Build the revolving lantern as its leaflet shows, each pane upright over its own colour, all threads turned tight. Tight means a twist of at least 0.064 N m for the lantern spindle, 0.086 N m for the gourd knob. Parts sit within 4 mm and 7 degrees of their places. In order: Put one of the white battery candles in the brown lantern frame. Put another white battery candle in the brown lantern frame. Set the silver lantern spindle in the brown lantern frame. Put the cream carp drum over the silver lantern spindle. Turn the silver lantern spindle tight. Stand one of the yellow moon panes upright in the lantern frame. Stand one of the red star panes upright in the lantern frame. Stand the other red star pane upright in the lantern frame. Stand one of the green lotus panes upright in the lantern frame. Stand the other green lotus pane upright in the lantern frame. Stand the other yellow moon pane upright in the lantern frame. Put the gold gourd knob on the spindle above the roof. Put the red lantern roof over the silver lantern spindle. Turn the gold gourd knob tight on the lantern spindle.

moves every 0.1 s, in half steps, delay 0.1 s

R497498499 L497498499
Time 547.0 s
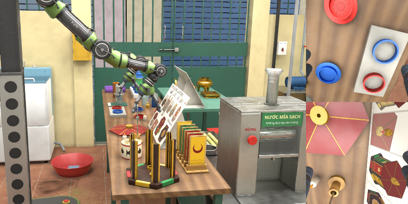C513 R493626761500600500596500527126t500425646i512574647m488574647e431540744 L463626867500600500404500473126t500575645i512426647m488426647e401540850

hold
R503494501502500495500
R508490503502500490500
R516484506505500482500
R521478508507500475500
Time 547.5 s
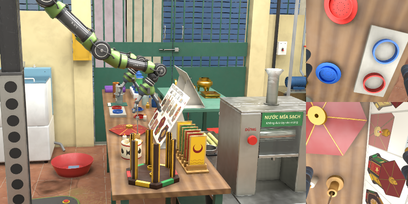C513 R494625761503600501596497527126t500425646i512574647m488574647e430541743 L463626867500600500404500473126t500575645i512426647m488426647e401540850

R521470508509500470500
R521462508510500467500
R518454507510500467500
R513452505511500469500
R508454503510500472500
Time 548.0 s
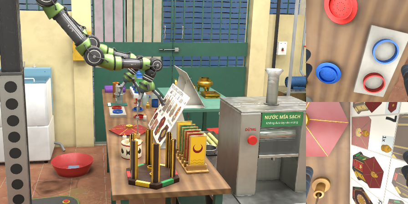C513 R499619763522597506594478526126t500425646i512574647m488574647e421548741 L463626867500600500404500473126t500575645i512426647m488426647e401540850

R503462501506500478500
R500474500504500485500
hold
hold
hold
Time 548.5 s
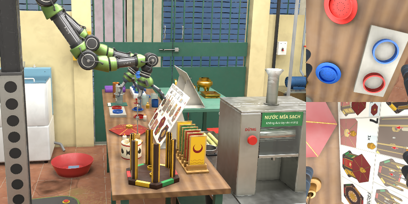C513 R500614763533594509590466525126t500425646i512574647m488574647e414554739 L463626867500600500404500473126t500575645i512426647m488426647e401539850

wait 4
R496498500
hold
hold
hold
R497496484502520490500t500503500i500497500m500497500
R496496465505542481500t500512500i500489500m500489500
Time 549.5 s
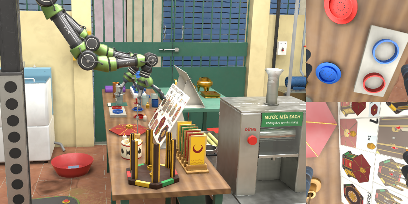C513 R500614763533594509590465525126t500425646i512574647m488574647e413554739 L463626867500600500404500473126t500575645i512426647m488426647e401540850

R492494440510572467500i500488500m500488500
R488492420516596461500t500511500i500489500m500489500 L495496498
R477492406522616465500t500510499i500490499m500490499
R465492398526626474500t500511500i500489500m500489500
R451496397530632485500t500511500i500489500m500489500
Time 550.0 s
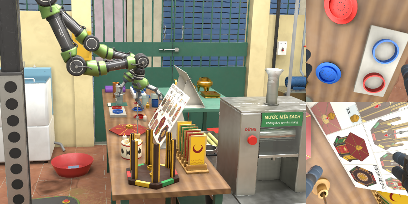C513 R498612751553585493581448475099t500441646i512557647m488557647e400561733 L462626867500600500404500473126t500575645i512426647m488426647e401540850

R440498402534634492500t500512500i500488500m500488500
R428502409539634499500t500511500i500489500m500489500
R419504419542634506500t500511500i500489500m500489500
R413506431546632511500t500511500i500488500m500488500
R410506443549630514500t500512500i500488500m500488500
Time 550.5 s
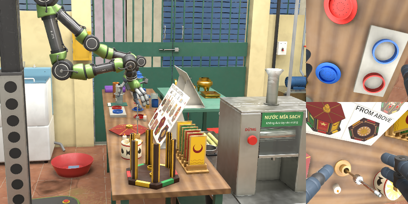C513 R486613732538588471527459413066t500458646i512541647m488541647e385565727 L462626867500600500404500473126t500575645i512426647m488426647e401540850

R409506456555628516500t500512500i500488500m500488500
R412506468558626519500t500512500i500488500m500488500
R420520480560620522500t500504499i500497499m500497499
R432544488555608522500t500512497i500491498m500491498
R453586496540578518500t500503499i500498499m500498499
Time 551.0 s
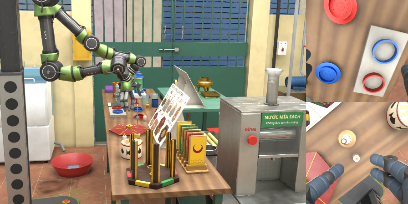C513 R469615726508599486452492413038t500472645i512527646m488527646e371567725 L462626867500600500404500473126t500575645i512426647m488426647e401540850

R471620499524546511500t500511497i500491498m500491498
R485626500t500499501i500499501m500499501
R493608499t500504500i500497500m500497500
R497570499t500510497i500492498m500492498
R497538499t500497501i500501501m500501501
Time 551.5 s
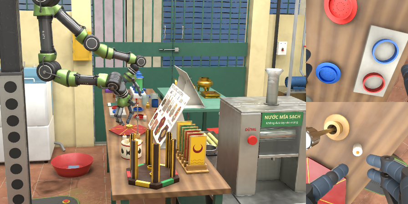C513 R465635726499600500430500428025t500480644i512522646m488522646e367567726 L462626867500600500404500473126t500575645i512426647m488426647e401539850

hold
hold
hold
hold
R498518501
R498538501
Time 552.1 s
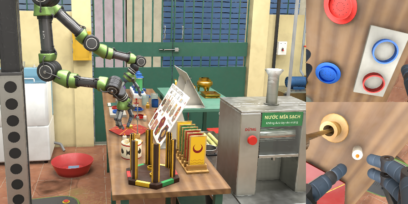C513 R465639726500600500430500428029t500476645i512522647m488522647e368567726 L462626867500600500404500473126t500575645i512426647m488426647e401540850

R496560502
R496570502
R496568502
R498558501
R498540501
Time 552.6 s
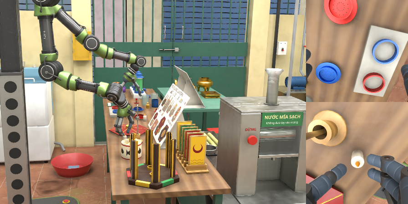C513 R464649726500600500431500428029t500476645i512523647m488523647e370567725 L462626867500600500404500473126t500575645i512426647m488426647e401540850

hold
hold
hold
hold
hold
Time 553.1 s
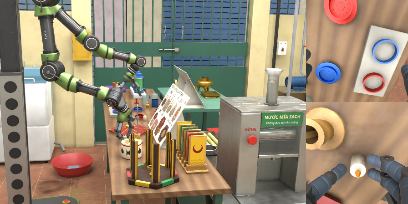C513 R464654726500600500431500428029t500476645i512523647m488523647e372567725 L462626867500600500404500473126t500575645i512426647m488426647e401540850

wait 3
R500498500
hold
hold
Rt500504500i500495500m500495500
R498498501500502500500
Rt500504500i500495500m500495500
Rt500504500i500495500m500495500
Rt500504500i500495500m500495500
Rt500504500i500495500m500495500
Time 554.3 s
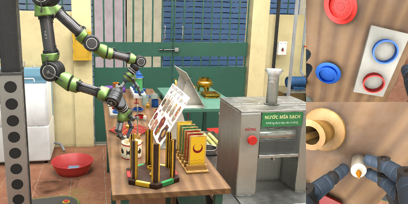C513 R465654726500600500430500429020t500481645i512517647m488517647e372567725 L462626867500600500404500473126t500575645i512426647m488426647e401540850

R497500499t500502501i500494500m500495500
Rt500499500i500500499m500494500
Rt500504498i500496498m500497498
R498496501t500510496i500493497m500494497
R498472501t500513495i500491497m500494497
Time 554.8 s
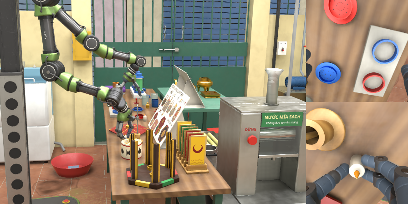C513 R464654726500600500430500429014t500482645i512514646m488512647e372567725 L462626867500600500404500473126t500575645i512426647m488426647e401539850

R498440501t500510497i500493498m500495498
R497398499499498498500t500508497
R497366499
R497340499t500508497i500492497m500493497
R497328499t500510497i500491497m500492497
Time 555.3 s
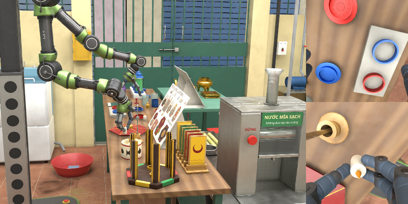C513 R465639726501600500430500428013t500484645i512514647m488513647e368567726 L462626867500600500404500473126t500575645i512426647m488426647e401540850

R496322500t500511496i500490496m500491496
R496320502i500489496
R496318500
R498318501
R497318499
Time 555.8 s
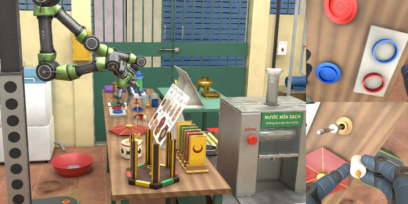C513 R464605726501600500431500428012t500484645i512514647m488513646e367567726 L462626867500600500404500473126t500575645i512426647m488426647e401539850

R496332500
R496394500
R496472500
R496554500
R497604499t500509497i500491497m500493498
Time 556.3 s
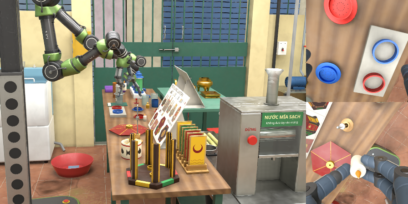C513 R464584726501600500430500428012t500484645i512514647m488513646e375567725 L462626867500600500404500473126t500575645i512426647m488426647e401539850

R497614499t500507497i500493497m500494498
R497600499t500508497i500492497
R497566499t500509496i500491496m500492497
Rt500511496i500490497
R498514501
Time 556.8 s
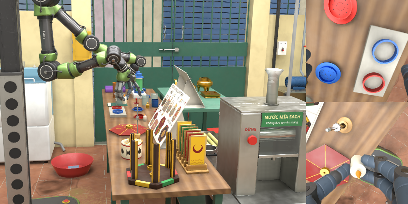C513 R464601726500600500431500428012t500484645i512514646m488513646e369567725 L462626867500600500404500473126t500575645i512426647m488426647e401540850

hold
Ri500490496m500491497
hold
hold
B504493497
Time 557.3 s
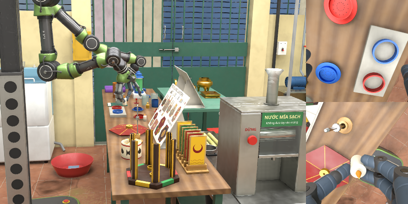C513 R464603726500600500430500428012t500484645i512514647m488513646e368567726 L462626867500600500404500473126t500575645i512426647m488426647e401539850

B511481491
B519466485
B524455481
B528448478
R504504489 B529447477
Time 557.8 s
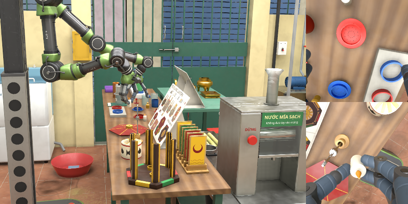C513 R473602709501600499427500431012t500484645i512514647m488513646e376567715 L478626850500600500403500477126t500575645i512426647m488426647e414539838

B528450478
R489494505500500500500 B523457481
B517468485
B510482491
hold
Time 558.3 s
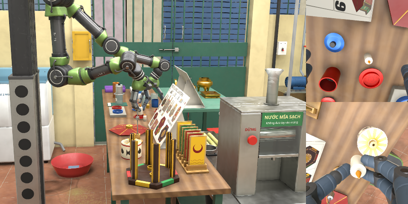C513 R487603680500600500423500436012t500484645i512514647m488513646e390567692 L501626820500600500401500484126t500575645i512426647m488426647e436540812

hold
hold
hold
hold
hold
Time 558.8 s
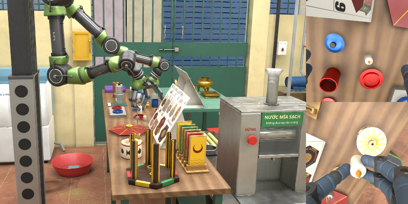C513 R486602681500600499423500437012t500484645i512514647m488513646e391567691 L500626821500600500401500484126t500575645i512426647m488426647e438540810

hold
hold
hold
R495496504
hold
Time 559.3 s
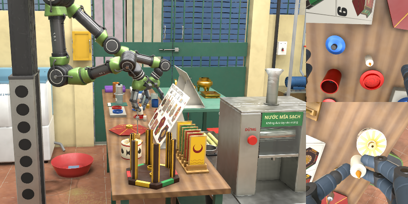C513 R487603680500600500423500437012t500484645i512514647m488513646e391567690 L501626820500600500401500484126t500575645i512426647m488426647e438540810

hold
hold
R505490476500506500500 L501506508503518492500t500497500i500504500m500504500
R510480452500514500500 L504516520504538485500t500488500i500512500m500512500
R518470416500524500500 L503524533506568478500t500488500i500512500m500512500
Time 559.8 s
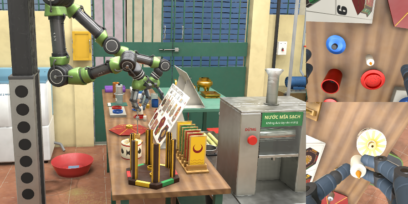C513 R487602679500600500422500437012t500484645i512514647m488513646e391567690 L501626821502600500401502488126t500574646i512428647m488428647e438540810

R526464389500532500500 L501526543507590475500t500489500i500511500m500511500
R533470364500538500500 L493524544505610476500t500489500i500511500m500511500
R538478351500542500500 L484520544503620481500t500489500i500511500m500511500
R539492344500544500500 L475512539503626486500t500489500i500511500m500511500
R539506342500544500500 L471504534502628490500t500489500i500511500m500511500
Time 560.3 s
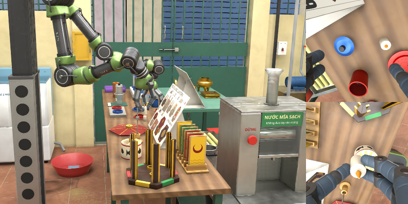C513 R492597656500600501410500456012t500484645i512514647m488513646e401566686 L502631828516599496414516548091t500555646i512447647m488447647e427549809

R535520350497542499500 L464498528504628494500t500489500i500511500m500511500
R532532362497538499500 L460496524506630498500t500489500i500511500m500511500
R525536387497532499500 L458496518506630499500t500489500i500511500m500511500
R519532413497524499500 L458500514509630501500t500489500i500512500m500512500
R510522448 L461506506513628501500t500488500i500512500m500512500
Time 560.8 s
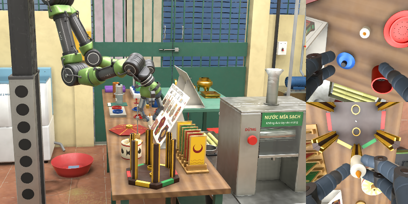C513 R499602630500600501402500480012t500484645i512514647m488513646e412563676 L496631833511598485479517596060t500539646i512462647m488462647e411558807

R504512474 L466516497518626501500t500488500i500512500m500512500
L472524490522622501500t500496499i500503499m500503499
R499500498500502500500 L478532483524614500500t500488497i500509498m500509498
R498498501 L486532482523596499500t500497499i500502499m500502499
L490530482521574498500t500489497i500509498m500509498
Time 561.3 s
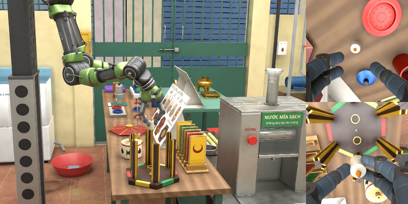C513 R500604625500600500401500485012t500484645i512514647m488513646e414562673 L490635832500600493555506583033t500525645i512475646m488475646e398563805

L494520487514548498500t500501501i500501501m500501501
Lt500495499i500504500m500504500
Lt500504502i500498501m500498501
hold
hold
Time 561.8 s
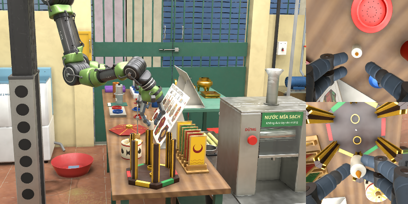C513 R500604625500600500401500485012t500484645i512514647m488513646e414562673 L489639830500600501576500565026t500522644i512478646m488478646e393565803

hold
hold
hold
L496498502
R496498502 L494498502
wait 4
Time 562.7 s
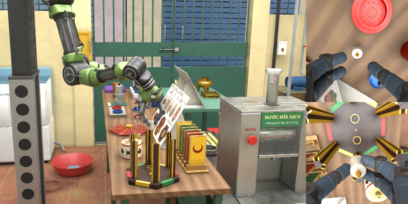C513 R500604625500600500401500485012t500484645i512514647m488513646e414562673 L489639830500600501576500565030t500524645i512477646m488477646e392565803

L500520500
L503540501498500501500
L504560500
L503568501
L501568502499500498500
L498560501
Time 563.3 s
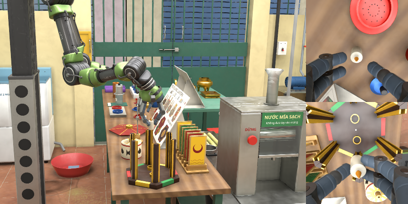C513 R500604625500600500401500485012t500484645i512514647m488513646e414562673 L490646830499600500576501565030t500524645i512477646m488477646e395564804

L498542501
hold
Ri500489496m500490496
hold
hold
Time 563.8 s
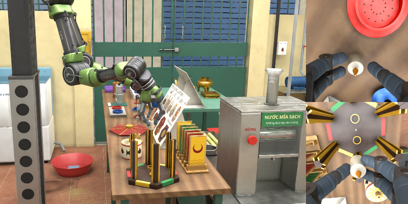C513 R500604625500600500401500485012t500484645i512514647m488513646e414562673 L490654830500600500576500565030t500524645i512477646m488477646e398563804

hold
R499498503497500503500t500508497i500491496m500492496 Lt500495500i500504500m500504500
R502496504497500508500t500506498i500492497m500494497
Lt500495500
Rt500507498m500494498 Lt500495500i500504500m500504500
R499498503i500493497 Lt500495500i500504500m500504500
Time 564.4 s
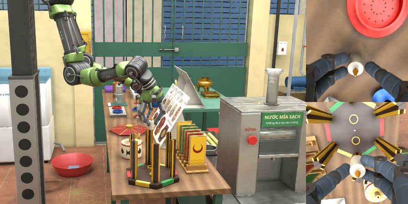C513 R500604625497600499401497485013t500483645i512514646m488512646e415562673 L490654830500600500576500565022t500520645i512480646m488480646e398563804

Lt500495500
Lt500495500i500504500m500504500
Lt500501500i500499500m500504500
hold
L498494501t500495498i500503499m500501499
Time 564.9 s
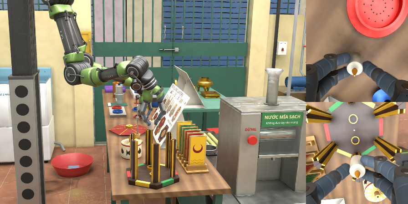C513 R500604625496600499401496485013t500483645i512514646m488512646e415562673 L490654830500600500576500565015t500516646i512483647m488484646e398563804

L498468501t500489496i500507498m500503498
L498434501
L496388502i500507498m500505498
L494352501500498500500t500492497i500508497m500506498
L487326501500496500500t500491497i500509497m500507498
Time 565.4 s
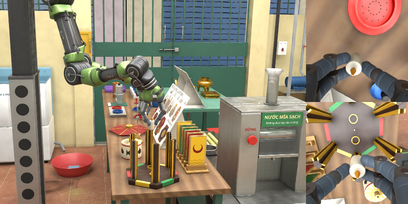C513 R500604625496600499401496485013t500483645i512514646m488512646e415562673 L490646830500600500576500565013t500513645i512482647m488484646e395564804

L481314502500494500500t500490496i500510497m500508498
L477310503498492501500t500489495i500511496m500509497
L469312505499488503500t500488495
L445328509499478503500
L420354511501466502500t500489496
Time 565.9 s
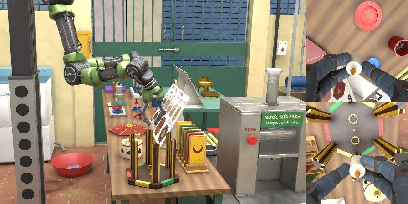C513 R500604625496600499401496485013t500483645i512514646m488512646e415562673 L487613831501600500573500568012t500513645i512483646m488485646e389565803

L405400513501460502500
L407442512501460502500
L432472510
L459490507498482501500
hold
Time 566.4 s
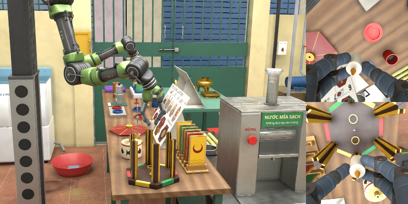C513 R500604625496600499401496485013t500483645i512514646m488512646e415562673 L473593833500600500556500583012t500513645i512483646m488485646e383566802

hold
L498500501501500502500
hold
hold
R496528500 L496498502500500500500
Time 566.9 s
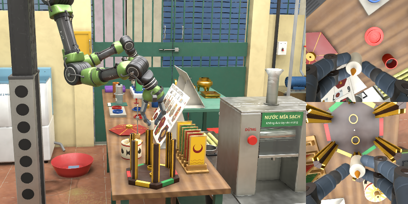C513 R500604625496600499401496485013t500483645i512514646m488512646e415562673 L471593833500600500554500584012t500513645i512483646m488485646e382566802

R496560500
R496608500501500497500
R496640502500500496500
R494660501t500509497
R492662501500500496500t500510496i500492497
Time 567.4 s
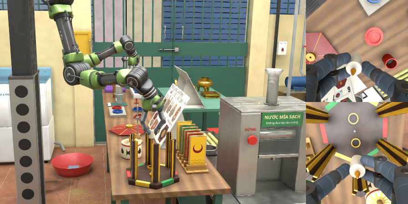C513 R500617625497600500401497485013t500483645i512514646m488512646e414562673 L471593833500600500554500584012t500513645i512483646m488485646e382566802

R492642501500500496500t500512496i500491497m500492497
R492612501i500490497
R494570501
Rt500511496i500490496
Rt500509496i500491496m500493497
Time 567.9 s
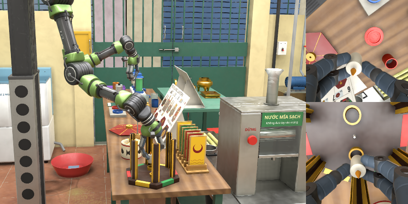C513 R499643625499600500401499485012t500484645i512514647m488512646e416561672 L471593833500600500554500584012t500513645i512483646m488485646e382566802

Rt500507497i500493497m500494498
hold
hold
hold
R501500502
R503502503499500503500
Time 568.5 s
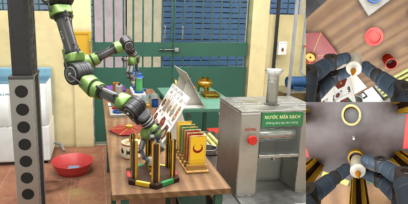C513 R499644625499600500401499485013t500483645i512514646m488512646e416561671 L471593833500600500554500584012t500513645i512483646m488485646e382566802

R503506503
R503510503
R501512502
R500514500
R500514500
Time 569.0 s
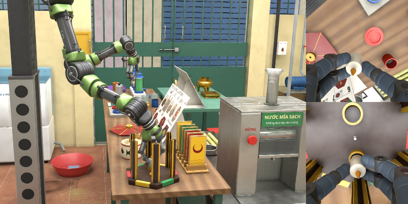C513 R500646625498600499401498485013t500483645i512514646m488512646e418561671 L471593833500600500554500584012t500513645i512483646m488485646e382566802

R498514501
R498514501
R498510501 L498500501
hold
hold
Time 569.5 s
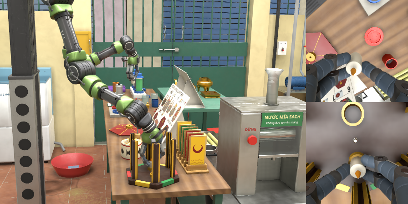C513 R500649625498600499401498485013t500483645i512514646m488512646e419560670 L471593833500600500554500584012t500513645i512483646m488485646e382566802

R496500502
hold
hold
Rt500505499i500495499m500496499 Lt500490497i500512496
R498500501500502500500t500501500i500499500m500499500
Rt500499500i500501500m500501500
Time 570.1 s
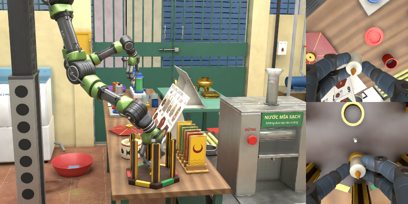C513 R500649625498600499401498485013t500483645i512514646m488513646e419560670 L471593833500600500554500584012t500513645i512483646m488485646e382566802

R498496501500500500500t500498500i500502500m500503500
R498472501t500497500i500504500m500504500
R498442501t500495500i500507500m500507500
R498398501t500495500m500507500
R498366501t500497500
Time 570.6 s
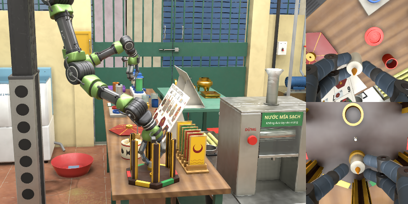C513 R500645625498600499401498485023t500479645i512519647m488518646e418560671 L471593833500600500554500584012t500514646i512483646m488486646e382566802

R498340501
R498332505
R502342530500494500500
R508366564501484502500
R517406606503474501500
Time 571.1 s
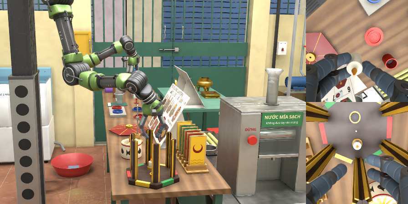C513 R501616627499600499401498484028t500477645i512522647m488522647e414562674 L471593833500600500554500584012t500514646i512483646m488486646e382566802

R525442639503466501500
R528468662502460499500
R529480673502456499500
R520484677502456499500
R506486676502456499500
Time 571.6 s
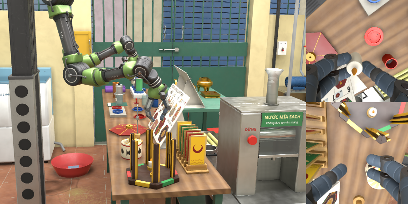C513 R506606653498600499408498461028t500477645i512522647m488522647e413564680 L471593833500600500554500584012t500514646i512483646m488486646e382566802

R482488675502458499500
R461488672502458499500
R439488666502462499500
R424488661504462498500
R413488657504464498500
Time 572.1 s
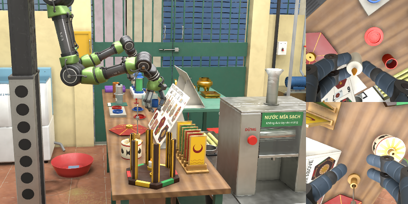C513 R503604686499600499422498438028t500477645i512522647m488522647e407565688 L471593833500600500554500584012t500514646i512483646m488486646e382566802

R410488654502464499500
R411490647502466499500
R416490639502468499500
R429492618503474501500
R444494592503480501500
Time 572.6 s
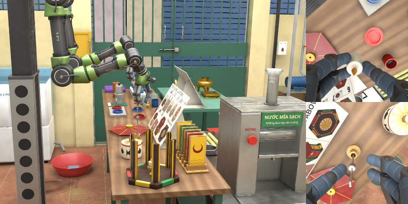C513 R487602715500600499438499422028t500477645i512522647m488522647e394567691 L471593833500600500554500584012t500514646i512483646m488486646e382566802

R464496557
hold
R491498510502496499500
R497498503
hold
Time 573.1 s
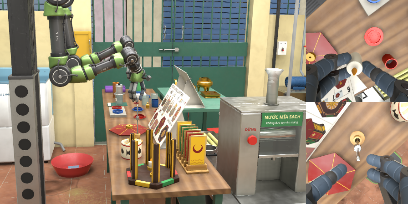C513 R482601725500600500443500418028t500477645i512522647m488522647e390567691 L471593833500600500554500584012t500514646i512483646m488486646e382566802

R498498501500500500500
hold
R497500499
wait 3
R498500496
hold
hold
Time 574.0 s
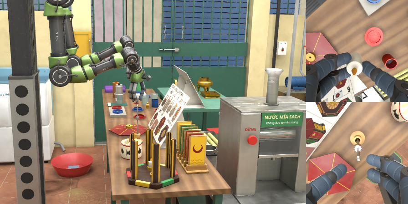C513 R482602725500600500444500417028t500477645i512522647m488522647e390567691 L471593833500600500554500584012t500514646i512483646m488486646e382566802

hold
hold
R497522499
R497546499
R497570499
R497582499
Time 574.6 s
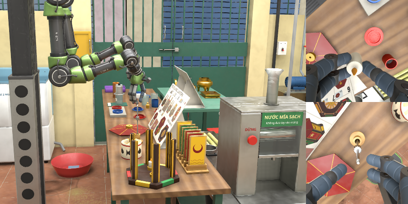C513 R482605725500600500444500417028t500477645i512522647m488522647e390567690 L471593833500600500554500584012t500514646i512483646m488486646e382566802

R496588500
R496590500
R496582500
R496570500
R497548499
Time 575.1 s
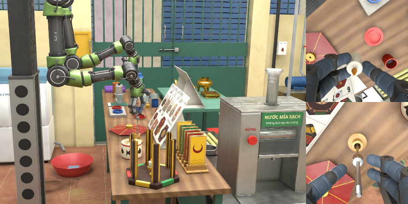C513 R482622725500600500444500417028t500477645i512522647m488522647e388567690 L471593833500600500554500584012t500514646i512483646m488486646e382566802

R497526499
hold
hold
hold
hold
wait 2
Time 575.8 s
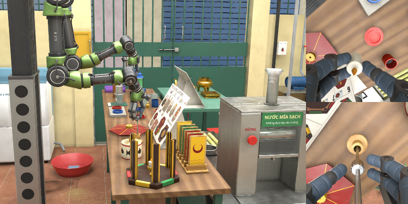C513 R481626725500600500444500417028t500477645i512522647m488522647e387567690 L471593833500600500554500584012t500514646i512483646m488486646e382566802

R498498501
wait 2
Rt500504500i500495500m500495500
hold
Ri500495500
Rt500504500i500495500m500495500
R499498498t500504500i500495500m500495500
Rt500504500i500495500m500495500 Lt500489495
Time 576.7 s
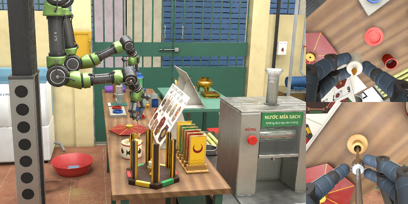C513 R481626725500600500444500417018t500481645i512516647m488516647e387567690 L471593833500600500554500584012t500514646i512483646m488486646e382566802

Rt500504500i500495500m500495500
Rt500504500i500495500m500495500
Rt500499500i500499500m500495500
Rm500495500
Rt500501500i500497499m500499500
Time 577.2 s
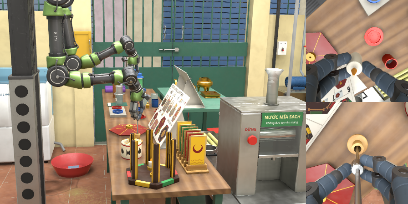C513 R482626725500600500444500417010t500484646i512513647m488510647e387567690 L471593833500600500554500584012t500514645i512483646m488486646e382566802

R498494501t500511496i500491496m500495497
R498474501t500519492i500486494m500490495
R498444501t500519492i500486494m500488494
R498406501t500516493i500485494
R499372503500498500500t500516493i500484493
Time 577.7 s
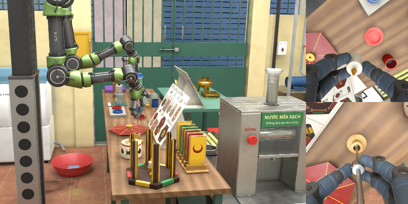C513 R482622725500600500444500417005t500487644i512512647m488507646e387567690 L471593833500600500554500584012t500514645i512483646m488486646e382566802

R502350510500494500500t500517492i500483493m500489495
R505338517500488500500t500519491i500481492m500487494
R508332523500484500500t500521489i500479490m500485493
R509332527500482500500
R510336528501482502500m500486493
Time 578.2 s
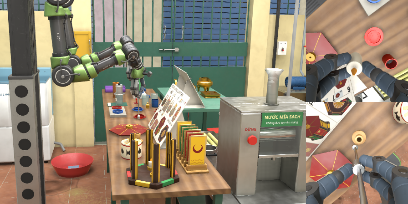C513 R483593727501600500448500414005t500488644i512512647m488507645e393567691 L471593833500600500554500584012t500514645i512483646m488486646e382566802

R509348527501482502500
R507372521498486501500
R503400516498490501500
R500436511
R498464505500496500500
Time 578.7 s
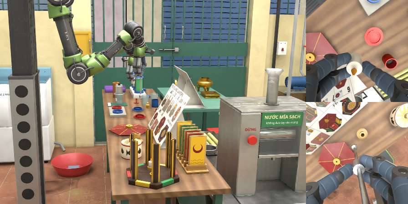C513 R485568732500600500457500410004t500488644i512512647m488507645e410565696 L471593833500600500554500584012t500514645i512483646m488486646e382566802

R498486501
hold
Rt500520490i500478489
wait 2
B500497500
B500492500
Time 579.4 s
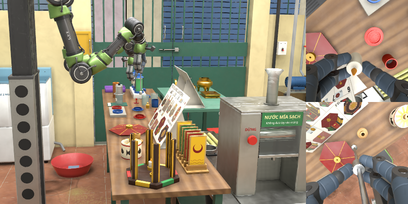C513 R485565732500600500458500409004t500488644i512512647m488507645e413564697 L471593833500600500554500584012t500514645i512483646m488486646e382566802

B500486500
B500480500
B500474500
B500468500
B500463500
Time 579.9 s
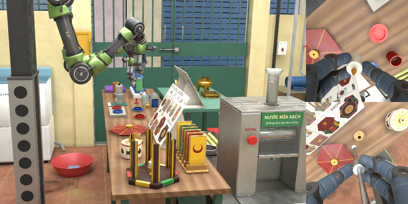C513 R486565725500600500458500409004t500488644i512512647m488507645e414564689 L472593826500600500554501584012t500514645i512483646m488486646e383566794

B500458500
B500454501
B500449501
B500445500
B500441500
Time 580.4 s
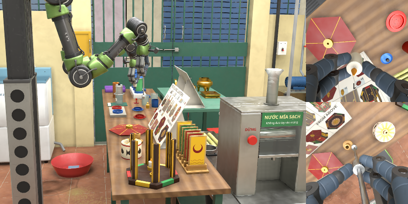C513 R490565703500600500458500409004t500488644i512512647m488507645e418564668 L475593804500600500553500585012t500514645i512483646m488486646e386566772

Ri500477488 B500437500
B500434501
B499431500
B499429500
B500427500
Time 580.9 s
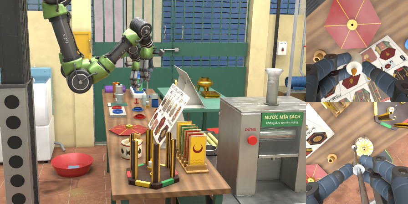C513 R495565671500600500458500409004t500488644i512512647m488507645e423564635 L481593771500600500553500585012t500514645i512483646m488486646e392566739

B500427501
B500426501
B500425500
B500424500
B500425500
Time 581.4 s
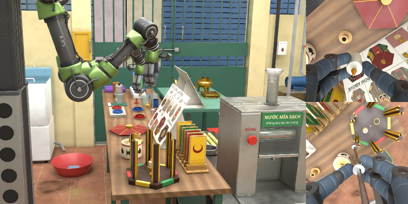C513 R501565633500600500459500409004t500488644i512512647m488507645e429564597 L487593734500600500553500585012t500514645i512483646m488486646e398566702

B500427501
B500428500
B499430500
B500432500
B500436501
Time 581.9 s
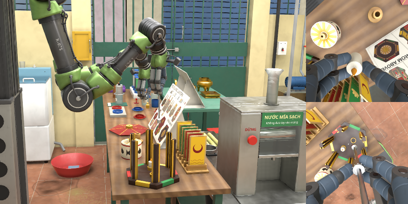C513 R507565595500600500459500409004t500488644i512512647m488507645e435564560 L493593696500600500553500585012t500514645i512483646m488486646e404566664

B500439501
Rt500519491i500476488m500487494 B500442500
B500446500
Lt500490496i500512495 B500451500
B499456500
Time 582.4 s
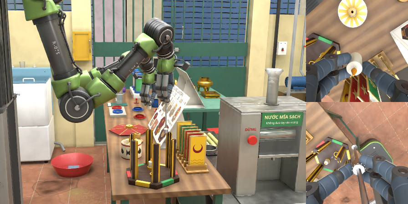C513 R512566564500600500459500409004t500488644i512512647m488507645e441564529 L498593665500600500553500585012t500514645i512483646m488486646e409566633

B500460500
B500465501
B500471501
B500477500
B500482499
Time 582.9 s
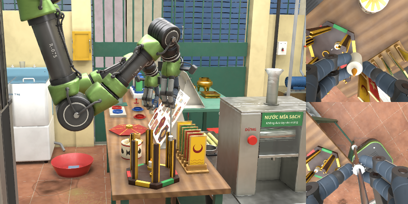C513 R516566545500600500459500409004t500488644i512512647m488507645e444564510 L501593646500600500553500585012t500514645i512484646m488486646e412566614

B500488500
B500494500
hold
hold
hold
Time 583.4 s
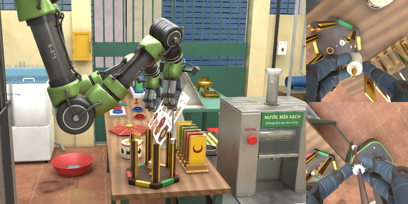C513 R517565539500600500459500409004t500488644i512512647m488507645e445564504 L502593640500600500553500585012t500514645i512484646m488486646e413566608

hold
hold
Ri500476487
hold
hold
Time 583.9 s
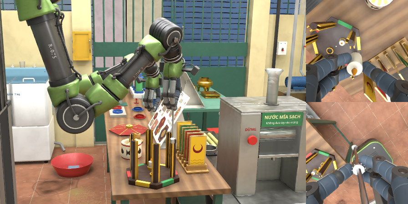C513 R517565540500600500459500409004t500488644i512512647m488507645e445564504 L502593641500600500553500585012t500514645i512484646m488486646e413566608

hold
L499506477500514500500
L501514447500530500500
L502526410498550501500
L505536380498566501500
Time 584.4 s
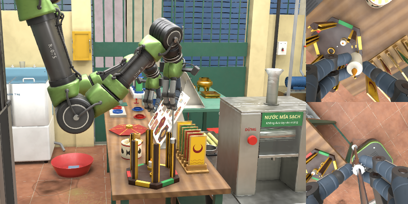C513 R517565540500600500459500409004t500488644i512512647m488507645e445564504 L502594638499600500557500582012t500514645i512484646m488486646e412566608

L505542365498576501500
L504542363498578501500
L503536381498568501500
L503528405497554499500
L501518441497534499500
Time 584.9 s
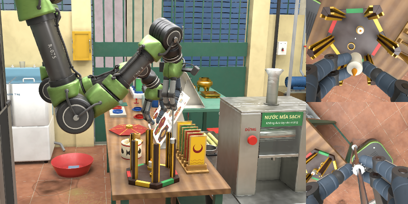C513 R516565540500600500459500409004t500488644i512512647m488507645e445564504 L503601615498600500588502548012t500514645i512484646m488486646e405567606

hold
L499502487
hold
Ri500475486m500488494
hold
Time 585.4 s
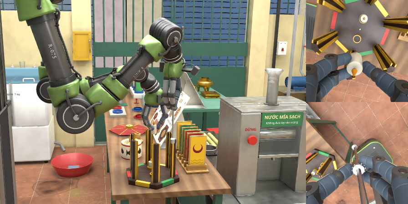C513 R517565540500600500459500409004t500488644i512512647m488507645e445564504 L503603607498600499594502535012t500514645i512484646m488486646e403567606

L497504499
L497528499
L497562499
L497606499
L499640498
L497662499
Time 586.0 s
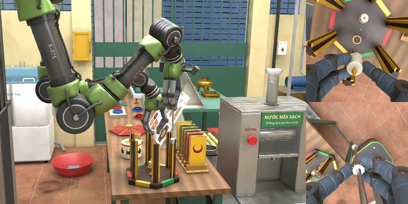C513 R517565540500600500459500409004t500488644i512511646m488507645e445564504 L503611607498600499594502535012t500514645i512484646m488486646e402567606

L497666497
L497644497500500500500
L497614497
L497570499
L497536499
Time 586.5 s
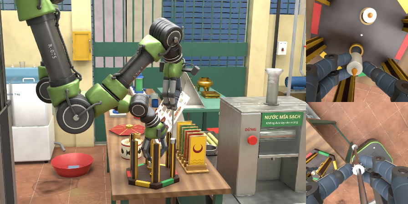C513 R517565540500600500459500409004t500488644i512511646m488507645e445564504 L503639607498600499594503535012t500514645i512484646m488486646e403567606

hold
hold
hold
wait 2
L498502501
L498504501
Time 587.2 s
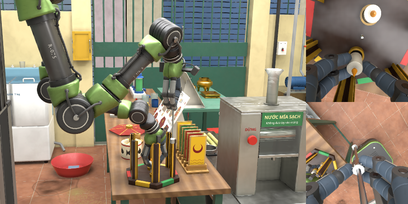C513 R517565540500600500459500409004t500488644i512511646m488507645e445564504 L503644607498600499594502535012t500514645i512484646m488486646e404567606

L498508501
L498510501
L498512501
L500514500
L500514500
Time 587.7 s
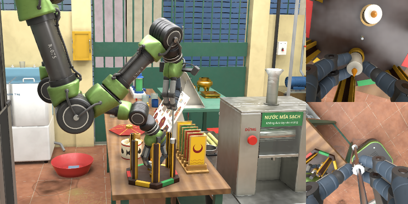C513 R517565540500600500459500409004t500488644i512511646m488507645e445564504 L503646607498600499594502535012t500514645i512484646m488486646e404567606

L498516501
L497514499
L497512499
hold
hold
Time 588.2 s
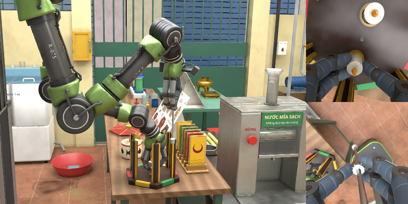C513 R517565540500600500459500409004t500488644i512511646m488507645e445564504 L503649607498600499594502535012t500514645i512484646m488486646e405567606

Rt500518492i500474485m500489495
hold
hold
L498500501502502499500t500493498i500508497m500505498
Lt500498500i500502500m500501500
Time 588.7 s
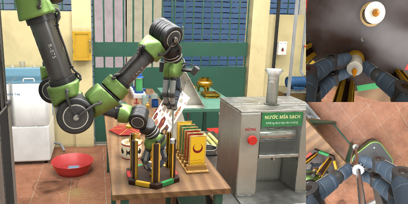C513 R516565540500600500459500409004t500487644i512511646m488506645e445564504 L503649607498600499594502535012t500514645i512484646m488486646e405567606

Lt500501500i500499500m500499500
L498496501500500500500t500502500i500498500m500497500
L498470501t500504500i500497500m500496500
R497498503500498500500 L498436501t500507500i500495500m500494500
R491502525500490500500 L499390498t500508499i500493500m500493500
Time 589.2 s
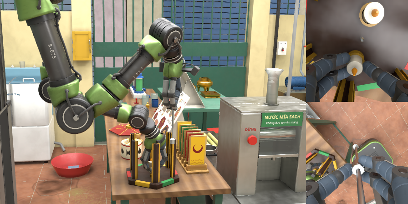C513 R517566540500600500459500409004t500487644i512511646m488506645e445564504 L503648607498600500594502534017t500517646i512481646m488483646e405567606

R484508555500478500500 L497354499i500496500m500496500
R476516595500462500500 L499328498t500503500i500499501
R468522629500450500500 L495318504500498500500i500501500
R464528653500440500500 L485324530500490500500
R460530665500436500500 L470340563501482502500m500499501
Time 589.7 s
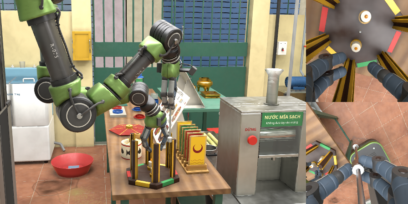C513 R514568551500600499473499404004t500487644i512511646m488506645e446563507 L503623607499600500594501535030t500524645i512477647m488478646e401567607

R458530671502432499500 L453368603501470502500
R457530673503432501500 L441396632500460500500
R457530673503432501500 L431430654502454499500
R457530673503432501500 L428458666502450499500
R458528666502434499500 L426490671502448499500
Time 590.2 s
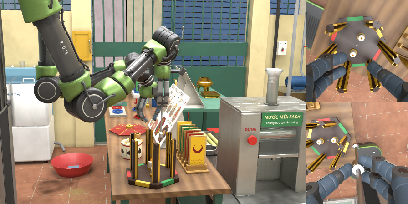C513 R508574583500600499516499401004t500487644i512511646m488506645e451560520 L496598625499600499586501551030t500524646i512477646m488477647e399567606

R461526656502438499500 L427516673502448499500
R467522632502448499500 L429552663502450499500
R474516602503458501500 L434584650503454501500
R482510564503474501500 L442612629504460500500
L451628608504468500500
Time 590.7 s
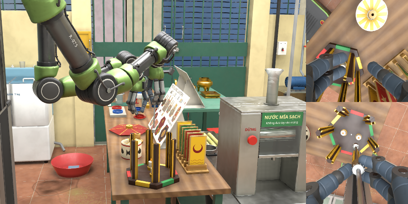C513 R502579612500600499552499415004t500487644i512511646m488506645e457551536 L484601657500600499565501576030t500524646i512477646m488477647e399567604

L461620582504474498500
L471600560502482499500
L481564537502488499500
L489534520
L494514507
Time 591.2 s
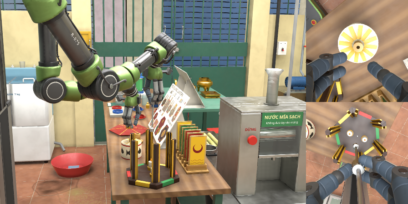C513 R501580616500600500557500418004t500487644i512511646m488506645e457550539 L477622674500600500551500586030t500524646i512477646m488477647e401567604

hold
hold
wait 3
R498498496 L498498496
L500498496
R499498494
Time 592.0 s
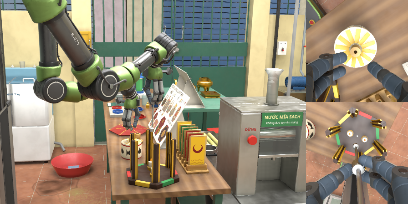C513 R501580616500600500557500418004t500487644i512511646m488506645e457550539 L477624675500600500550500587030t500524646i512477646m488477647e401567604

hold
R498498496
hold
hold
L497528497
Rt500519491m500490496 L495556498
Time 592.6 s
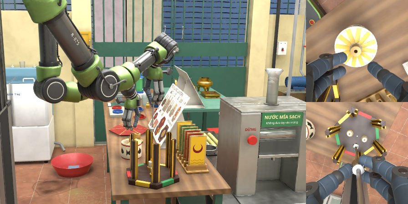C513 R501580616500600500557500418004t500487644i512511646m488506645e457550539 L477624675500600500550500587030t500524646i512477646m488477647e401567604

L495580498
L496582500
L497562499
hold
R498498496
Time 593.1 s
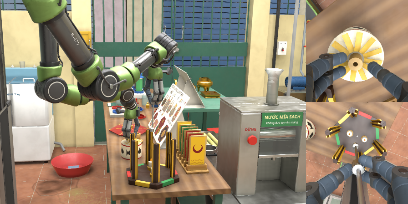C513 R501580616500600500557500418004t500487644i512511646m488506646e457550539 L477637675500600500550500587030t500524646i512477646m488477647e402567605

hold
hold
hold
R497498497497498497500 Lt500495500i500503501m500505500
R496496495493498494500 Li500504501m500506500
R496496495493498494500 Lt500495500i500505500
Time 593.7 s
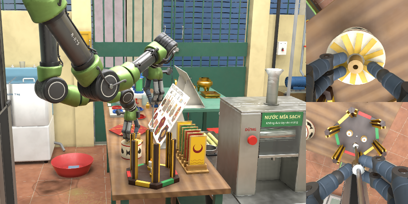C513 R501580616500600499558499418004t500487644i512511646m488506646e457550539 L477638675500600500550500587027t500522646i512478647m488478647e402567605

R497496497 Lt500495500i500506500m500506500
Lt500495500i500506500m500506500
R497498497499500498500 Lt500495500i500506500m500506500
R498498496 Lt500497500i500506500m500506500
Lt500495498i500504498m500504498
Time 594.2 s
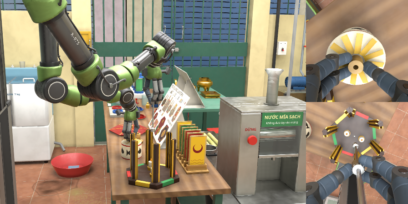C513 R501579616503600497558496419004t500487644i512511646m488506646e457549540 L477638675500600500550500587014t500516646i512485647m488486647e402567605

Lt500486494i500510496m500510496
L497496499t500478489i500515492m500516492
L497476499t500477488i500517492m500518492
L497452499i500518492m500519491
L498424496t500479490
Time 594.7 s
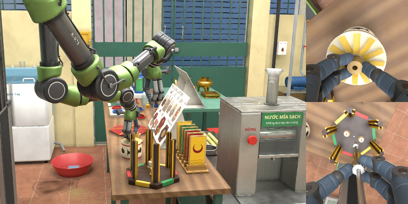C513 R501579616503600496558495419004t500487644i512511646m488506646e457550540 L476637675500600500550500587009t500513644i512487646m488487647e402567605

L498408496
L498408496
L499422498
L499448498
hold
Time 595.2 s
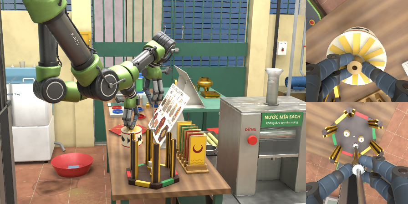C513 R501579615503600496558495419004t500487644i512511646m488506646e457549540 L476622675500600500550500587009t500513644i512487646m488487647e401567604

hold
hold
hold
hold
R497528497
R497562497
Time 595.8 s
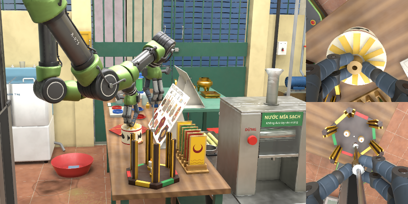C513 R501579615503600496558495419004t500487644i512511646m488506646e457549540 L477619675500600500550500587009t500513644i512487646m488487647e401567604

R497608497
R497642497
R497662497
R496664495
R496642495
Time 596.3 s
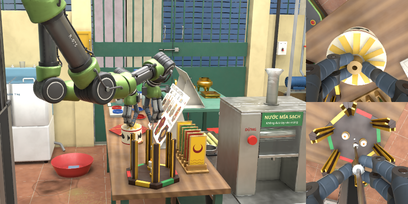C513 R501602616503600496558495419004t500487644i512511646m488506646e455552537 L477619675500600500550500587009t500513644i512487646m488487647e401567604

R496614495
R496570495
R497536497
hold
R497504497
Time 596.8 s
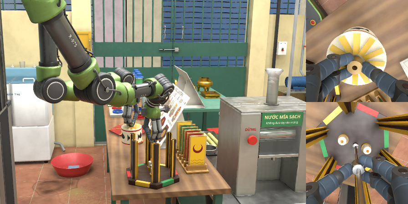C513 R500620615503600496558495419004t500487644i512511646m488506646e454552537 L477619675500600500550500587009t500513644i512487646m488487647e401567604

hold
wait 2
R499498498
R500500500
R500504500
R500508500 Lt500480491m500520491
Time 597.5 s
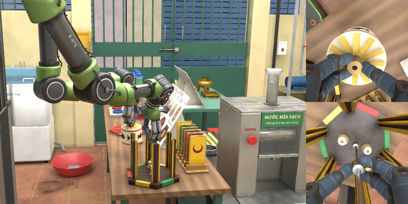C513 R500620616503600496558495419004t500487644i512511646m488506646e454552537 L477619675500600500550500587009t500513644i512487646m488487647e401567604

R499510498
R499512498
R498512496
R498512496
hold
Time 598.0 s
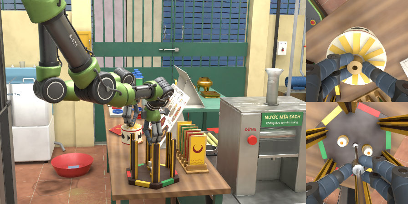C513 R500623616503600496558495419004t500487644i512511646m488506646e455552537 L477619675500600500550500587009t500513644i512487646m488487647e401567604

hold
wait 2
R497502499500522500500
R499502498500546500500
R499502498500578500500
R499502498500600500500
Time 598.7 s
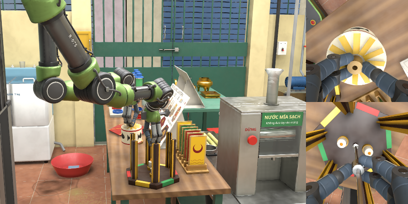C513 R501623616503600496551495414004t500487644i512511646m488506646e454552537 L477619675500600500550500587009t500513644i512487646m488487647e401567604

R499502498501614497500
R499502498501618497500
R499502498502610499500
R499502498502594499500
R499502498502564499500
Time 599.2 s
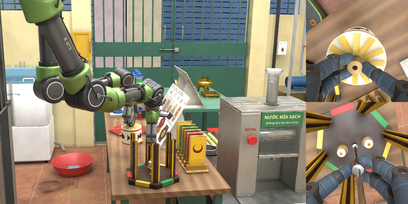C513 R501623616500600494485494401004t500487644i512511646m488506646e447557532 L476619675500600500550500587009t500513644i512487646m488487647e401567604

hold
hold
hold
hold
hold
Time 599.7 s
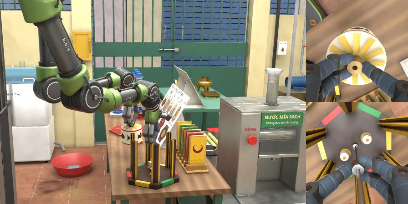C513 R501623616499600496459495409004t500487644i512511646m488506646e446557532 L477619675500600500550500587009t500513644i512487646m488487647e401567604

R499498498
hold
Lt500481491m500520490
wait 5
Rt500518492i500477488m500491496
R498500496t500509496i500488494m500496498
R498502496500502500500t500499500i500500501m500501500
Rt500498500i500501500m500502500
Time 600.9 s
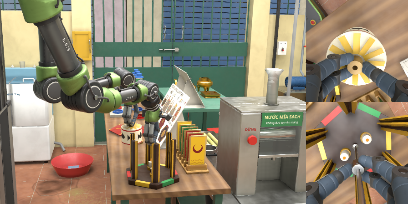C513 R501623616499600495459495409005t500487644i512511646m488506646e446557532 L477619675500600500550500587009t500514644i512487646m488488646e401567604

R498502494500496500500t500497500i500502500m500503500
R498502494500474500500t500497500i500503499m500504500
R498500494498444501500t500495500i500505499m500510500
R498496496496410502500t500494501i500506500m500512501
R497494499496382502500t500495501i500504501m500508501
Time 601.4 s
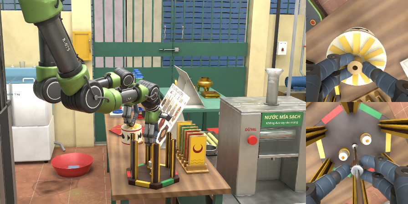C513 R501624616499600495468495406014t500482645i512515646m488511646e446557532 L477619675500600500550500587009t500514644i512487646m488488646e401567604

R498492501496364500500t500499501
R496494502496354500500t500502500
R496494502495350498500
R496496502494350496500
R496496500495350493500
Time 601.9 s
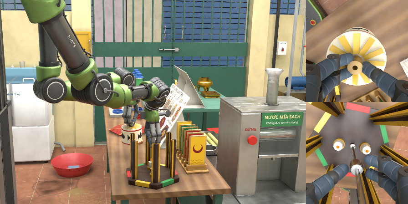C513 R501623615505599491549490413022t500480645i512519647m488519647e454552538 L477619675500600500550500587009t500514644i512487646m488488646e401567604

R495496498494350492500
R494496496495350489500
R493498494497350488500
R495498493501350491500
R497498493501350493500
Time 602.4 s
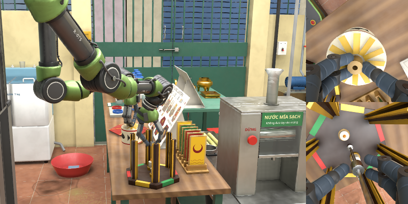C513 R501623616518598499598482493022t500480645i512519647m488519647e458545547 L477619675500600500550500587009t500514644i512487646m488488646e401567604

R498498494501350497500
R499496494499350498500
R499498494498350501500
R499498494498350501500
R499498494498350501500
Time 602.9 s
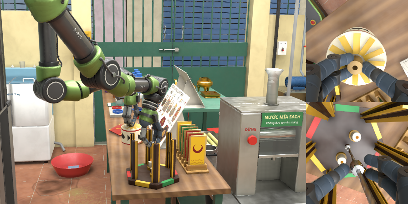C513 R501623615513598517560478577022t500480645i512519647m488519647e457543550 L477619675500600500550500587009t500514644i512487646m488488646e401567604

R502498495500350500500
R502498495499350498500
R502498495499350498500
R501498497497350499500
R501498497497350499500
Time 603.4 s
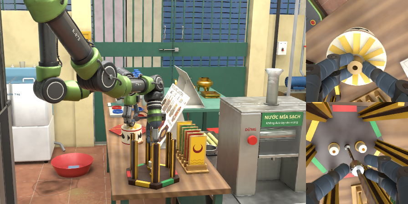C513 R501623615493598521469478593022t500480645i512519647m488519647e454545549 L477619675500600500550500587009t500514644i512487646m488488646e401567604

R502498499499350498500
R502498499499350498500
R500498500499350498500
R501498502501350497500
R500498500501350497500
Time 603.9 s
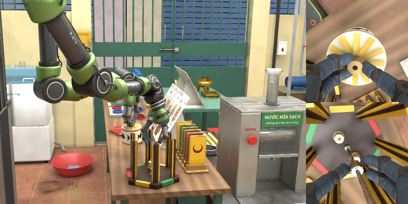C513 R501623616479598505406478525022t500480645i512519647m488519647e451549545 L477619675500600500550500587009t500514644i512487646m488488646e401567604

R501498502501354497500
R499498503501368497500 Lt500481492m500521490
R499498503501390497500
R500498500502426499500
R501498497502458499500
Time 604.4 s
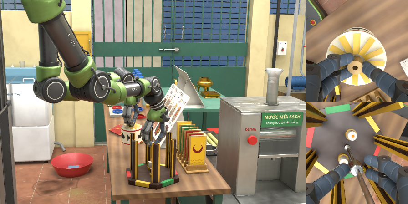C513 R501623616483598487422479441022t500480645i512519647m488519647e450551541 L477619675500600500550500587009t500514645i512487646m488488646e401567604

hold
hold
hold
hold
R497498499t500504500i500495500m500496500
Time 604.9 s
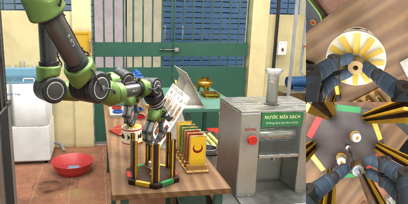C513 R501623616486598485434479427022t500480645i512519647m488519647e450552540 L477619675500600500550500587009t500514645i512487646m488488646e401567604

R496500500500502500500t500505500i500494500m500495500
Rm500495500
R497500499500500500500t500502500i500494500m500495500
Rt500499500i500494500m500495500
R497498497500504500500i500494500m500495500
R498498496500528500500i500499499m500495500
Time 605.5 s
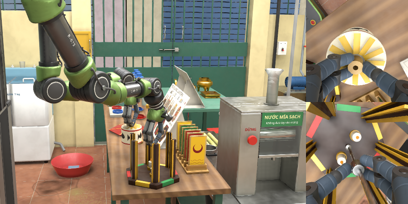C513 R501623616486598484434479428012t500484646i512512647m488513647e450552540 L477619675500600500550500587009t500514645i512487646m488488646e401567604

R498500496500558500500m500495500
R500502496500596500500m500495500
R500502496500626500500t500503499i500496499m500498499
R501500493500646500500t500508497i500492498m500497498
R501500493499656498500t500510496m500496497
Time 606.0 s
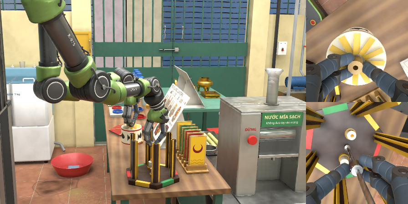C513 R501624616480598491411478459011t500482646i512511647m488508647e450551542 L477619675500600500550500587009t500514645i512487646m488488646e401567604

R499500492499660498500t500511496i500492497m500495497 L498496496
R499498492499660498500t500512496m500494497
R497498493499660498500t500512495i500491496m500493497
R495498493499660498500
R495498493497660499500
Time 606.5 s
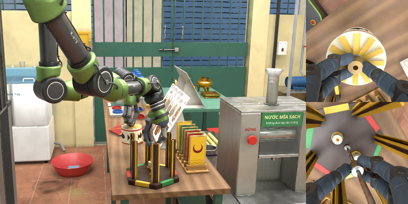C513 R501624616482598512419478555008t500483645i512509647m488507646e452548546 L477619675500600500550500587009t500514645i512487646m488488646e401567604

R493498494497660499500t500511496
R494496496498660501500
R492496497498660501500
R492496497498660501500
R493498499498660501500
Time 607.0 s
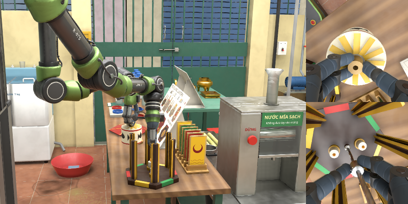C513 R501624615502598522508478597007t500484645i512509646m488507646e456543550 L477619675500600500550500587009t500514645i512487646m488488646e401567604

R493498499498660501500
R496498500498660501500
R496498502501662502500
R496496502501662502500
R497496503501662502500
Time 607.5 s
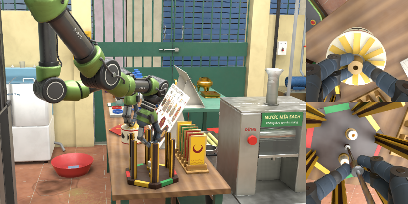C513 R500624616520598509588478542007t500484645i512509646m488507646e458543549 L476619675500600500550500587009t500514645i512487646m488488646e401567604

R499498503501660502500
R499498503501660502500
R498498501501660502500
R500498500503662501500
R502498499502662499500
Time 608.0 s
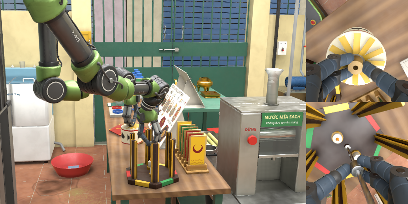C513 R501624616518598487580478444007t500484645i512509646m488507646e456547544 L476619675500600500550500587009t500514645i512487646m488488646e401567604

R502498499502660499500
R502498499502656499500i500490496m500495498
R502498499502640499500
R502498499502618499500t500509497i500492496m500496498
R502498499502580499500
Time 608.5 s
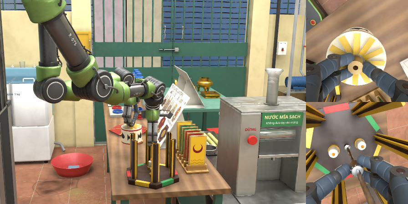C513 R501624616498598478493478403007t500483645i512509646m488507646e452551541 L477619675500600500550500587009t500514645i512487646m488488646e401567604

R500496500502546499500t500510496i500491496
R499496498t500509497
Ri500492497m500496499
Rt500508498
Rt500509497i500491496m500495498
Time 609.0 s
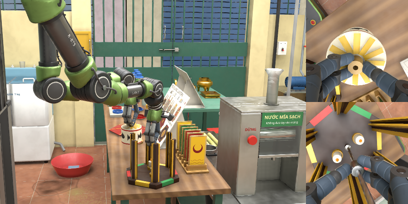C513 R501624616491598481460479411008t500484645i512509646m488507646e451552540 L477619675500600500550500587009t500514645i512487646m488488646e401567604

Rt500507497i500492497m500496498
Rt500502499i500497499m500499499
Rt500499500i500501500m500501500
Rt500498500i500502500m500502500 Li500516493m500520489
R499498498500496500500t500497500i500503500m500504500
R497498497500472500500t500496500i500504500m500504500
R497498497500442500500m500504500
R495498498500404500500t500500499i500504500m500504500
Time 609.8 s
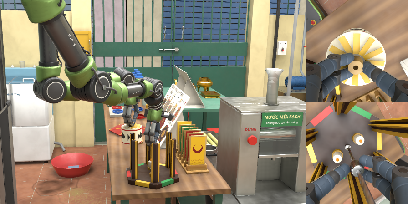C513 R501624616491598481462479410015t500480645i512512647m488511646e451551540 L477619675500600500550500587009t500514645i512487646m488488646e401567604

R495498498500374500500t500502500i500505500m500506500
R493496499502354499500
R495496498503344501500t500501501
R494496496503340501500 Lt500479490m500519490
R494498496503340501500
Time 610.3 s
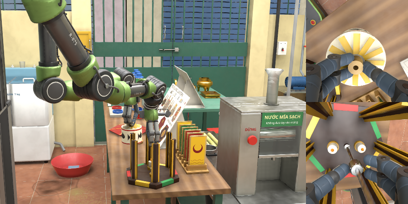C513 R501624616508598479536478409020t500481645i512518647m488518646e453550542 L477619675500600500550500587009t500514645i512487646m488488646e401567604

R494498496503340501500
R494498496501340502500
R496496495501340502500
R496496495499340503500
R497498493499340503500
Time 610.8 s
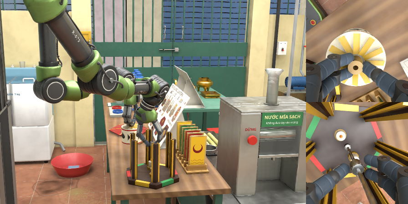C513 R501624616522598497596478486021t500481646i512519647m488518646e456546546 L477619675500600500550500587009t500514645i512487646m488488646e401567604

R498498494499340503500
R499498492499340503500
R499496494498340501500
R499498494498340501500
R500498496498340501500
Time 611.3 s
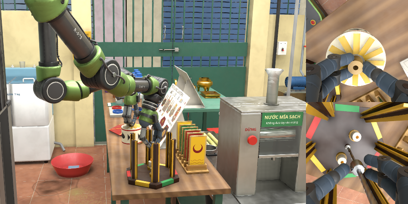C513 R501624615513598517561478577021t500481646i512519647m488518646e457543550 L477619675500600500550500587009t500514645i512487646m488488646e401567604

R500498496497338499500
R502498495497338499500
R502498495497338499500
R501496497499340498500
R502498499499340498500
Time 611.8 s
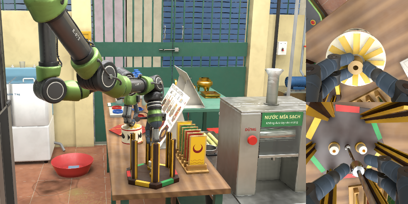C513 R501624616492598520463478590021t500481646i512519647m488518646e454545549 L477619675500600500550500587009t500514645i512487646m488488646e401567604

R502498499499340498500
R502498499499340498500
R500498500499340498500
R500498500501340497500
R498498501501342497500
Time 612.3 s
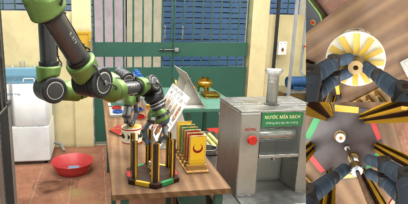C513 R501623616478598503403478513021t500480646i512519647m488518646e451549544 L477619675500600500550500587009t500514645i512487646m488488646e401567604

R499498503503358497500
R499498503503382497500
R500498500504420498500
hold
R501498497500480500500
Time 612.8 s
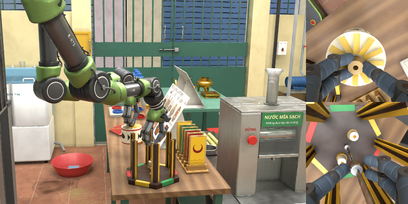C513 R501623616485598486428479434021t500480646i512519647m488518646e450552541 L477619675500600500550500587009t500514645i512487646m488488646e401567604

hold
Lm500519491
hold
Rt500505500i500495500m500496500
R498498496i500494500
R498498496502502499500t500505500m500496500
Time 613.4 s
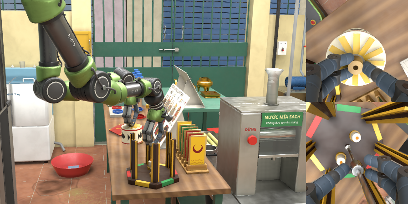C513 R501623616486598484434479428020t500481646i512518647m488518646e450551541 L477619675500600500550500587009t500514645i512487646m488488646e401567604

Rt500500499i500494499m500495500
Rt500500499i500494499
R498500494500500500500i500495500m500495500
R498498496500504500500i500495500m500495500
R498500496500526500500i500501500m500495500
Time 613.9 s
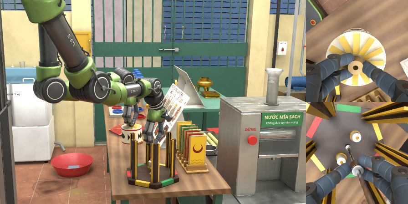C513 R501623616486598485434479428011t500482646i512510647m488512647e450552540 L477619675500600500550500587009t500514645i512487646m488488646e401567604

R500500496500558500500t500503499i500498499m500499499
R499502494500596500500t500507498i500495498m500496498
R501502493500626500500t500511496i500492497m500494497
R501500493500646500500t500509497i500494498m500495498
R499500492499656498500t500509497m500494498
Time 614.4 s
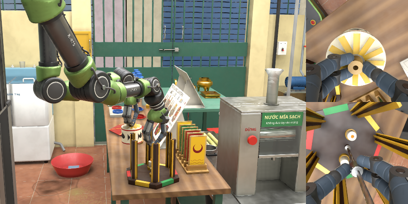C513 R501624616480598491411479459009t500483645i512508646m488510646e450551541 L477619675500600500550500587009t500514645i512487646m488488646e401567604

R499500492499660498500t500510497i500494498m500493497
R497500493499660498500t500511496i500493497m500492496
R497500493499660498500
R496500491497660499500m500491496
R495498493497660499500
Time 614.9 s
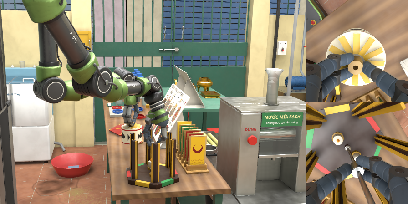C513 R501624616482598513419478555007t500484645i512507646m488510646e452548546 L477619675500600500550500587009t500514645i512487646m488488646e401567604

R495498493498660501500
R493498494498660501500
R493498494498660501500
R494498496498660501500
R494498496498660501500
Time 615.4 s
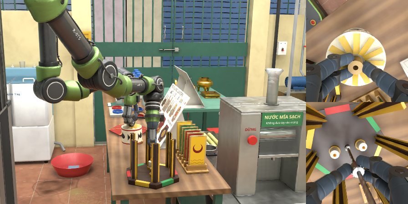C513 R501624616502598522508478597007t500485645i512507646m488510646e456543550 L477619675500600500550500587009t500514645i512487646m488488646e401567604

R494498496498660501500
R495498498501660502500 Lm500518492
R495498498501660502500
R496498500501662502500
R497498499501662502500
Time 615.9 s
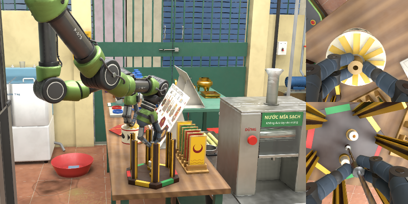C513 R501624616520598509588478542007t500485645i512508646m488510646e457543549 L477619675500600500550500587009t500514645i512487646m488488646e401567604

R497498499501662502500
R498498501503662501500
R500498500503662501500
R501498502502662499500
R503498501502662499500
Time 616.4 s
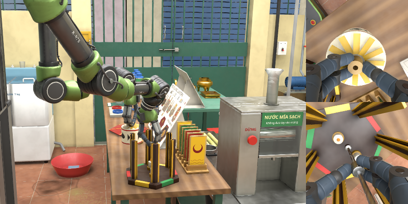C513 R501624616517598487580478444007t500485645i512508646m488510646e456547544 L477619675500600500550500587009t500514645i512487646m488488646e401567604

R503498501502660499500
R503498501504658498500
R503498501503642497500
R503498501503618497500
R503498501503580497500
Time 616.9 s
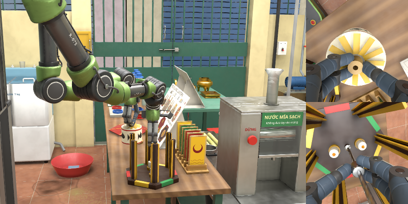C513 R501624616497598478493478403007t500485645i512508646m488510646e452551541 L477619675500600500550500587009t500514645i512487646m488488646e401567604

L497498499
hold
hold
hold
hold
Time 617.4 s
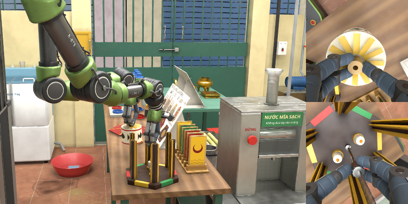C513 R501624616490598481460479411007t500485644i512508646m488510646e451552540 L477619675500600500550500587009t500514645i512487646m488488646e401567604

R499498498500500500500
hold
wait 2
R500498500501500497500t500507497i500493497m500491496
R500498500500500496500t500503499i500497499m500496499
Rt500499500i500501500m500501500
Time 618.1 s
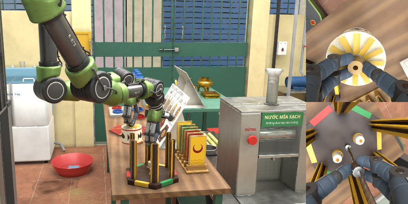C513 R501624616489598481460478411007t500485644i512508646m488510646e451551540 L477619675500600500550500587009t500514645i512487646m488488646e401567604

R499498503500494496500t500498500i500502500m500502500
R499498503501470497500t500497500i500503500m500503500
R498496501501440497500t500496500i500504500m500504500
R497496499501402497500t500497500
R497496497501372497500t500501500
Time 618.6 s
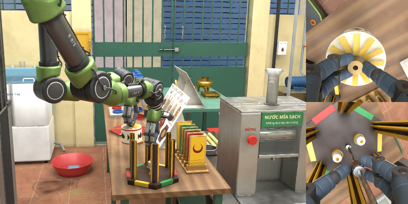C513 R501624616492598480469479407014t500482645i512512647m488514647e451551540 L477619675500600500550500587009t500514645i512487646m488488646e401567604

R495496498502352499500
R496496500502344499500t500501500i500505500m500503500
R496496500503340501500
R497496497503340501500
R497496497501340502500
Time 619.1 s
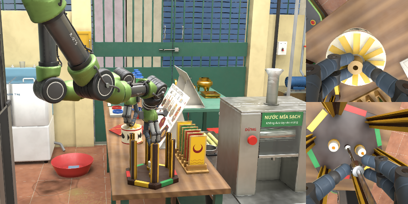C513 R500624616512598482554478419018t500482645i512516647m488517647e454549542 L476619675500600500550500587009t500514645i512487646m488488646e401567604

R496498495501340502500
R496498495501340502500
R495498493499340503500
R497496493499340503500
R499496492498340501500t500501501
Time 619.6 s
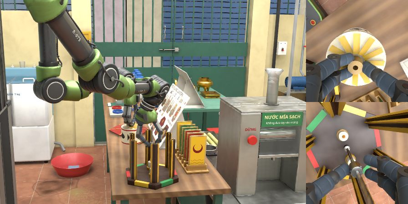C513 R501624616522598502597478507020t500481645i512518647m488518647e457545547 L476619675500600500550500587009t500514645i512487646m488488646e401567604

R499498494498340501500
R499498494498340501500
R499498494498340501500
R500498496498340501500t500502499
R503498497497340499500
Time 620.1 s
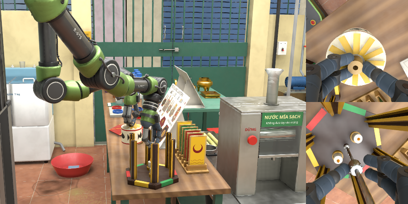C513 R501624615510598520543478588021t500480646i512518647m488518647e457543550 L476619675500600500550500587009t500514645i512487646m488488646e401567604

R503498497497340499500
R503498497497338499500
R501496497497338499500t500501499
R501498497499338498500
R500498500499340498500
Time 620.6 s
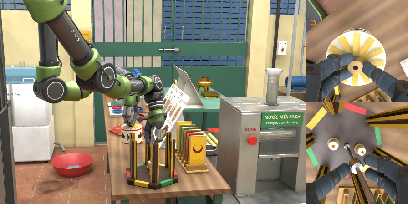C513 R501624616488598518445478581019t500482645i512518647m488518647e454546548 L477619675500600500550500587009t500514645i512487646m488488646e401567604

R500498500499340498500t500499500
R500498500501340497500
R500498500501340497500t500499501
R500498500501344497500t500499501
R501498502501360497500
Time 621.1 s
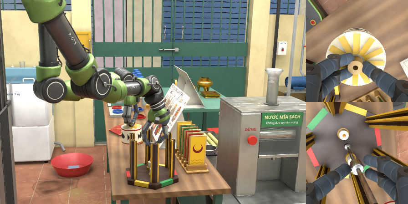C513 R501624616478597498403478492020t500481645i512518647m488518647e451550543 L476619675500600500550500587009t500514645i512487646m488488646e401567604

R501498502503382497500
R500498500503420497500
hold
hold
hold
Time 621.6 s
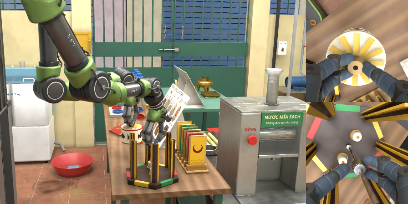C513 R501623616486598485432479430020t500481646i512518647m488518647e450552540 L477619675500600500550500587009t500514645i512487646m488488646e401567604

R499498498500498500500
hold
R499498498
Rt500504500i500496500m500496500
R498500496t500505500i500495500m500495500
Rt500505500i500495500m500495500
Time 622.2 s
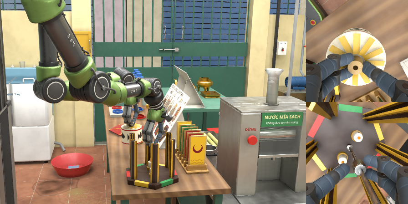C513 R501623616486598485434479428020t500481646i512518647m488518647e450552540 L477619675500600500550500587009t500514645i512487646m488488646e401567604

R498502496t500505500i500495500m500495500
R498500496500498500500t500505500i500495500m500495500
Rt500501499i500499499m500499499
R498500496500504500500t500505498i500496498m500496498
R498500496500528500500t500509495i500493496m500493496
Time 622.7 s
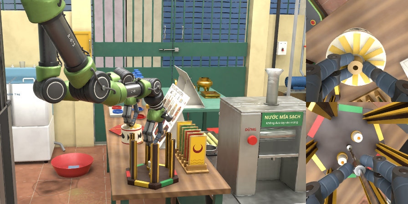C513 R501624616486598485434479427010t500486646i512513647m488514647e450552540 L476619675500600500550500587009t500514645i512487646m488488646e401567604

R500500496500558500500t500512495i500491497m500491497
R499500494500596500500t500511495i500492497m500491497
R499500494500626500500
R499500494500646500500
R499500492500656500500
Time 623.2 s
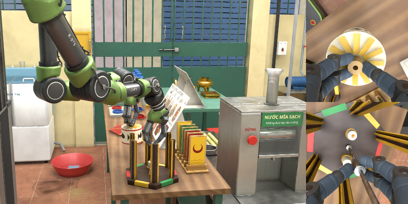C513 R501624616480598493408478467007t500487645i512511646m488512646e450551541 L477619675500600500550500587009t500514645i512487646m488488646e401567604

R497500493499660498500
R495500493499660498500
R496500495497660499500
R494500496497660499500
R494500496497660499500
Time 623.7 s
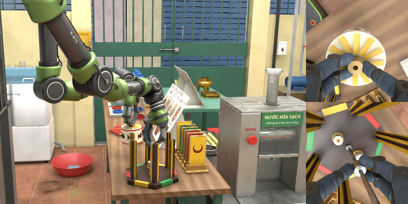C513 R501624615483598514425478562007t500488644i512511646m488512646e452548546 L476619675500600500550500587009t500514645i512487646m488488646e401567604

R493500499498662501500
R493500499498662501500
R494500501498662501500
R496500500498660501500 Lt500478489m500517492
R496500500499660503500
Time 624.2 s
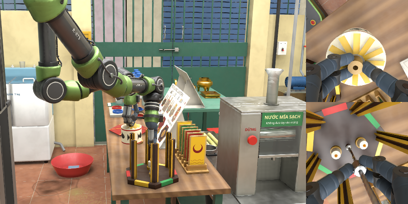C513 R501624615504598521517478596007t500487644i512511646m488512646e456543550 L476619675500600500550500587009t500514645i512487646m488488646e401567604

R496500500499660503500
R496500500499662503500
R496500502501662502500
R496500502501662502500
R498500501501662502500
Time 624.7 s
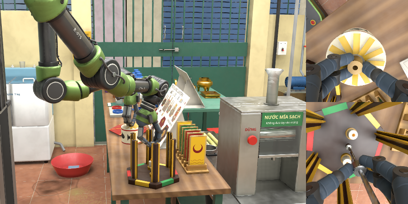C513 R500624616521598507592478533007t500487644i512511646m488512646e458543550 L476619675500600500550500587009t500514645i512487646m488488646e401567604

R498500501502662504500
R500500500503662501500
R500500500503662501500
R500500500503662501500
R500500500504662500500
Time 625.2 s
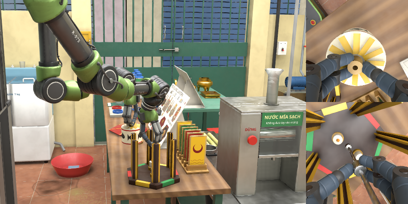C513 R501624616516597485574478437007t500488644i512511646m488512646e456547545 L477619675500600500550500587009t500514645i512487646m488488646e401567604

R500500500504660498500
R499500498504658498500
R498500501504642498500
R498500501504620498500
R498500501504580498500
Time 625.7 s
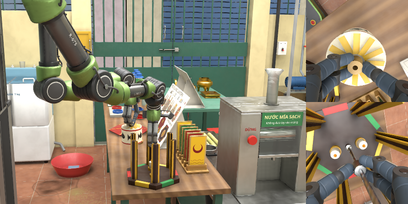C513 R502624616496597478486478404007t500488644i512512646m488512646e452551541 L477619675500600500550500587009t500514645i512487646m488488646e401567604

hold
hold
hold
hold
hold
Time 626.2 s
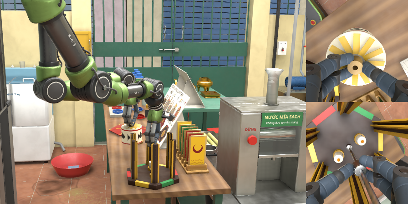C513 R502624616492598481460479411007t500488644i512512646m488512646e451551540 L477619675500600500550500587009t500514645i512487646m488488646e401567604

R499498498500500500500
Rt500509497i500492497m500492496
hold
R497498499
R499498498
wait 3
Rt500508497
R496498500t500504499i500496499m500496499
R494500501500502500500t500499500i500501500m500501500
Rt500498500i500502500m500502500
R494500501500496500500t500497500i500503500m500503500
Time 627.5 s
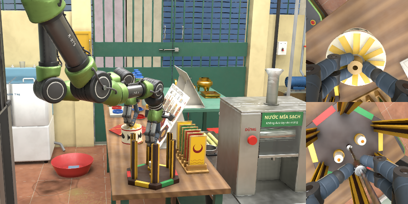C513 R502624616492598481460479411009t500487645i512513646m488513646e451551540 L477619675500600500550500587009t500514645i512487646m488488646e401567604

R493500499500472500500t500496500i500503500m500504500
R493498499500440500500i500502500
R493496499500402500500i500501499m500502500
R495496498501372502500i500501499 Lt500479490i500517493
R495496498501354502500
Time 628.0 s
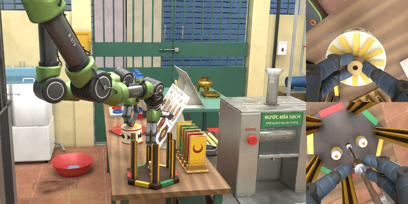C513 R501624616498598478490478403017t500483645i512517646m488517646e451551540 L476619675500600500550500587009t500514645i512487646m488488646e401567604

R495496498503344501500
R495496498503340501500t500499500
R494498496503340503500t500498500i500500501m500501500
R495496498502340504500i500501501
R496498495502340504500t500498501
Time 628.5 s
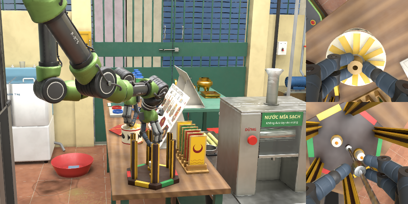C513 R501624615517598486577478440019t500482645i512518646m488518646e455548543 L477619675500600500550500587009t500514645i512487646m488488646e401567604

R496498495501340502500
R497498493501340502500
R497498493501340502500
R497498493499340503500
R498496494499340503500
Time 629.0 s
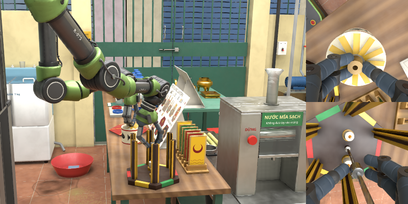C513 R501624615520598508590478537021t500480646i512518647m488518646e457544548 L477619675500600500550500587009t500514645i512487646m488488646e401567604

R499496494498340501500
R499498494498340501500
R502498495498340501500
R503498497498340501500t500501499
R503498497497340499500
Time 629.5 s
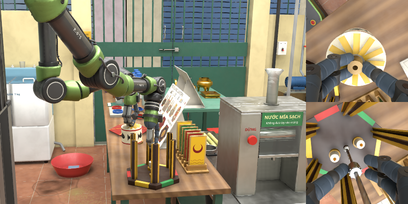C513 R501624615502598521513478597022t500479646i512518647m488518646e457543550 L476619675500600500550500587009t500514645i512487646m488488646e401567604

R503498497499340498500
R502498499499338498500t500502499
R500498500499338498500 Li500518492m500518493
R500498500499338498500t500502500
R500498500499340498500t500502500
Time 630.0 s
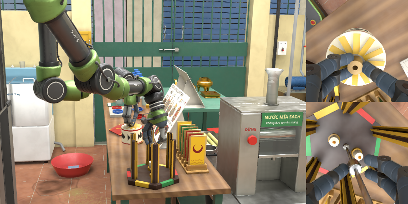C513 R501624616482598513422478559022t500480645i512518647m488518646e453546547 L477619675500600500550500587009t500514645i512487646m488488646e401567604

R500498500499340498500
R500498500501340497500t500502500
R500498500502344499500
R501498502504360498500
R500498500504382498500t500499500
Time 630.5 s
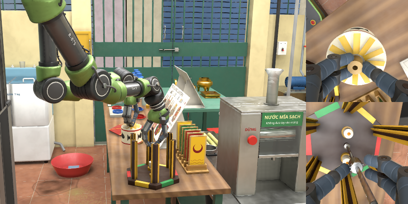C513 R501624616479597491410477463020t500481645i512518647m488518646e451550543 L476619675500600500550500587009t500514645i512487646m488488647e401567604

R500498500503420497500
hold
hold
hold
R499498498500498500500
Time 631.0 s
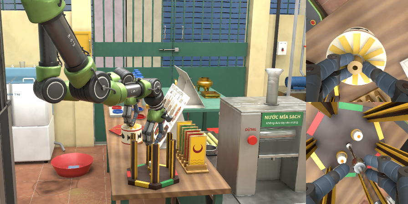C513 R501624616486598485434479428021t500480645i512518647m488518646e450552540 L476619675500600500550500587009t500514645i512487646m488488647e401567604

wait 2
Rt500504500i500496500m500496500
Rt500505500i500495500
R497498497t500505500i500495500m500496500
Rt500505500i500500499m500495500
Rt500505500i500501499
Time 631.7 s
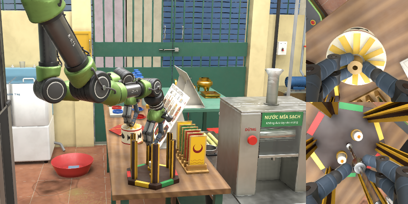C513 R501624616486598484434479428014t500484645i512516647m488515646e450552541 L477619675500600500550500587009t500514645i512487646m488488647e401567604

R499500498500504500500t500501500m500495500
R498500496500526500500t500499500m500495500
R499500494500556500500m500495500
R499500494500594500500m500495500
R501502493500624500500t500502499m500500499
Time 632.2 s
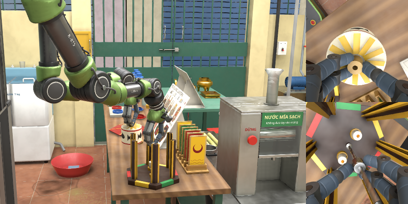C513 R501624616484598486427479435010t500485646i512518646m488508647e450552541 L477619675500600500550500587009t500514645i512487646m488488647e401567604

R501502493500642500500t500507497i500497499m500498498 Lt500480490m500519491
R501502491499650498500t500512495i500493498m500495497
R499500492499654498500t500514494i500492497m500493497
R497498493499656498500t500511496i500492497
R498496494499656498500t500509497i500491497
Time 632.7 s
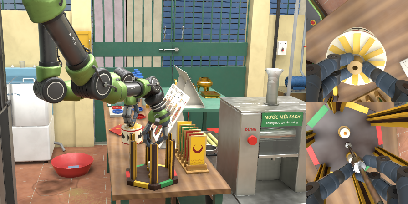C513 R501625615478598503403478514004t500489644i512517646m488503644e451549544 L477619675500600500550500587009t500514644i512487646m488488646e401567604

R496496495497656499500t500508497
R496496495497656499500
R495496498497656499500i500490497
R494496496497656499500
R493496499498656501500
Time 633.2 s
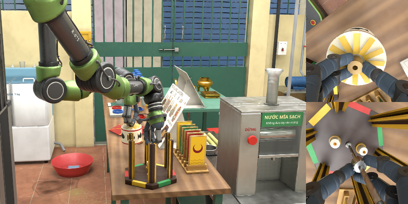C513 R501625615492598520461479590002t500489644i512517646m488501643e454545549 L476619675500600500550500587009t500514644i512487646m488488646e401567604

R493496499498656501500
R494496501501656502500
R494498501501656502500
R494498501501658502500
R494496502501658502500
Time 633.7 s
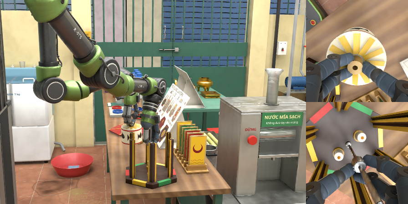C513 R501625615513598517556479580002t500489644i512517646m488501643e457542550 L476619675500600500550500587009t500514644i512487646m488488646e401567604

R494498502501658502500
R497498503501656502500
R497498503501656502500
R500498504503658501500
R500498504503658501500
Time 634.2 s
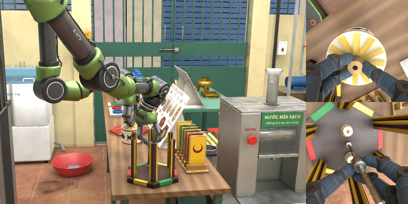C513 R500625616522598497597478495002t500489644i512517646m488500643e457545547 L476619675500600500550500587009t500514644i512487646m488488646e401567604

R501498502504658500500
R501498502504658500500
R503498501504658498500
R502498504504654498500
R502498504504638498500
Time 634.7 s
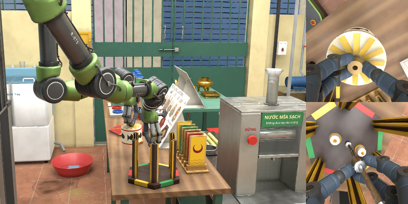C513 R501625616509597480546478414002t500489644i512517646m488500643e454549542 L477619675500600500550500587009t500514644i512487646m488488646e401567604

R502498504504616498500
R501498502504578498500
R500498500504544498500
hold
hold
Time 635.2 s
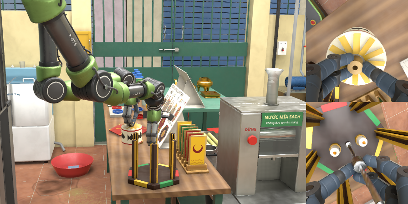C513 R501625616495598479479478405002t500489644i512517646m488500643e452551541 L477619675500600500550500587009t500514644i512487646m488488646e401567604

hold
hold
Rt500506498i500492497
Rt500502499i500497499
Rt500499500i500501500m500501500
R497498497500496500500t500498500i500502500m500503500
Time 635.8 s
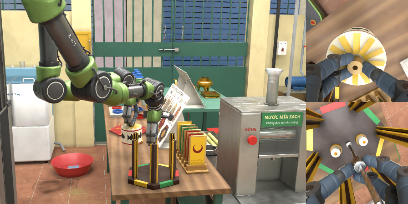C513 R501625616494598480476479405003t500489644i512517646m488500643e452551540 L477619675500600500550500587009t500514644i512487646m488488646e401567604

R497496497500474500500t500497500i500503500m500504500
R497496497500448500500t500496500i500504500m500505501
R497496497500412500500t500495500i500504500m500512502
R495496498500386500500t500495501i500502500m500513503
R495496498502368499500i500498500m500512503
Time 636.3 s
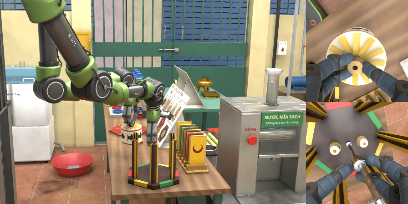C513 R501625616499598479496478402012t500484645i512521646m488506644e452551541 L476619675500600500550500587009t500514644i512487646m488488646e401567604

R495496498503358501500i500496500
R494498496503356501500t500499500m500504501
R494496496501354502500
R494496496501354502500
R494498496501354502500
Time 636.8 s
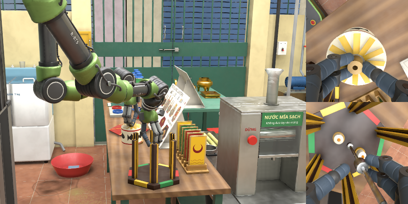C513 R501624615516598486574478436021t500481645i512520647m488518647e455548543 L477619675500600500550500587009t500514644i512487646m488488646e401567604

R496498495501354502500i500497500 Lt500481491m500520490
R496498495501354502500i500499500
R498496494499354503500
R498498494499358503500
R498498494499372503500
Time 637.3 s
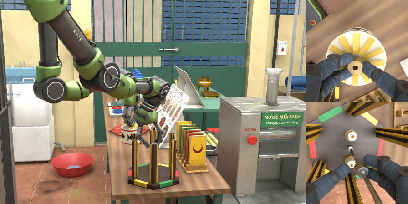C513 R501624615521598505595478524021t500481645i512518647m488520647e457544548 L477619675500600500550500587009t500514645i512487646m488488646e401567604

R498498494498394501500
R498498494498428501500
hold
R498498496500482500500
hold
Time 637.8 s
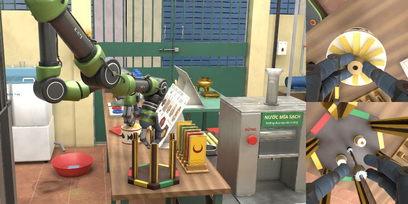C513 R500624615512598516561480577021t500481645i512518647m488519647e458542550 L476619675500600500550500587009t500514645i512487646m488488646e401567604

hold
hold
R499498498t500504500i500496500m500495500
R507496495i500495500
R513496490500502500500t500504500i500495500m500499500
R515496489500504500500t500504500i500495500
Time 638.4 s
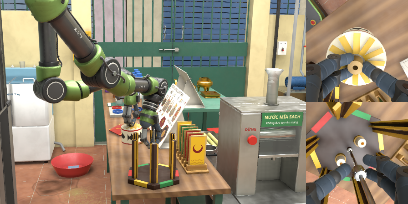C513 R501624615512598516559480578017t500483645i512516647m488518647e458542551 L476619675500600500550500587009t500514645i512487646m488488646e401567604

Rt500504500i500495500
R505498496t500499500i500495500
R501500497502506499500t500504499i500497499m500496499
R501502497502518499500t500513494i500491495m500489496
R498504496500532500500t500522490i500486493m500483494
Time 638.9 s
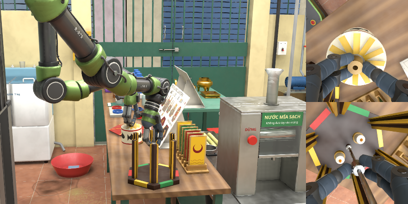C513 R502624614512598516560480577013t500484646i512511647m488517647e459542550 L476619675500600500550500587009t500514645i512487646m488488646e401567604

R499504498500542500500t500523488i500483492m500484493
R499504498500548500500m500487495
R500502500500552500500i500483492
R500502500500552500500t500520490
R500504500500552500500
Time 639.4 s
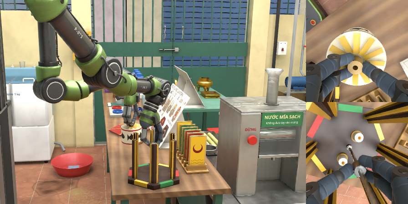C513 R502625614516598513577480560006t500488644i512511646m488511645e459542550 L476619675500600500550500587009t500514645i512487646m488488646e401567604

R500504500500552500500
R499504498500552500500
R501504497500554500500
R501504497502554499500
R502504499500554500500
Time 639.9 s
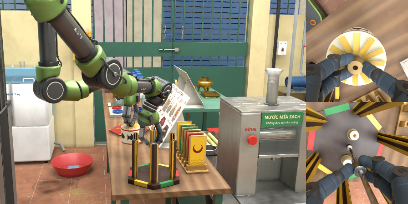C513 R502625614519598507593480531006t500488644i512510646m488511645e459542549 L476619675500600500550500587009t500514645i512487646m488488646e401567604

R499504498500552500500
R499504498500552500500
R501504497500552500500
R501504497500552500500
R501504497500552500500
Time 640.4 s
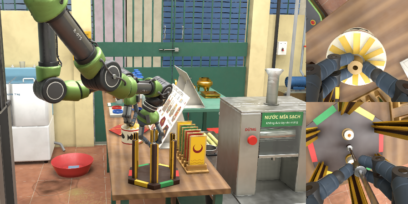C513 R502625615520598500598480498006t500488644i512510646m488511645e459544547 L476619675500600500550500587009t500514645i512487646m488488646e401567604

R501504497500552500500
R501504497502554499500
R501504497502554499500
R501506497500552500500
R501506497500552500500
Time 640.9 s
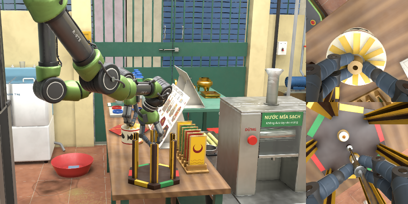C513 R502625615519598493592480465006t500488644i512510646m488511645e458546545 L476619675500600500550500587009t500514645i512487646m488488646e401567604

R501504497500552500500
R501504497500552500500
R500504496500552500500
R502506495500552500500
R502506495500554500500
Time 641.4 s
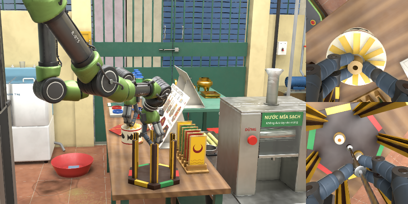C513 R502625615516598487575480437006t500488644i512510646m488511645e456547544 L476619675500600500550500587009t500514645i512487646m488488646e401567604

R502504495500552500500
R500506496500544500500
R500506496500532500500
R500506496500524500500t500519491m500487494
R498498496500496500500
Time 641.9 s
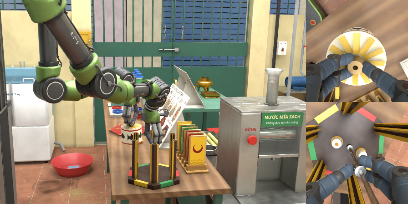C513 R503625616511598483553480418005t500488644i512510646m488511645e455549542 L476619675500600500550500587009t500514645i512487646m488488646e401567604

hold
hold
R498500496500496500500
hold
hold
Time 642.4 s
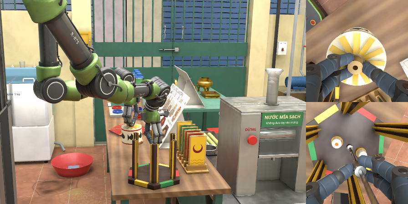C513 R503625616511598483554480418005t500488644i512510646m488511645e455549542 L477619675500600500550500587009t500514645i512487646m488488646e401567604

R498502496500504500500
R499504498500508500500
R501504497500522500500
R501504497500534500500
R501504497500532500500m500486493
hold
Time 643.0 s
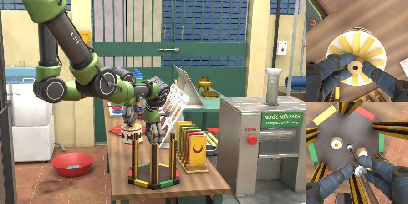C513 R503625616510598483548480414005t500488644i512510645m488512645e455549542 L476619675500600500550500587009t500514645i512487646m488488646e401567604

hold
hold
Ri500485494m500483493
hold
R499498498500500500500
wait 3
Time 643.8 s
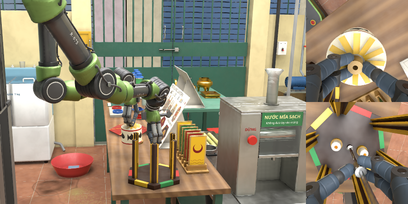C513 R503625616508598482540480410005t500489644i512509645m488513645e455549542 L476619675500600500550500587009t500514645i512487646m488488646e401567604

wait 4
Rt500517492i500486494
R498502496t500508497i500493498m500492497
R498504494500502500500t500499500i500500501m500500501
Rt500498500i500502500m500502500
R498504494500498500500t500497500i500503500m500503500
R496502495500476500500t500497500i500504500m500503500
R493498494499450498500i500503500m500503500
R493494494499416498500i500502500m500501500
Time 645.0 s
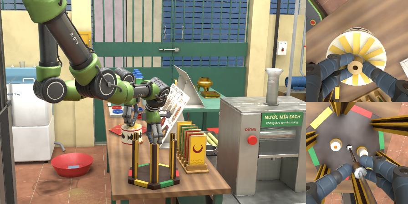C513 R503625615509598482544480412013t500484644i512513646m488516646e455549542 L477619675500600500550500587009t500514645i512487646m488488646e401567604

R493494494499390498500m500500499
R495494493500374500500
R495494493500370500500m500499500
R496494495500380500500
R496496495499398503500
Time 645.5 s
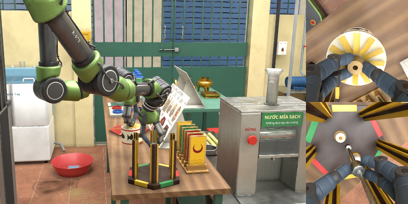C513 R503625615520598492590478463015t500483644i512514646m488516645e457547544 L476619675500600500550500587009t500514645i512487646m488488646e401567604

R496496495499432503500
R497496497499462503500
R497498497500484500500i500503500
Rt500499500m500501500
Ri500503500
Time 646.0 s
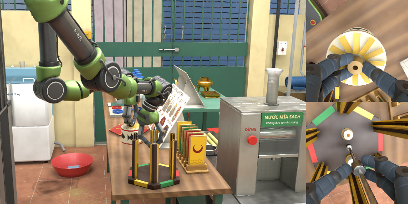C513 R502624615521598500598479499015t500483644i512515646m488516646e458544547 L477619675500600500550500587009t500514645i512487646m488488646e401567604

Rt500498501i500502501m500502501 Lt500481492i500519491
Rt500502501i500497501m500497501
R498498494
R498498494500502500500t500504501i500495500m500495500
Rt500504501i500494500m500494500
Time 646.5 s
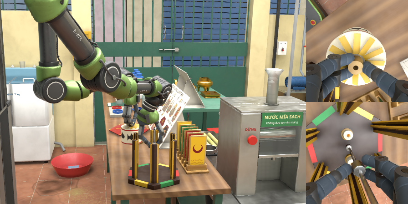C513 R502624615521598500598479500014t500484645i512515647m488515647e458544547 L477619675500600500550500587009t500514645i512488646m488488646e401567604

R498498494500504500500t500505500i500494500m500494500
R498500494t500500499i500499500m500497500
R498504496500506500500t500510496i500493497m500494497
R498506496500518500500t500518491i500486493m500488494
R497504497500530500500t500524487i500481490m500483491
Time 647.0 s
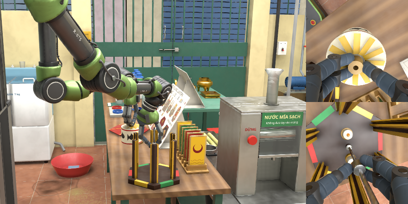C513 R502624615521598500598479497008t500486645i512512647m488511647e458545546 L476619675500600500550500587009t500514645i512488646m488488646e401567604

R499504498500542500500t500522488m500484492
R499502498500548500500i500481491
R499502498500550500500t500520490
R499502498500550500500i500482492
R498498496500492500500
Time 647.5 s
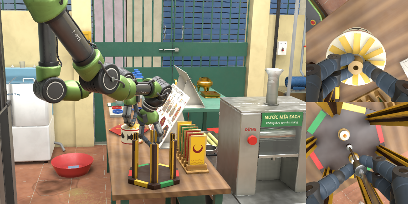C513 R502625615520598494594479472005t500489644i512511646m488510646e457546546 L476619675500600500550500587009t500514645i512488646m488488646e401567604

hold
hold
hold
Lt500480491i500517492
hold
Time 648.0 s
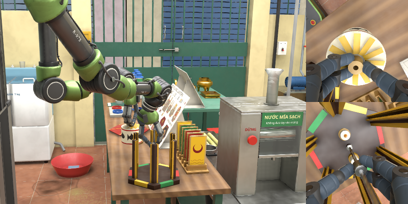C513 R502625615520598495595479478005t500489644i512512646m488510646e457546546 L477619675500600500550500587009t500514645i512488646m488488646e401567604

R498502496500502500500
R498502496500510500500i500481492
R499504498500524500500
R499504498500534500500
R499502498500530500500
hold
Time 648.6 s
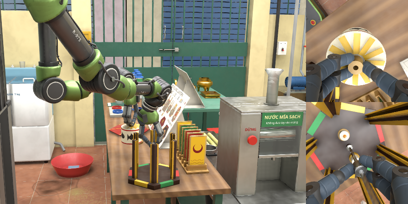C513 R502625615520598493593479470005t500489644i512511646m488510646e457546545 L476619675500600500550500587009t500514645i512488646m488488646e401567604

hold
Rm500483492
hold
hold
R498498496500500500500
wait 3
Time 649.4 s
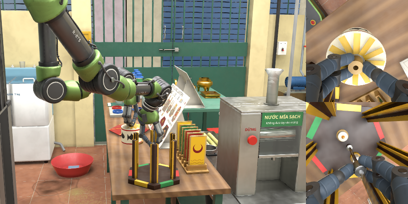C513 R502625615519598492591479463005t500489644i512510646m488511646e457546545 L477619675500600500550500587009t500514645i512488646m488488646e401567604

R498498496500500500500
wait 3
R498500496502502499500t500516493i500485493m500485493 L502472490500502500500
R498502496502504499500t500507498i500494498m500493498 L505444482500504500500
R498504496t500499500i500501500m500501500 L511404471500506500500
R498498496t500498500i500502500m500502500 L514374461500508500500
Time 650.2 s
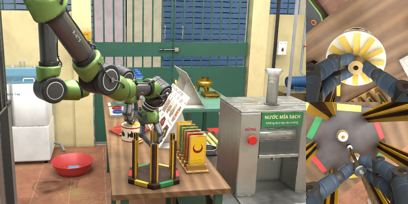C513 R502625615519598492590479463006t500488644i512511646m488511646e457546545 L477615674500600500551500586009t500514645i512488646m488488646e401567604

R498474494t500497500i500503500m500503500 L518350455500510500500
R498440494t500496500i500504500m500504500 L519338453500512500500
R498394496 L521334447498512501500
R498358496i500502500 L522336440498514501500
R502332495500502500500t500498500i500503500m500503500 L532350423498518501500
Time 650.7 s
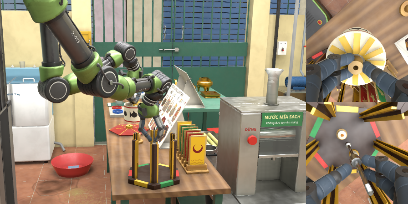C513 R502616615519598492590479462015t500483644i512515646m488516646e456548543 L481587666500600501557499582009t500514645i512488646m488488646e404567606

R513330486500506500500t500498501 L542372401499526503500
R551368456505522502500 L555410376499532503500
R592416426511540506500t500498501 L565446357499536503500
R625460400515556509500i500501500 L571484345498538501500
R641484387517562510500 L571514341498538501500
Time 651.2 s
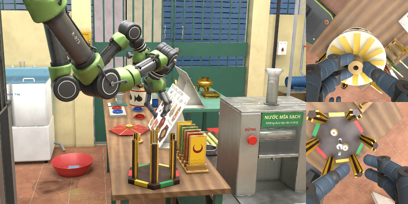C513 R510590609517598494585482451020t500481645i512518646m488518646e458548541 L490567646499600501570500571009t500514645i512488646m488488646e414566610

R647494382516566513500 L566540350498536501500
R647496382516566513500 L560556365498534501500
R647496382514568513500 L545560391498526501500
R646498383514568512500 L534554418497520499500
R644498385512566512500 L521536447497512499500
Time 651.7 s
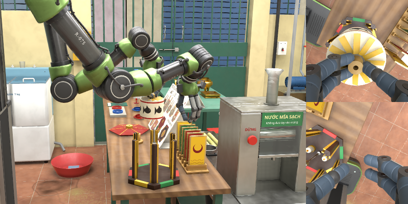C513 R537589587507600499557495418021t500480646i512519646m488518647e470548529 L501575620498600501584501554009t500514645i512488646m488488646e415566607

R636498391509562511500 L510520472
R615498407508552509500
R590498426506540508500
R556496454504526505500
R528496475
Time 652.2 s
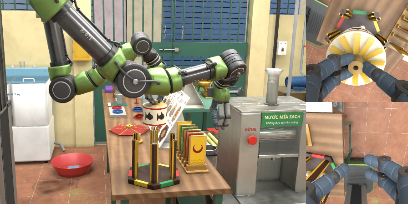C513 R560590568499600504524504403021t500480646i512519646m488518647e482542520 L503579615498600500586502551009t500514645i512488646m488488646e414566606

hold
hold
hold
hold
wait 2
R496498502
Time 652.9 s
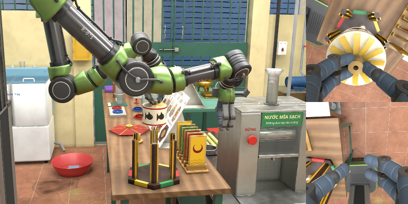C513 R563589566499600505520505402021t500480646i512519646m488518647e484540519 L503579615498600500586502551009t500514645i512488646m488488646e414566606

hold
hold
hold
hold
L498524501
L498550501
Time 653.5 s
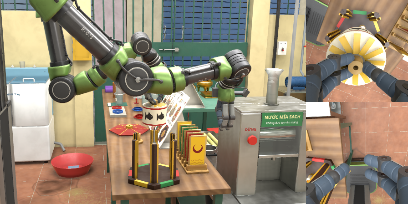C513 R562589566499600505520505402021t500480646i512519646m488518647e484540519 L503579615498600500586502551009t500514645i512488646m488488646e414566606

L498584501
L497602499
L497600499
L497584499
L497556499
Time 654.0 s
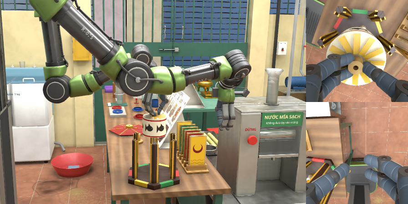C513 R562589566499600505520505402021t500480646i512519646m488518647e484540519 L503593615498600500586502551009t500514645i512488646m488488646e408567606

hold
hold
hold
hold
hold
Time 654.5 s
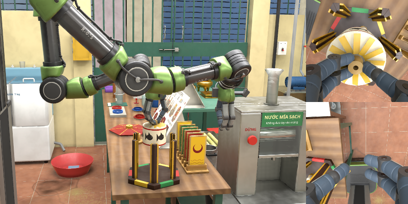C513 R563589566499600505520505402021t500480646i512519646m488518647e484540519 L503600615498600500586502551009t500514645i512488646m488488646e405567606

hold
L497500499499500498500
L497504497
L497508497
L497512497499500498500
L497514499
L497514499
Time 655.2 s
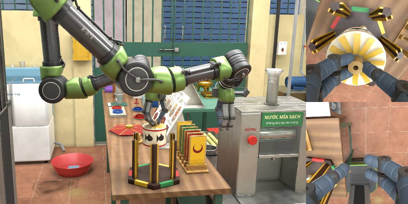C513 R563589566499600505520505402021t500480646i512519646m488518647e484540519 L503601615499600499586501551009t500514645i512488646m488488646e405567606

L499510498
Lt500479490i500516493m500519491
hold
hold
hold
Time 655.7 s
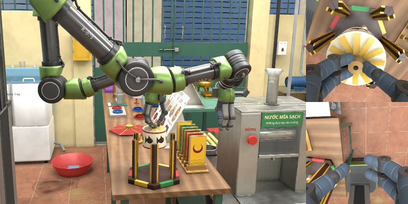C513 R563589566499600505520505402021t500480646i512519646m488518647e484540519 L503603615499600499586501551009t500514645i512488646m488488646e404567606

L497518499
L498538501
L498560501502500499500
L498572501
L498570501
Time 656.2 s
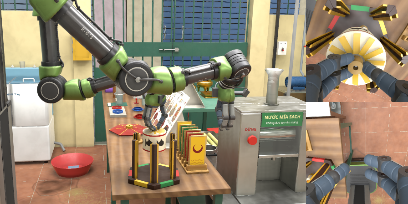C513 R562589566499600505520505402021t500480646i512519646m488518647e484540519 L503607615499600499586501551009t500514645i512488646m488488646e403567606

L497560499
L497540499
L497522499
hold
hold
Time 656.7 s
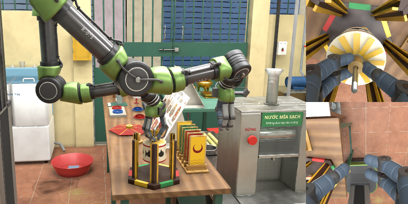C513 R563589566499600505520505402021t500480646i512519646m488518647e484540519 L503618615500600500586500551009t500514645i512488646m488488646e402567606

hold
L497502499500502500500t500484493i500512495m500514494
Lt500495498i500504498m500505498
Lt500501500i500499500m500499500
L497496499500500500500t500502500i500498500m500498500
L496474500t500503500i500497500m500497500
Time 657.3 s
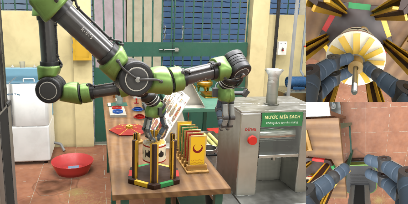C513 R562589566499600505520505402021t500480646i512519646m488518647e484540519 L503618615500600500587500550011t500515645i512486646m488487646e402567606

L497444499t500504500i500496500m500496500
L500402500500496500500t500505500i500495500m500494500
L511374504500490500500t500503500
L546372515502464499500
R497500499 L584388529503434501500
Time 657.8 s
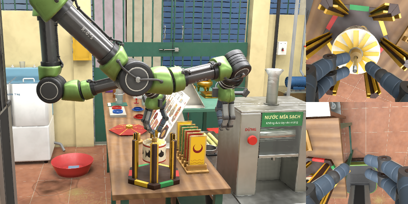C513 R563589566499600505520505402021t500480646i512519646m488518647e484540519 L504607615500600500586500552022t500521645i512481646m488481646e403567606

L623422538504404500500
L646454546504386500500
L657490550506380498500
L653522552507382497500
L635556546507394495500
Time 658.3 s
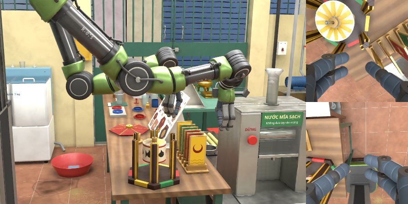C513 R563589567499600505520505402021t500480646i512519646m488518647e484540519 L525593622499600501545499590024t500521645i512480646m488480646e435562606

L611580539507412495500
L580586529505434496500
L555576522505452496500
L530552513
hold
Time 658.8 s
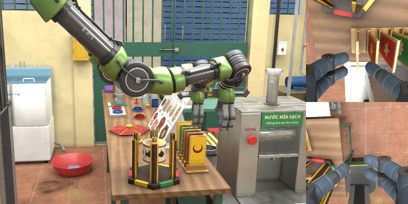C513 R563589567499600505520505402021t500480646i512519646m488518647e484541519 L547606628499600504489496599024t500521645i512480646m488480646e462547607

hold
L497502499500498500500
hold
hold
hold
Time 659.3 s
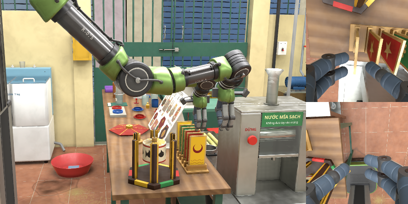C513 R562589566499600505520505402021t500480646i512519646m488518647e484541519 L549610629500600505483495598024t500521645i512480646m488480646e466544607

L498522501t500497500i500503500m500504500
L496546502t500496500i500504500
L494564502500498500500t500500501i500499500m500500501
L494564502t500494498i500504499m500504499
L496546502t500498500i500502500m500502500
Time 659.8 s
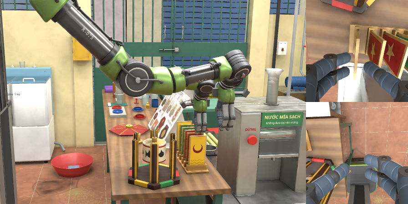C513 R563589566499600505520505402021t500480646i512519646m488518647e484540519 L549615629499600505483495598018t500518645i512483646m488483647e467542608

L496526500t500493498i500506499m500506498
Lt500488495i500510497m500510496
L496502500t500499500i500501500m500502500
Lt500505502i500497501m500497501
Lm500494503
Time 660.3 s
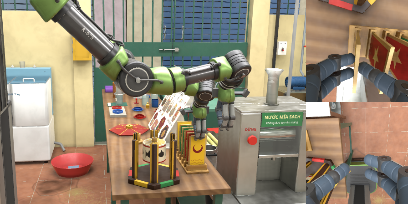C513 R563589566499600505520505402021t500480646i512519646m488518647e484540519 L549621630499600505482495598003t500509642i512489645m488489644e469541608

Lt500500502i500501501m500501501
hold
L497498499t500495500i500504500m500505500
Lt500495500i500504500m500505500
Lt500495500i500504500m500505500
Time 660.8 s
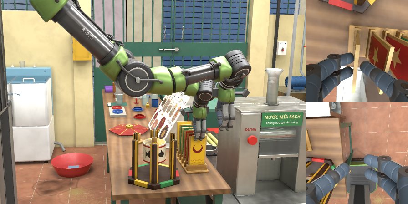C513 R563589566499600505520505402021t500480646i512519646m488518647e484540519 L549621630499600505482495598007t500513646i512488646m488488646e469541608

Lt500495500i500504500m500505500
Lt500500499i500505500m500501500
Lt500494497i500503498m500504498
Lt500485492i500509495m500511494
Lt500477487i500515492m500517491
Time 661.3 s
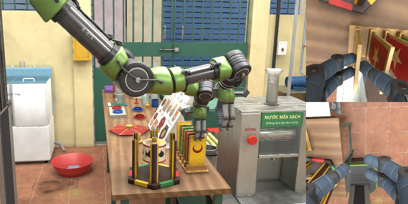C513 R563589566499600505520505402021t500480646i512519646m488518647e484540519 L549621630499600505482495598002t500510646i512491647m488491647e469540608

L497492499t500476487i500517492m500518491
L497468499t500478487
L497434497t500478488i500517492m500518491
L490392498500504500500
L483358496498508501500
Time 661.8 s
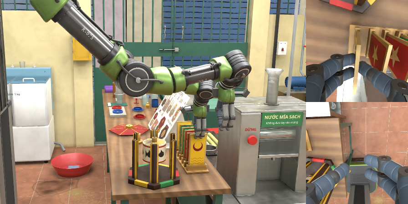C513 R563589566499600505520505402021t500480646i512519646m488518647e484540519 L549618630499600505482495598000t500508644i512491646m488492646e468542608

L471334499498514501500
L463322501496518502500
L458316503497522503500
L459320507495526504500
L480352519493542503500
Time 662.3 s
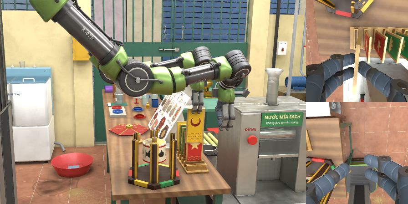C513 R562589566499600505520505402021t500480646i512519646m488518647e484540519 L545589630500600503490497599000t500508644i512491646m488492646e461548608

L495392533491558504500
L459438526491560504500
L404470511492552501500
L357500496492546501500
L339518491492546501500
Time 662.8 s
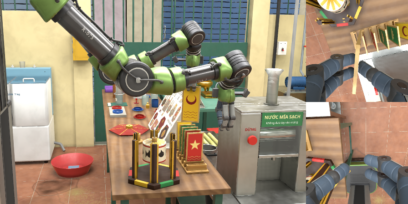C513 R563590567499600505520505402021t500480646i512519646m488518647e484540519 L539569634498600499522502598000t500508644i512491646m488492646e458550611

L358528494494544501500
L390532497494540501500
L434526498496528500500
L467516499
hold
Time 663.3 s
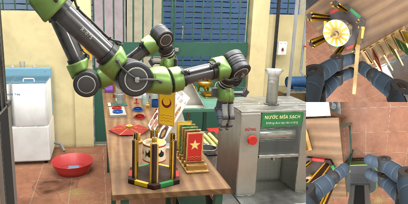C513 R562589566499600505520505402021t500480646i512519646m488518647e484540519 L514573633497600495547506588000t500508644i512491646m488492646e434562610

hold
hold
hold
hold
Lt500479489m500519491
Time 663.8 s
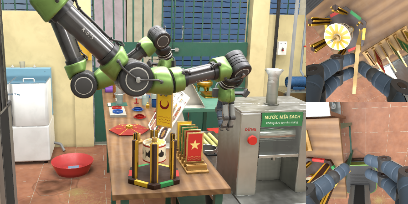C513 R563589567499600505520505402021t500480646i512519646m488518647e484540519 L513574633497600494550506586000t500508644i512491646m488492646e432562610

hold
hold
L499510498500502500500
L497520499
L497526499500504500500
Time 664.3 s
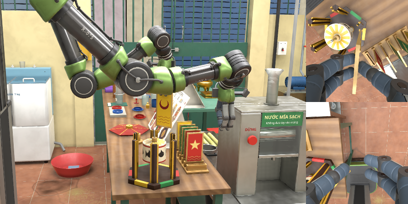C513 R563589567499600505520505402021t500480646i512519646m488518647e484540519 L513574633497600494550507586000t500508644i512491646m488492646e432562610

L497524499
L497520499
L497518499
L497516499
L497514499
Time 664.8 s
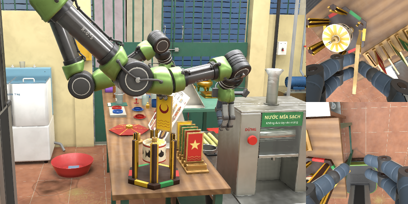C513 R562589567499600505520505402021t500480646i512519646m488518647e484540519 L513579633496600494551507586000t500508644i512491646m488492646e430563610

hold
L497504499
Lt500480489i500518491
hold
hold
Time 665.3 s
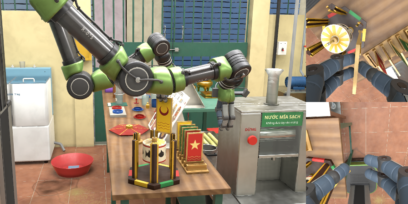C513 R563589567499600505520505402021t500480646i512519646m488518647e484540519 L513581633497600494551507586000t500508644i512491646m488492646e429563610

L499530498499500498500
L499564498
L499604498
L497632499
L497648499499498498500
L497652497
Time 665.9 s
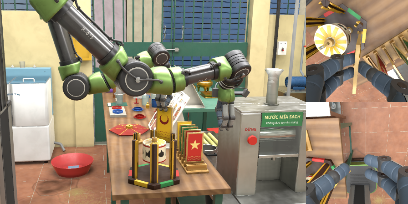C513 R563589567499600505520505402021t500480646i512519646m488518647e484540519 L513593633497600494551507586000t500508644i512491646m488492646e425564609

L497634497
L497610497
L499570498
L499538498
L499514498499500498500
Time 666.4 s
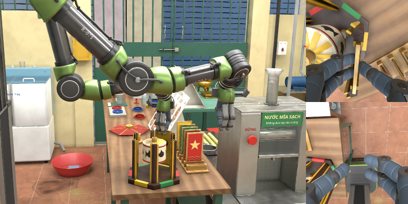C513 R562589567499600505520505402021t500480646i512519646m488518647e484540519 L513618633497600493551507586000t500508644i512491646m488492646e420565609

hold
hold
hold
L500500500
hold
hold
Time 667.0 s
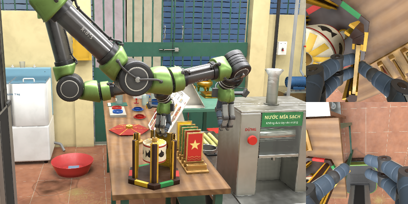C513 R562589567499600505520505402021t500480646i512519646m488518647e484540519 L513619633498600493551507586000t500508644i512492646m488492646e420565609

L497500499
R497498499t500502500i500499500m500499500 Lt500488494i500511495m500512494
R495498498500502500500t500508497i500494498m500494498 L495502498t500498499i500502499m500502499
R492500497500504500500t500502500i500499500m500499500 L495504498500502500500t500501500i500499500m500499500
Rt500509497i500493498m500493498 Lt500502500i500497500m500498500
Rt500499501i500501501m500501501 L496494500500500500500t500503500i500497500m500497500
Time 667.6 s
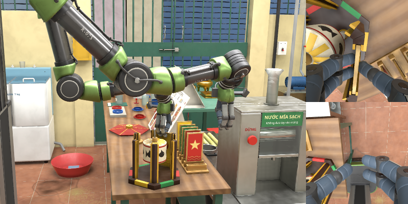C513 R562589566499600505519505402014t500485644i512516646m488515646e484541519 L513620633498600493551507586002t500509645i512490646m488490647e420565609

Rt500506498i500495499m500495499 L496468500t500505500i500495500m500495500
Rt500496502i500502501m500502501 L500438504502494499500t500506500m500495500
L506406513503486501500
L514380527504472500500t500503501i500499501
L521366543507454501500
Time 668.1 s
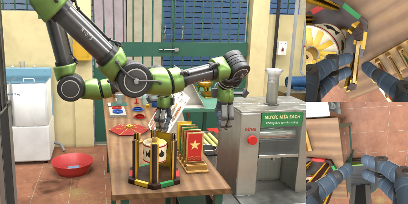C513 R562590566499600505519505402013t500485645i512515646m488514646e483541518 L514611634498600494548506587013t500516645i512485646m488485646e420565609

L527362554507442501500
L530366559507436501500
L528380555506440499500
L522400545506450499500
L514426533504464500500
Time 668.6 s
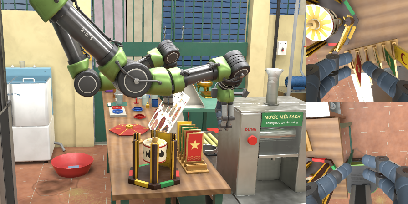C513 R562590566499600505519505402014t500484646i512515646m488515646e483541518 L519586644500600498514502599015t500517646i512485647m488484646e435561612

L508454518504478500500
hold
hold
L498496501500498500500
hold
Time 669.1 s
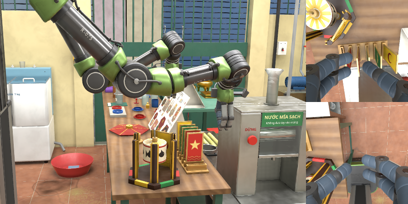C513 R562590566499600505519505402014t500484646i512515646m488515646e483541518 L521579647500600500501500600015t500517646i512485647m488484646e443558614

hold
R497500499 L497502499
R497510499e505508502 L499512498e503512501
R497528499e505526502 L499528498e503528501
R497548499e505542502 L499548498e502546499
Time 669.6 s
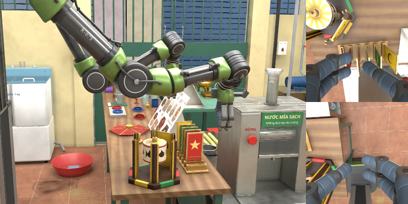C513 R562590566499600505519505402014t500484646i512515646m488515646e483541518 L521580647500600500501500600015t500517646i512485647m488484646e443558614

R497564499e504552500 L497564499e500556500
R499566498e504554500 L497568499e500560500
R497564499e504556500 L497564499e500560500
R497560497e504556500 L497560499e502558499
R497558497e504554500 L497558499e503558501
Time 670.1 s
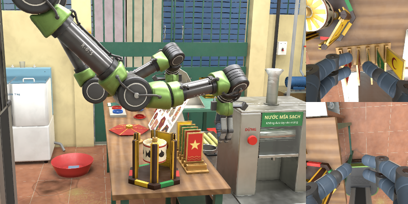C513 R562602566499600505519505402014t500484646i512515646m488515646e483551518 L521592647500600500501500600015t500517646i512485647m488484646e442568614

R497550499e505554502 L497550499e504556500
R497536499e507544501 L497536499e507548501
hold
hold
hold
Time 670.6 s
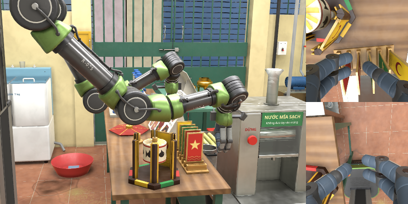C513 R562610566499600505519505402014t500484646i512515646m488515646e483561518 L521600647500600500501500600015t500517646i512485647m488484646e443578614

hold
L501500497
L517506493502496499500
L540514487503492501500
L567526480504486500500
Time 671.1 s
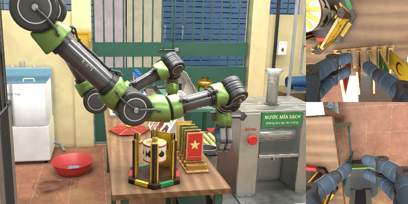C513 R562610566499600505519505402014t500484646i512515646m488515646e483562518 L522600647500600500500500600015t500517646i512485647m488484646e443578614

L591536474504482500500
L602540469506478499500
L603540471506478499500
L588534473506482499500
L569526479504486498500
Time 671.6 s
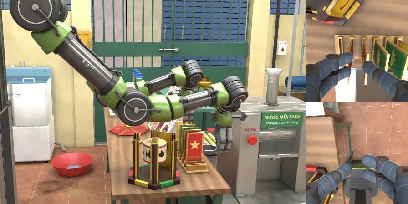C513 R562610566499600505519505402014t500484646i512515646m488515646e483562518 L540607642499600503487497599015t500517646i512485647m488484646e456571613

L542514486504490498500
L521506493
hold
hold
hold
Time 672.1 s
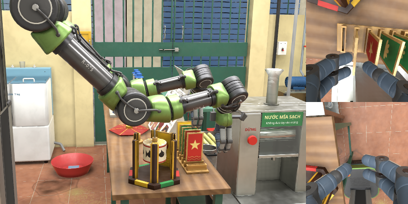C513 R562610566499600505519505402014t500484646i512515646m488515646e483562518 L547610640499600505482495598015t500517646i512485647m488484646e464565612

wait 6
L496522500
L496544502
L496562502498500501500
L498564501
L497546499
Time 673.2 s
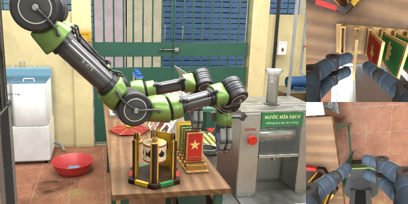C513 R562610566499600505519505402014t500484646i512515646m488515646e483562518 L547615640499600505482495598015t500517646i512485647m488484646e464566612

L497526499
hold
hold
hold
hold
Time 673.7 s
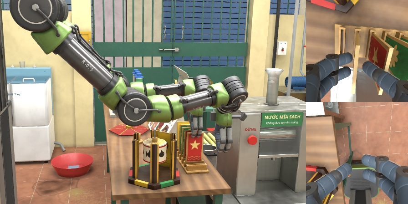C513 R562610566499600505519505402014t500484646i512515646m488515646e483562518 L547621640499600504482496598015t500517646i512485647m488484646e464566612

R493500468500506500500 L497498499500502500500t500495500i500505500m500505500
R485502435498514501500
R475504387498524501500 Lt500494500i500506500
R467506353496532502500 Lt500494500i500506500m500505500
R462506327496538502500 Lt500494500i500506500m500505500
R459508315496542502500 Lt500499500i500501500m500505500
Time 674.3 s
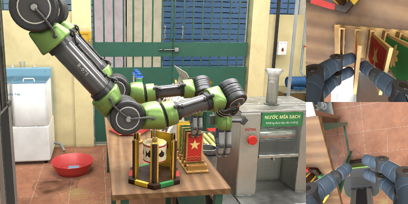C513 R559611553500600504509504400014t500484646i512515646m488515646e477568512 L547621640499600504483496598004t500511646i512490647m488489647e464566612

R458508311496542500500 Lt500495498i500505498m500503499
R458508311496542500500 Lt500486492i500512494m500509495
R458508316496542500500 Lt500477487i500518491m500515492
R459508324496540500500 L498494501t500476486i500520490m500518491
R466506349496534502500 L499472498
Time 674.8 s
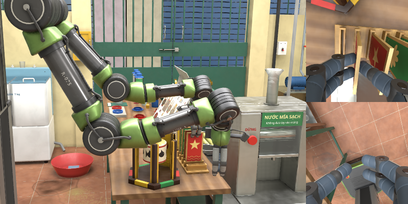C513 R551613518500600502482502402014t500484646i512515646m488515646e463578498 L547621640499600504483496598000t500508645i512492647m488492646e464566612

R471504382496526502500 L498440494
R481502425496516502500 L499402483500506500500
L497372467500514500500
L494352446499526503500
L491344430499536503500
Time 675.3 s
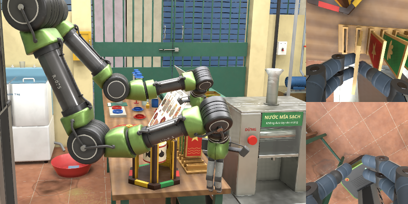C513 R546614496500600500466500406014t500484646i512515646m488515646e457581492 L547610638499600504485496599000t500508645i512492647m488492646e464566611

R497498499 L490342417501544502500
L490344411504550498500
L487352399505556496500
L486364386505564496500
L484392367502570499500
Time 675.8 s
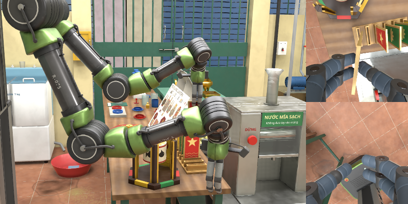C513 R546614496500600500465500406014t500484646i512515646m488515646e457581492 L546580623501600506513494599000t500508645i512492647m488492646e465565605

L483418350498576505500
L484450337494578511500
L485474328492580517500
L485490324492584517500
L482496323492588512500
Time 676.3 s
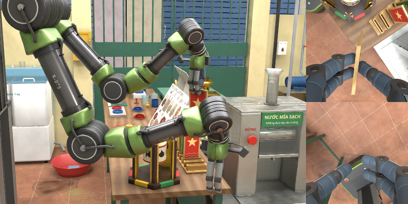C513 R546614496500600500465500406014t500484646i512515646m488515646e457581492 L543565595500600504558497581000t500508645i512492647m488492646e466563593

L482498323492590508500t500479488i500520490m500518491
L482498323492590506500
L483498329491588504500
L482498338491582504500
L485498365492570501500
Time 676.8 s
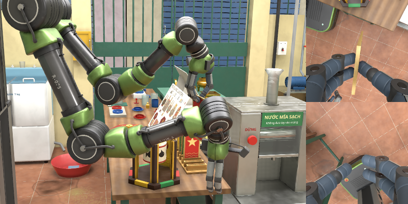C513 R546614496500600500465500406014t500484646i512515646m488515646e457581492 L539565561494600502593505536000t500508645i512492647m488492646e463562580

L487500394494554501500
L491500434496534500500
hold
L497498488
hold
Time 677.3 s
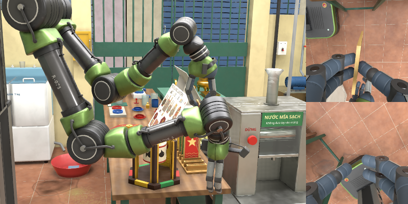C513 R546614496500600500465500406014t500484646i512515646m488515646e457581492 L537565541494600501600506502000t500508645i512492647m488492646e462560574

hold
L496498502498500501500
hold
hold
hold
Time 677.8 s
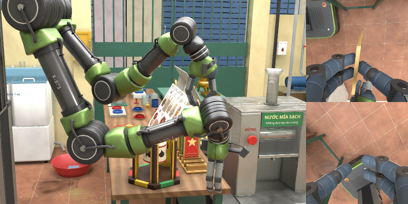C513 R546614496500600500465500406014t500484646i512515646m488515646e457581492 L537565540493600500600507501000t500508645i512492647m488492646e462560574

hold
R497498503 L498498505
hold
hold
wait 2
B500503500
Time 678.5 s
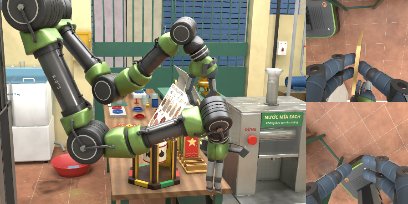C513 R546614496500600500465500406014t500484646i512515646m488515646e457581492 L537565541493600500600507501000t500508645i512492647m488492646e462560574

B500511500
B500522500
L496498511t500479489i500521489m500519490 B499534500
R497494512 B499545499
B499555499
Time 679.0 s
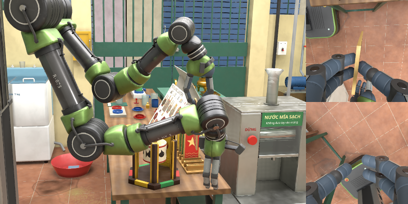C513 R544614505499600500465500406014t500484646i512515646m488515646e456581500 L536565550493600501600507501000t500508645i512492647m488492646e461560582

B499562499
B499566500
B499568499
B499568499
B499566499
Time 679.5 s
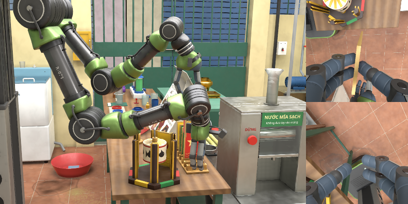C513 R538614538500600500465500406014t500484646i512515646m488515646e450581531 L529565583493600500600507500000t500508645i512492647m488492646e455560613

B499562500
B499556500
B499548500
B499538499
B500526499
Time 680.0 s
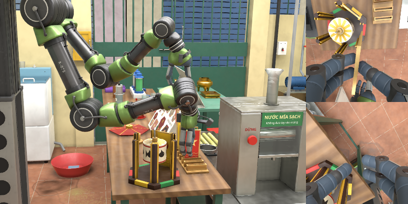C513 R532613568500600499465499406014t500484646i512515646m488515646e444581561 L524565613493600500600507500000t500508645i512492647m488492646e450560643

B500514500
hold
hold
hold
hold
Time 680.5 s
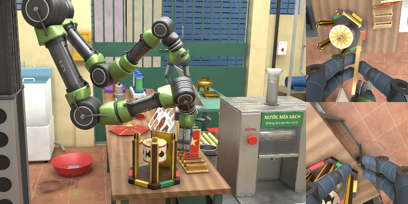C513 R532614571500600500465500406014t500484646i512515646m488515646e443581568 L523565616493600500600507500000t500508645i512492647m488492646e449560650

hold
hold
R500498504 L499520503
R501498502 L501540497501500502500t500480490
R501498502499502498500 L502556495
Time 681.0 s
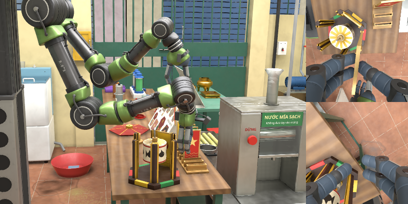C513 R532614572500600500465500406014t500484646i512515646m488515646e443581568 L523566617493600500600507500000t500508645i512492647m488492646e448560650

L501556497500500504500
L500542500499500503500
hold
R499498503500500500500 L497510503
R498498501
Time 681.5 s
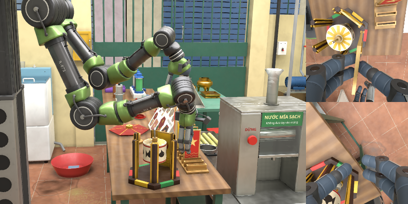C513 R532614572500600499464500407014t500484646i512515646m488515646e443581569 L524575616491600500600509500000t500508645i512492647m488492646e446562652

hold
hold
hold
hold
hold
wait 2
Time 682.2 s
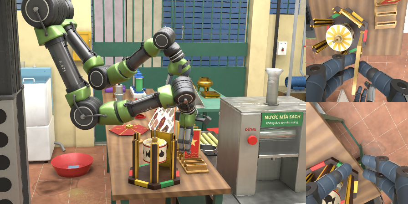C513 R532614572500600500464500407014t500484646i512515646m488515646e443581569 L524575616491600500600509500000t500508645i512492647m488492646e446563652

L498498501
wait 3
L497506499
L496512495
L496518495502500499500
L497518497
L498518501
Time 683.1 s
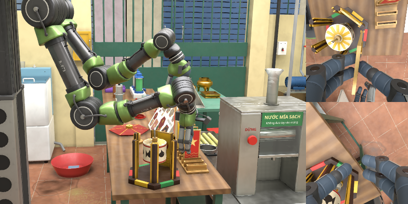C513 R532614572500600500464500407014t500484646i512515646m488515646e443581569 L524576615491600500600509500000t500508645i512492647m488492646e446563652

L498518501
L497516503
L496514502
L496510502
hold
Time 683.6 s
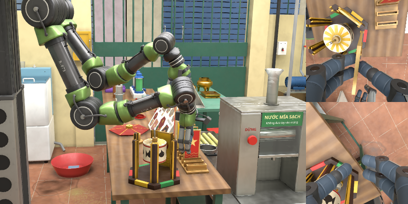C513 R532614572500600500464500407014t500484646i512515646m488515646e443581569 L524580615491600501600509500000t500508645i512492647m488492646e444564652

hold
hold
hold
L499528503
L499562503497500499500
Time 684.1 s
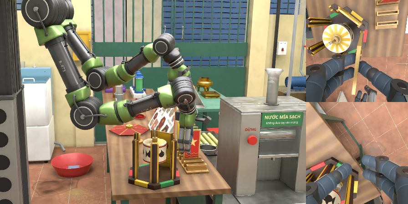C513 R532614572500600500464500407014t500484646i512515646m488515646e443581569 L524581615492600501600508500000t500508645i512492647m488492646e444564652

L497604503
L496632502
L496648502497498499500
L496652502
L498636501497498499500
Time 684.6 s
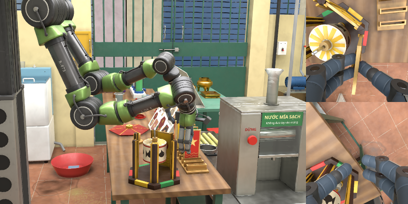C513 R532614572500600500464500407014t500484646i512515646m488515646e443581569 L524602615492600500600508501000t500508645i512492647m488492646e439569655

L498612501497500499500
L496572502
L496538502
hold
hold
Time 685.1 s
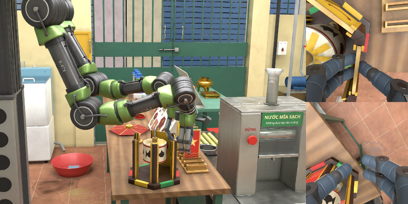C513 R532614572500600500464500407014t500484646i512515646m488515646e443581569 L524619615492600499600508501000t500508645i512493647m488492646e436572657

hold
hold
L498498501
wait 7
Lt500481491i500520489
L496500502t500491496i500510496m500509496
L496502502t500501500i500500501m500499500
L497504503t500502500i500498500m500498500
R499498507500498500500 L497498503t500502500i500497500m500497500
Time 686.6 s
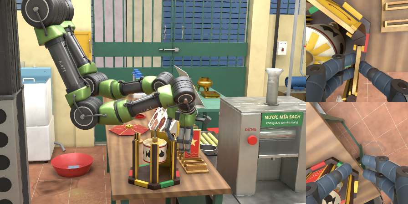C513 R532614572500600500464500407014t500484646i512515646m488515646e443581569 L524619615492600499600508501000t500509645i512492647m488491646e436572657

R504496529500494500500 L499474503t500503500i500496499m500496500
R508496560500488500500 L498440505t500505500i500493500m500494500
R514494598502480499500 L495406519500496500500t500505500i500495500m500496500
R520492633502474499500 L488392542499492498500
R524490657504470500500 L479412587501482497500
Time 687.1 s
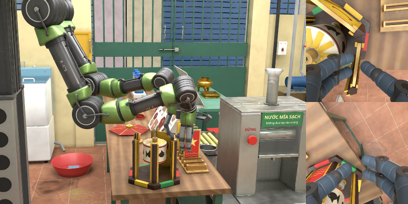C513 R534613579500600500469500405014t500484646i512515646m488515646e445580570 L524613615492600499600508501012t500515645i512486647m488486646e436572657

R526490672504466500500 L468448629502474495500
R527490678504466500500 L461478663504468494500
R526490681504464498500 L459492677504464494500
R526490681504464498500 L456496682504464494500
R527490680504464498500 L458502679504462494500
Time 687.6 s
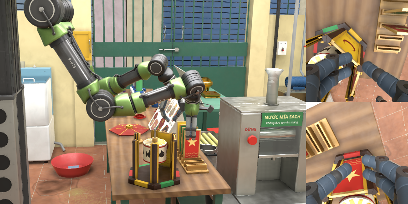C513 R540612610499600502490502401014t500484646i512515646m488515646e454575580 L520602638496600498598505517014t500516645i512485647m488485646e430577667

R527490674504466498500 L459520668502466495500
R525490664504468498500 L465542646502470495500
R520492637504474498500 L473560605502478495500
R514492607504480498500 L483566562
R507494567 L490552528
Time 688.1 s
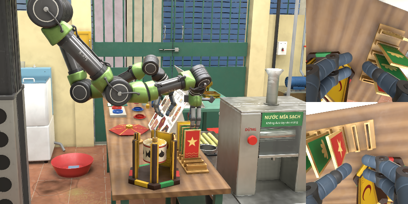C513 R546611642499600503512503401014t500484646i512515646m488515646e467564594 L514607669500600499593501538014t500516645i512485647m488485646e418583677

R502496534502492499500
hold
hold
hold
hold
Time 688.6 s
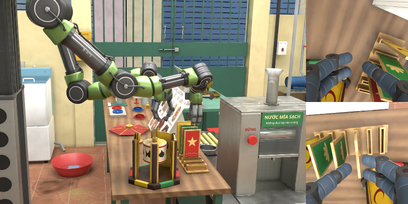C513 R547610650499600504518504402014t500484646i512515646m488515646e470560599 L513614672501600500592500540014t500516645i512485647m488485646e415584679

hold
hold
R499498498
R498498496
L499498498
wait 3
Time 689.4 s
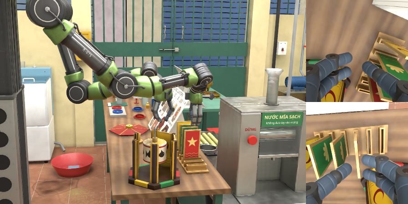C513 R547610650499600504518504402014t500484646i512515646m488515646e470560599 L513614672501600500592500540014t500516645i512485647m488485646e415584679

R496522500
R494544501
R492562501
R494562502
R496546502502500499500
hold
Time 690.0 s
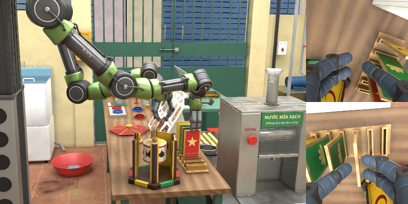C513 R547618650499600504518504402014t500484646i512515646m488515646e470560599 L513614672501600500592500540014t500516645i512485647m488485646e415584679

hold
hold
hold
hold
Rt500505500i500496501m500496501
R497498499500502500500
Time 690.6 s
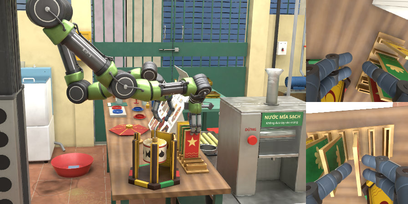C513 R547621650499600505518505402014t500484646i512515646m488515646e470560598 L513614672501600500592500540014t500516645i512485647m488485646e415584679

Rt500506500i500495500m500495500
R497498499500500500500t500506500i500494500m500494500
Rt500505500i500494500m500494500
Rt500503500i500494500m500494500
Rt500506497i500496498m500496498
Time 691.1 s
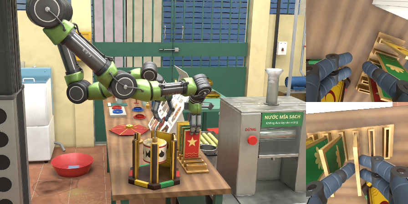C513 R547621650499600505517505402002t500490646i512510647m488510648e469560598 L513614672501600500592500540014t500516645i512485647m488485646e415584679

Rt500515492i500490494m500490494
Rt500523486i500484491m500484491
R497492499t500524486i500482490m500481490 L498498496498498501500
R497468499t500522487 L508498483486486497500
R497436493 L522496465471470493500
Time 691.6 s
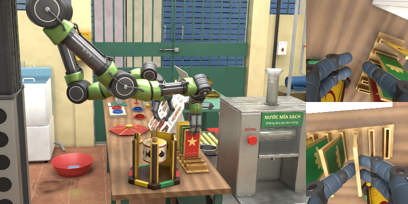C513 R547621650499600505518505402000t500493645i512509646m488509647e470560598 L513614672500600499592500540014t500516645i512485647m488485646e415584679

R493400475500506500500 L538490442450448489500
R490372447500512500500 L552486423432430488500
R484360418499520503500 L566476415420418486500
R480358393499526503500 L577468415415410489500
R478360379497530503500 L585458424412404492500
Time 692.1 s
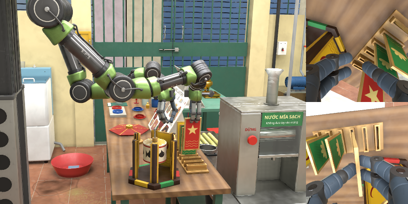C513 R546604645500600505513505401000t500493644i512509646m488509647e468563595 L520612661511595470575512566014t500516645i512485647m488485646e419583678

R475362371497532503500 L588454436411402497500
R476362369499532503500 L591450454411398501500
R474362370501534502500 L591450469414398507500
R475366365508540494500 L592450486415396510500
R473370361515546489500 L591454498419396513500
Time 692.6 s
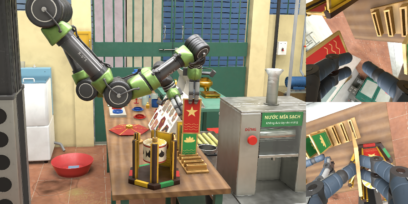C513 R542578621500600505493505400000t500493644i512509646m488509647e467566586 L538604648543567439525556579014t500516645i512485647m488485646e427580678

R470386350518550486500 L586460513421396519500
R468406340518552486500 L579468522423396522500
R465434328514550487500 L570478535424394526500
R464460321509550492500 L562488543426394530500
R466478319507548495500 L552500550428394535500
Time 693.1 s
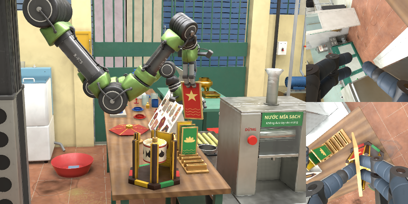C513 R536557593511598514463517409000t500493644i512509646m488509647e465568572 L555596649575545452473588539014t500516645i512485647m488485646e434576678

R465490317503548497500 L540508552430394539500
R467496316501548497500 L527520554432394545500
R465498317499548498500 L513526551434394548500
R465498317498548501500 L499532544435394552500
R465498317496548502500 L486538539439396557500
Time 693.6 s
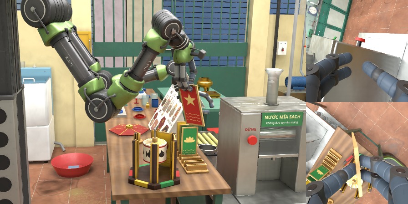C513 R530555558518598512437521425000t500493644i512509646m488509647e458571556 L564598659584552488447578468014t500516645i512485647m488485646e442572679

R467498316495546504500 L473540529441396560500
R467498316493546505500t500521489i500481491m500480490 L460542519445398565500
R467500316493544509500 L449536507447398569500
R467502316492542512500 L440532497450402572500
R467510318493540518500 L435522486454406574500
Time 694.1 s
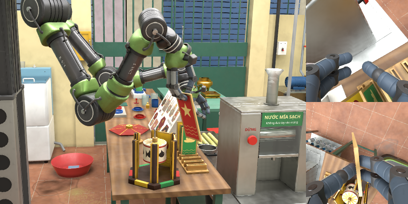C513 R523555523518598505417518447000t500493645i512509646m488509647e453570542 L559606665556582512466536413014t500516645i512485647m488485646e449567679

R468520320494538522500 L434514478459412572500
R469534322497534529500 L440508476467426564500
R470546324499530533500 L451502478476442552500
R471556325499532529500 L466500486486464534500
R469560328500534520500 L482498493493480518500
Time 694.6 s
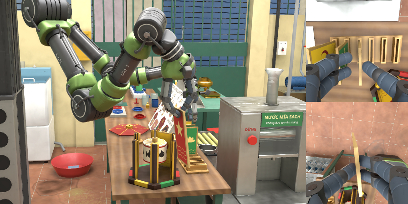C513 R517559488503600500405503469000t500493645i512509646m488509647e453562528 L547610662508599507509506401014t500516645i512485647m488485646e455562680

R470562334498536512500
R469560343496536506500
R473552368494532502500
R479540396494526501500
R488526436
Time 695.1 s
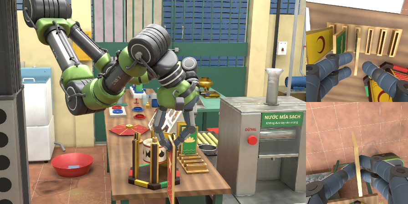C513 R511571457494600501401494491000t500493645i512509646m488509647e451554516 L545610660499600505518505402014t500516645i512485647m488485646e456561680

hold
R495504489497504499500
hold
hold
hold
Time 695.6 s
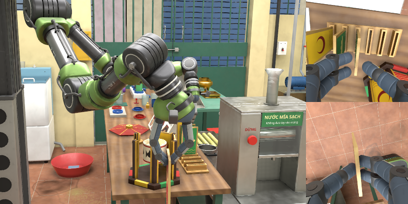C513 R510575448494600500400494499000t500493645i512509646m488509647e450552513 L545610660499600504518505402014t500516645i512485647m488485646e456561680

hold
hold
R500496504 L497498503
L495498504
R498496505
hold
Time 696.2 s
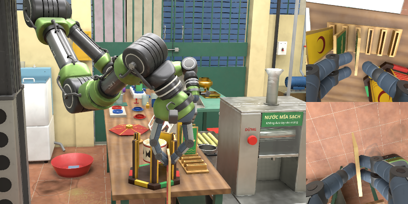C513 R510574448494600500400494499000t500493645i512509646m488509647e450552513 L545610661499600505518505402014t500516645i512485647m488485646e456561680

hold
hold
L498522501
L497546499
L497564499
L497564499499500498500
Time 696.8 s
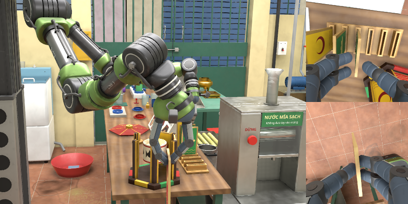C513 R510574449494600500400494499000t500493645i512509646m488509647e450552514 L545613661499600504518505402014t500516645i512485647m488485646e456561680

L496548500
hold
L496510502
hold
hold
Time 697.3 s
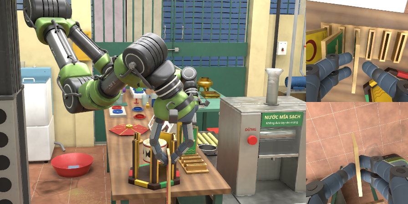C513 R510574449494600500400494499000t500493645i512509646m488509647e450552514 L545621660499600504518504402014t500516645i512485647m488485646e455561680

hold
Rt500520489m500480489 Lt500495500i500506499m500504500
hold
Li500506500m500504500
Lt500495500i500504500m500504500
Lt500495500i500504500m500504500
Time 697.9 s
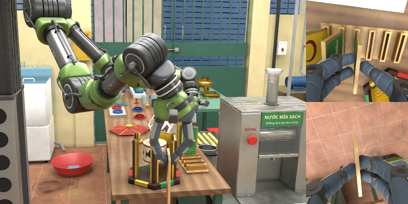C513 R510574449494600500400494499000t500493645i512509646m488508646e450552514 L545621660499600504518504402005t500512645i512490646m488489646e455561680

Lt500495500i500505500m500504500
Lt500501500i500501500m500502500
Lt500491495i500507496m500506497
Lt500482490i500514493m500513494
L498494501t500475486i500519490m500517491
L498468501t500477487i500518491
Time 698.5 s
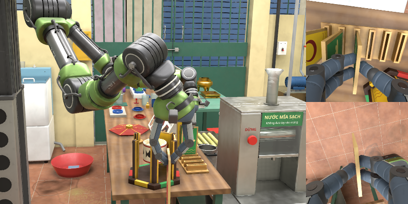C513 R510574449494600500400494499000t500493645i512509646m488508646e450552514 L545621660499600504518504402000t500509645i512492646m488492646e455561680

L497434497
L492392486500498500500
L487360475500496500500t500479488
L481336460500494500500
L474326450500492500500
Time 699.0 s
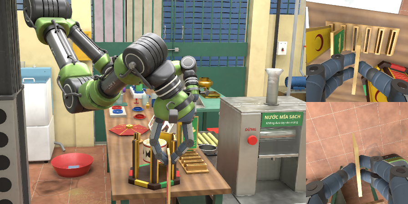C513 R510574449494600500400494499000t500493645i512509646m488508646e450552514 L544606658500600504519504402000t500508644i512492646m488492646e455562679

L469322444501490502500
L463326435501490502500
L456338419501488502500
L447360397501484502500
L436398371501480502500
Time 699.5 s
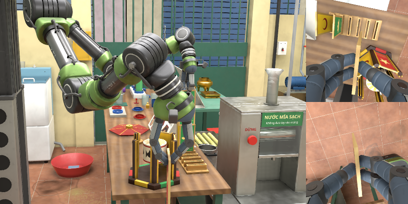C513 R510574449494600500400494499000t500493645i512509646m488508646e450552514 L538573646499600505525505403000t500508644i512492646m488492646e458558673

L427436351501476502500
L422476340501474502500
L419508337500474500500
L422536344500476500500
L427556355500478500500
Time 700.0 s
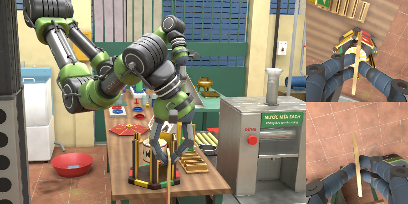C513 R510575448494600500400494499000t500493645i512509646m488508646e450552514 L524565617498600506540506408000t500508644i512492646m488492646e455558659

L440558382500482500500
L455554411500486500500
L470536445500490500500
L484522472
L492508491
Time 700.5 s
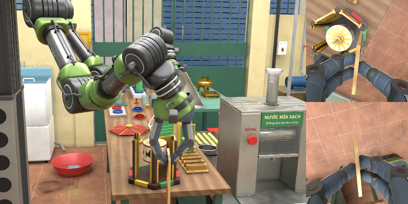C513 R510574448494600500400494499000t500493645i512509646m488508646e450552514 L515574598497600506549507413000t500508644i512492646m488492646e445562649

hold
hold
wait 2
L496508502501502497500
L496518502
L496524500504502498500t500480489i500519490m500518491
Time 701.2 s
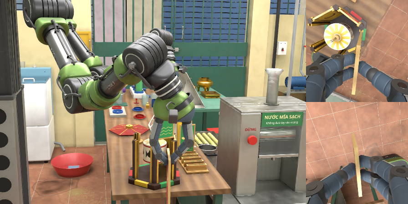C513 R510574448494600500400494499000t500493645i512509646m488508646e450552514 L514576597497600506550507413000t500508644i512492646m488492646e444563649

Rt500519490i500480490m500480489 L496522502
L496520502
L496518502
L496516502
L496514502
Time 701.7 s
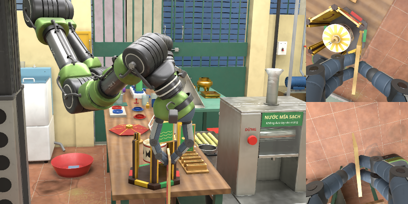C513 R510574449494600500400494499000t500492645i512508646m488508646e450552514 L514580597497600508549508413000t500508644i512492646m488492646e443564649

hold
hold
hold
hold
L499530503
L499562503498500501500
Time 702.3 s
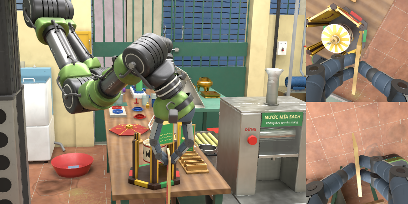C513 R510574449494600500400494499000t500492645i512508646m488508646e450552514 L514582596497600508549508413000t500508644i512492646m488492646e442565650

L499604503
L497630503496500502500
L497646503
L497650503497500503500
L496634502
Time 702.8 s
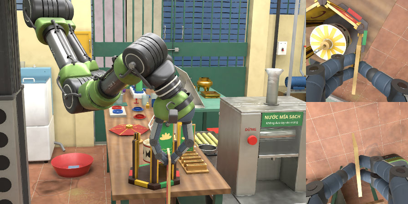C513 R510574449494600500400494499000t500492645i512508646m488508646e450552514 L514600597496600507549508413000t500508644i512492646m488492646e438569653

L498608501
L496570502
L496538502
hold
hold
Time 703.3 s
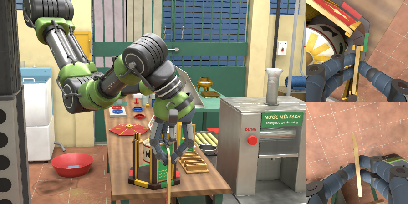C513 R510574449494600500400494499000t500492645i512508646m488508646e450552514 L514619596495600506549508413000t500508644i512492646m488492646e435571655

hold
hold
L498498501500500500500t500481490
hold
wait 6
Lt500482491
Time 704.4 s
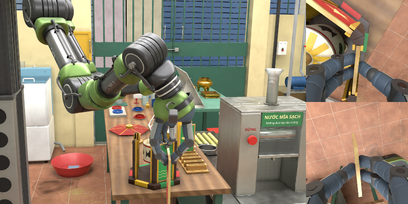C513 R510574449494600500400494499000t500492645i512508646m488508646e450552514 L514619596495600506549507413000t500508644i512492646m488492646e435571655

L496502502t500491496i500509496m500509496
L496504502t500501500i500500501m500500501
L496506502t500502500i500498500m500498500
L497500503t500503500i500497500m500497500
L497472503t500503499i500496499m500496499
L499436507t500505500i500495500m500495500
L506404524500502500500
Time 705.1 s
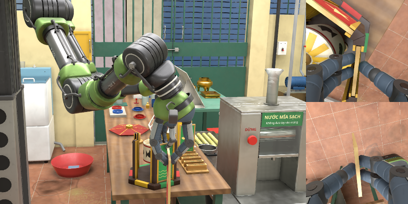C513 R510575448494600500400494499000t500492645i512508646m488508646e450552514 L514620596495600506549507413005t500511644i512489646m488489646e435571655

L514392548500506500500t500504501
L530414594498512501500
L545448635497518499500
L556478665497520499500
L562492678499522498500
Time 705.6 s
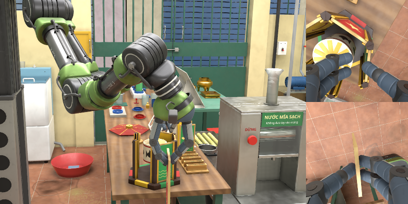C513 R510574448494600500400494499000t500492645i512508646m488508646e450552514 L518603607496600505545506411014t500516645i512485646m488485646e438570658

L563498682499524498500
L563498682499524498500
L563500682499524498500
L563500682499524498500
L562506678499524498500
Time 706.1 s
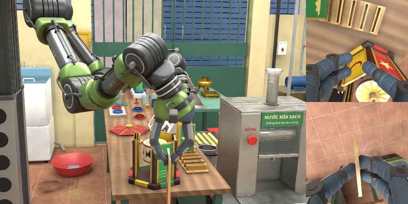C513 R510574449494600500400494499000t500492645i512508646m488508646e450552514 L531603640498600505531505405014t500516645i512485646m488485646e445569672

L559514666499522498500
L543532625499516498500
L527548582499510498500
L509542542
L502528519
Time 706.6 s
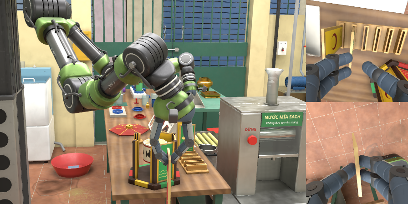C513 R510574449494600500400494499000t500492645i512508646m488508646e450552514 L543607668499600504518504402014t500516645i512485646m488485646e454563683

L498510505
hold
hold
hold
L497522503
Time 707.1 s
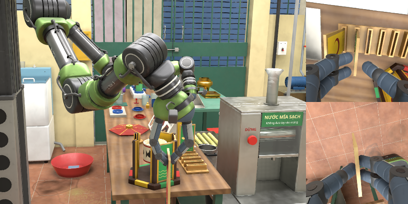C513 R510574448494600500400494499000t500492645i512508646m488508646e450552514 L543611670499600504517504402014t500516645i512485646m488485646e454563684

L497544503
L496560502
L496562502502500499500
L496546502
hold
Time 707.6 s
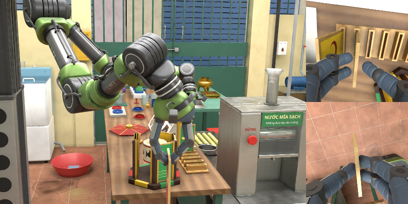C513 R510574449494600500400494499000t500492645i512508646m488508646e450552514 L543619671499600504518504402014t500516645i512485646m488485646e454563684

hold
hold
hold
hold
R501500502 Lt500496500i500505500m500504500
R503502503501502502500
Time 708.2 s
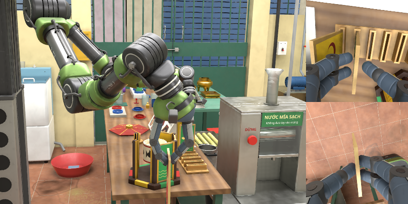C513 R510574449494600500400494499000t500492645i512508646m488508646e450552514 L543622671500600505517505402014t500516645i512485646m488485646e453563684

Lm500504500
Lt500496500i500505500m500505500
Rt500519491i500480489 Lt500496500i500505500
Li500505500m500504500
Lt500501500i500500499m500505500
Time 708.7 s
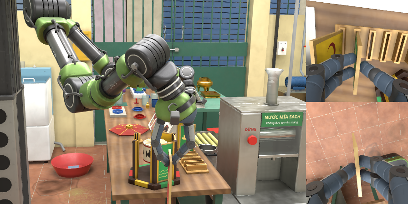C513 R510575449493600500400493500000t500492645i512508646m488508646e450552514 L543622671500600505517505402003t500511645i512491647m488491647e453563684

Lt500496498i500504498m500503499
Lt500487494i500511495m500509496
L498494501t500478488i500517492m500514492
L498472501t500477487i500518491m500517491
L494446501500498500500
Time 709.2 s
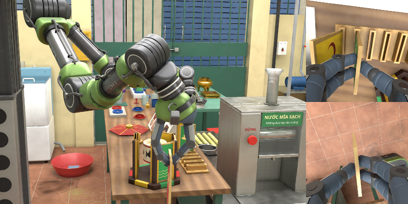C513 R510575449493600500400493500000t500492645i512508646m488508646e450552514 L543621671499600505518505402000t500509644i512493646m488493646e453563684

L472418501499490498500t500479488
L442404501497480499500
L402410505497466499500
L369422509497454499500
L351432512497442499500
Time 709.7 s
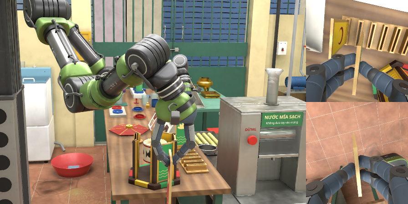C513 R510575449493600500400493500000t500492645i512508646m488508646e450552514 L535607671500600504528504404000t500509644i512493646m488493646e447568684

L350430510495430498500
L384422509495416498500
L425416504493408499500
L468422501493414499500
L494436501496428500500
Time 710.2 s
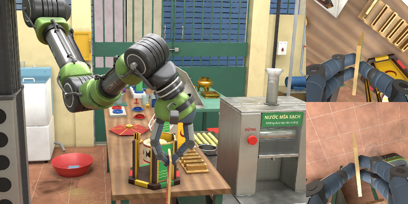C513 R510575449493600500400493500000t500492645i512508646m488508646e451552514 L513593673500600501570501429000t500509644i512493646m488493646e426580684

L502460499497454499500
L503476501498474501500
hold
L497496503500496500500
hold
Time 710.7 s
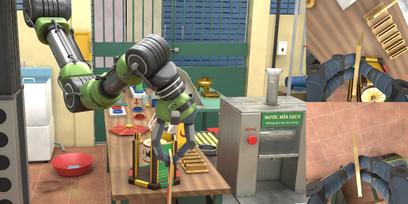C513 R510575449493600500400493500000t500492645i512508646m488508646e451552514 L513586672500600499586500449000t500509644i512493646m488493646e427580683

hold
L498498501 B500501500
B500509499
B501524497
R496494506499500498500 B502540496
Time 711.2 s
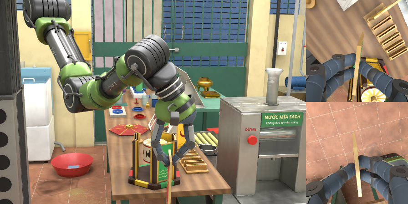C513 R510576449493600501400493500000t500492645i512508646m488508646e450552515 L513586673500600500586500450000t500509644i512493646m488493646e427580684

R494488516 Lt500480490m500517491 B502550495
B502552495
B502547495
B501533497
B500515498
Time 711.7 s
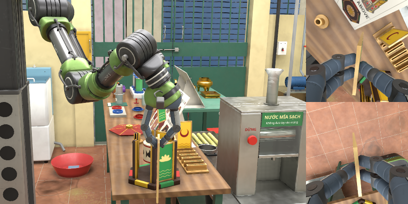C513 R504573475494600499400494502000t500492645i512508646m488508646e446552537 L510586698500600499586499448000t500509644i512493646m488493646e425580706

hold
hold
hold
hold
hold
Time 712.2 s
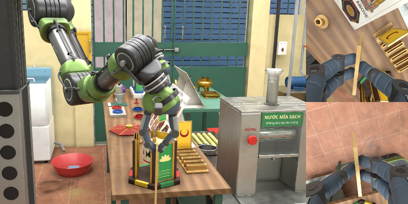C513 R503576471493600501400493502000t500492645i512508646m488508646e444552540 L511586695500600500585500448000t500509644i512493646m488493646e425580709

hold
hold
hold
hold
hold
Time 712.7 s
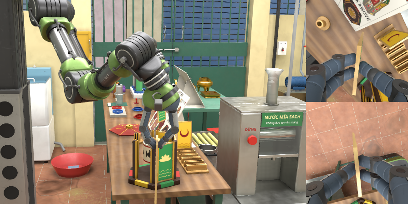C513 R503575474493600500400493502000t500492645i512508646m488508646e445552540 L510586698500600500585500448000t500509644i512493646m488493646e425580709

hold
hold
hold
L491482478500506500500
L486466447500512500500
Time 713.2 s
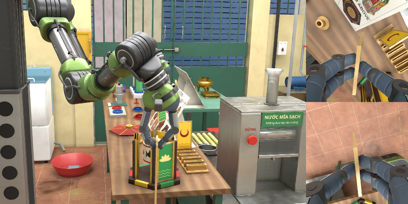C513 R503575474494600500400494502000t500492645i512508646m488508646e445552540 L510586698500600500585500448000t500509644i512493646m488493646e425580709

L477448406502522499500
L470442374502528499500
L463448348503534501500m500518490
L458458333503538501500
L455474325503540501500
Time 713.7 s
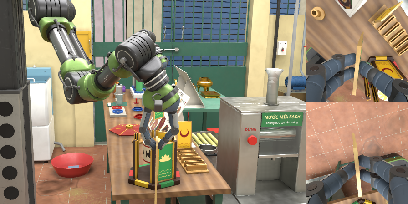C513 R503575474493600500400493502000t500492645i512508646m488508646e445552540 L506577677500600501576501435000t500509644i512493646m488493646e428578703

L454486322503540501500
L455494325501540502500
L457496334501538502500
L463498359500532500500
L470498391500526500500
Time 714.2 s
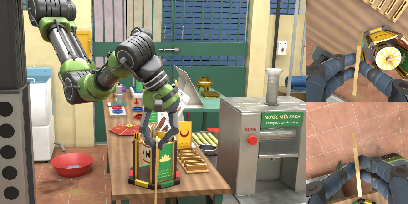C513 R503575474494600500400493502000t500492645i512508646m488508646e445552540 L497575644500600503557503418000t500509644i512493646m488493646e429575690

L480498433
L488498466
L493498488498504501500
L497498497
hold
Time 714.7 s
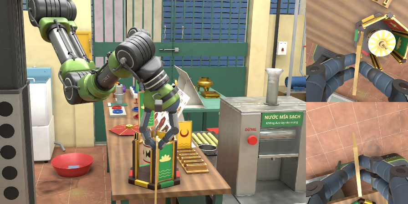C513 R503575474494600500400493502000t500492645i512508646m488508646e445552540 L494575633500600503549503413000t500509644i512493646m488493646e429573683

hold
hold
L497510499506500504500
L497520497511500506500
L497520497513500505500
hold
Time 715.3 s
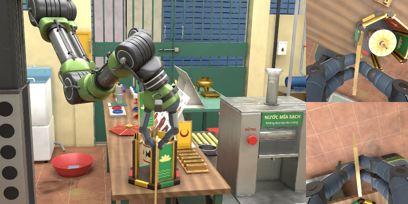C513 R503575474494600500400494502000t500492645i512508646m488508646e445552540 L494576633499600505549505413000t500509644i512493646m488493646e430573683

hold
hold
L497500503
hold
hold
hold
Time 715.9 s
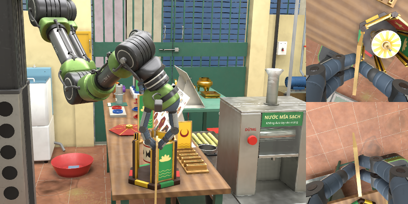C513 R503575474493600500400493502000t500492645i512508646m488508646e445552540 L494578632497600509549510413000t500509644i512493646m488493646e430573682

L496502502
L496504502500502500500
L497508503
L497512503
L497514503
L496512502
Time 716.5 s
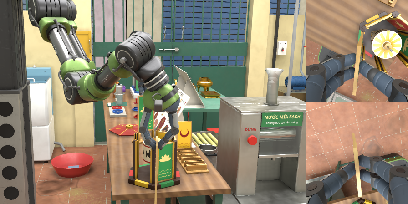C513 R503575474493600500400493502000t500492645i512508646m488508646e445552540 L494579633497599510548510413000t500509644i512493646m488493646e429573682

L496508502
hold
hold
hold
hold
L499530503t500481490i500518491
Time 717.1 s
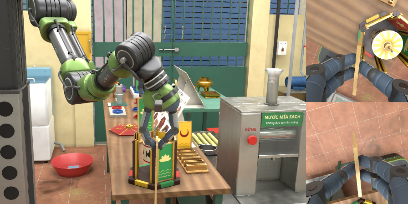C513 R503575474493600500400493502000t500492645i512508646m488508646e445552540 L494581632497600510548510413000t500509644i512493646m488493646e429574683

L499564503499500503500
L496606502
L496632502
L496648502498498501500
L496650502
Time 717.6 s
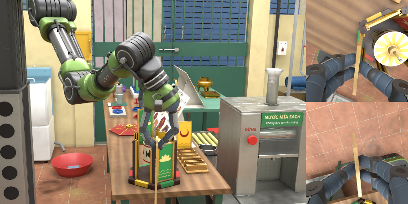C513 R503575474493600500400493502000t500492645i512508646m488508646e445552540 L494596632496599509548510413000t500509644i512493646m488493646e425577686

L496636502
L494610502
Rt500520490i500481490m500480490 L494572502
L496538502
L496516502500500500500
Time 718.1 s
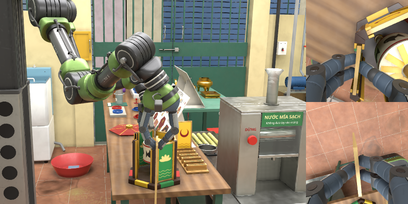C513 R503575474493600500400493502000t500492645i512508646m488508646e445552540 L494619632496600509548510413000t500509644i512493646m488493646e418580690

hold
hold
Lt500481491m500519489
L498498501500500500500
hold
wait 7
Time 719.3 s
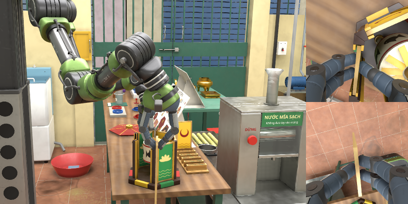C513 R503575474494600500400494502000t500492645i512508646m488508646e445552540 L494619632496599509548510413000t500509644i512493646m488493646e418580690

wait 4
L496502502t500489496i500510496m500511495
Lt500499500i500501500m500501500
L496504502t500501500i500499500m500499500
L496500502t500503500i500498500m500498500
L497476503t500504499i500497499m500497499
L500444504i500496500m500496500
L507408512498502501500t500503500i500497500m500497500
L518392527498504501500i500496501m500496501
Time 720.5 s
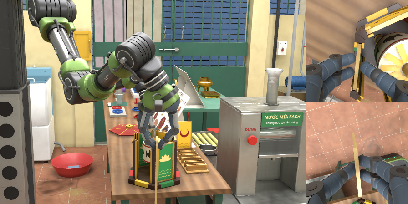C513 R503575474493600500400493502000t500492645i512508646m488508646e445552540 L494615632496599509548510413008t500514644i512489646m488489646e418580690

L548410560496510500500t500502501i500497500
L575446594493516499500i500497500
L598476621490520498500m500498500
L608492634490524498500t500501501
L611496637489524496500
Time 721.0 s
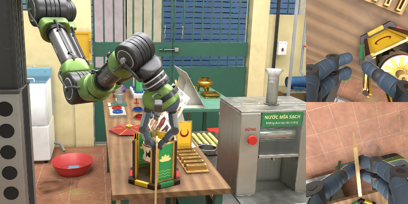C513 R503575474494600500400494502000t500492645i512508646m488508646e445552540 L506603646497600505541506409013t500516645i512485646m488485646e426577692

L612498639489524496500
L613498636489524496500
L611500637489524496500
L606508631489524496500
L595520620491520495500
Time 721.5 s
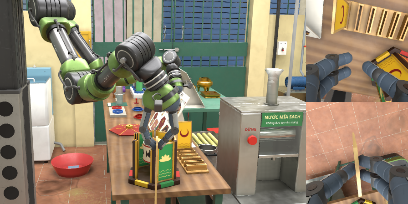C513 R503575474494600500400494502000t500492645i512508646m488508646e444552540 L529603671499600499526499403014t500516646i512485646m488485646e440571701

L569538590494516496500
L542548556
L516540528
L505524511
hold
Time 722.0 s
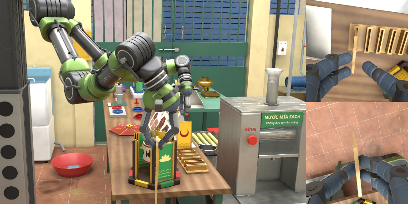C513 R503575474493600500400493502000t500492645i512508646m488508646e444552540 L540610684500600495518495402014t500516646i512485646m488485646e451564708

hold
hold
hold
L496522502499500498500
L496542502
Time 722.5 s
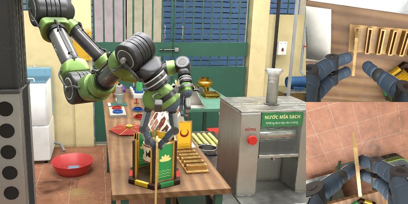C513 R503575474493600500400493502000t500492645i512508646m488508646e444552540 L540611684500600496518496402014t500516646i512485646m488485646e451564708

L496560502
L497560503499498498500
L497544503
hold
hold
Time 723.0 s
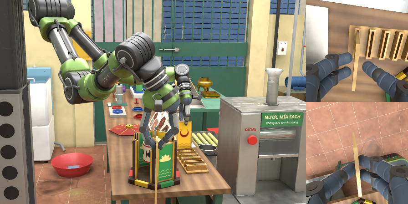C513 R503575474493600500400493502000t500492645i512508646m488508646e444552540 L540621684501600495518495402014t500516646i512485646m488485646e450564708

hold
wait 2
L498498501t500494500i500505500m500504500
L498498501498502501500
Lm500504500
Lt500494500i500505500m500505500
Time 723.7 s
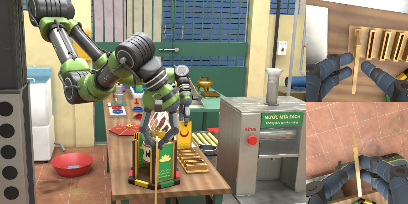C513 R503575474493600500400493502000t500492645i512508646m488508646e444552540 L540621684501600495518495402008t500513646i512487647m488487646e450565708

L496498502500500500500t500494500i500505500
Li500505500m500505500
Lt500495498i500504499m500503499
Lt500487492i500510495m500510495
Lt500478487i500517491m500516492
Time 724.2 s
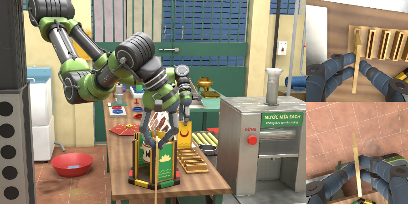C513 R503575474494600500400494502000t500492645i512508646m488508646e444552540 L540621684501600495518495402001t500509647i512491647m488490647e450564708

L499496503t500476486i500519490m500518491
L499470503
L498440505
L498396505t500478487
L496364506
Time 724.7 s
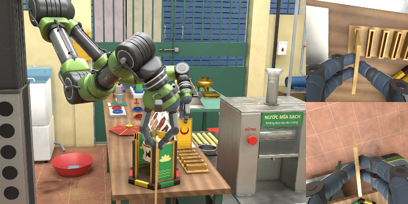C513 R503575474493600500400493502000t500492645i512508646m488508646e444552540 L540617685501600495518495402000t500507645i512491646m488491646e450564708

L496338506
L495326504
L494322502500500500500
L491322495500502500500
L481332471502506499500
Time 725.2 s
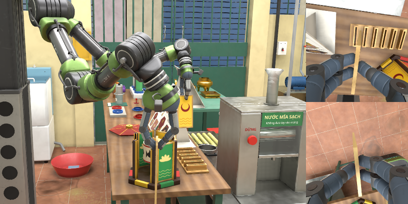C513 R503575474493600500400493502000t500492645i512508646m488508646e444552540 L540586685501600495518494402000t500507645i512491646m488491646e454561709

L465350439502514499500
L446388401500520496500
L430430373499526494500
L420464354499528492500
L416484345499530492500
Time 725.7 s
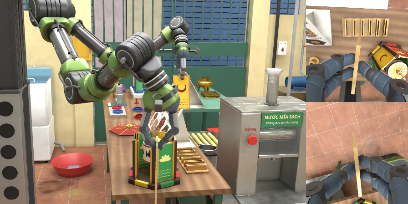C513 R503575474493600500400493502000t500492645i512508646m488508646e444552540 L532563670503600495507495400000t500507645i512491646m488491646e458556702

L415492343499532494500
L415496343500534496500
L417498342503534497500
L416498340503536497500
L416498340504536498500
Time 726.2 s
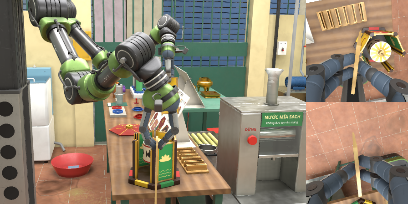C513 R503575474493600500400493502000t500492645i512508646m488508646e444552540 L517562640506600495486496401000t500507645i512491646m488491646e452559688

L415498338506538499500
L415498338507538501500
L417502342510538502500
L423524357512538503500
L434548376515536504500
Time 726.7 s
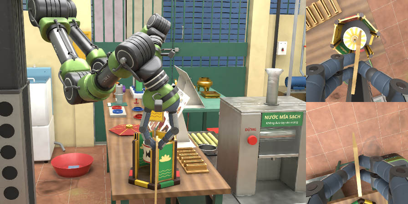C513 R503575474493600500400493502000t500492645i512508646m488508646e445552540 L501562610505600499462501408000t500507645i512491646m488491646e447556671

L452566414513528505500t500479488i500519490m500519491
L470568450
L485552480
hold
hold
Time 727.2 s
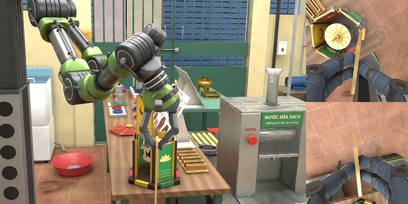C513 R503575474494600500400493502000t500492645i512508646m488508646e445552540 L493573596503600505449506414000t500507645i512491646m488491646e442553661

hold
hold
hold
hold
hold
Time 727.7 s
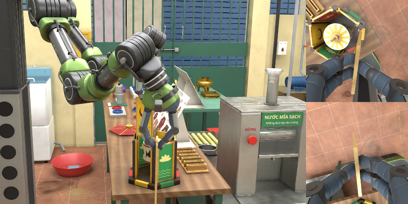C513 R503575474493600500400493502000t500492645i512508646m488508646e445552540 L493574596503600505449506414000t500507645i512491646m488491646e442553662

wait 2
L497510503502498499500
L497520503
L496526502502496499500
L498524501
L499520503
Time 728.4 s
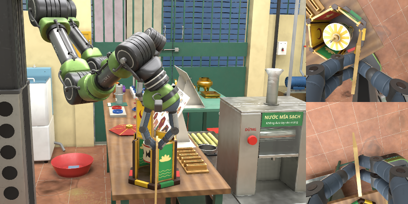C513 R503575474493600500400493502000t500492645i512508646m488508646e445552540 L493577596503600506450506414000t500507645i512491646m488491646e441554662

L497518503500500500500
L497516503
L497514503
hold
hold
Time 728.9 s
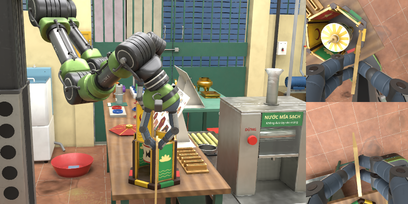C513 R503575474493600500400493502000t500492645i512508646m488508646e445552540 L493580596503600506450506414000t500507645i512491646m488491646e441555663

hold
L496500502
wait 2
L496530502
L496562502
L496604502t500480489i500520490m500519490
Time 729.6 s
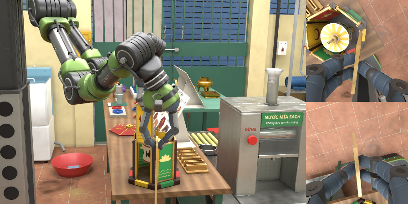C513 R503575474493600500400493502000t500492645i512508646m488508646e445552540 L493582596503600506450506414000t500507645i512491646m488491646e440555663

L498630501501500502500
L497648503
L497650503
L495634504500498500500
L495610504
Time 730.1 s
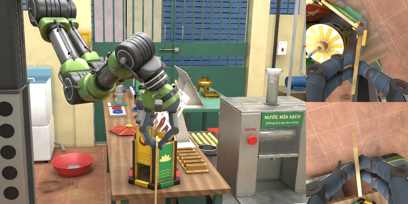C513 R503575474494600500400494502000t500492645i512508646m488508646e445552540 L493605596502600507450507414000t500507645i512492646m488491646e438560666

L496572502
hold
hold
hold
hold
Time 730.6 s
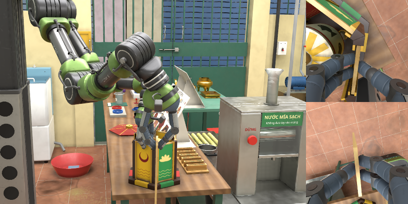C513 R503575474494600500400494502000t500492645i512508646m488508646e445552540 L493619596502600506451507413000t500507645i512492646m488491646e437561666

hold
L498498501500500500500
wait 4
Rt500520489i500482491m500480489
hold
hold
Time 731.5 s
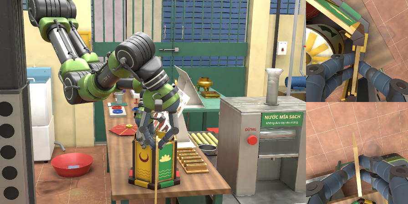C513 R503575474494600500400494502000t500492645i512508646m488508646e445552540 L493619596502600506451507413000t500507645i512492646m488491646e437561666

R496494502 Lt500481490i500519490m500518491
R496476502 L496502502t500491496i500510496m500509496
R496456502 L495504504501502502500t500501500i500500501m500500501
R498440501 Lt500502500i500498500m500499500
R498440501 L495500504503500501500t500503500i500497500m500497500
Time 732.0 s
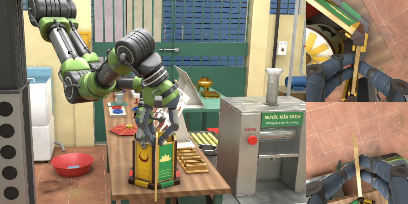C513 R503572474494600500400494502000t500492645i512508646m488508646e445551540 L493619596502600506450507414001t500509645i512490647m488490647e437561666

R498454501 L498476501t500503499i500496499m500496499
L498446501t500510500i500491500m500491500
L498414501t500518500i500484500m500484500
L497394503m500487500
L497396503i500491500m500491500
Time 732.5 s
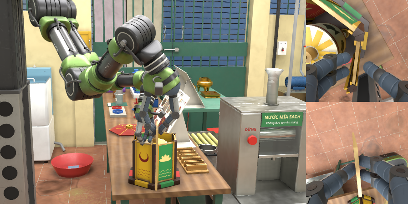C513 R503565474494600500400494502000t500492645i512508646m488508646e446548538 L493612596502600507450507413025t500522645i512479647m488479646e437560666

L497412503t500504500i500496500
L497442503500500500500
L496468502
hold
L496494502
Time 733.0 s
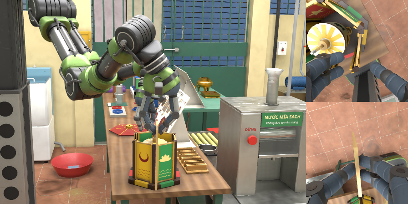C513 R503565474493600500400493502000t500492645i512508646m488508646e446548538 L493599596502600507450507413038t500528645i512473647m488473646e438559665

hold
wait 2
B500504500
B500511500
B500519500
B500527501
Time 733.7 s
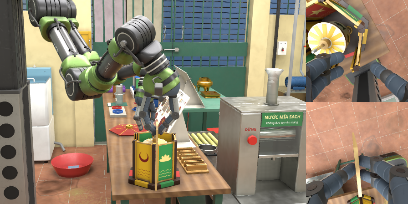C513 R503566474493600501400493502000t500492645i512508646m488508646e446548539 L493599597502600508450507413038t500528645i512473647m488473646e438559667

B499535501
B499542501
B499548501
B500554501
B500559501
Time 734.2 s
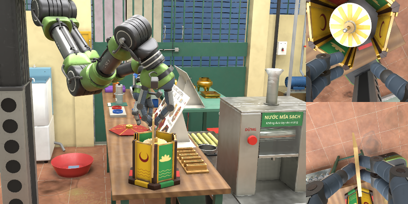C513 R501565494494600500400494501000t500492645i512508646m488508646e443549558 L490599617502600507451507413038t500528645i512473647m488473646e435559686

B499564501
B499568502
B499571502
B499573501
B499575501
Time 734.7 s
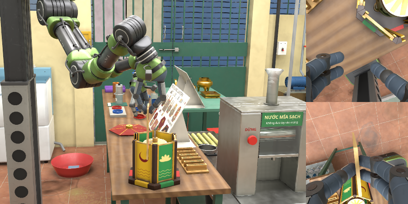C513 R496565528494600500400494501000t500492645i512508646m488508646e439548592 L485599650502600507451507413038t500528645i512473647m488473646e429559719

B499575502
B499575502
B499573501
B500571501
B500568502
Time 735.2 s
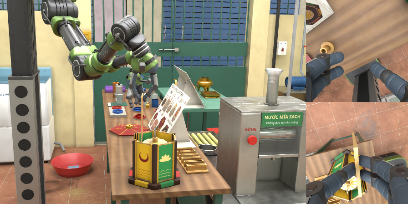C513 R491565567493600500400493501000t500492645i512508646m488508646e433548630 L479599689502600507452507413038t500528645i512473647m488473646e423559757

B499565502
B499560501
B499555501
B500549501
B499542501
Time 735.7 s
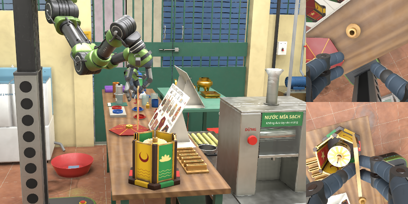C513 R486565600494600500400494500000t500492645i512508646m488508646e428548663 L474599722502600507452507413038t500528645i512473647m488473646e418559789

B500534501
B500527501
B500520500
B499512500
hold
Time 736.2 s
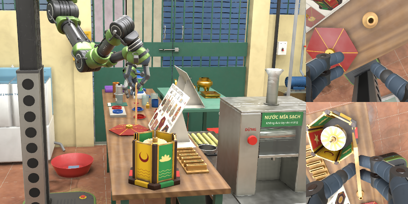C513 R484565617493600500400493500000t500492645i512508646m488508646e426548679 L471599739502600507452507412038t500528645i512473647m488473646e415559806

hold
hold
hold
hold
hold
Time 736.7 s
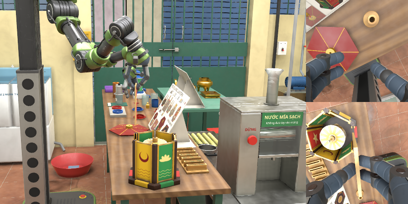C513 R484565617493600500400493500000t500492645i512508646m488508646e425548681 L471599739502600507452507412038t500528645i512473647m488473646e415559807

hold
hold
hold
hold
hold
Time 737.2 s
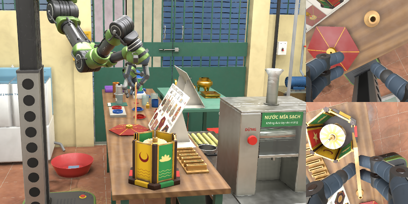C513 R484565618493600500400493500000t500492645i512508646m488508646e425548681 L471599740502600507452507412038t500528645i512473647m488473646e415559808

hold
hold
hold
R495520493
R496540485
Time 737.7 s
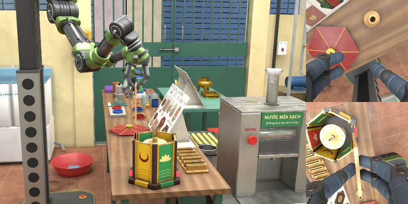C513 R484565618494600500400494500000t500492645i512508646m488508646e425548681 L471599740502600507452507412038t500528645i512473647m488473646e415559808

R493556479
R495556478
R496542485497500499500
hold
hold
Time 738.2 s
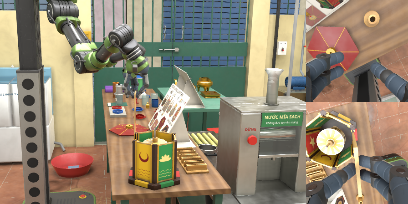C513 R483574614493600500400493500000t500492645i512508646m488508646e424550681 L471599740502600507452507412038t500528645i512473647m488473646e415559808

hold
hold
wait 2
R494504502502502499500
R494510502502504499500
R494516502
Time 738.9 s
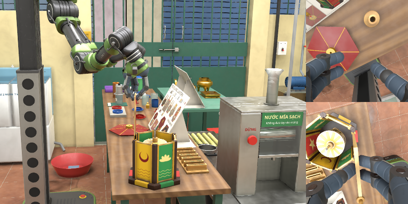C513 R483575614494600499400494500000t500492645i512508646m488508646e424550681 L471599740502600507452507412038t500528645i512473647m488473646e415559808

R494516502
R496516502
R496514502
R497514503
R497512503
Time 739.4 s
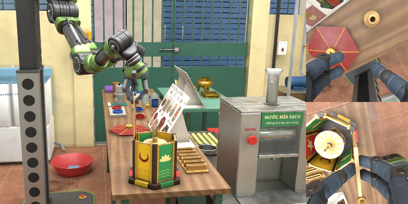C513 R483579614494600500400494501000t500492645i512508646m488508646e423551682 L471599740502600507452507412038t500528645i512473647m488473646e415559808

R497508503
hold
hold
hold
hold
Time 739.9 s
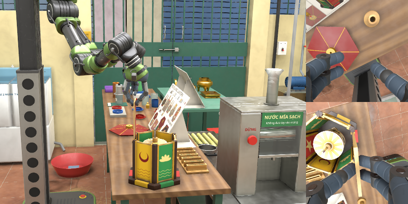C513 R483581614494600500400494502000t500492645i512508646m488508646e423552682 L471599740502600507452507412038t500528645i512473647m488473646e415559808

R498528501
R498562501
R498604501
R496630502
R497646503
R497648503
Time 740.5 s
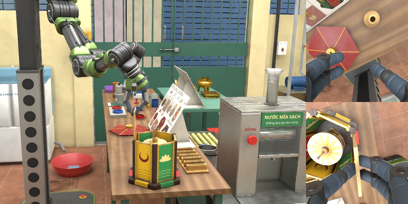C513 R483593614494600500400494501000t500492645i512508646m488508646e421555684 L471599740502600507452507412038t500528645i512473647m488473646e415559808

R497634503
R496608502497498499500
R496570502
hold
hold
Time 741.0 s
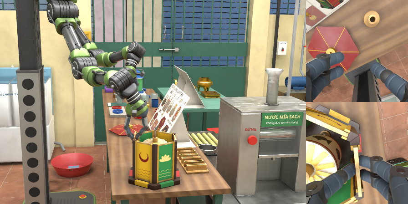C513 R483618614494600500400494501000t500492645i512508646m488508646e420557686 L471599740502600507452507412038t500528645i512473647m488473646e415559808

R497502503
hold
hold
hold
R497500503500502500500t500515493i500486493m500484492 L500504530500494500500
Rt500505498i500495498m500494498 L504512564499486498500
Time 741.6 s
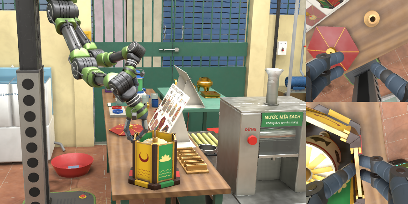C513 R483619614494600499400494501000t500492645i512508646m488508646e420557686 L471599740502600507452507412038t500528645i512473647m488473646e415559808

Rt500499500i500501500m500501500 L509524607499476498500
R497494503500500500500t500498500i500502500m500502500 L513530640497468497500
R497470503t500497500i500503500m500503500 L514536664497462497500
R498440510500498500500t500496500i500504500m500504500 L515538676497458497500
R493410540500494500500t500486500i500512500m500512500 L514540684497458499500
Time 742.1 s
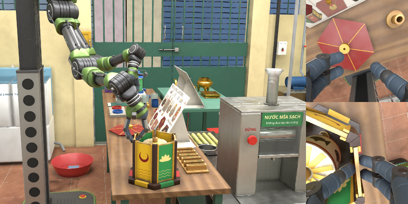C513 R483618614494600500400494501005t500489645i512511646m488511647e420557686 L474604762502600506468506405038t500528645i512473647m488473646e410569820

R488398579502488499500t500480500i500519500m500519500 L515540685499458498500
R482398619502482499500t500480500i500519500m500519500 L515540685499458498500
R478406647502478499500 L515540685499458498500
R476414663502476499500 L515542685499458498500
R476422672502474499500 L515542685499458498500
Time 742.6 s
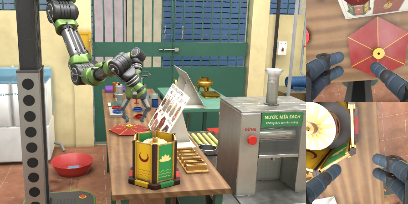C513 R482600631495600499400495492047t500467645i512531646m488531647e417566695 L478612796501600504496505400038t500528645i512473647m488473646e401579838

R476434676502472499500 L514542684499456498500
R475446680504472498500 L516540683499456498500
R475462685504472498500 L516540683499458498500
R474476688504472498500 L516540685499458498500
R475488689504470498500 L515542685497458499500
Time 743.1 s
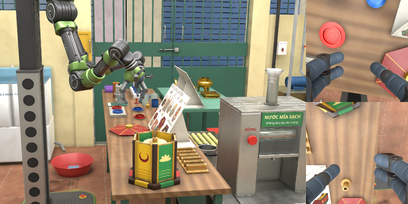C513 R478589664497600499403496475050t500466645i512533646m488533647e412576711 L483620831501600503524503403038t500528645i512473647m488473646e394582850

R475494689502470499500 L515542685497458499500
R473498690503470501500 L515542685499456498500
R475498689502472499500 L516540685499456498500
R475498689504472498500 L516540683499456498500
R475500689504472498500 L516540683500458500500
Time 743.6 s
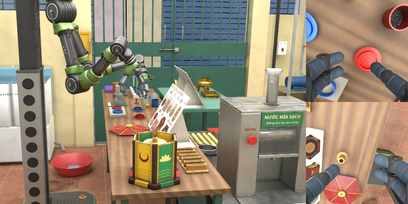C513 R475588700497600499410497457050t500466645i512533646m488533647e404584728 L487628866500600501550501414038t500528645i512473647m488473646e394582859

R474510688504470498500 L516540683500458500500
R475522685504470498500 L516540683500458500500
R476546678504472498500 L514540679499458498500
R477570669502474499500 L515536670499460498500
R478598656502476499500 L510530644500466500500
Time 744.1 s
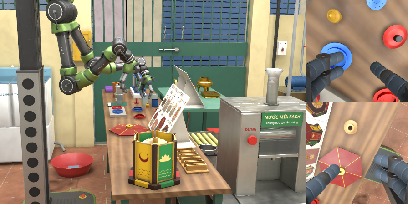C513 R472592735498600499419498441050t500466645i512533646m488533647e392587740 L491636900500600500572500431038t500528645i512473647m488473646e401578871

R478618642501478497500 L509522612500474500500
R481630632503480497500 L504514570502484499500
R483636627503480497500
R483636623503480497500
R484630616502482499500
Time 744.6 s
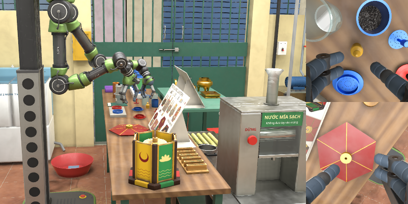C513 R469614762499600499429499430050t500466645i512533646m488533647e377587743 L493640918500600499581500442038t500528645i512473647m488473646e407572881

R485612598502484499500
R488588577502488499500
R490556548
R493530525501496497500
hold
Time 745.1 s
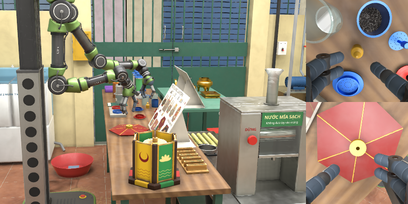C513 R467632778499600499435499424050t500466645i512533646m488533647e373587741 L493640918500600500581500442038t500528645i512473647m488473646e407572881

hold
hold
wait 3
R501500497 L499496498
R500500496 L500496496
hold
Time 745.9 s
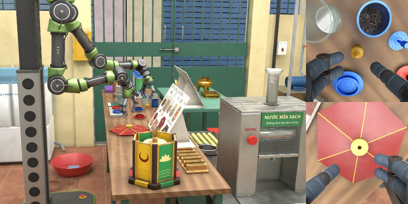C513 R467633778500600500435500424050t500466645i512533646m488533647e373587741 L493640918500600500581500442038t500528645i512473647m488473646e407572881

hold
hold
hold
L497518499
L497538499
L498560496
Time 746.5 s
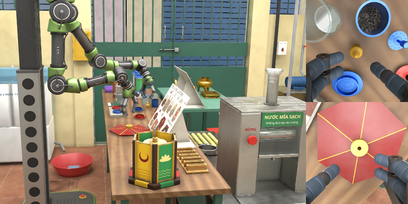C513 R467633778500600500435500424050t500466645i512533646m488533647e373587741 L493641918500600500581500442038t500528645i512473647m488473646e407572881

L498570496
L498568496500500500500
L498560496
L498540496
hold
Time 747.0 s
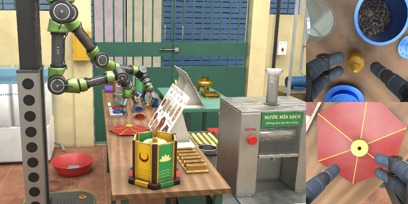C513 R467633778500600500435500424050t500466645i512533646m488533647e373587741 L493653918500600500581500442038t500528645i512473647m488473646e410569883

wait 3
L497498499
Lt500497500i500504500m500504500
Lt500496500i500505500
Li500505500m500504500
Lt500496500i500505500m500504500
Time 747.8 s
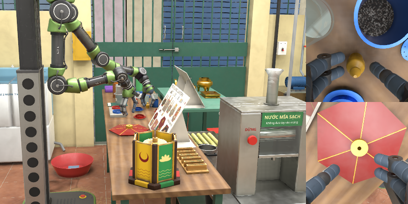C513 R467633778500600500435500424050t500466645i512533646m488533647e373587741 L493655918500600500581500442034t500526645i512475647m488475646e411568883

Lt500496500i500505500m500504500
Lt500496500i500505500m500504500
Lt500496500i500505500m500504500
Lt500496501i500505500m500504501
Lt500501500i500501499m500504500
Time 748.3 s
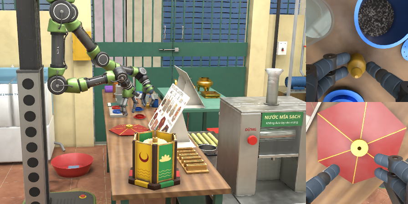C513 R467633778500600500435500424050t500466645i512533646m488533647e373587741 L493655918500600500581500442022t500521645i512482647m488481646e411568883

Li500500499m500505500
Lt500496499i500504499m500502499
Lt500490497i500507498m500504498
L499494498
L499470498t500490497i500508498m500505498
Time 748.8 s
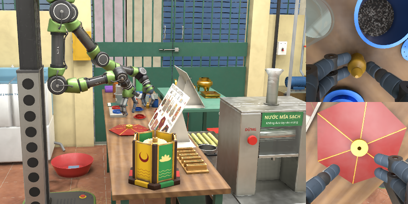C513 R467633778500600500435500424050t500466645i512533646m488533647e373587741 L493655918500600500581500442019t500520645i512483647m488483646e411568883

L499440498m500506498
L499398498i500509497
L497364499
L497338497t500491497i500510497m500507498
L493330490501496502500t500489496i500511496m500508497
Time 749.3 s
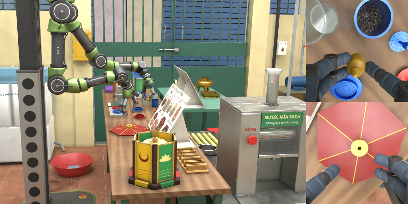C513 R467633778500600500435500424050t500466645i512533646m488533647e373587741 L493640918501600500581500442018t500519645i512483647m488483646e408571881

L479344461501478502500t500488496i500512496m500509497
L462370427499460503500
L445412393498440501500
L436450373500430500500
L441478379500434500500
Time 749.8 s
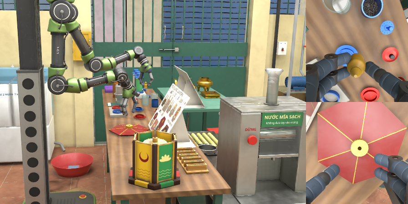C513 R467633778500600500435500424050t500466645i512533646m488533647e373587741 L488615908500600500591500459018t500519645i512483647m488484646e401577874

L451490401500446500500
L469496437499466498500
hold
hold
hold
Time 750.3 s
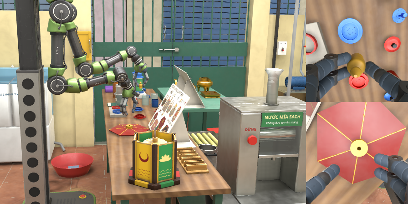C513 R467633778500600500435500424050t500466645i512533646m488533647e373587741 L480613893500600500599500487018t500519645i512483647m488484646e387584863

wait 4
L497500499i500513495
hold
hold
R499496498 L497494499
R499484498e503486501 L497484499e503484501
R499468498e503468501 L497466499500498500500e503468501
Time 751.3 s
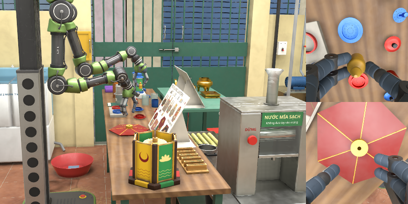C513 R467633778500600500435500424050t500466645i512533646m488533647e373587741 L480614892500600500599500487018t500519645i512483647m488484646e387584862

R497450499e503452501 L497448499e503450501
R497434499e503444501 L497432499e505442502
R497430499e503442501 L497430499500500500500e505440502
R497432499e503442501 L497432499e505440502
R498436501e503442501 L497436499e505440502
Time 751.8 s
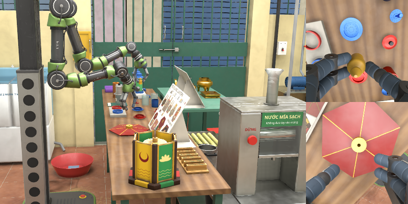C513 R467624778500600500435500424050t500466645i512533646m488533647e373579741 L480605892500600500599500488018t500519645i512483647m488484646e387576862

R498440501e503442501 L499440498e503440501
R498442501e503442501 L499442498e503440501
R497442499e503442501 L497442499e503440501
R497444499e503442501 L497442499e503440501
R497450499e500442500 L497448499e500442500
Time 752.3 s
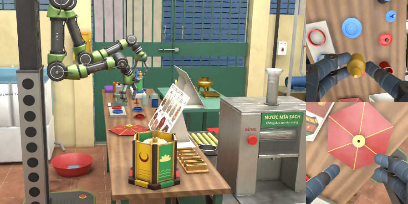C513 R467612778500600500435500424050t500466645i512533646m488533647e373568741 L480593892500600500599500488018t500519645i512483647m488484646e387565862

R499464498e500450500 L497462499e499452498
hold
hold
R497496499
hold
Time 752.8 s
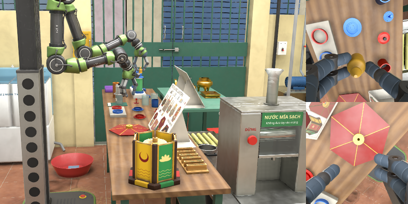C513 R467606778500600500435500424050t500466645i512533646m488533647e373560741 L480587892500600500599500488018t500519645i512483647m488484646e387557862

hold
R498520496500506500500
R498548496500512500500
R499586494500520500500 Lm500507498
R499612492500528500500
R500628489500532500500
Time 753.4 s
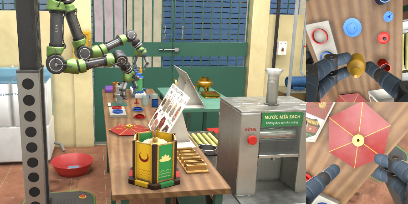C513 R467612778500600500432500427050t500466645i512533646m488533647e372560741 L480586892500600500599500488018t500519645i512483647m488484646e387557862

R500630489500532500500
R498612490502528499500
R497588493502522499500
R498554494 Li500514494
hold
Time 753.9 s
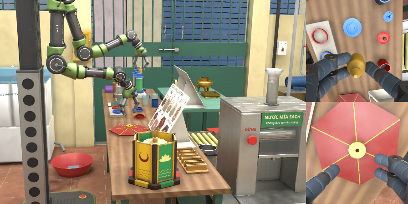C513 R468634776499600500419499441050t500466645i512533646m488533647e373560741 L480586892500600500599500488018t500519645i512483647m488484646e387557862

hold
hold
R497500499
hold
R497502499
R498518501
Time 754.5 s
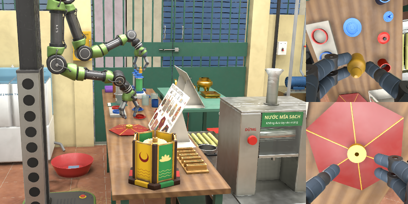C513 R468638776500600500417500444050t500466645i512533646m488533647e373560741 L480586892500600500599500488018t500519645i512484646m488484646e387557862

R498536501499500498500
R499556503
R498566501
R498566501
R500556500
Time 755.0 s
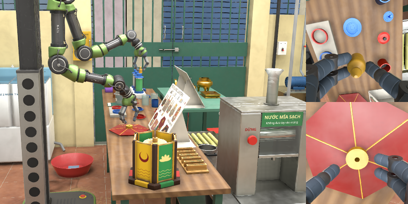C513 R468646776500600500417500444050t500466645i512533646m488533647e375560741 L480586892500600500599500488018t500519645i512484646m488484646e387557862

R498538501
hold
hold
hold
R497500499
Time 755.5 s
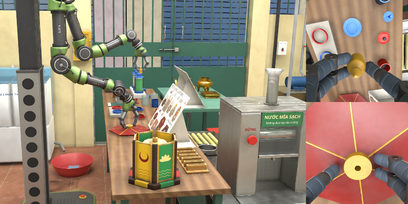C513 R468652776500600500417500444050t500466645i512533646m488533647e378560742 L480586892500600500599500488018t500519645i512484646m488484646e387557862

hold
Rt500504500i500496500m500496500
Rt500505500i500495500m500495500
Rm500495500
Rt500505500i500495500m500495500
Rt500505500i500495500m500495500
Ri500495500m500495500
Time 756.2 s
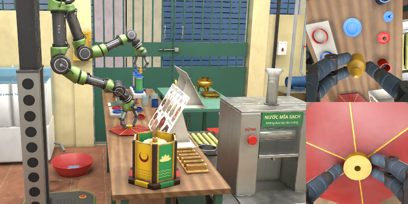C513 R468653776500600500417500444039t500472645i512527646m488527647e378560742 L480586892500600500599500488018t500519645i512484646m488484646e387557862

Rt500505500i500495500m500495500
Rt500499500i500500501m500495500
Rt500501500i500499500m500499500
Rt500508497i500494498m500495498
Rt500516495i500488497m500490497
Ri500490497
R500494500t500513496i500489497m500490497
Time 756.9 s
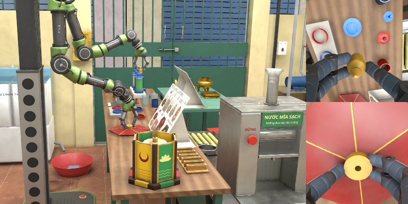C513 R468653776500600500417500443031t500475645i512524647m488523646e378560742 L480586892500600500599500488018t500519645i512484646m488484646e387557862

R500472500
R500444500
R502404499
R506374498500496500500
R525354492498488501500t500514495i500488496m500488496
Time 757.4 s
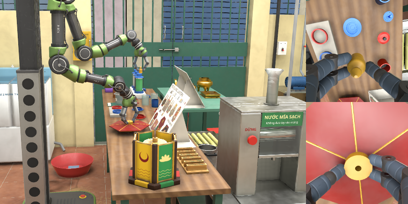C513 R468644776500600500418500443030t500476645i512524647m488523646e376560742 L480586892500600500599500488018t500519645i512484646m488484646e387557862

R546346485498478501500t500516495i500486496m500487496
R563346479498472501500t500518494i500485495m500485495
R575348476500466500500
R578348475500464500500
R578348475500464500500
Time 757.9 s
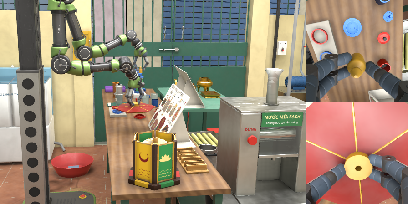C513 R478616773500600500427500432030t500476644i512524646m488522646e379560743 L480586892500600500599500488018t500519645i512484646m488484646e387557862

R574352475500464500500
R568362477500468500500
R559384479500472500500
R545410483500478500500
R528442490
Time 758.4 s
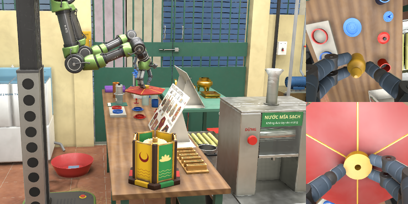C513 R491590769501600500443500418028t500477644i512524646m488521646e397559745 L480586892500600500599500488018t500519645i512484646m488484646e387557862

hold
hold
hold
Lt500489497i500514494
R497498499
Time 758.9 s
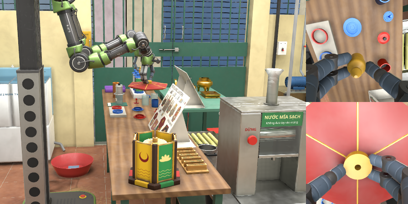C513 R494585768501600500447500415028t500477644i512524646m488521646e403558745 L480586892500600500599500488018t500519645i512484646m488484646e387557862

hold
B500497500
B499490500
B498482500
B497475499
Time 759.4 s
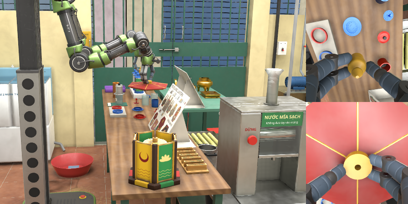C513 R494585767501600499447500415028t500477644i512524646m488521646e403558744 L480587891500600500599500488018t500520646i512484646m488485646e387557861

B497469499
B496462499
B496455499
B495450499
B494445499
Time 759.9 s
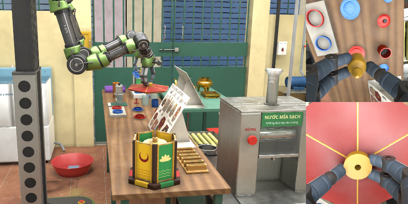C513 R495585746501600500447500415028t500477644i512524646m488521646e404558726 L482586871500600500599500487018t500520646i512484646m488485646e388557843

B493441499
B493436499
B493433499
L498498496 B493430498
B493429498
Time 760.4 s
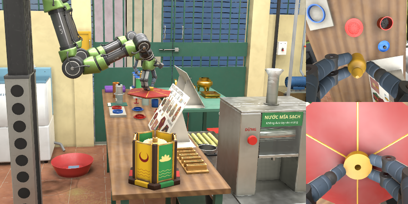C513 R497585713501600500446500416028t500477644i512524646m488521646e405558695 L484586838500600500599500487018t500520646i512484646m488485646e390557812

B493427498
B493427499
B493427499
B492429499
B492431498
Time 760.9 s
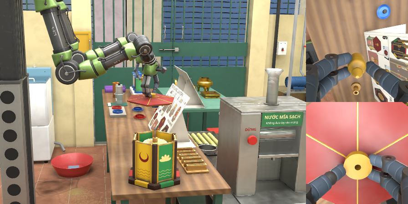C513 R499585674500600500446500416028t500477644i512524646m488521646e407558657 L487586799500600500599500486018t500520646i512484646m488485646e392557774

Ri500484495m500488496 B493433498
B494436499
B494440499
B494445499
B495450499
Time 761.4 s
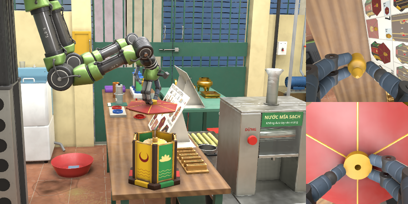C513 R500585640500600500445500416028t500477644i512524646m488521646e409558622 L489586765500600500599500486018t500520646i512484646m488485646e394557739

R497496503498500501500 B496456499
B496462499
B496469499
B497476500
B498483500
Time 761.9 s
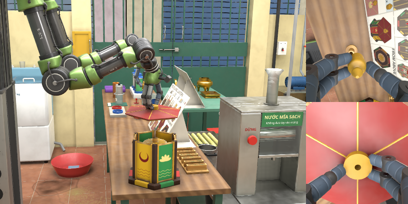C513 R501585619500600500445500416028t500477644i512524646m488521646e410558600 L490586744500600500599500486018t500520646i512484646m488485646e395557717

Lt500487496m500505499 B499490500
hold
hold
hold
hold
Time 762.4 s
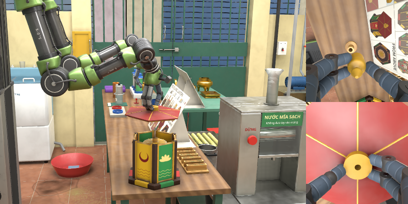C513 R501585616500600499445499416028t500477644i512524646m488521646e410558595 L490586741500600500599500486018t500519646i512484646m488484647e395557712

hold
hold
hold
hold
hold
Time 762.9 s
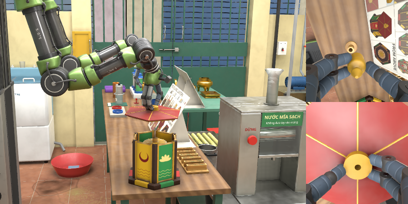C513 R501585616500600499445499416028t500477644i512524646m488521646e410558595 L490586740500600500599500486018t500519646i512484646m488484647e395557712

hold
R502518499
R508540499502498499500
R510556498
R512558497
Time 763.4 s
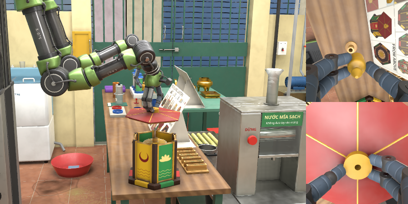C513 R502588616500600499446500416028t500477644i512524646m488521646e410558595 L490586741500600500599500486018t500519646i512484646m488484647e395557712

R508542499
hold
hold
Li500513495m500507498
hold
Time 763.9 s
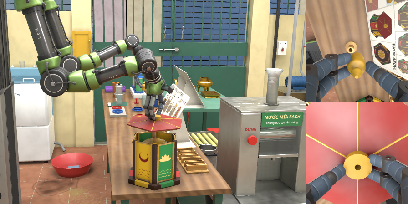C513 R503595616500600500446500416028t500477644i512524646m488521646e409558595 L490586741500600500599500486018t500519646i512484646m488484647e395557712

hold
R497498499
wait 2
R497500499499496498500
R497504497497488499500
R494508496495482498500
R493512494494480496500
R496512495
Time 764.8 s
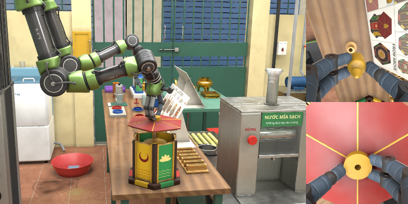C513 R503595615501600499450499414028t500477644i512524646m488521646e409558595 L490586741500600500599500486018t500519646i512484646m488484647e395557712

R497514497
R497514499500496500500
R497514499
R497514499
R497514499
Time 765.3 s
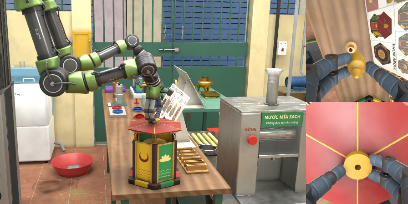C513 R503598615502600497455498411028t500477644i512524646m488521646e409558595 L490586741500600500599500486018t500519646i512484646m488484647e395557712

R497514499
R497514499
R497514499
R497514499
R498516501
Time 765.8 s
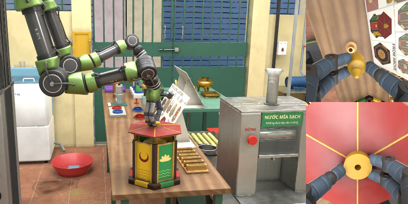C513 R503601615502600497456498410028t500477644i512524646m488521646e408558595 L490586741500600500599500486018t500519646i512484646m488484647e395557712

R498514501
R498514501
R497514499
R497514499
R497514499
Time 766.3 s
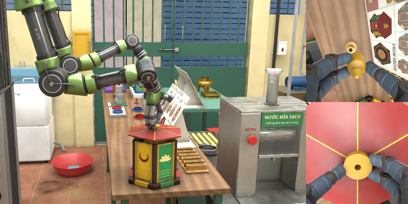C513 R503605615502600497456498410028t500477644i512524646m488521646e408558595 L490586741500600500599500486018t500519646i512484646m488484647e395557712

R497514499
R497514499
R497514499
R497514499
R497514499
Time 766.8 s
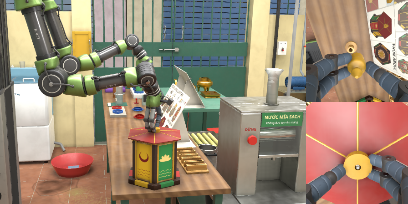C513 R503608615502600497456498410028t500477644i512524646m488521646e408558595 L490586741500600500599500486018t500519646i512484646m488484647e395557712

hold
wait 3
R498500501t500511496i500488496m500491497
Rt500503499i500496499m500497499
Rt500499500i500501500m500501500
R497496499t500498500i500502500m500502500
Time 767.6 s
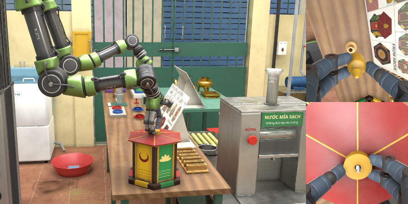C513 R503610615502600497456498410031t500476644i512525647m488522646e407558595 L490586741500600500599500486018t500519646i512484646m488484647e395557712

R497470499t500497500i500503500m500503500
R495440493t500496500i500504500m500505500
R483412466500506500500t500495500i500504500m500507500
R468400431503512501500t500496501
R451406397503518503500
R441418379503522503500
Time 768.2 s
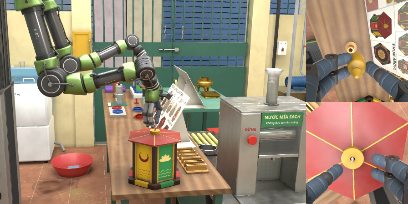C513 R501599611502600497454499411042t500470645i512530647m488528646e406558594 L490587741500600500599500486018t500519646i512484646m488484647e395557712

R443438387503520503500
R453454407503516503500
R468472440
hold
hold
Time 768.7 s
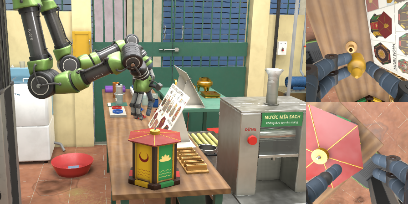C513 R492587592501600500444501417044t500469645i512530647m488530646e401559591 L489586740500600500599500486018t500519646i512484646m488484647e395557712

R496496495498502501500
hold
R497498499
hold
B500499500
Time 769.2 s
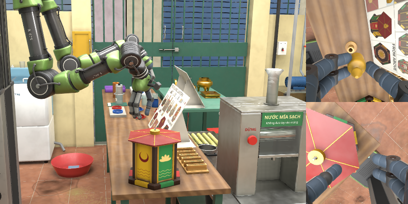C513 R491586591500600500443500418044t500469645i512530647m488530646e400559591 L490586741500600500599500486018t500519646i512484646m488484647e395557712

B496492502
B489479505
B481465508
B476455509
B474450510
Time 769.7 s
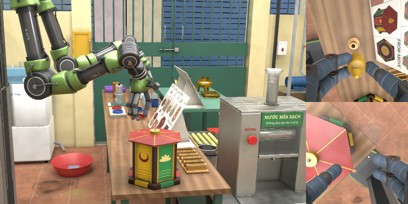C513 R489586584500600499444499417044t500469645i512530647m488530646e398559584 L485587734500600499599500487018t500519646i512484646m488484647e392557705

B475452510
B480461508
B487475505
hold
hold
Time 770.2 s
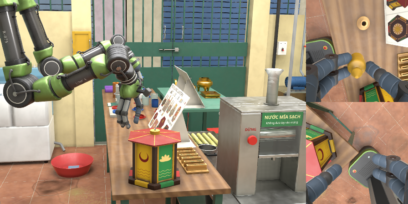C513 R482587563500600501446501416044t500469645i512530647m488530646e392559562 L474585712500600501599500490018t500519646i512484646m488484647e382557683

hold
hold
hold
hold
hold
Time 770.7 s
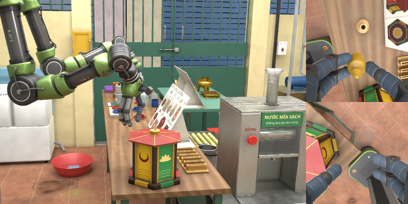C513 R483586567500600499446499416044t500469645i512530647m488530646e392559562 L475587716500600500599500490018t500519646i512484646m488484647e382557683

Lt500487495i500512496
hold
hold
hold
hold
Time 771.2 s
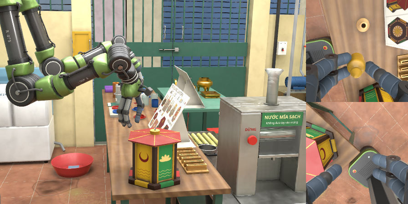C513 R483587566500600500446500416044t500469645i512530647m488530646e392559562 L475587715500600500599500490018t500519645i512484646m488484647e382557683

hold
hold
R497478499 L505498472500504500500
R498456501 L516502445500510500500
R498440501 L529504405500518500500
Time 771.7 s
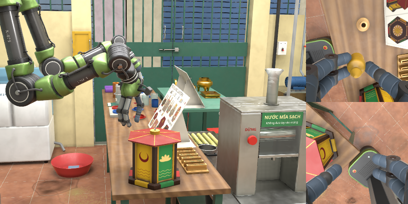C513 R482585565500600500446500416044t500469645i512530647m488530646e392559562 L475586713500600500599500489018t500519645i512483646m488484647e382557683

R498440501 L537504373500522500500
R499456498 L544504348500526500500
L546504334500528500500
L548504329498530501500
L548504329498530501500
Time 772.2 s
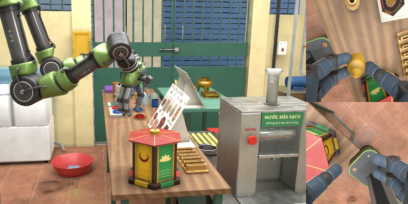C513 R483577565500600500446500416044t500469645i512530647m488530646e396559562 L483587689500600501597501474018t500519645i512484646m488484647e384557678

L548504329498530501500
L548506329498530501500
L550504328498530501500
L550504328498530501500
L548504329498530501500
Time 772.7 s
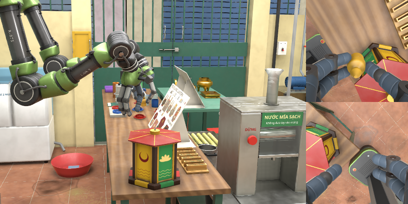C513 R483577565500600500446500416044t500469645i512530647m488530646e396559562 L492589656498600500590502456018t500519645i512484646m488484647e392554671

L549504331500530500500
L547504336498530501500
L543504347497528499500
R496498502 L535502369497524499500
L526502399497518499500
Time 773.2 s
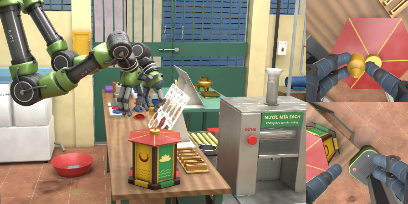C513 R483577565500600500446500416044t500469645i512530647m488530646e396559562 L501590624498600501579502439018t500519645i512483646m488484647e405548660

L514500437
hold
hold
L499498498
L498498501
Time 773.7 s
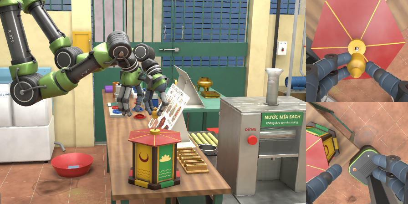C513 R483577565500600500446500416044t500469645i512530647m488530646e396559562 L503590614498600500575502434018t500519645i512483646m488484647e410543654

hold
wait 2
Lt500489496i500513495m500508497
R497496503 L498498505
hold
L498498505
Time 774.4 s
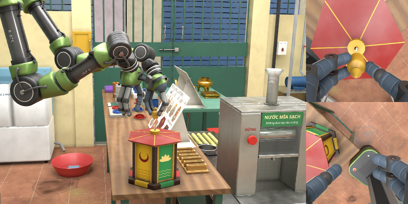C513 R483577565500600500446500416044t500469645i512530647m488530646e396559562 L504590614498600500575502434018t500519645i512484646m488484647e410543654

R497498503
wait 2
L496516502
L494534502502500499500
L495548504
L495550504
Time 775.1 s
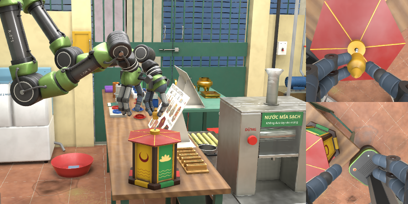C513 R483576566500600500446500416044t500469645i512530647m488530646e396559562 L504592614498600500575502434018t500519645i512484646m488484647e410543654

L497540503
L496528502
L496520502
L498516501
L496514502
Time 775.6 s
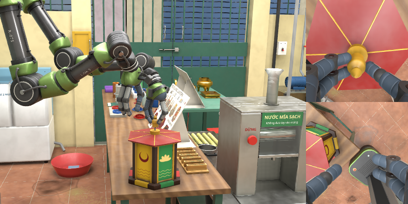C513 R483576566500600500446500416044t500469645i512530647m488530646e396559562 L504600614498600501575502434018t500519645i512484646m488484647e409544655

L498512501
hold
hold
hold
L497500503
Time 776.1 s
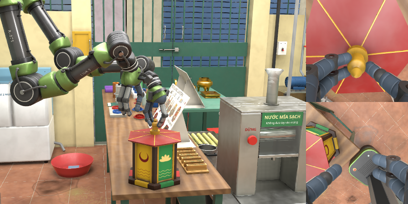C513 R483576565500600500446500416044t500469645i512530647m488530646e396559562 L504602614498600501575502434018t500519645i512484646m488484647e410544654

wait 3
L497500503500530500500
L497500503500562500500
L497500503500604500500
L497500503500632500500
L499500503498652501500
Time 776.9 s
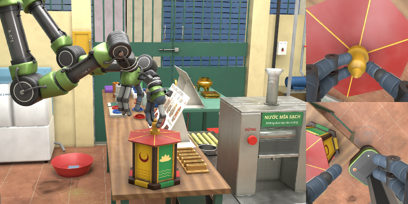C513 R482576565500600500446500416044t500469645i512530647m488530646e396559562 L503602614498600502551503414018t500520645i512485646m488485646e412542655

L499500503498660501500
L499500503496648502500
L499500503496626502500
L498498501496584502500
L498498501499548503500
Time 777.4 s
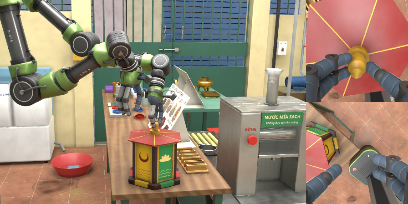C513 R482576565500600500446500416044t500469645i512530647m488530646e396559562 L504602614500600503461503408018t500520645i512485646m488485646e428527653

hold
hold
R496498502
hold
hold
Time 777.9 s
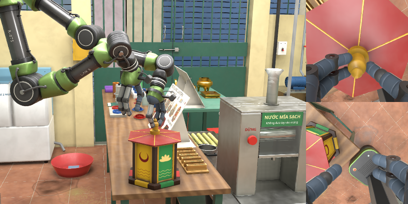C513 R482576566500600500446500416044t500469645i512530647m488530646e396559562 L504602614499600503448502414018t500520645i512485646m488485646e434520651

L496498502
hold
hold
hold
Lt500489497i500510497m500505498
L499500503t500496499i500504499m500502499
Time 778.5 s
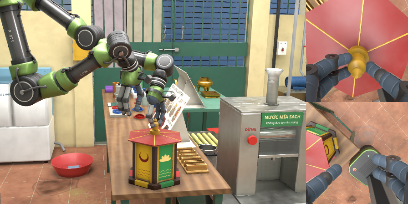C513 R482576566500600500446500416044t500469645i512530647m488530646e396559562 L503602614500600503448502414018t500520645i512485646m488485646e433520651

Lt500501500i500499500m500499500
L499500503501496497500t500502500i500498500m500498500
L498498501508476494500t500503500i500497500m500497500
L497498499519450489500t500504500i500496500m500496500
L494496496534418488500t500505500i500493500m500492500
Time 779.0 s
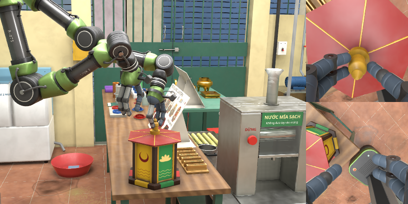C513 R483576566500600500446500416044t500469645i512530647m488530646e396559562 L504603614501600505453505412024t500523646i512482646m488482647e433521651

L496496495544392490500t500505500
L496494495539376494500t500501500i500495500m500495500
L500494496524366496500
L501494497512364497500
L503498501504366498500
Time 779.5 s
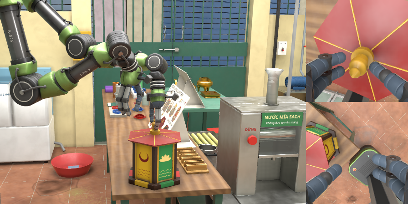C513 R482576565500600500446500416044t500469645i512530647m488530646e396559562 L504602614493596527522528407034t500527646i512476646m488475647e424529647

L501498502499378498500
L501498502499398498500
L498498501499430498500
hold
hold
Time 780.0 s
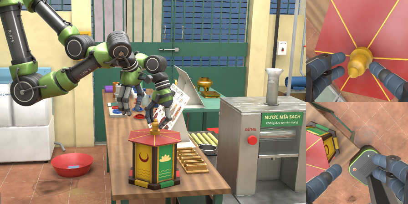C513 R482576566500600500446500416044t500469645i512530647m488530646e396559562 L504602614477596517577528443034t500526646i512475646m488475647e423530647

hold
hold
hold
Lt500495500i500503500m500504500
Li500504500m500505500
Lt500494500m500505500
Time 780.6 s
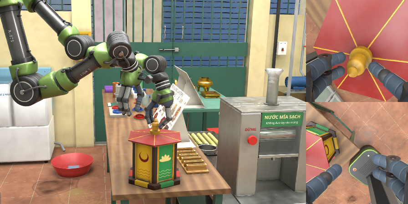C513 R482576566500600500446500416044t500469645i512530647m488530646e396559562 L504602614477596516579528446031t500524646i512476646m488476647e423530647

L496498502499500498500t500494500i500504500m500505500
Lt500494500i500504500m500505500
L496498502499504498500t500500499i500504500m500505500
L494498501500528500500t500501499i500504500m500501500
L494500501500558500500i500504500
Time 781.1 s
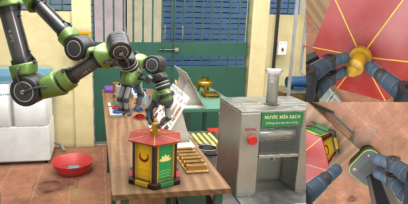C513 R483576565500600500446500416044t500469645i512530647m488530646e396559562 L504602614478596516579527445021t500520646i512482646m488482647e423531647

L493500499500594500500i500504501m500499500
L493500499500624500500t500496499i500501500m500503499
L493500499500642500500t500491497i500503498m500507498
L491500499498652501500t500489496i500504497m500508497
L492498501498656501500t500489497i500505498m500507498
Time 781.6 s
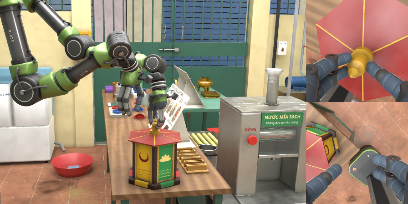C513 R483576566500600500446500416044t500469645i512530647m488530646e396559562 L504602614492596528528529408020t500521645i512484646m488484646e423530647

L490498502498658501500t500489496i500506498m500508497
L491498504498658501500t500488496
L492498506498658501500
L493498505499658503500
L494498507501658502500
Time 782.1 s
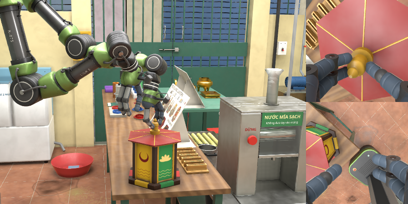C513 R482576565500600500446500416044t500469645i512530647m488530646e396559562 L503603614520596520435528429018t500520645i512485646m488484646e424529647

L495498509501658502500
L497496508501658502500
L498496510501658502500
L499496509502656499500
L501498508502656499500
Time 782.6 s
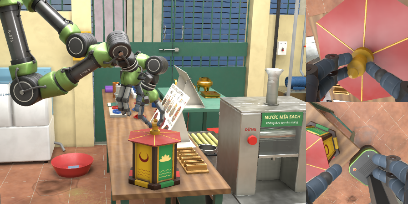C513 R482576566500600500446500416044t500469645i512530647m488530646e396559562 L503603614527596494406528519018t500520645i512485646m488484646e425528646

L501498508502658499500
L503496507504658498500
L504496505504658498500
L504498505504658498500
L505498502504660498500
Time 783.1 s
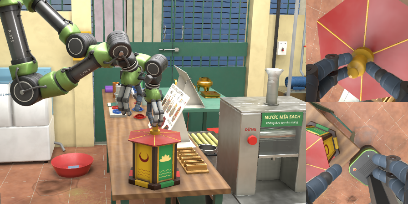C513 R482576566500600500446500416044t500469645i512530647m488530646e396559562 L503603614509596473468529590018t500520645i512485646m488484646e425528646

L505498502503660497500
L504496500501660497500
L504496500501658497500
L504496498501658497500
L504498498500658496500
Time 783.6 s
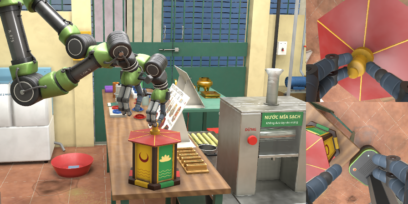C513 R483576566500600500446500416044t500469645i512530647m488530646e396559562 L504603614481596478561529574018t500520645i512485646m488484646e424529646

L503498497500656496500
L501498497500640496500
L501498497498618496500
L500498500498580496500
hold
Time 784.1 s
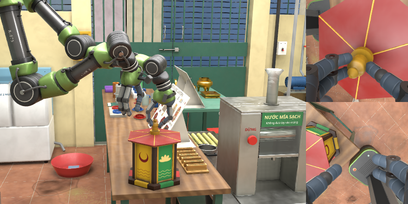C513 R482576565500600500446500416044t500469645i512530647m488530646e396559562 L504603614471596502596529496018t500520645i512485646m488484646e423530646

hold
Lt500491498i500504499
Lt500493498i500503499m500506498
hold
Lt500494498i500502499m500505499
Lt500498500i500501500m500502500
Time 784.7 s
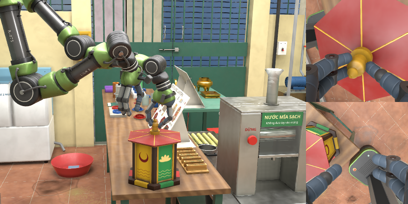C513 R482576565500600500446500416044t500469645i512530647m488530646e396559562 L504603614473596505595528483019t500520645i512484646m488483646e423530646

Lt500501500i500499500m500499500
Lt500502500i500498500m500498500
L497498503500496500500t500503500i500497500m500497500
L497498503500472500500t500504500i500496500m500496500
L497496503500442500500t500505500i500493500m500494500
L495496504500406500500t500503500
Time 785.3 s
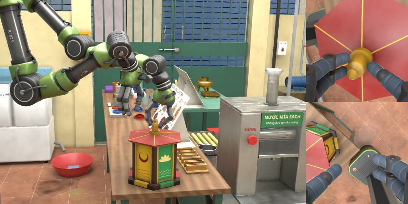C513 R482576566500600500446500416044t500469645i512530647m488530646e396559562 L504603614472596503595528489027t500524645i512481646m488479647e423530647

L496496506499376498500m500497500
L496496506499358498500
L496496506501348497500
L496496506502344499500
L494496507502342499500
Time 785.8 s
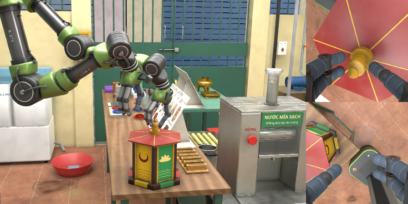C513 R482576566500600500446500416044t500469645i512530647m488530646e396559562 L504602614479596481573528562033t500526645i512476646m488475647e423530646

L494498507502342499500
L493498505502342499500
L493498503500342500500
L493496503500342500500
L492496501500344500500
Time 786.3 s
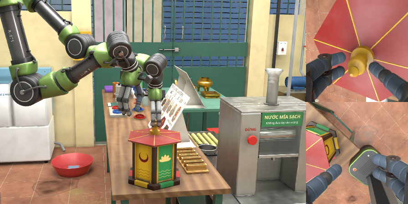C513 R482576566500600500446500416044t500469645i512530647m488530646e396559562 L503602614505596472483528594033t500526645i512475646m488475647e424529646

L492496501501344502500
L494498501501344502500
L494498501501342502500
L494498501501342502500
L493498499499342503500
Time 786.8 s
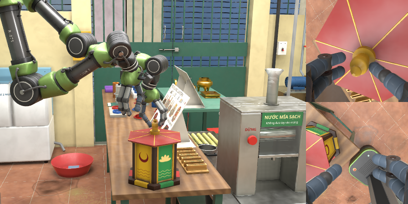C513 R482576566500600500446500416044t500469645i512530647m488530646e396559562 L504602614527596490411529535033t500526645i512475646m488475647e425528646

L495498498498342501500
L495498498498342501500
L497498497498342501500
L497498499498342501500
L499498498498342501500
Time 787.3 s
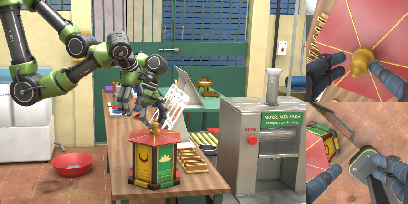C513 R482576566500600500446500416044t500469645i512530647m488530646e396559562 L504602614523596518425529441033t500526645i512475646m488475647e425528646

L500498500498342501500
L500498500498342501500
L500498500497342499500
L500498500497344499500
L500498500497346499500
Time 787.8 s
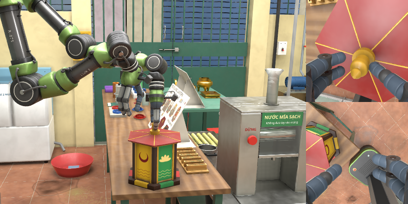C513 R482576566500600500446500416044t500469645i512530647m488530646e396559562 L504602614496596528513529405034t500526645i512475646m488475647e424529647

L501498502497362499500
L501498502499384498500
L500498500499422498500
L500498500499456498500
hold
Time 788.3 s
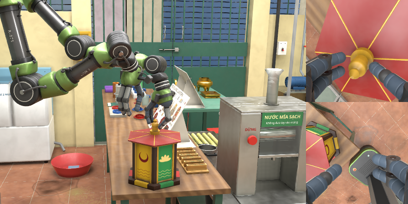C513 R482576566500600500446500416044t500469645i512530647m488530646e396559562 L504602614478596517576528442034t500526645i512475646m488475647e423530647

hold
L496498502
hold
Lt500496500i500503501m500504500
Lt500495500i500504501m500505500
L496496500m500505500
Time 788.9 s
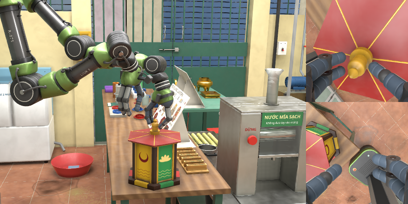C513 R482576566500600500446500416044t500469645i512530647m488530646e396559562 L504602614477596515579527446031t500525645i512476647m488477647e423530647

Lt500495500i500506500m500505500
Lt500495500i500506500m500505500
Lt500501500i500506500m500505500
L496498502500504500500t500501500i500506500m500502500
L494500502500526500500i500506500m500500499
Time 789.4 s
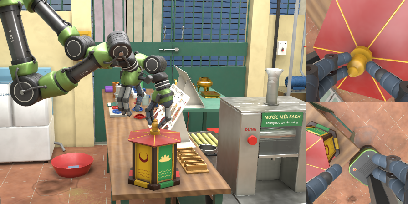C513 R483576566500600500446500416044t500469645i512530647m488530646e396559562 L504602614477596515579528446021t500522646i512484647m488482647e423531647

L494500501500556500500t500498499i500502499m500502499
L494500501500594500500t500493498i500504498m500505498
L493500499500624500500t500489497i500506497m500508498
L493500499500644500500t500491498i500505498m500506499
L491500499500652500500t500490497i500505498
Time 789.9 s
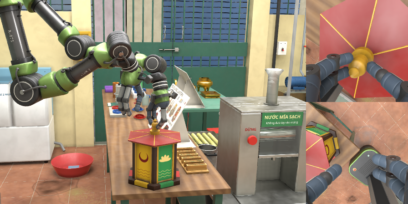C513 R483576565500600500446500416044t500469645i512530647m488530646e396559562 L504602614487596525545528415019t500522645i512486647m488484646e423530647

L490500502498656501500t500489497i500506498m500507498
L490500502498658501500t500488496i500507497m500508497
L491500504498658501500t500487496i500508497m500509497
L492500506498658501500
L492500508499658503500
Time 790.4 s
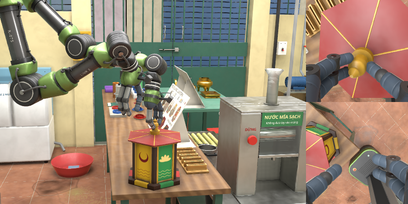C513 R482576565500600500446500416044t500469645i512530647m488530646e396559562 L503602613515596524451529417018t500521645i512486646m488485646e424529646

L493500509501658502500
L493500509501658502500
L496500511503656501500
L497498512503656501500
L498498512503656501500
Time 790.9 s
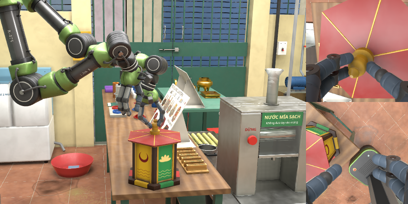C513 R482576565500600500446500416044t500469645i512530647m488530646e396559562 L503603613529596499404529499018t500521645i512487646m488485646e425528646

L500500511503658501500
L502500510503658501500
L502500510504658500500
L504498509504658498500
L506498508504658498500
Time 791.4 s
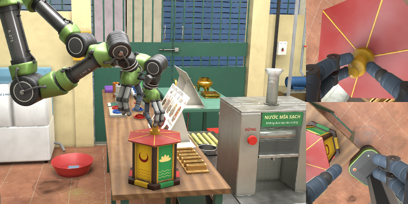C513 R482576566500600500446500416044t500469645i512530647m488530646e396559562 L503603614514596475450529582018t500521645i512487646m488485646e425528646

L505498507504658498500
L506500504503658497500
L505500502503658497500
L505498502501658497500
L504498500501658497500
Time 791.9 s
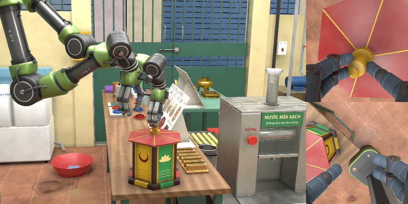C513 R482576566500600500446500416044t500469645i512530647m488530646e396559562 L503603614486596475544528585018t500521645i512486646m488485646e424529646

L504500498501658497500
L503500497501656497500
L501500497501640497500
L501498497499616498500
L500498500499578498500
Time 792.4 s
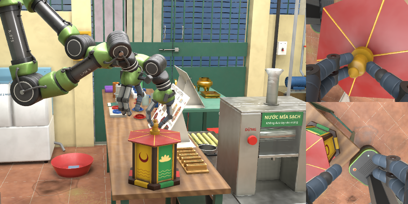C513 R482576566500600500446500416044t500469645i512530647m488530646e396559562 L504603614472596498596528509018t500521645i512486646m488485646e423530646

L500498500499544498500
hold
Li500507498m500510496
hold
hold
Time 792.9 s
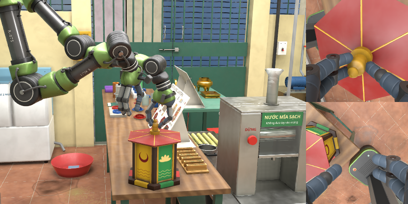C513 R482576566500600500446500416044t500469645i512530647m488530646e396559562 L504603614473596505595528483018t500520645i512485647m488484647e423530646

Lt500492497i500506498m500508497
L496498502t500497499i500502499m500503499
Lt500501500i500499500m500499500
L496500502499496498500t500502500i500498500m500498500
L497498503500472500500t500503500i500497500m500497500
L496498506500442500500t500504500i500496500m500496500
L496496506500406500500t500506500i500490500m500493500
L494496507500376500500t500503500i500492500
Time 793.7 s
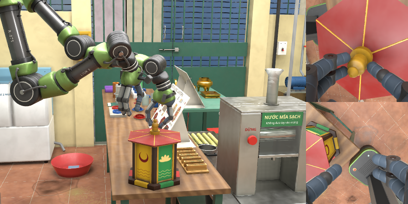C513 R482576565500600500446500416044t500469645i512530647m488530646e396559562 L504603614472596501596528499026t500524645i512481647m488480647e423530646

L494496507499358498500i500495500m500496500
L494496507501348497500
L496498506501344497500
L496498506502342499500
L496498506502342499500
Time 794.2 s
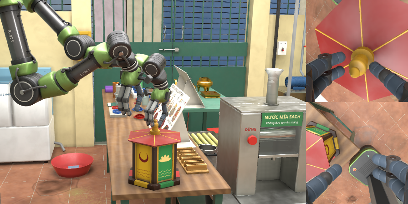C513 R482576566500600500446500416044t500469645i512530647m488530646e396559562 L503602614483596478559528576034t500526645i512475647m488475647e423530646

L493498505502342499500
L493498505502342499500
L493498503500342500500
L493496503500342500500
L492496501500342500500
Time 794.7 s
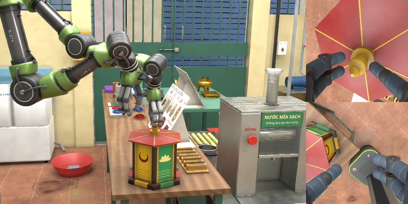C513 R482576566500600500446500416044t500469645i512530647m488530646e396559562 L503603614511596474464528589034t500526645i512475647m488475647e424529645

L492496501501344502500
L493498499501344502500
L493498499499344503500
L493498499498342501500
L496498500498342501500
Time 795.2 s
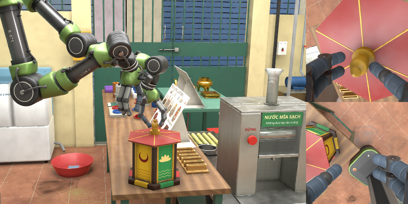C513 R482576566500600500446500416044t500469645i512530647m488530646e396559562 L503602614528596496405528516034t500526645i512475647m488475647e425528645

L496498500498342501500
L497498499498342501500
L497498497498342501500
L499498498498342501500
L499498498498342501500
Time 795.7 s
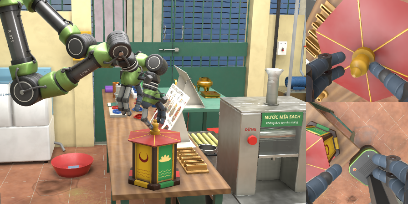C513 R482576566500600500446500416044t500469645i512530647m488530646e396559562 L504602614519596522439529427034t500526645i512475647m488475647e425529646

L500498500498342501500
L500498500497342499500
L500498500497342499500
L500498500497346499500
L502498499497362499500
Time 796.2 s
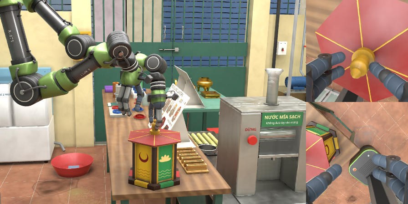C513 R482576566500600500446500416044t500469645i512530647m488530646e396559562 L504602614490596527532529410034t500526645i512475647m488475647e424530647

L503498501499384498500
L500498500499422498500
L498498501499456498500
hold
hold
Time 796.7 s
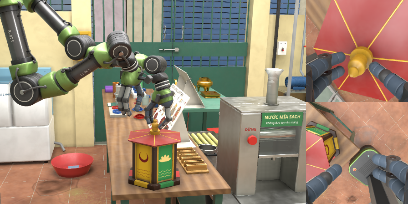C513 R482576566500600500446500416044t500469645i512530647m488530646e396559562 L504602614477596516579528445034t500526645i512475647m488475647e423530647

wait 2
Lt500496500i500505500m500505500
L499498503t500495500i500506500
Lt500495500i500506500m500506500
Lt500495500i500506500m500506500
Lt500495500i500506500m500506500
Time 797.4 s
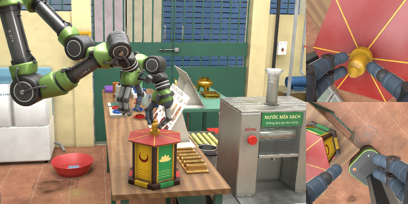C513 R482576566500600500446500416044t500469645i512530647m488530646e396559562 L504602614477596515580528446026t500522645i512480647m488479647e423530647

L496498502500504500500t500499500i500506500m500506500
L496498502500526500500t500501500i500506500m500501500
L494500501500556500500t500498499i500502499m500503499
L494502501500594500500t500492498i500504498m500505498
L493502499500624500500t500487496i500506497m500508497
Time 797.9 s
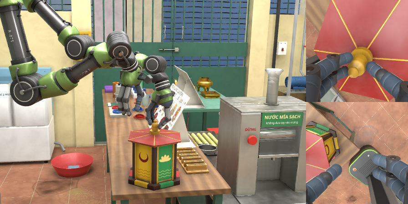C513 R482576566500600500446500416044t500469645i512530647m488530646e396559562 L504602614479596518574528438021t500522646i512486648m488482647e423530647

L491502499500644500500t500489497i500505498m500507498
L489500500500654500500t500488496i500505498m500508497
L490500502498658501500t500487496i500506498
L489500505498658501500t500486495i500507497m500509497
L490500507498658501500
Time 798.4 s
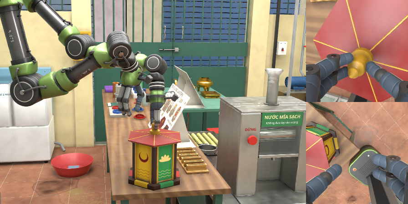C513 R482576565500600500446500416044t500469645i512530647m488530646e396559562 L504603613501596529499529404018t500520646i512486646m488483647e424530646

L491500508499658503500
L492500508501658502500
L495500509501658502500
L495500509501658502500
L496498511501656502500
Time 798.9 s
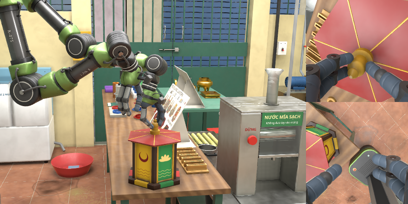C513 R482576566500600500446500416044t500469645i512530647m488530646e396559562 L503603614525596514417529452018t500520645i512487646m488483647e425528646

L498498510503656501500
L499498509503656501500
L501500508503658501500
L501500508503658501500
L503498507503658501500
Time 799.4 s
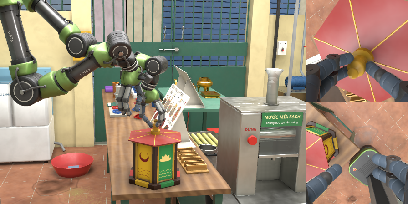C513 R482576566500600500446500416044t500469645i512530647m488530646e396559562 L503603614525596486416529546018t500520645i512487646m488483647e425528646

L502498506504658498500
L504498505504660498500
L505500502504660498500
L504500500504660498500
L504500498501658497500
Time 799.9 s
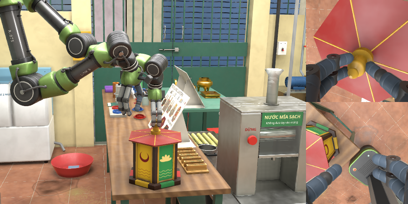C513 R483576566500600500446500416044t500469645i512530647m488530646e396559562 L504603615500596472497528596018t500520645i512487646m488483647e425528646

L504500498501658497500
L501500497501658497500
L501498497501658497500
L500498496501656497500
L500500496500640496500
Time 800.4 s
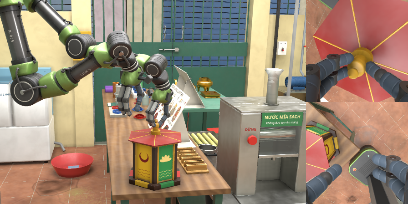C513 R483576566500600500446500416044t500469645i512530647m488530646e396559562 L504603614476596485581529552018t500520645i512487646m488483647e424529646

L499500498498618496500
L499500498498580496500
hold
hold
hold
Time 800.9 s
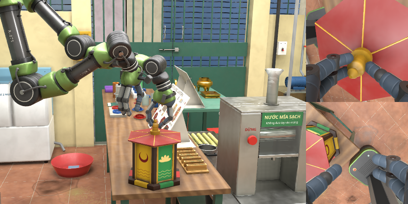C513 R482576565500600500446500416044t500469645i512530647m488530646e396559562 L504603614473596505595528486018t500520645i512486646m488483647e423530646

hold
Li500507498m500511496
Lt500490497i500505499m500508498
Lt500497499i500502499m500503499
Lt500501500i500499500m500499500
Lt500502500i500498500m500498500
L495498504500496500500t500503500i500497500m500497500
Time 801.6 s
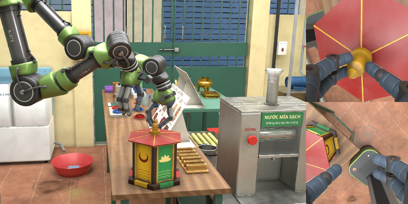C513 R482576566500600500446500416044t500469645i512530647m488530646e396559562 L504603614473596505595527483019t500520645i512485646m488482647e423530646

L495498504500472500500t500504500i500496500m500496500
L496496506500442500500t500507500i500491500m500494500
L496496506500406500500t500504500
L496496506500376500500t500501500
L496496506500358500500t500499500
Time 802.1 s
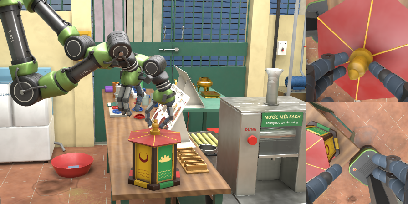C513 R482576566500600500446500416044t500469645i512530647m488530646e396559562 L504603614472596499596528505033t500527645i512478646m488476647e423530646

L496496506501348497500
L496496506501344497500
L496496506501342497500
L494496507502342499500
L493498505502342499500
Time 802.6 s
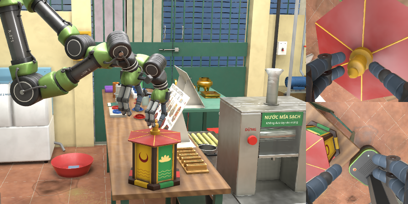C513 R482576566500600500446500416044t500469645i512530647m488530646e396559562 L504603614486596476550528582034t500526645i512475647m488475647e423530646

L493498503500342500500
L493498503500342500500
L492496501500342500500
L492496501501342502500
L492498501501344502500
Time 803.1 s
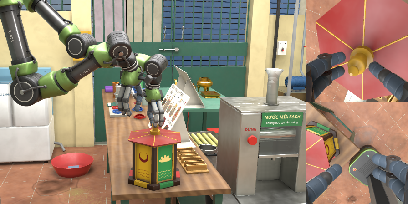C513 R482576566500600500446500416044t500469645i512530647m488530646e396559562 L504603614514596475455529585034t500526645i512475646m488475647e425528645

L494498501501344502500
L494498501501344502500
L495498498498342501500
L495498498498342501500
L495498498498342501500
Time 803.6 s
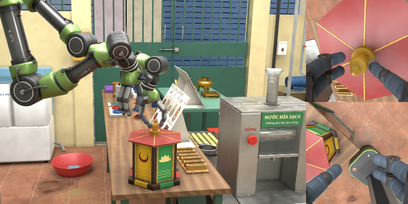C513 R482576566500600500446500416044t500469645i512530647m488530646e396559562 L504603614528596499404529506034t500526645i512475646m488475647e426527645

L497498499498342501500
L497498499498342501500
L499498498498342501500
L499498498498342501500
L500498500497342499500
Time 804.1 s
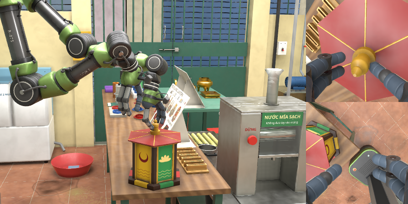C513 R482576566500600500446500416044t500469645i512530647m488530646e396559562 L504603614516596524446529421034t500526646i512475646m488475647e425528646

L500498500497342499500
L501498502497342499500
L501498502497346499500
L501498502499362498500
L501498502498384496500
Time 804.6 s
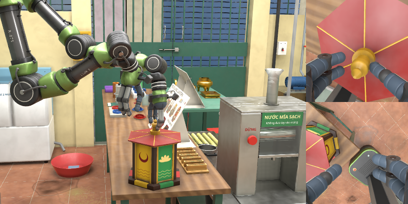C513 R482576566500600500446500416044t500469645i512530647m488530646e396559562 L504603614488596526541529413034t500527646i512475646m488475647e424530647

L500498500498422496500
L497498499499456498500
L497498499
hold
hold
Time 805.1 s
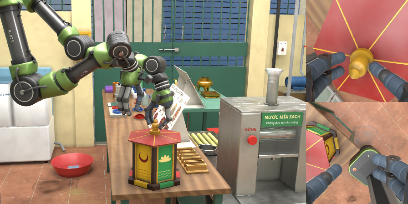C513 R482576566500600500446500416044t500469645i512530647m488530646e396559562 L504603614478596516579527445034t500526645i512475646m488475647e423530647

hold
L497498503t500496500i500504500m500505499
Lt500495500i500505500m500506499
Lt500495500m500506500
Lt500495500i500505500m500505500
Lt500501500i500505500m500504500
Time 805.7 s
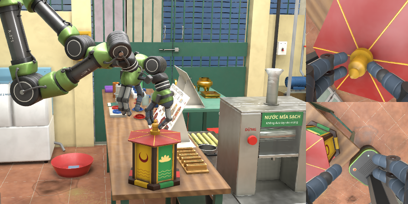C513 R482576566500600500446500416044t500469645i512530647m488530646e396559562 L504603614477596516580528446026t500523646i512479646m488479646e423530647

L494498502498504501500t500501500i500505500m500505500
L494498502498526501500i500505500m500502500
L494500501500556500500i500505500m500499500
L494500501500594500500i500505500m500499500
L493500499500624500500i500505500
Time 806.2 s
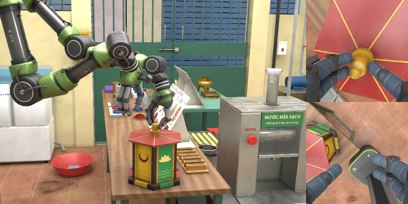C513 R482576566500600500446500416044t500469645i512530647m488530646e396559562 L504603614479596518574528438022t500524646i512485647m488483647e423530647

L493500499500644500500i500505500
L491498499497654499500i500505500
L491498499497656499500t500496498i500501499m500502499
L489498500498658501500t500491497i500504498m500506498
L490500502498658501500t500486495i500507496m500509497
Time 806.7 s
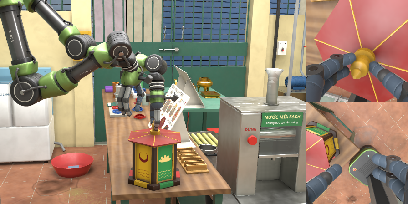C513 R483576565500600500446500416044t500469645i512530647m488530646e396559562 L504603614501596528499528404022t500526646i512490647m488482647e424530647

L491498504498658501500t500486495i500509496m500508497
L492498506498658501500t500487496m500506498
L492496508501658502500
L494496507501656502500
L495496509501656502500
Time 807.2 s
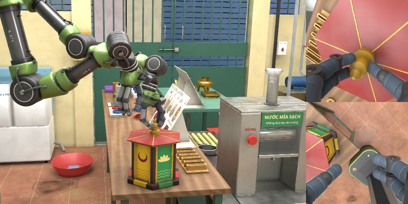C513 R482576565500600500446500416044t500469645i512530647m488530646e396559562 L503603614525596514417528452018t500523645i512490646m488486645e425529646

L497496508501656502500
L498496510501658502500
L499496509503658501500
L499496509502658499500
L501496506502658499500
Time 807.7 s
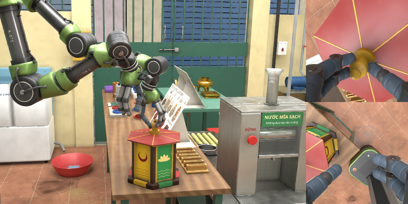C513 R482576566500600500446500416044t500469645i512530647m488530646e396559562 L503603614525596486416528547018t500523645i512490646m488486645e425527646

L500496504503658501500
L502496504503658501500
L503496503502658499500
L503496501502658499500
L503496501501658497500
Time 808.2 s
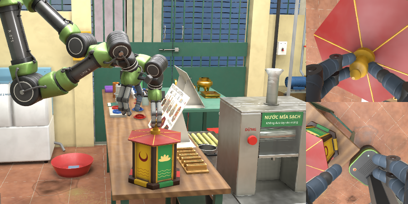C513 R482576566500600500446500416044t500469645i512530647m488530646e396559562 L504603615501596472497528596018t500523645i512490646m488486645e425528646

L502496499501658497500
L501496497501658497500
L501496497501658497500
L500496496501654497500
L501496497501640497500
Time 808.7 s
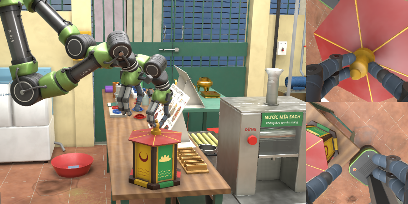C513 R483576566500600500446500416044t500469645i512530647m488530646e396559562 L504603614476596485581529551018t500523645i512490646m488486645e424529646

L499496498499616498500
L497496499499578498500
L498496501499544498500
hold
hold
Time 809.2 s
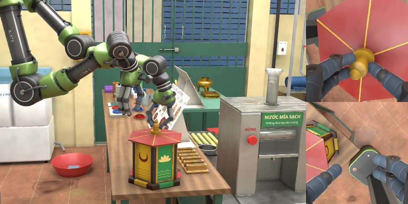C513 R482576566500600500446500416044t500469645i512530647m488530646e396559562 L504603614472596504595528486018t500523645i512490646m488486645e423530646

hold
hold
hold
Lt500491498
Lt500496499i500504499m500502499
Lt500501500i500499500m500499500
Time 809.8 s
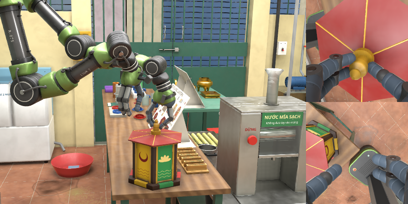C513 R482576566500600500446500416044t500469645i512530647m488530646e396559562 L504603614473596505595528483018t500523645i512490646m488486645e423530646

L496496502499496498500t500502500i500498500m500498500
L496496502499472498500t500503500i500497500m500497500
L495498504500440500500t500504500i500496500m500496500
L496498506500402500500t500505500i500487500m500492501
L494498507500372500500t500502500
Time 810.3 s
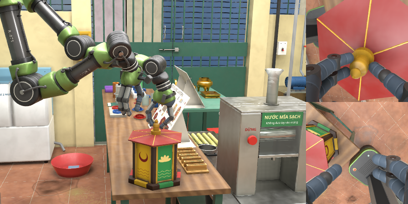C513 R482576566500600500446500416044t500469645i512530647m488530646e396559562 L504603614473596502596527494025t500527645i512486647m488483646e423530646

L494496507500352500500t500499500i500491500m500494501
L494496507500342500500t500497500
L496496506500338500500
L496496506502338499500
L496498506502338499500m500499500
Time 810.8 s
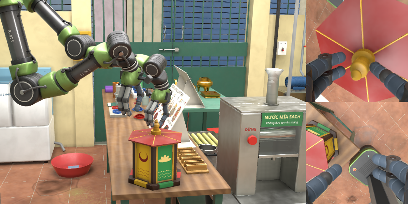C513 R482576566500600500446500416044t500469645i512530647m488530646e396559562 L503603614481596478563529572034t500527645i512475647m488476647e423530646

L493498505502338499500
L493498503502338499500
L493496503503338501500
L493496503501338502500
L492496501501338502500
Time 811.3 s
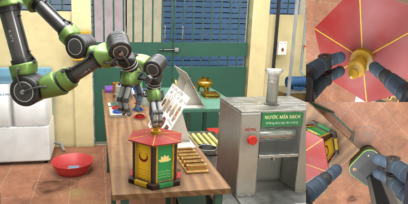C513 R482576566500600500446500416044t500469645i512530647m488530646e396559562 L504603614510596473468529590034t500526645i512475647m488475647e424528646

L492498501501338502500
L492498501501342502500
L494498501501356502500
L494498501499380503500
L494498501499418503500
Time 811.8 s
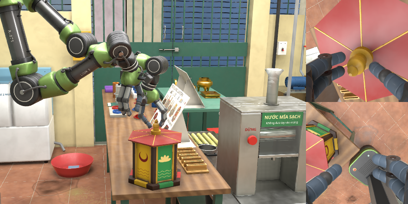C513 R482576566500600500446500416044t500469645i512530647m488530646e396559562 L504603614528596495406528518034t500526645i512475647m488475647e425527646

hold
hold
hold
hold
hold
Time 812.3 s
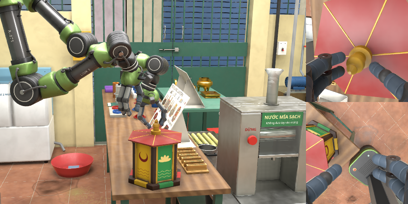C513 R482576566500600500446500416044t500469645i512530647m488530646e396559562 L503603614527596505405527484034t500526645i512475647m488475647e426527646

Lt500496500i500505500m500504500
Lt500495500m500505500
L494500501i500505500m500505500
L494500501499502498500t500495500i500506500m500505500
Lt500495500i500506500m500505500
L496498502500504500500t500495500i500501500m500505500
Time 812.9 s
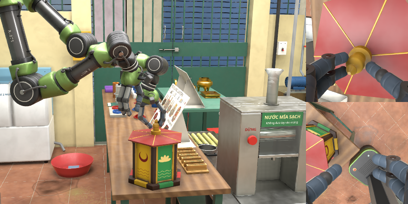C513 R482576566500600500446500416044t500469645i512530647m488530646e396559562 L503603614527596504405528484023t500521645i512480647m488481647e425528646

L496498502500506500500t500495500i500500499m500505500
L497500503500518500500t500496498i500507497m500504498
L497500503500532500500t500488495i500514495m500510496
L495502504500542500500t500485493i500517495m500513495
L495502504500548500500i500516495
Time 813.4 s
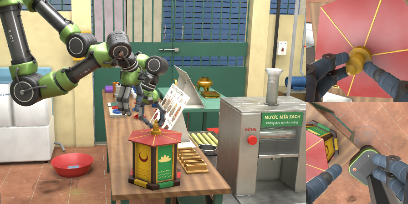C513 R482576566500600500446500416044t500469645i512530647m488530646e396559562 L503603614528596501404528494018t500517645i512481647m488483646e425528646

L495502504500550500500
L495502504502552499500t500484493i500517494m500513495
L495502504502552499500t500482492i500519493m500515494
L496504502502552499500t500480490i500521492m500517493
L496504502500552500500t500480491
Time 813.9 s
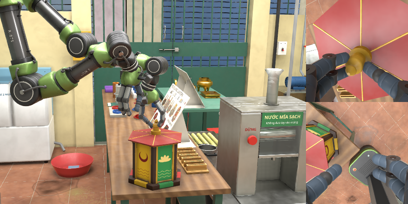C513 R482576566500600500446500416044t500469645i512530647m488530646e396559562 L503603614527596493407528525017t500516644i512481647m488484646e425528646

L496502502500552500500
L494502502500552500500
L496502502500552500500
L496504502500552500500
L496504500501552502500
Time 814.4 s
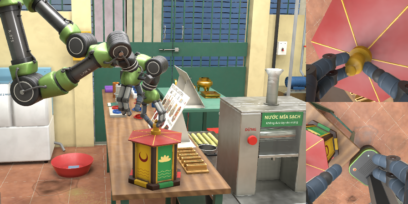C513 R482576566500600500446500416044t500469645i512530647m488530646e396559562 L503603615523596484421528554016t500516644i512481647m488484646e425528646

L494504501500552500500
L494502501502552499500
L494504501502552499500
L496504500502552499500
L494504501501552502500
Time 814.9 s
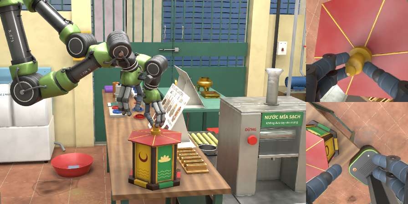C513 R483576566500600500446500416044t500469645i512530647m488530646e396559562 L504603615517596478444528578016t500516644i512481647m488484646e425528646

L494504501501554502500
L494504501501554502500
L493504499500552500500
L493504499500552500500
L493504499500552500500
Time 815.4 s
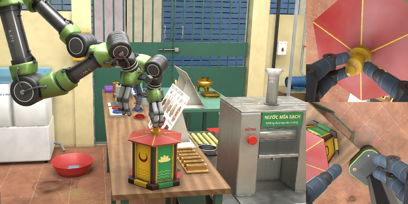C513 R483576566500600500446500416044t500469645i512530647m488530646e396559562 L504603615508596473473528592016t500516644i512481647m488484646e425528645

L494506501500552500500
L494506501500552500500
L494506501500552500500
L494504501502552499500
L494504501502552499500
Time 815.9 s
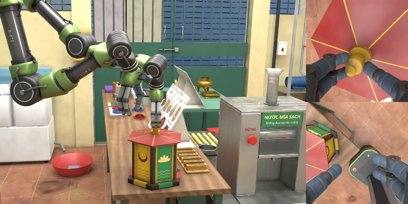C513 R482576566500600500446500416044t500469645i512530647m488530646e396559562 L504603615499596472505528596016t500516644i512481647m488484646e425528646

L492506501502554499500
L492506501500554500500
L492506501500552500500
L492506501500542500500
L492506501500532500500
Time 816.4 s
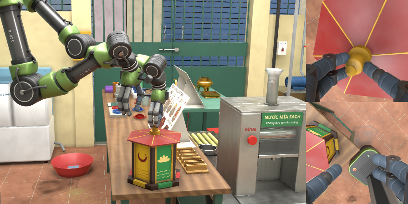C513 R482576565500600500446500416044t500469645i512530647m488530646e396559562 L504603614490596474537527589016t500516644i512481647m488484646e424529646

L493504503500524500500
L496498502500498500500
hold
hold
hold
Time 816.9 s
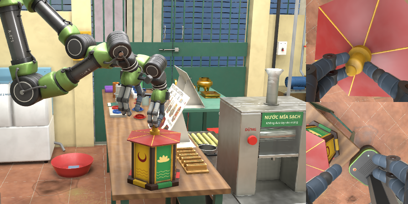C513 R482576566500600500446500416044t500469645i512530647m488530646e396559562 L504603614489596475543527586016t500516644i512481647m488484646e424529646

hold
L496500502500504500500
L496502502500510500500
L496502502499526498500
L496502502499540498500
L496502502499536498500
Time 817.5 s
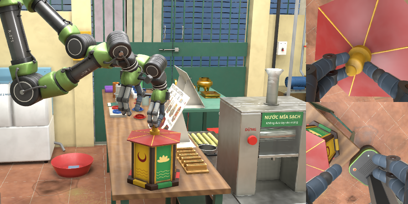C513 R482576566500600500446500416044t500469645i512530647m488530646e396559562 L504603614488596476546527585016t500516644i512481647m488484646e424529646

L496502502500524500500
hold
hold
hold
hold
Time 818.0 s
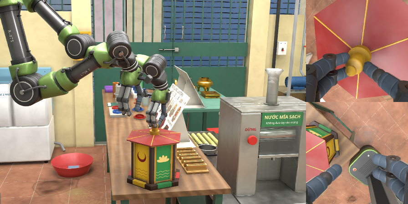C513 R482576566500600500446500416044t500469645i512530647m488530646e396559562 L504603614484596478558527576016t500516644i512481647m488484646e424529646

L496498502
hold
Lt500481492m500517493
hold
Lt500484493i500518493m500515494
L496500502t500493498i500508498m500506498
L497502503499502498500t500501500i500499500m500499500
Lt500502500i500498500m500498500
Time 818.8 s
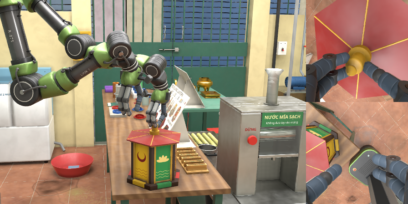C513 R482576566500600500446500416044t500469645i512530647m488530646e396559562 L504603614484596478558527576017t500517644i512481647m488484646e424529646

Lt500503500i500497500m500497500
L496482502500500500500t500503500i500497500m500496500
L496456502t500506500i500495499m500493500
L496416502i500497499m500493500
L496384502t500505501i500498500m500496500
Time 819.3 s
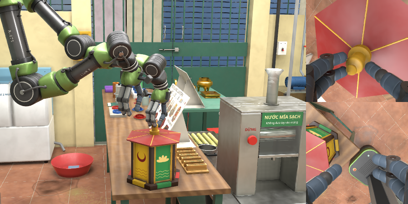C513 R483576566500600500446500416044t500469645i512530647m488530646e396559562 L504602614484596478559527576026t500521645i512477647m488479646e423530646

L496364502
L496358502
L496374502
L496396502
L496430502
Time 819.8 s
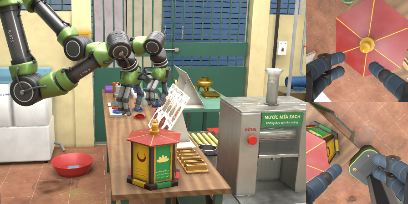C513 R482576566500600500446500416044t500469645i512530647m488530646e396559562 L504579614485596478559527576034t500526645i512474647m488475646e422531646

hold
hold
L497494503
hold
hold
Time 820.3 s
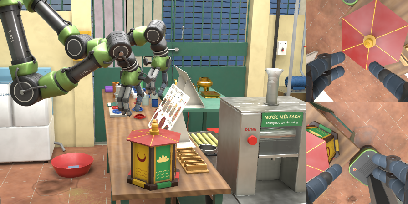C513 R482576566500600500446500416044t500469645i512530647m488530646e396559562 L504570614484596478559527576034t500526646i512475647m488475646e424529646

hold
hold
hold
hold
hold
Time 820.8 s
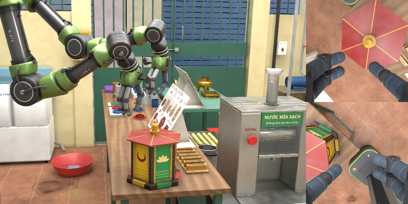C513 R482576566500600500446500416044t500469645i512530647m488530646e396559562 L504570614484596478559527576034t500526646i512475647m488475646e424529646

hold
hold
hold
hold
hold
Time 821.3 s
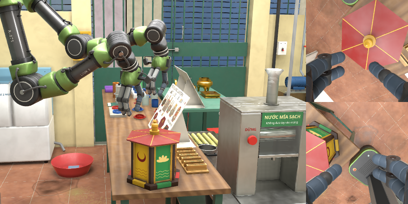C513 R482576566500600500446500416044t500469645i512530647m488530646e396559562 L504570614484596478559527576034t500526646i512475647m488475646e424529646

done
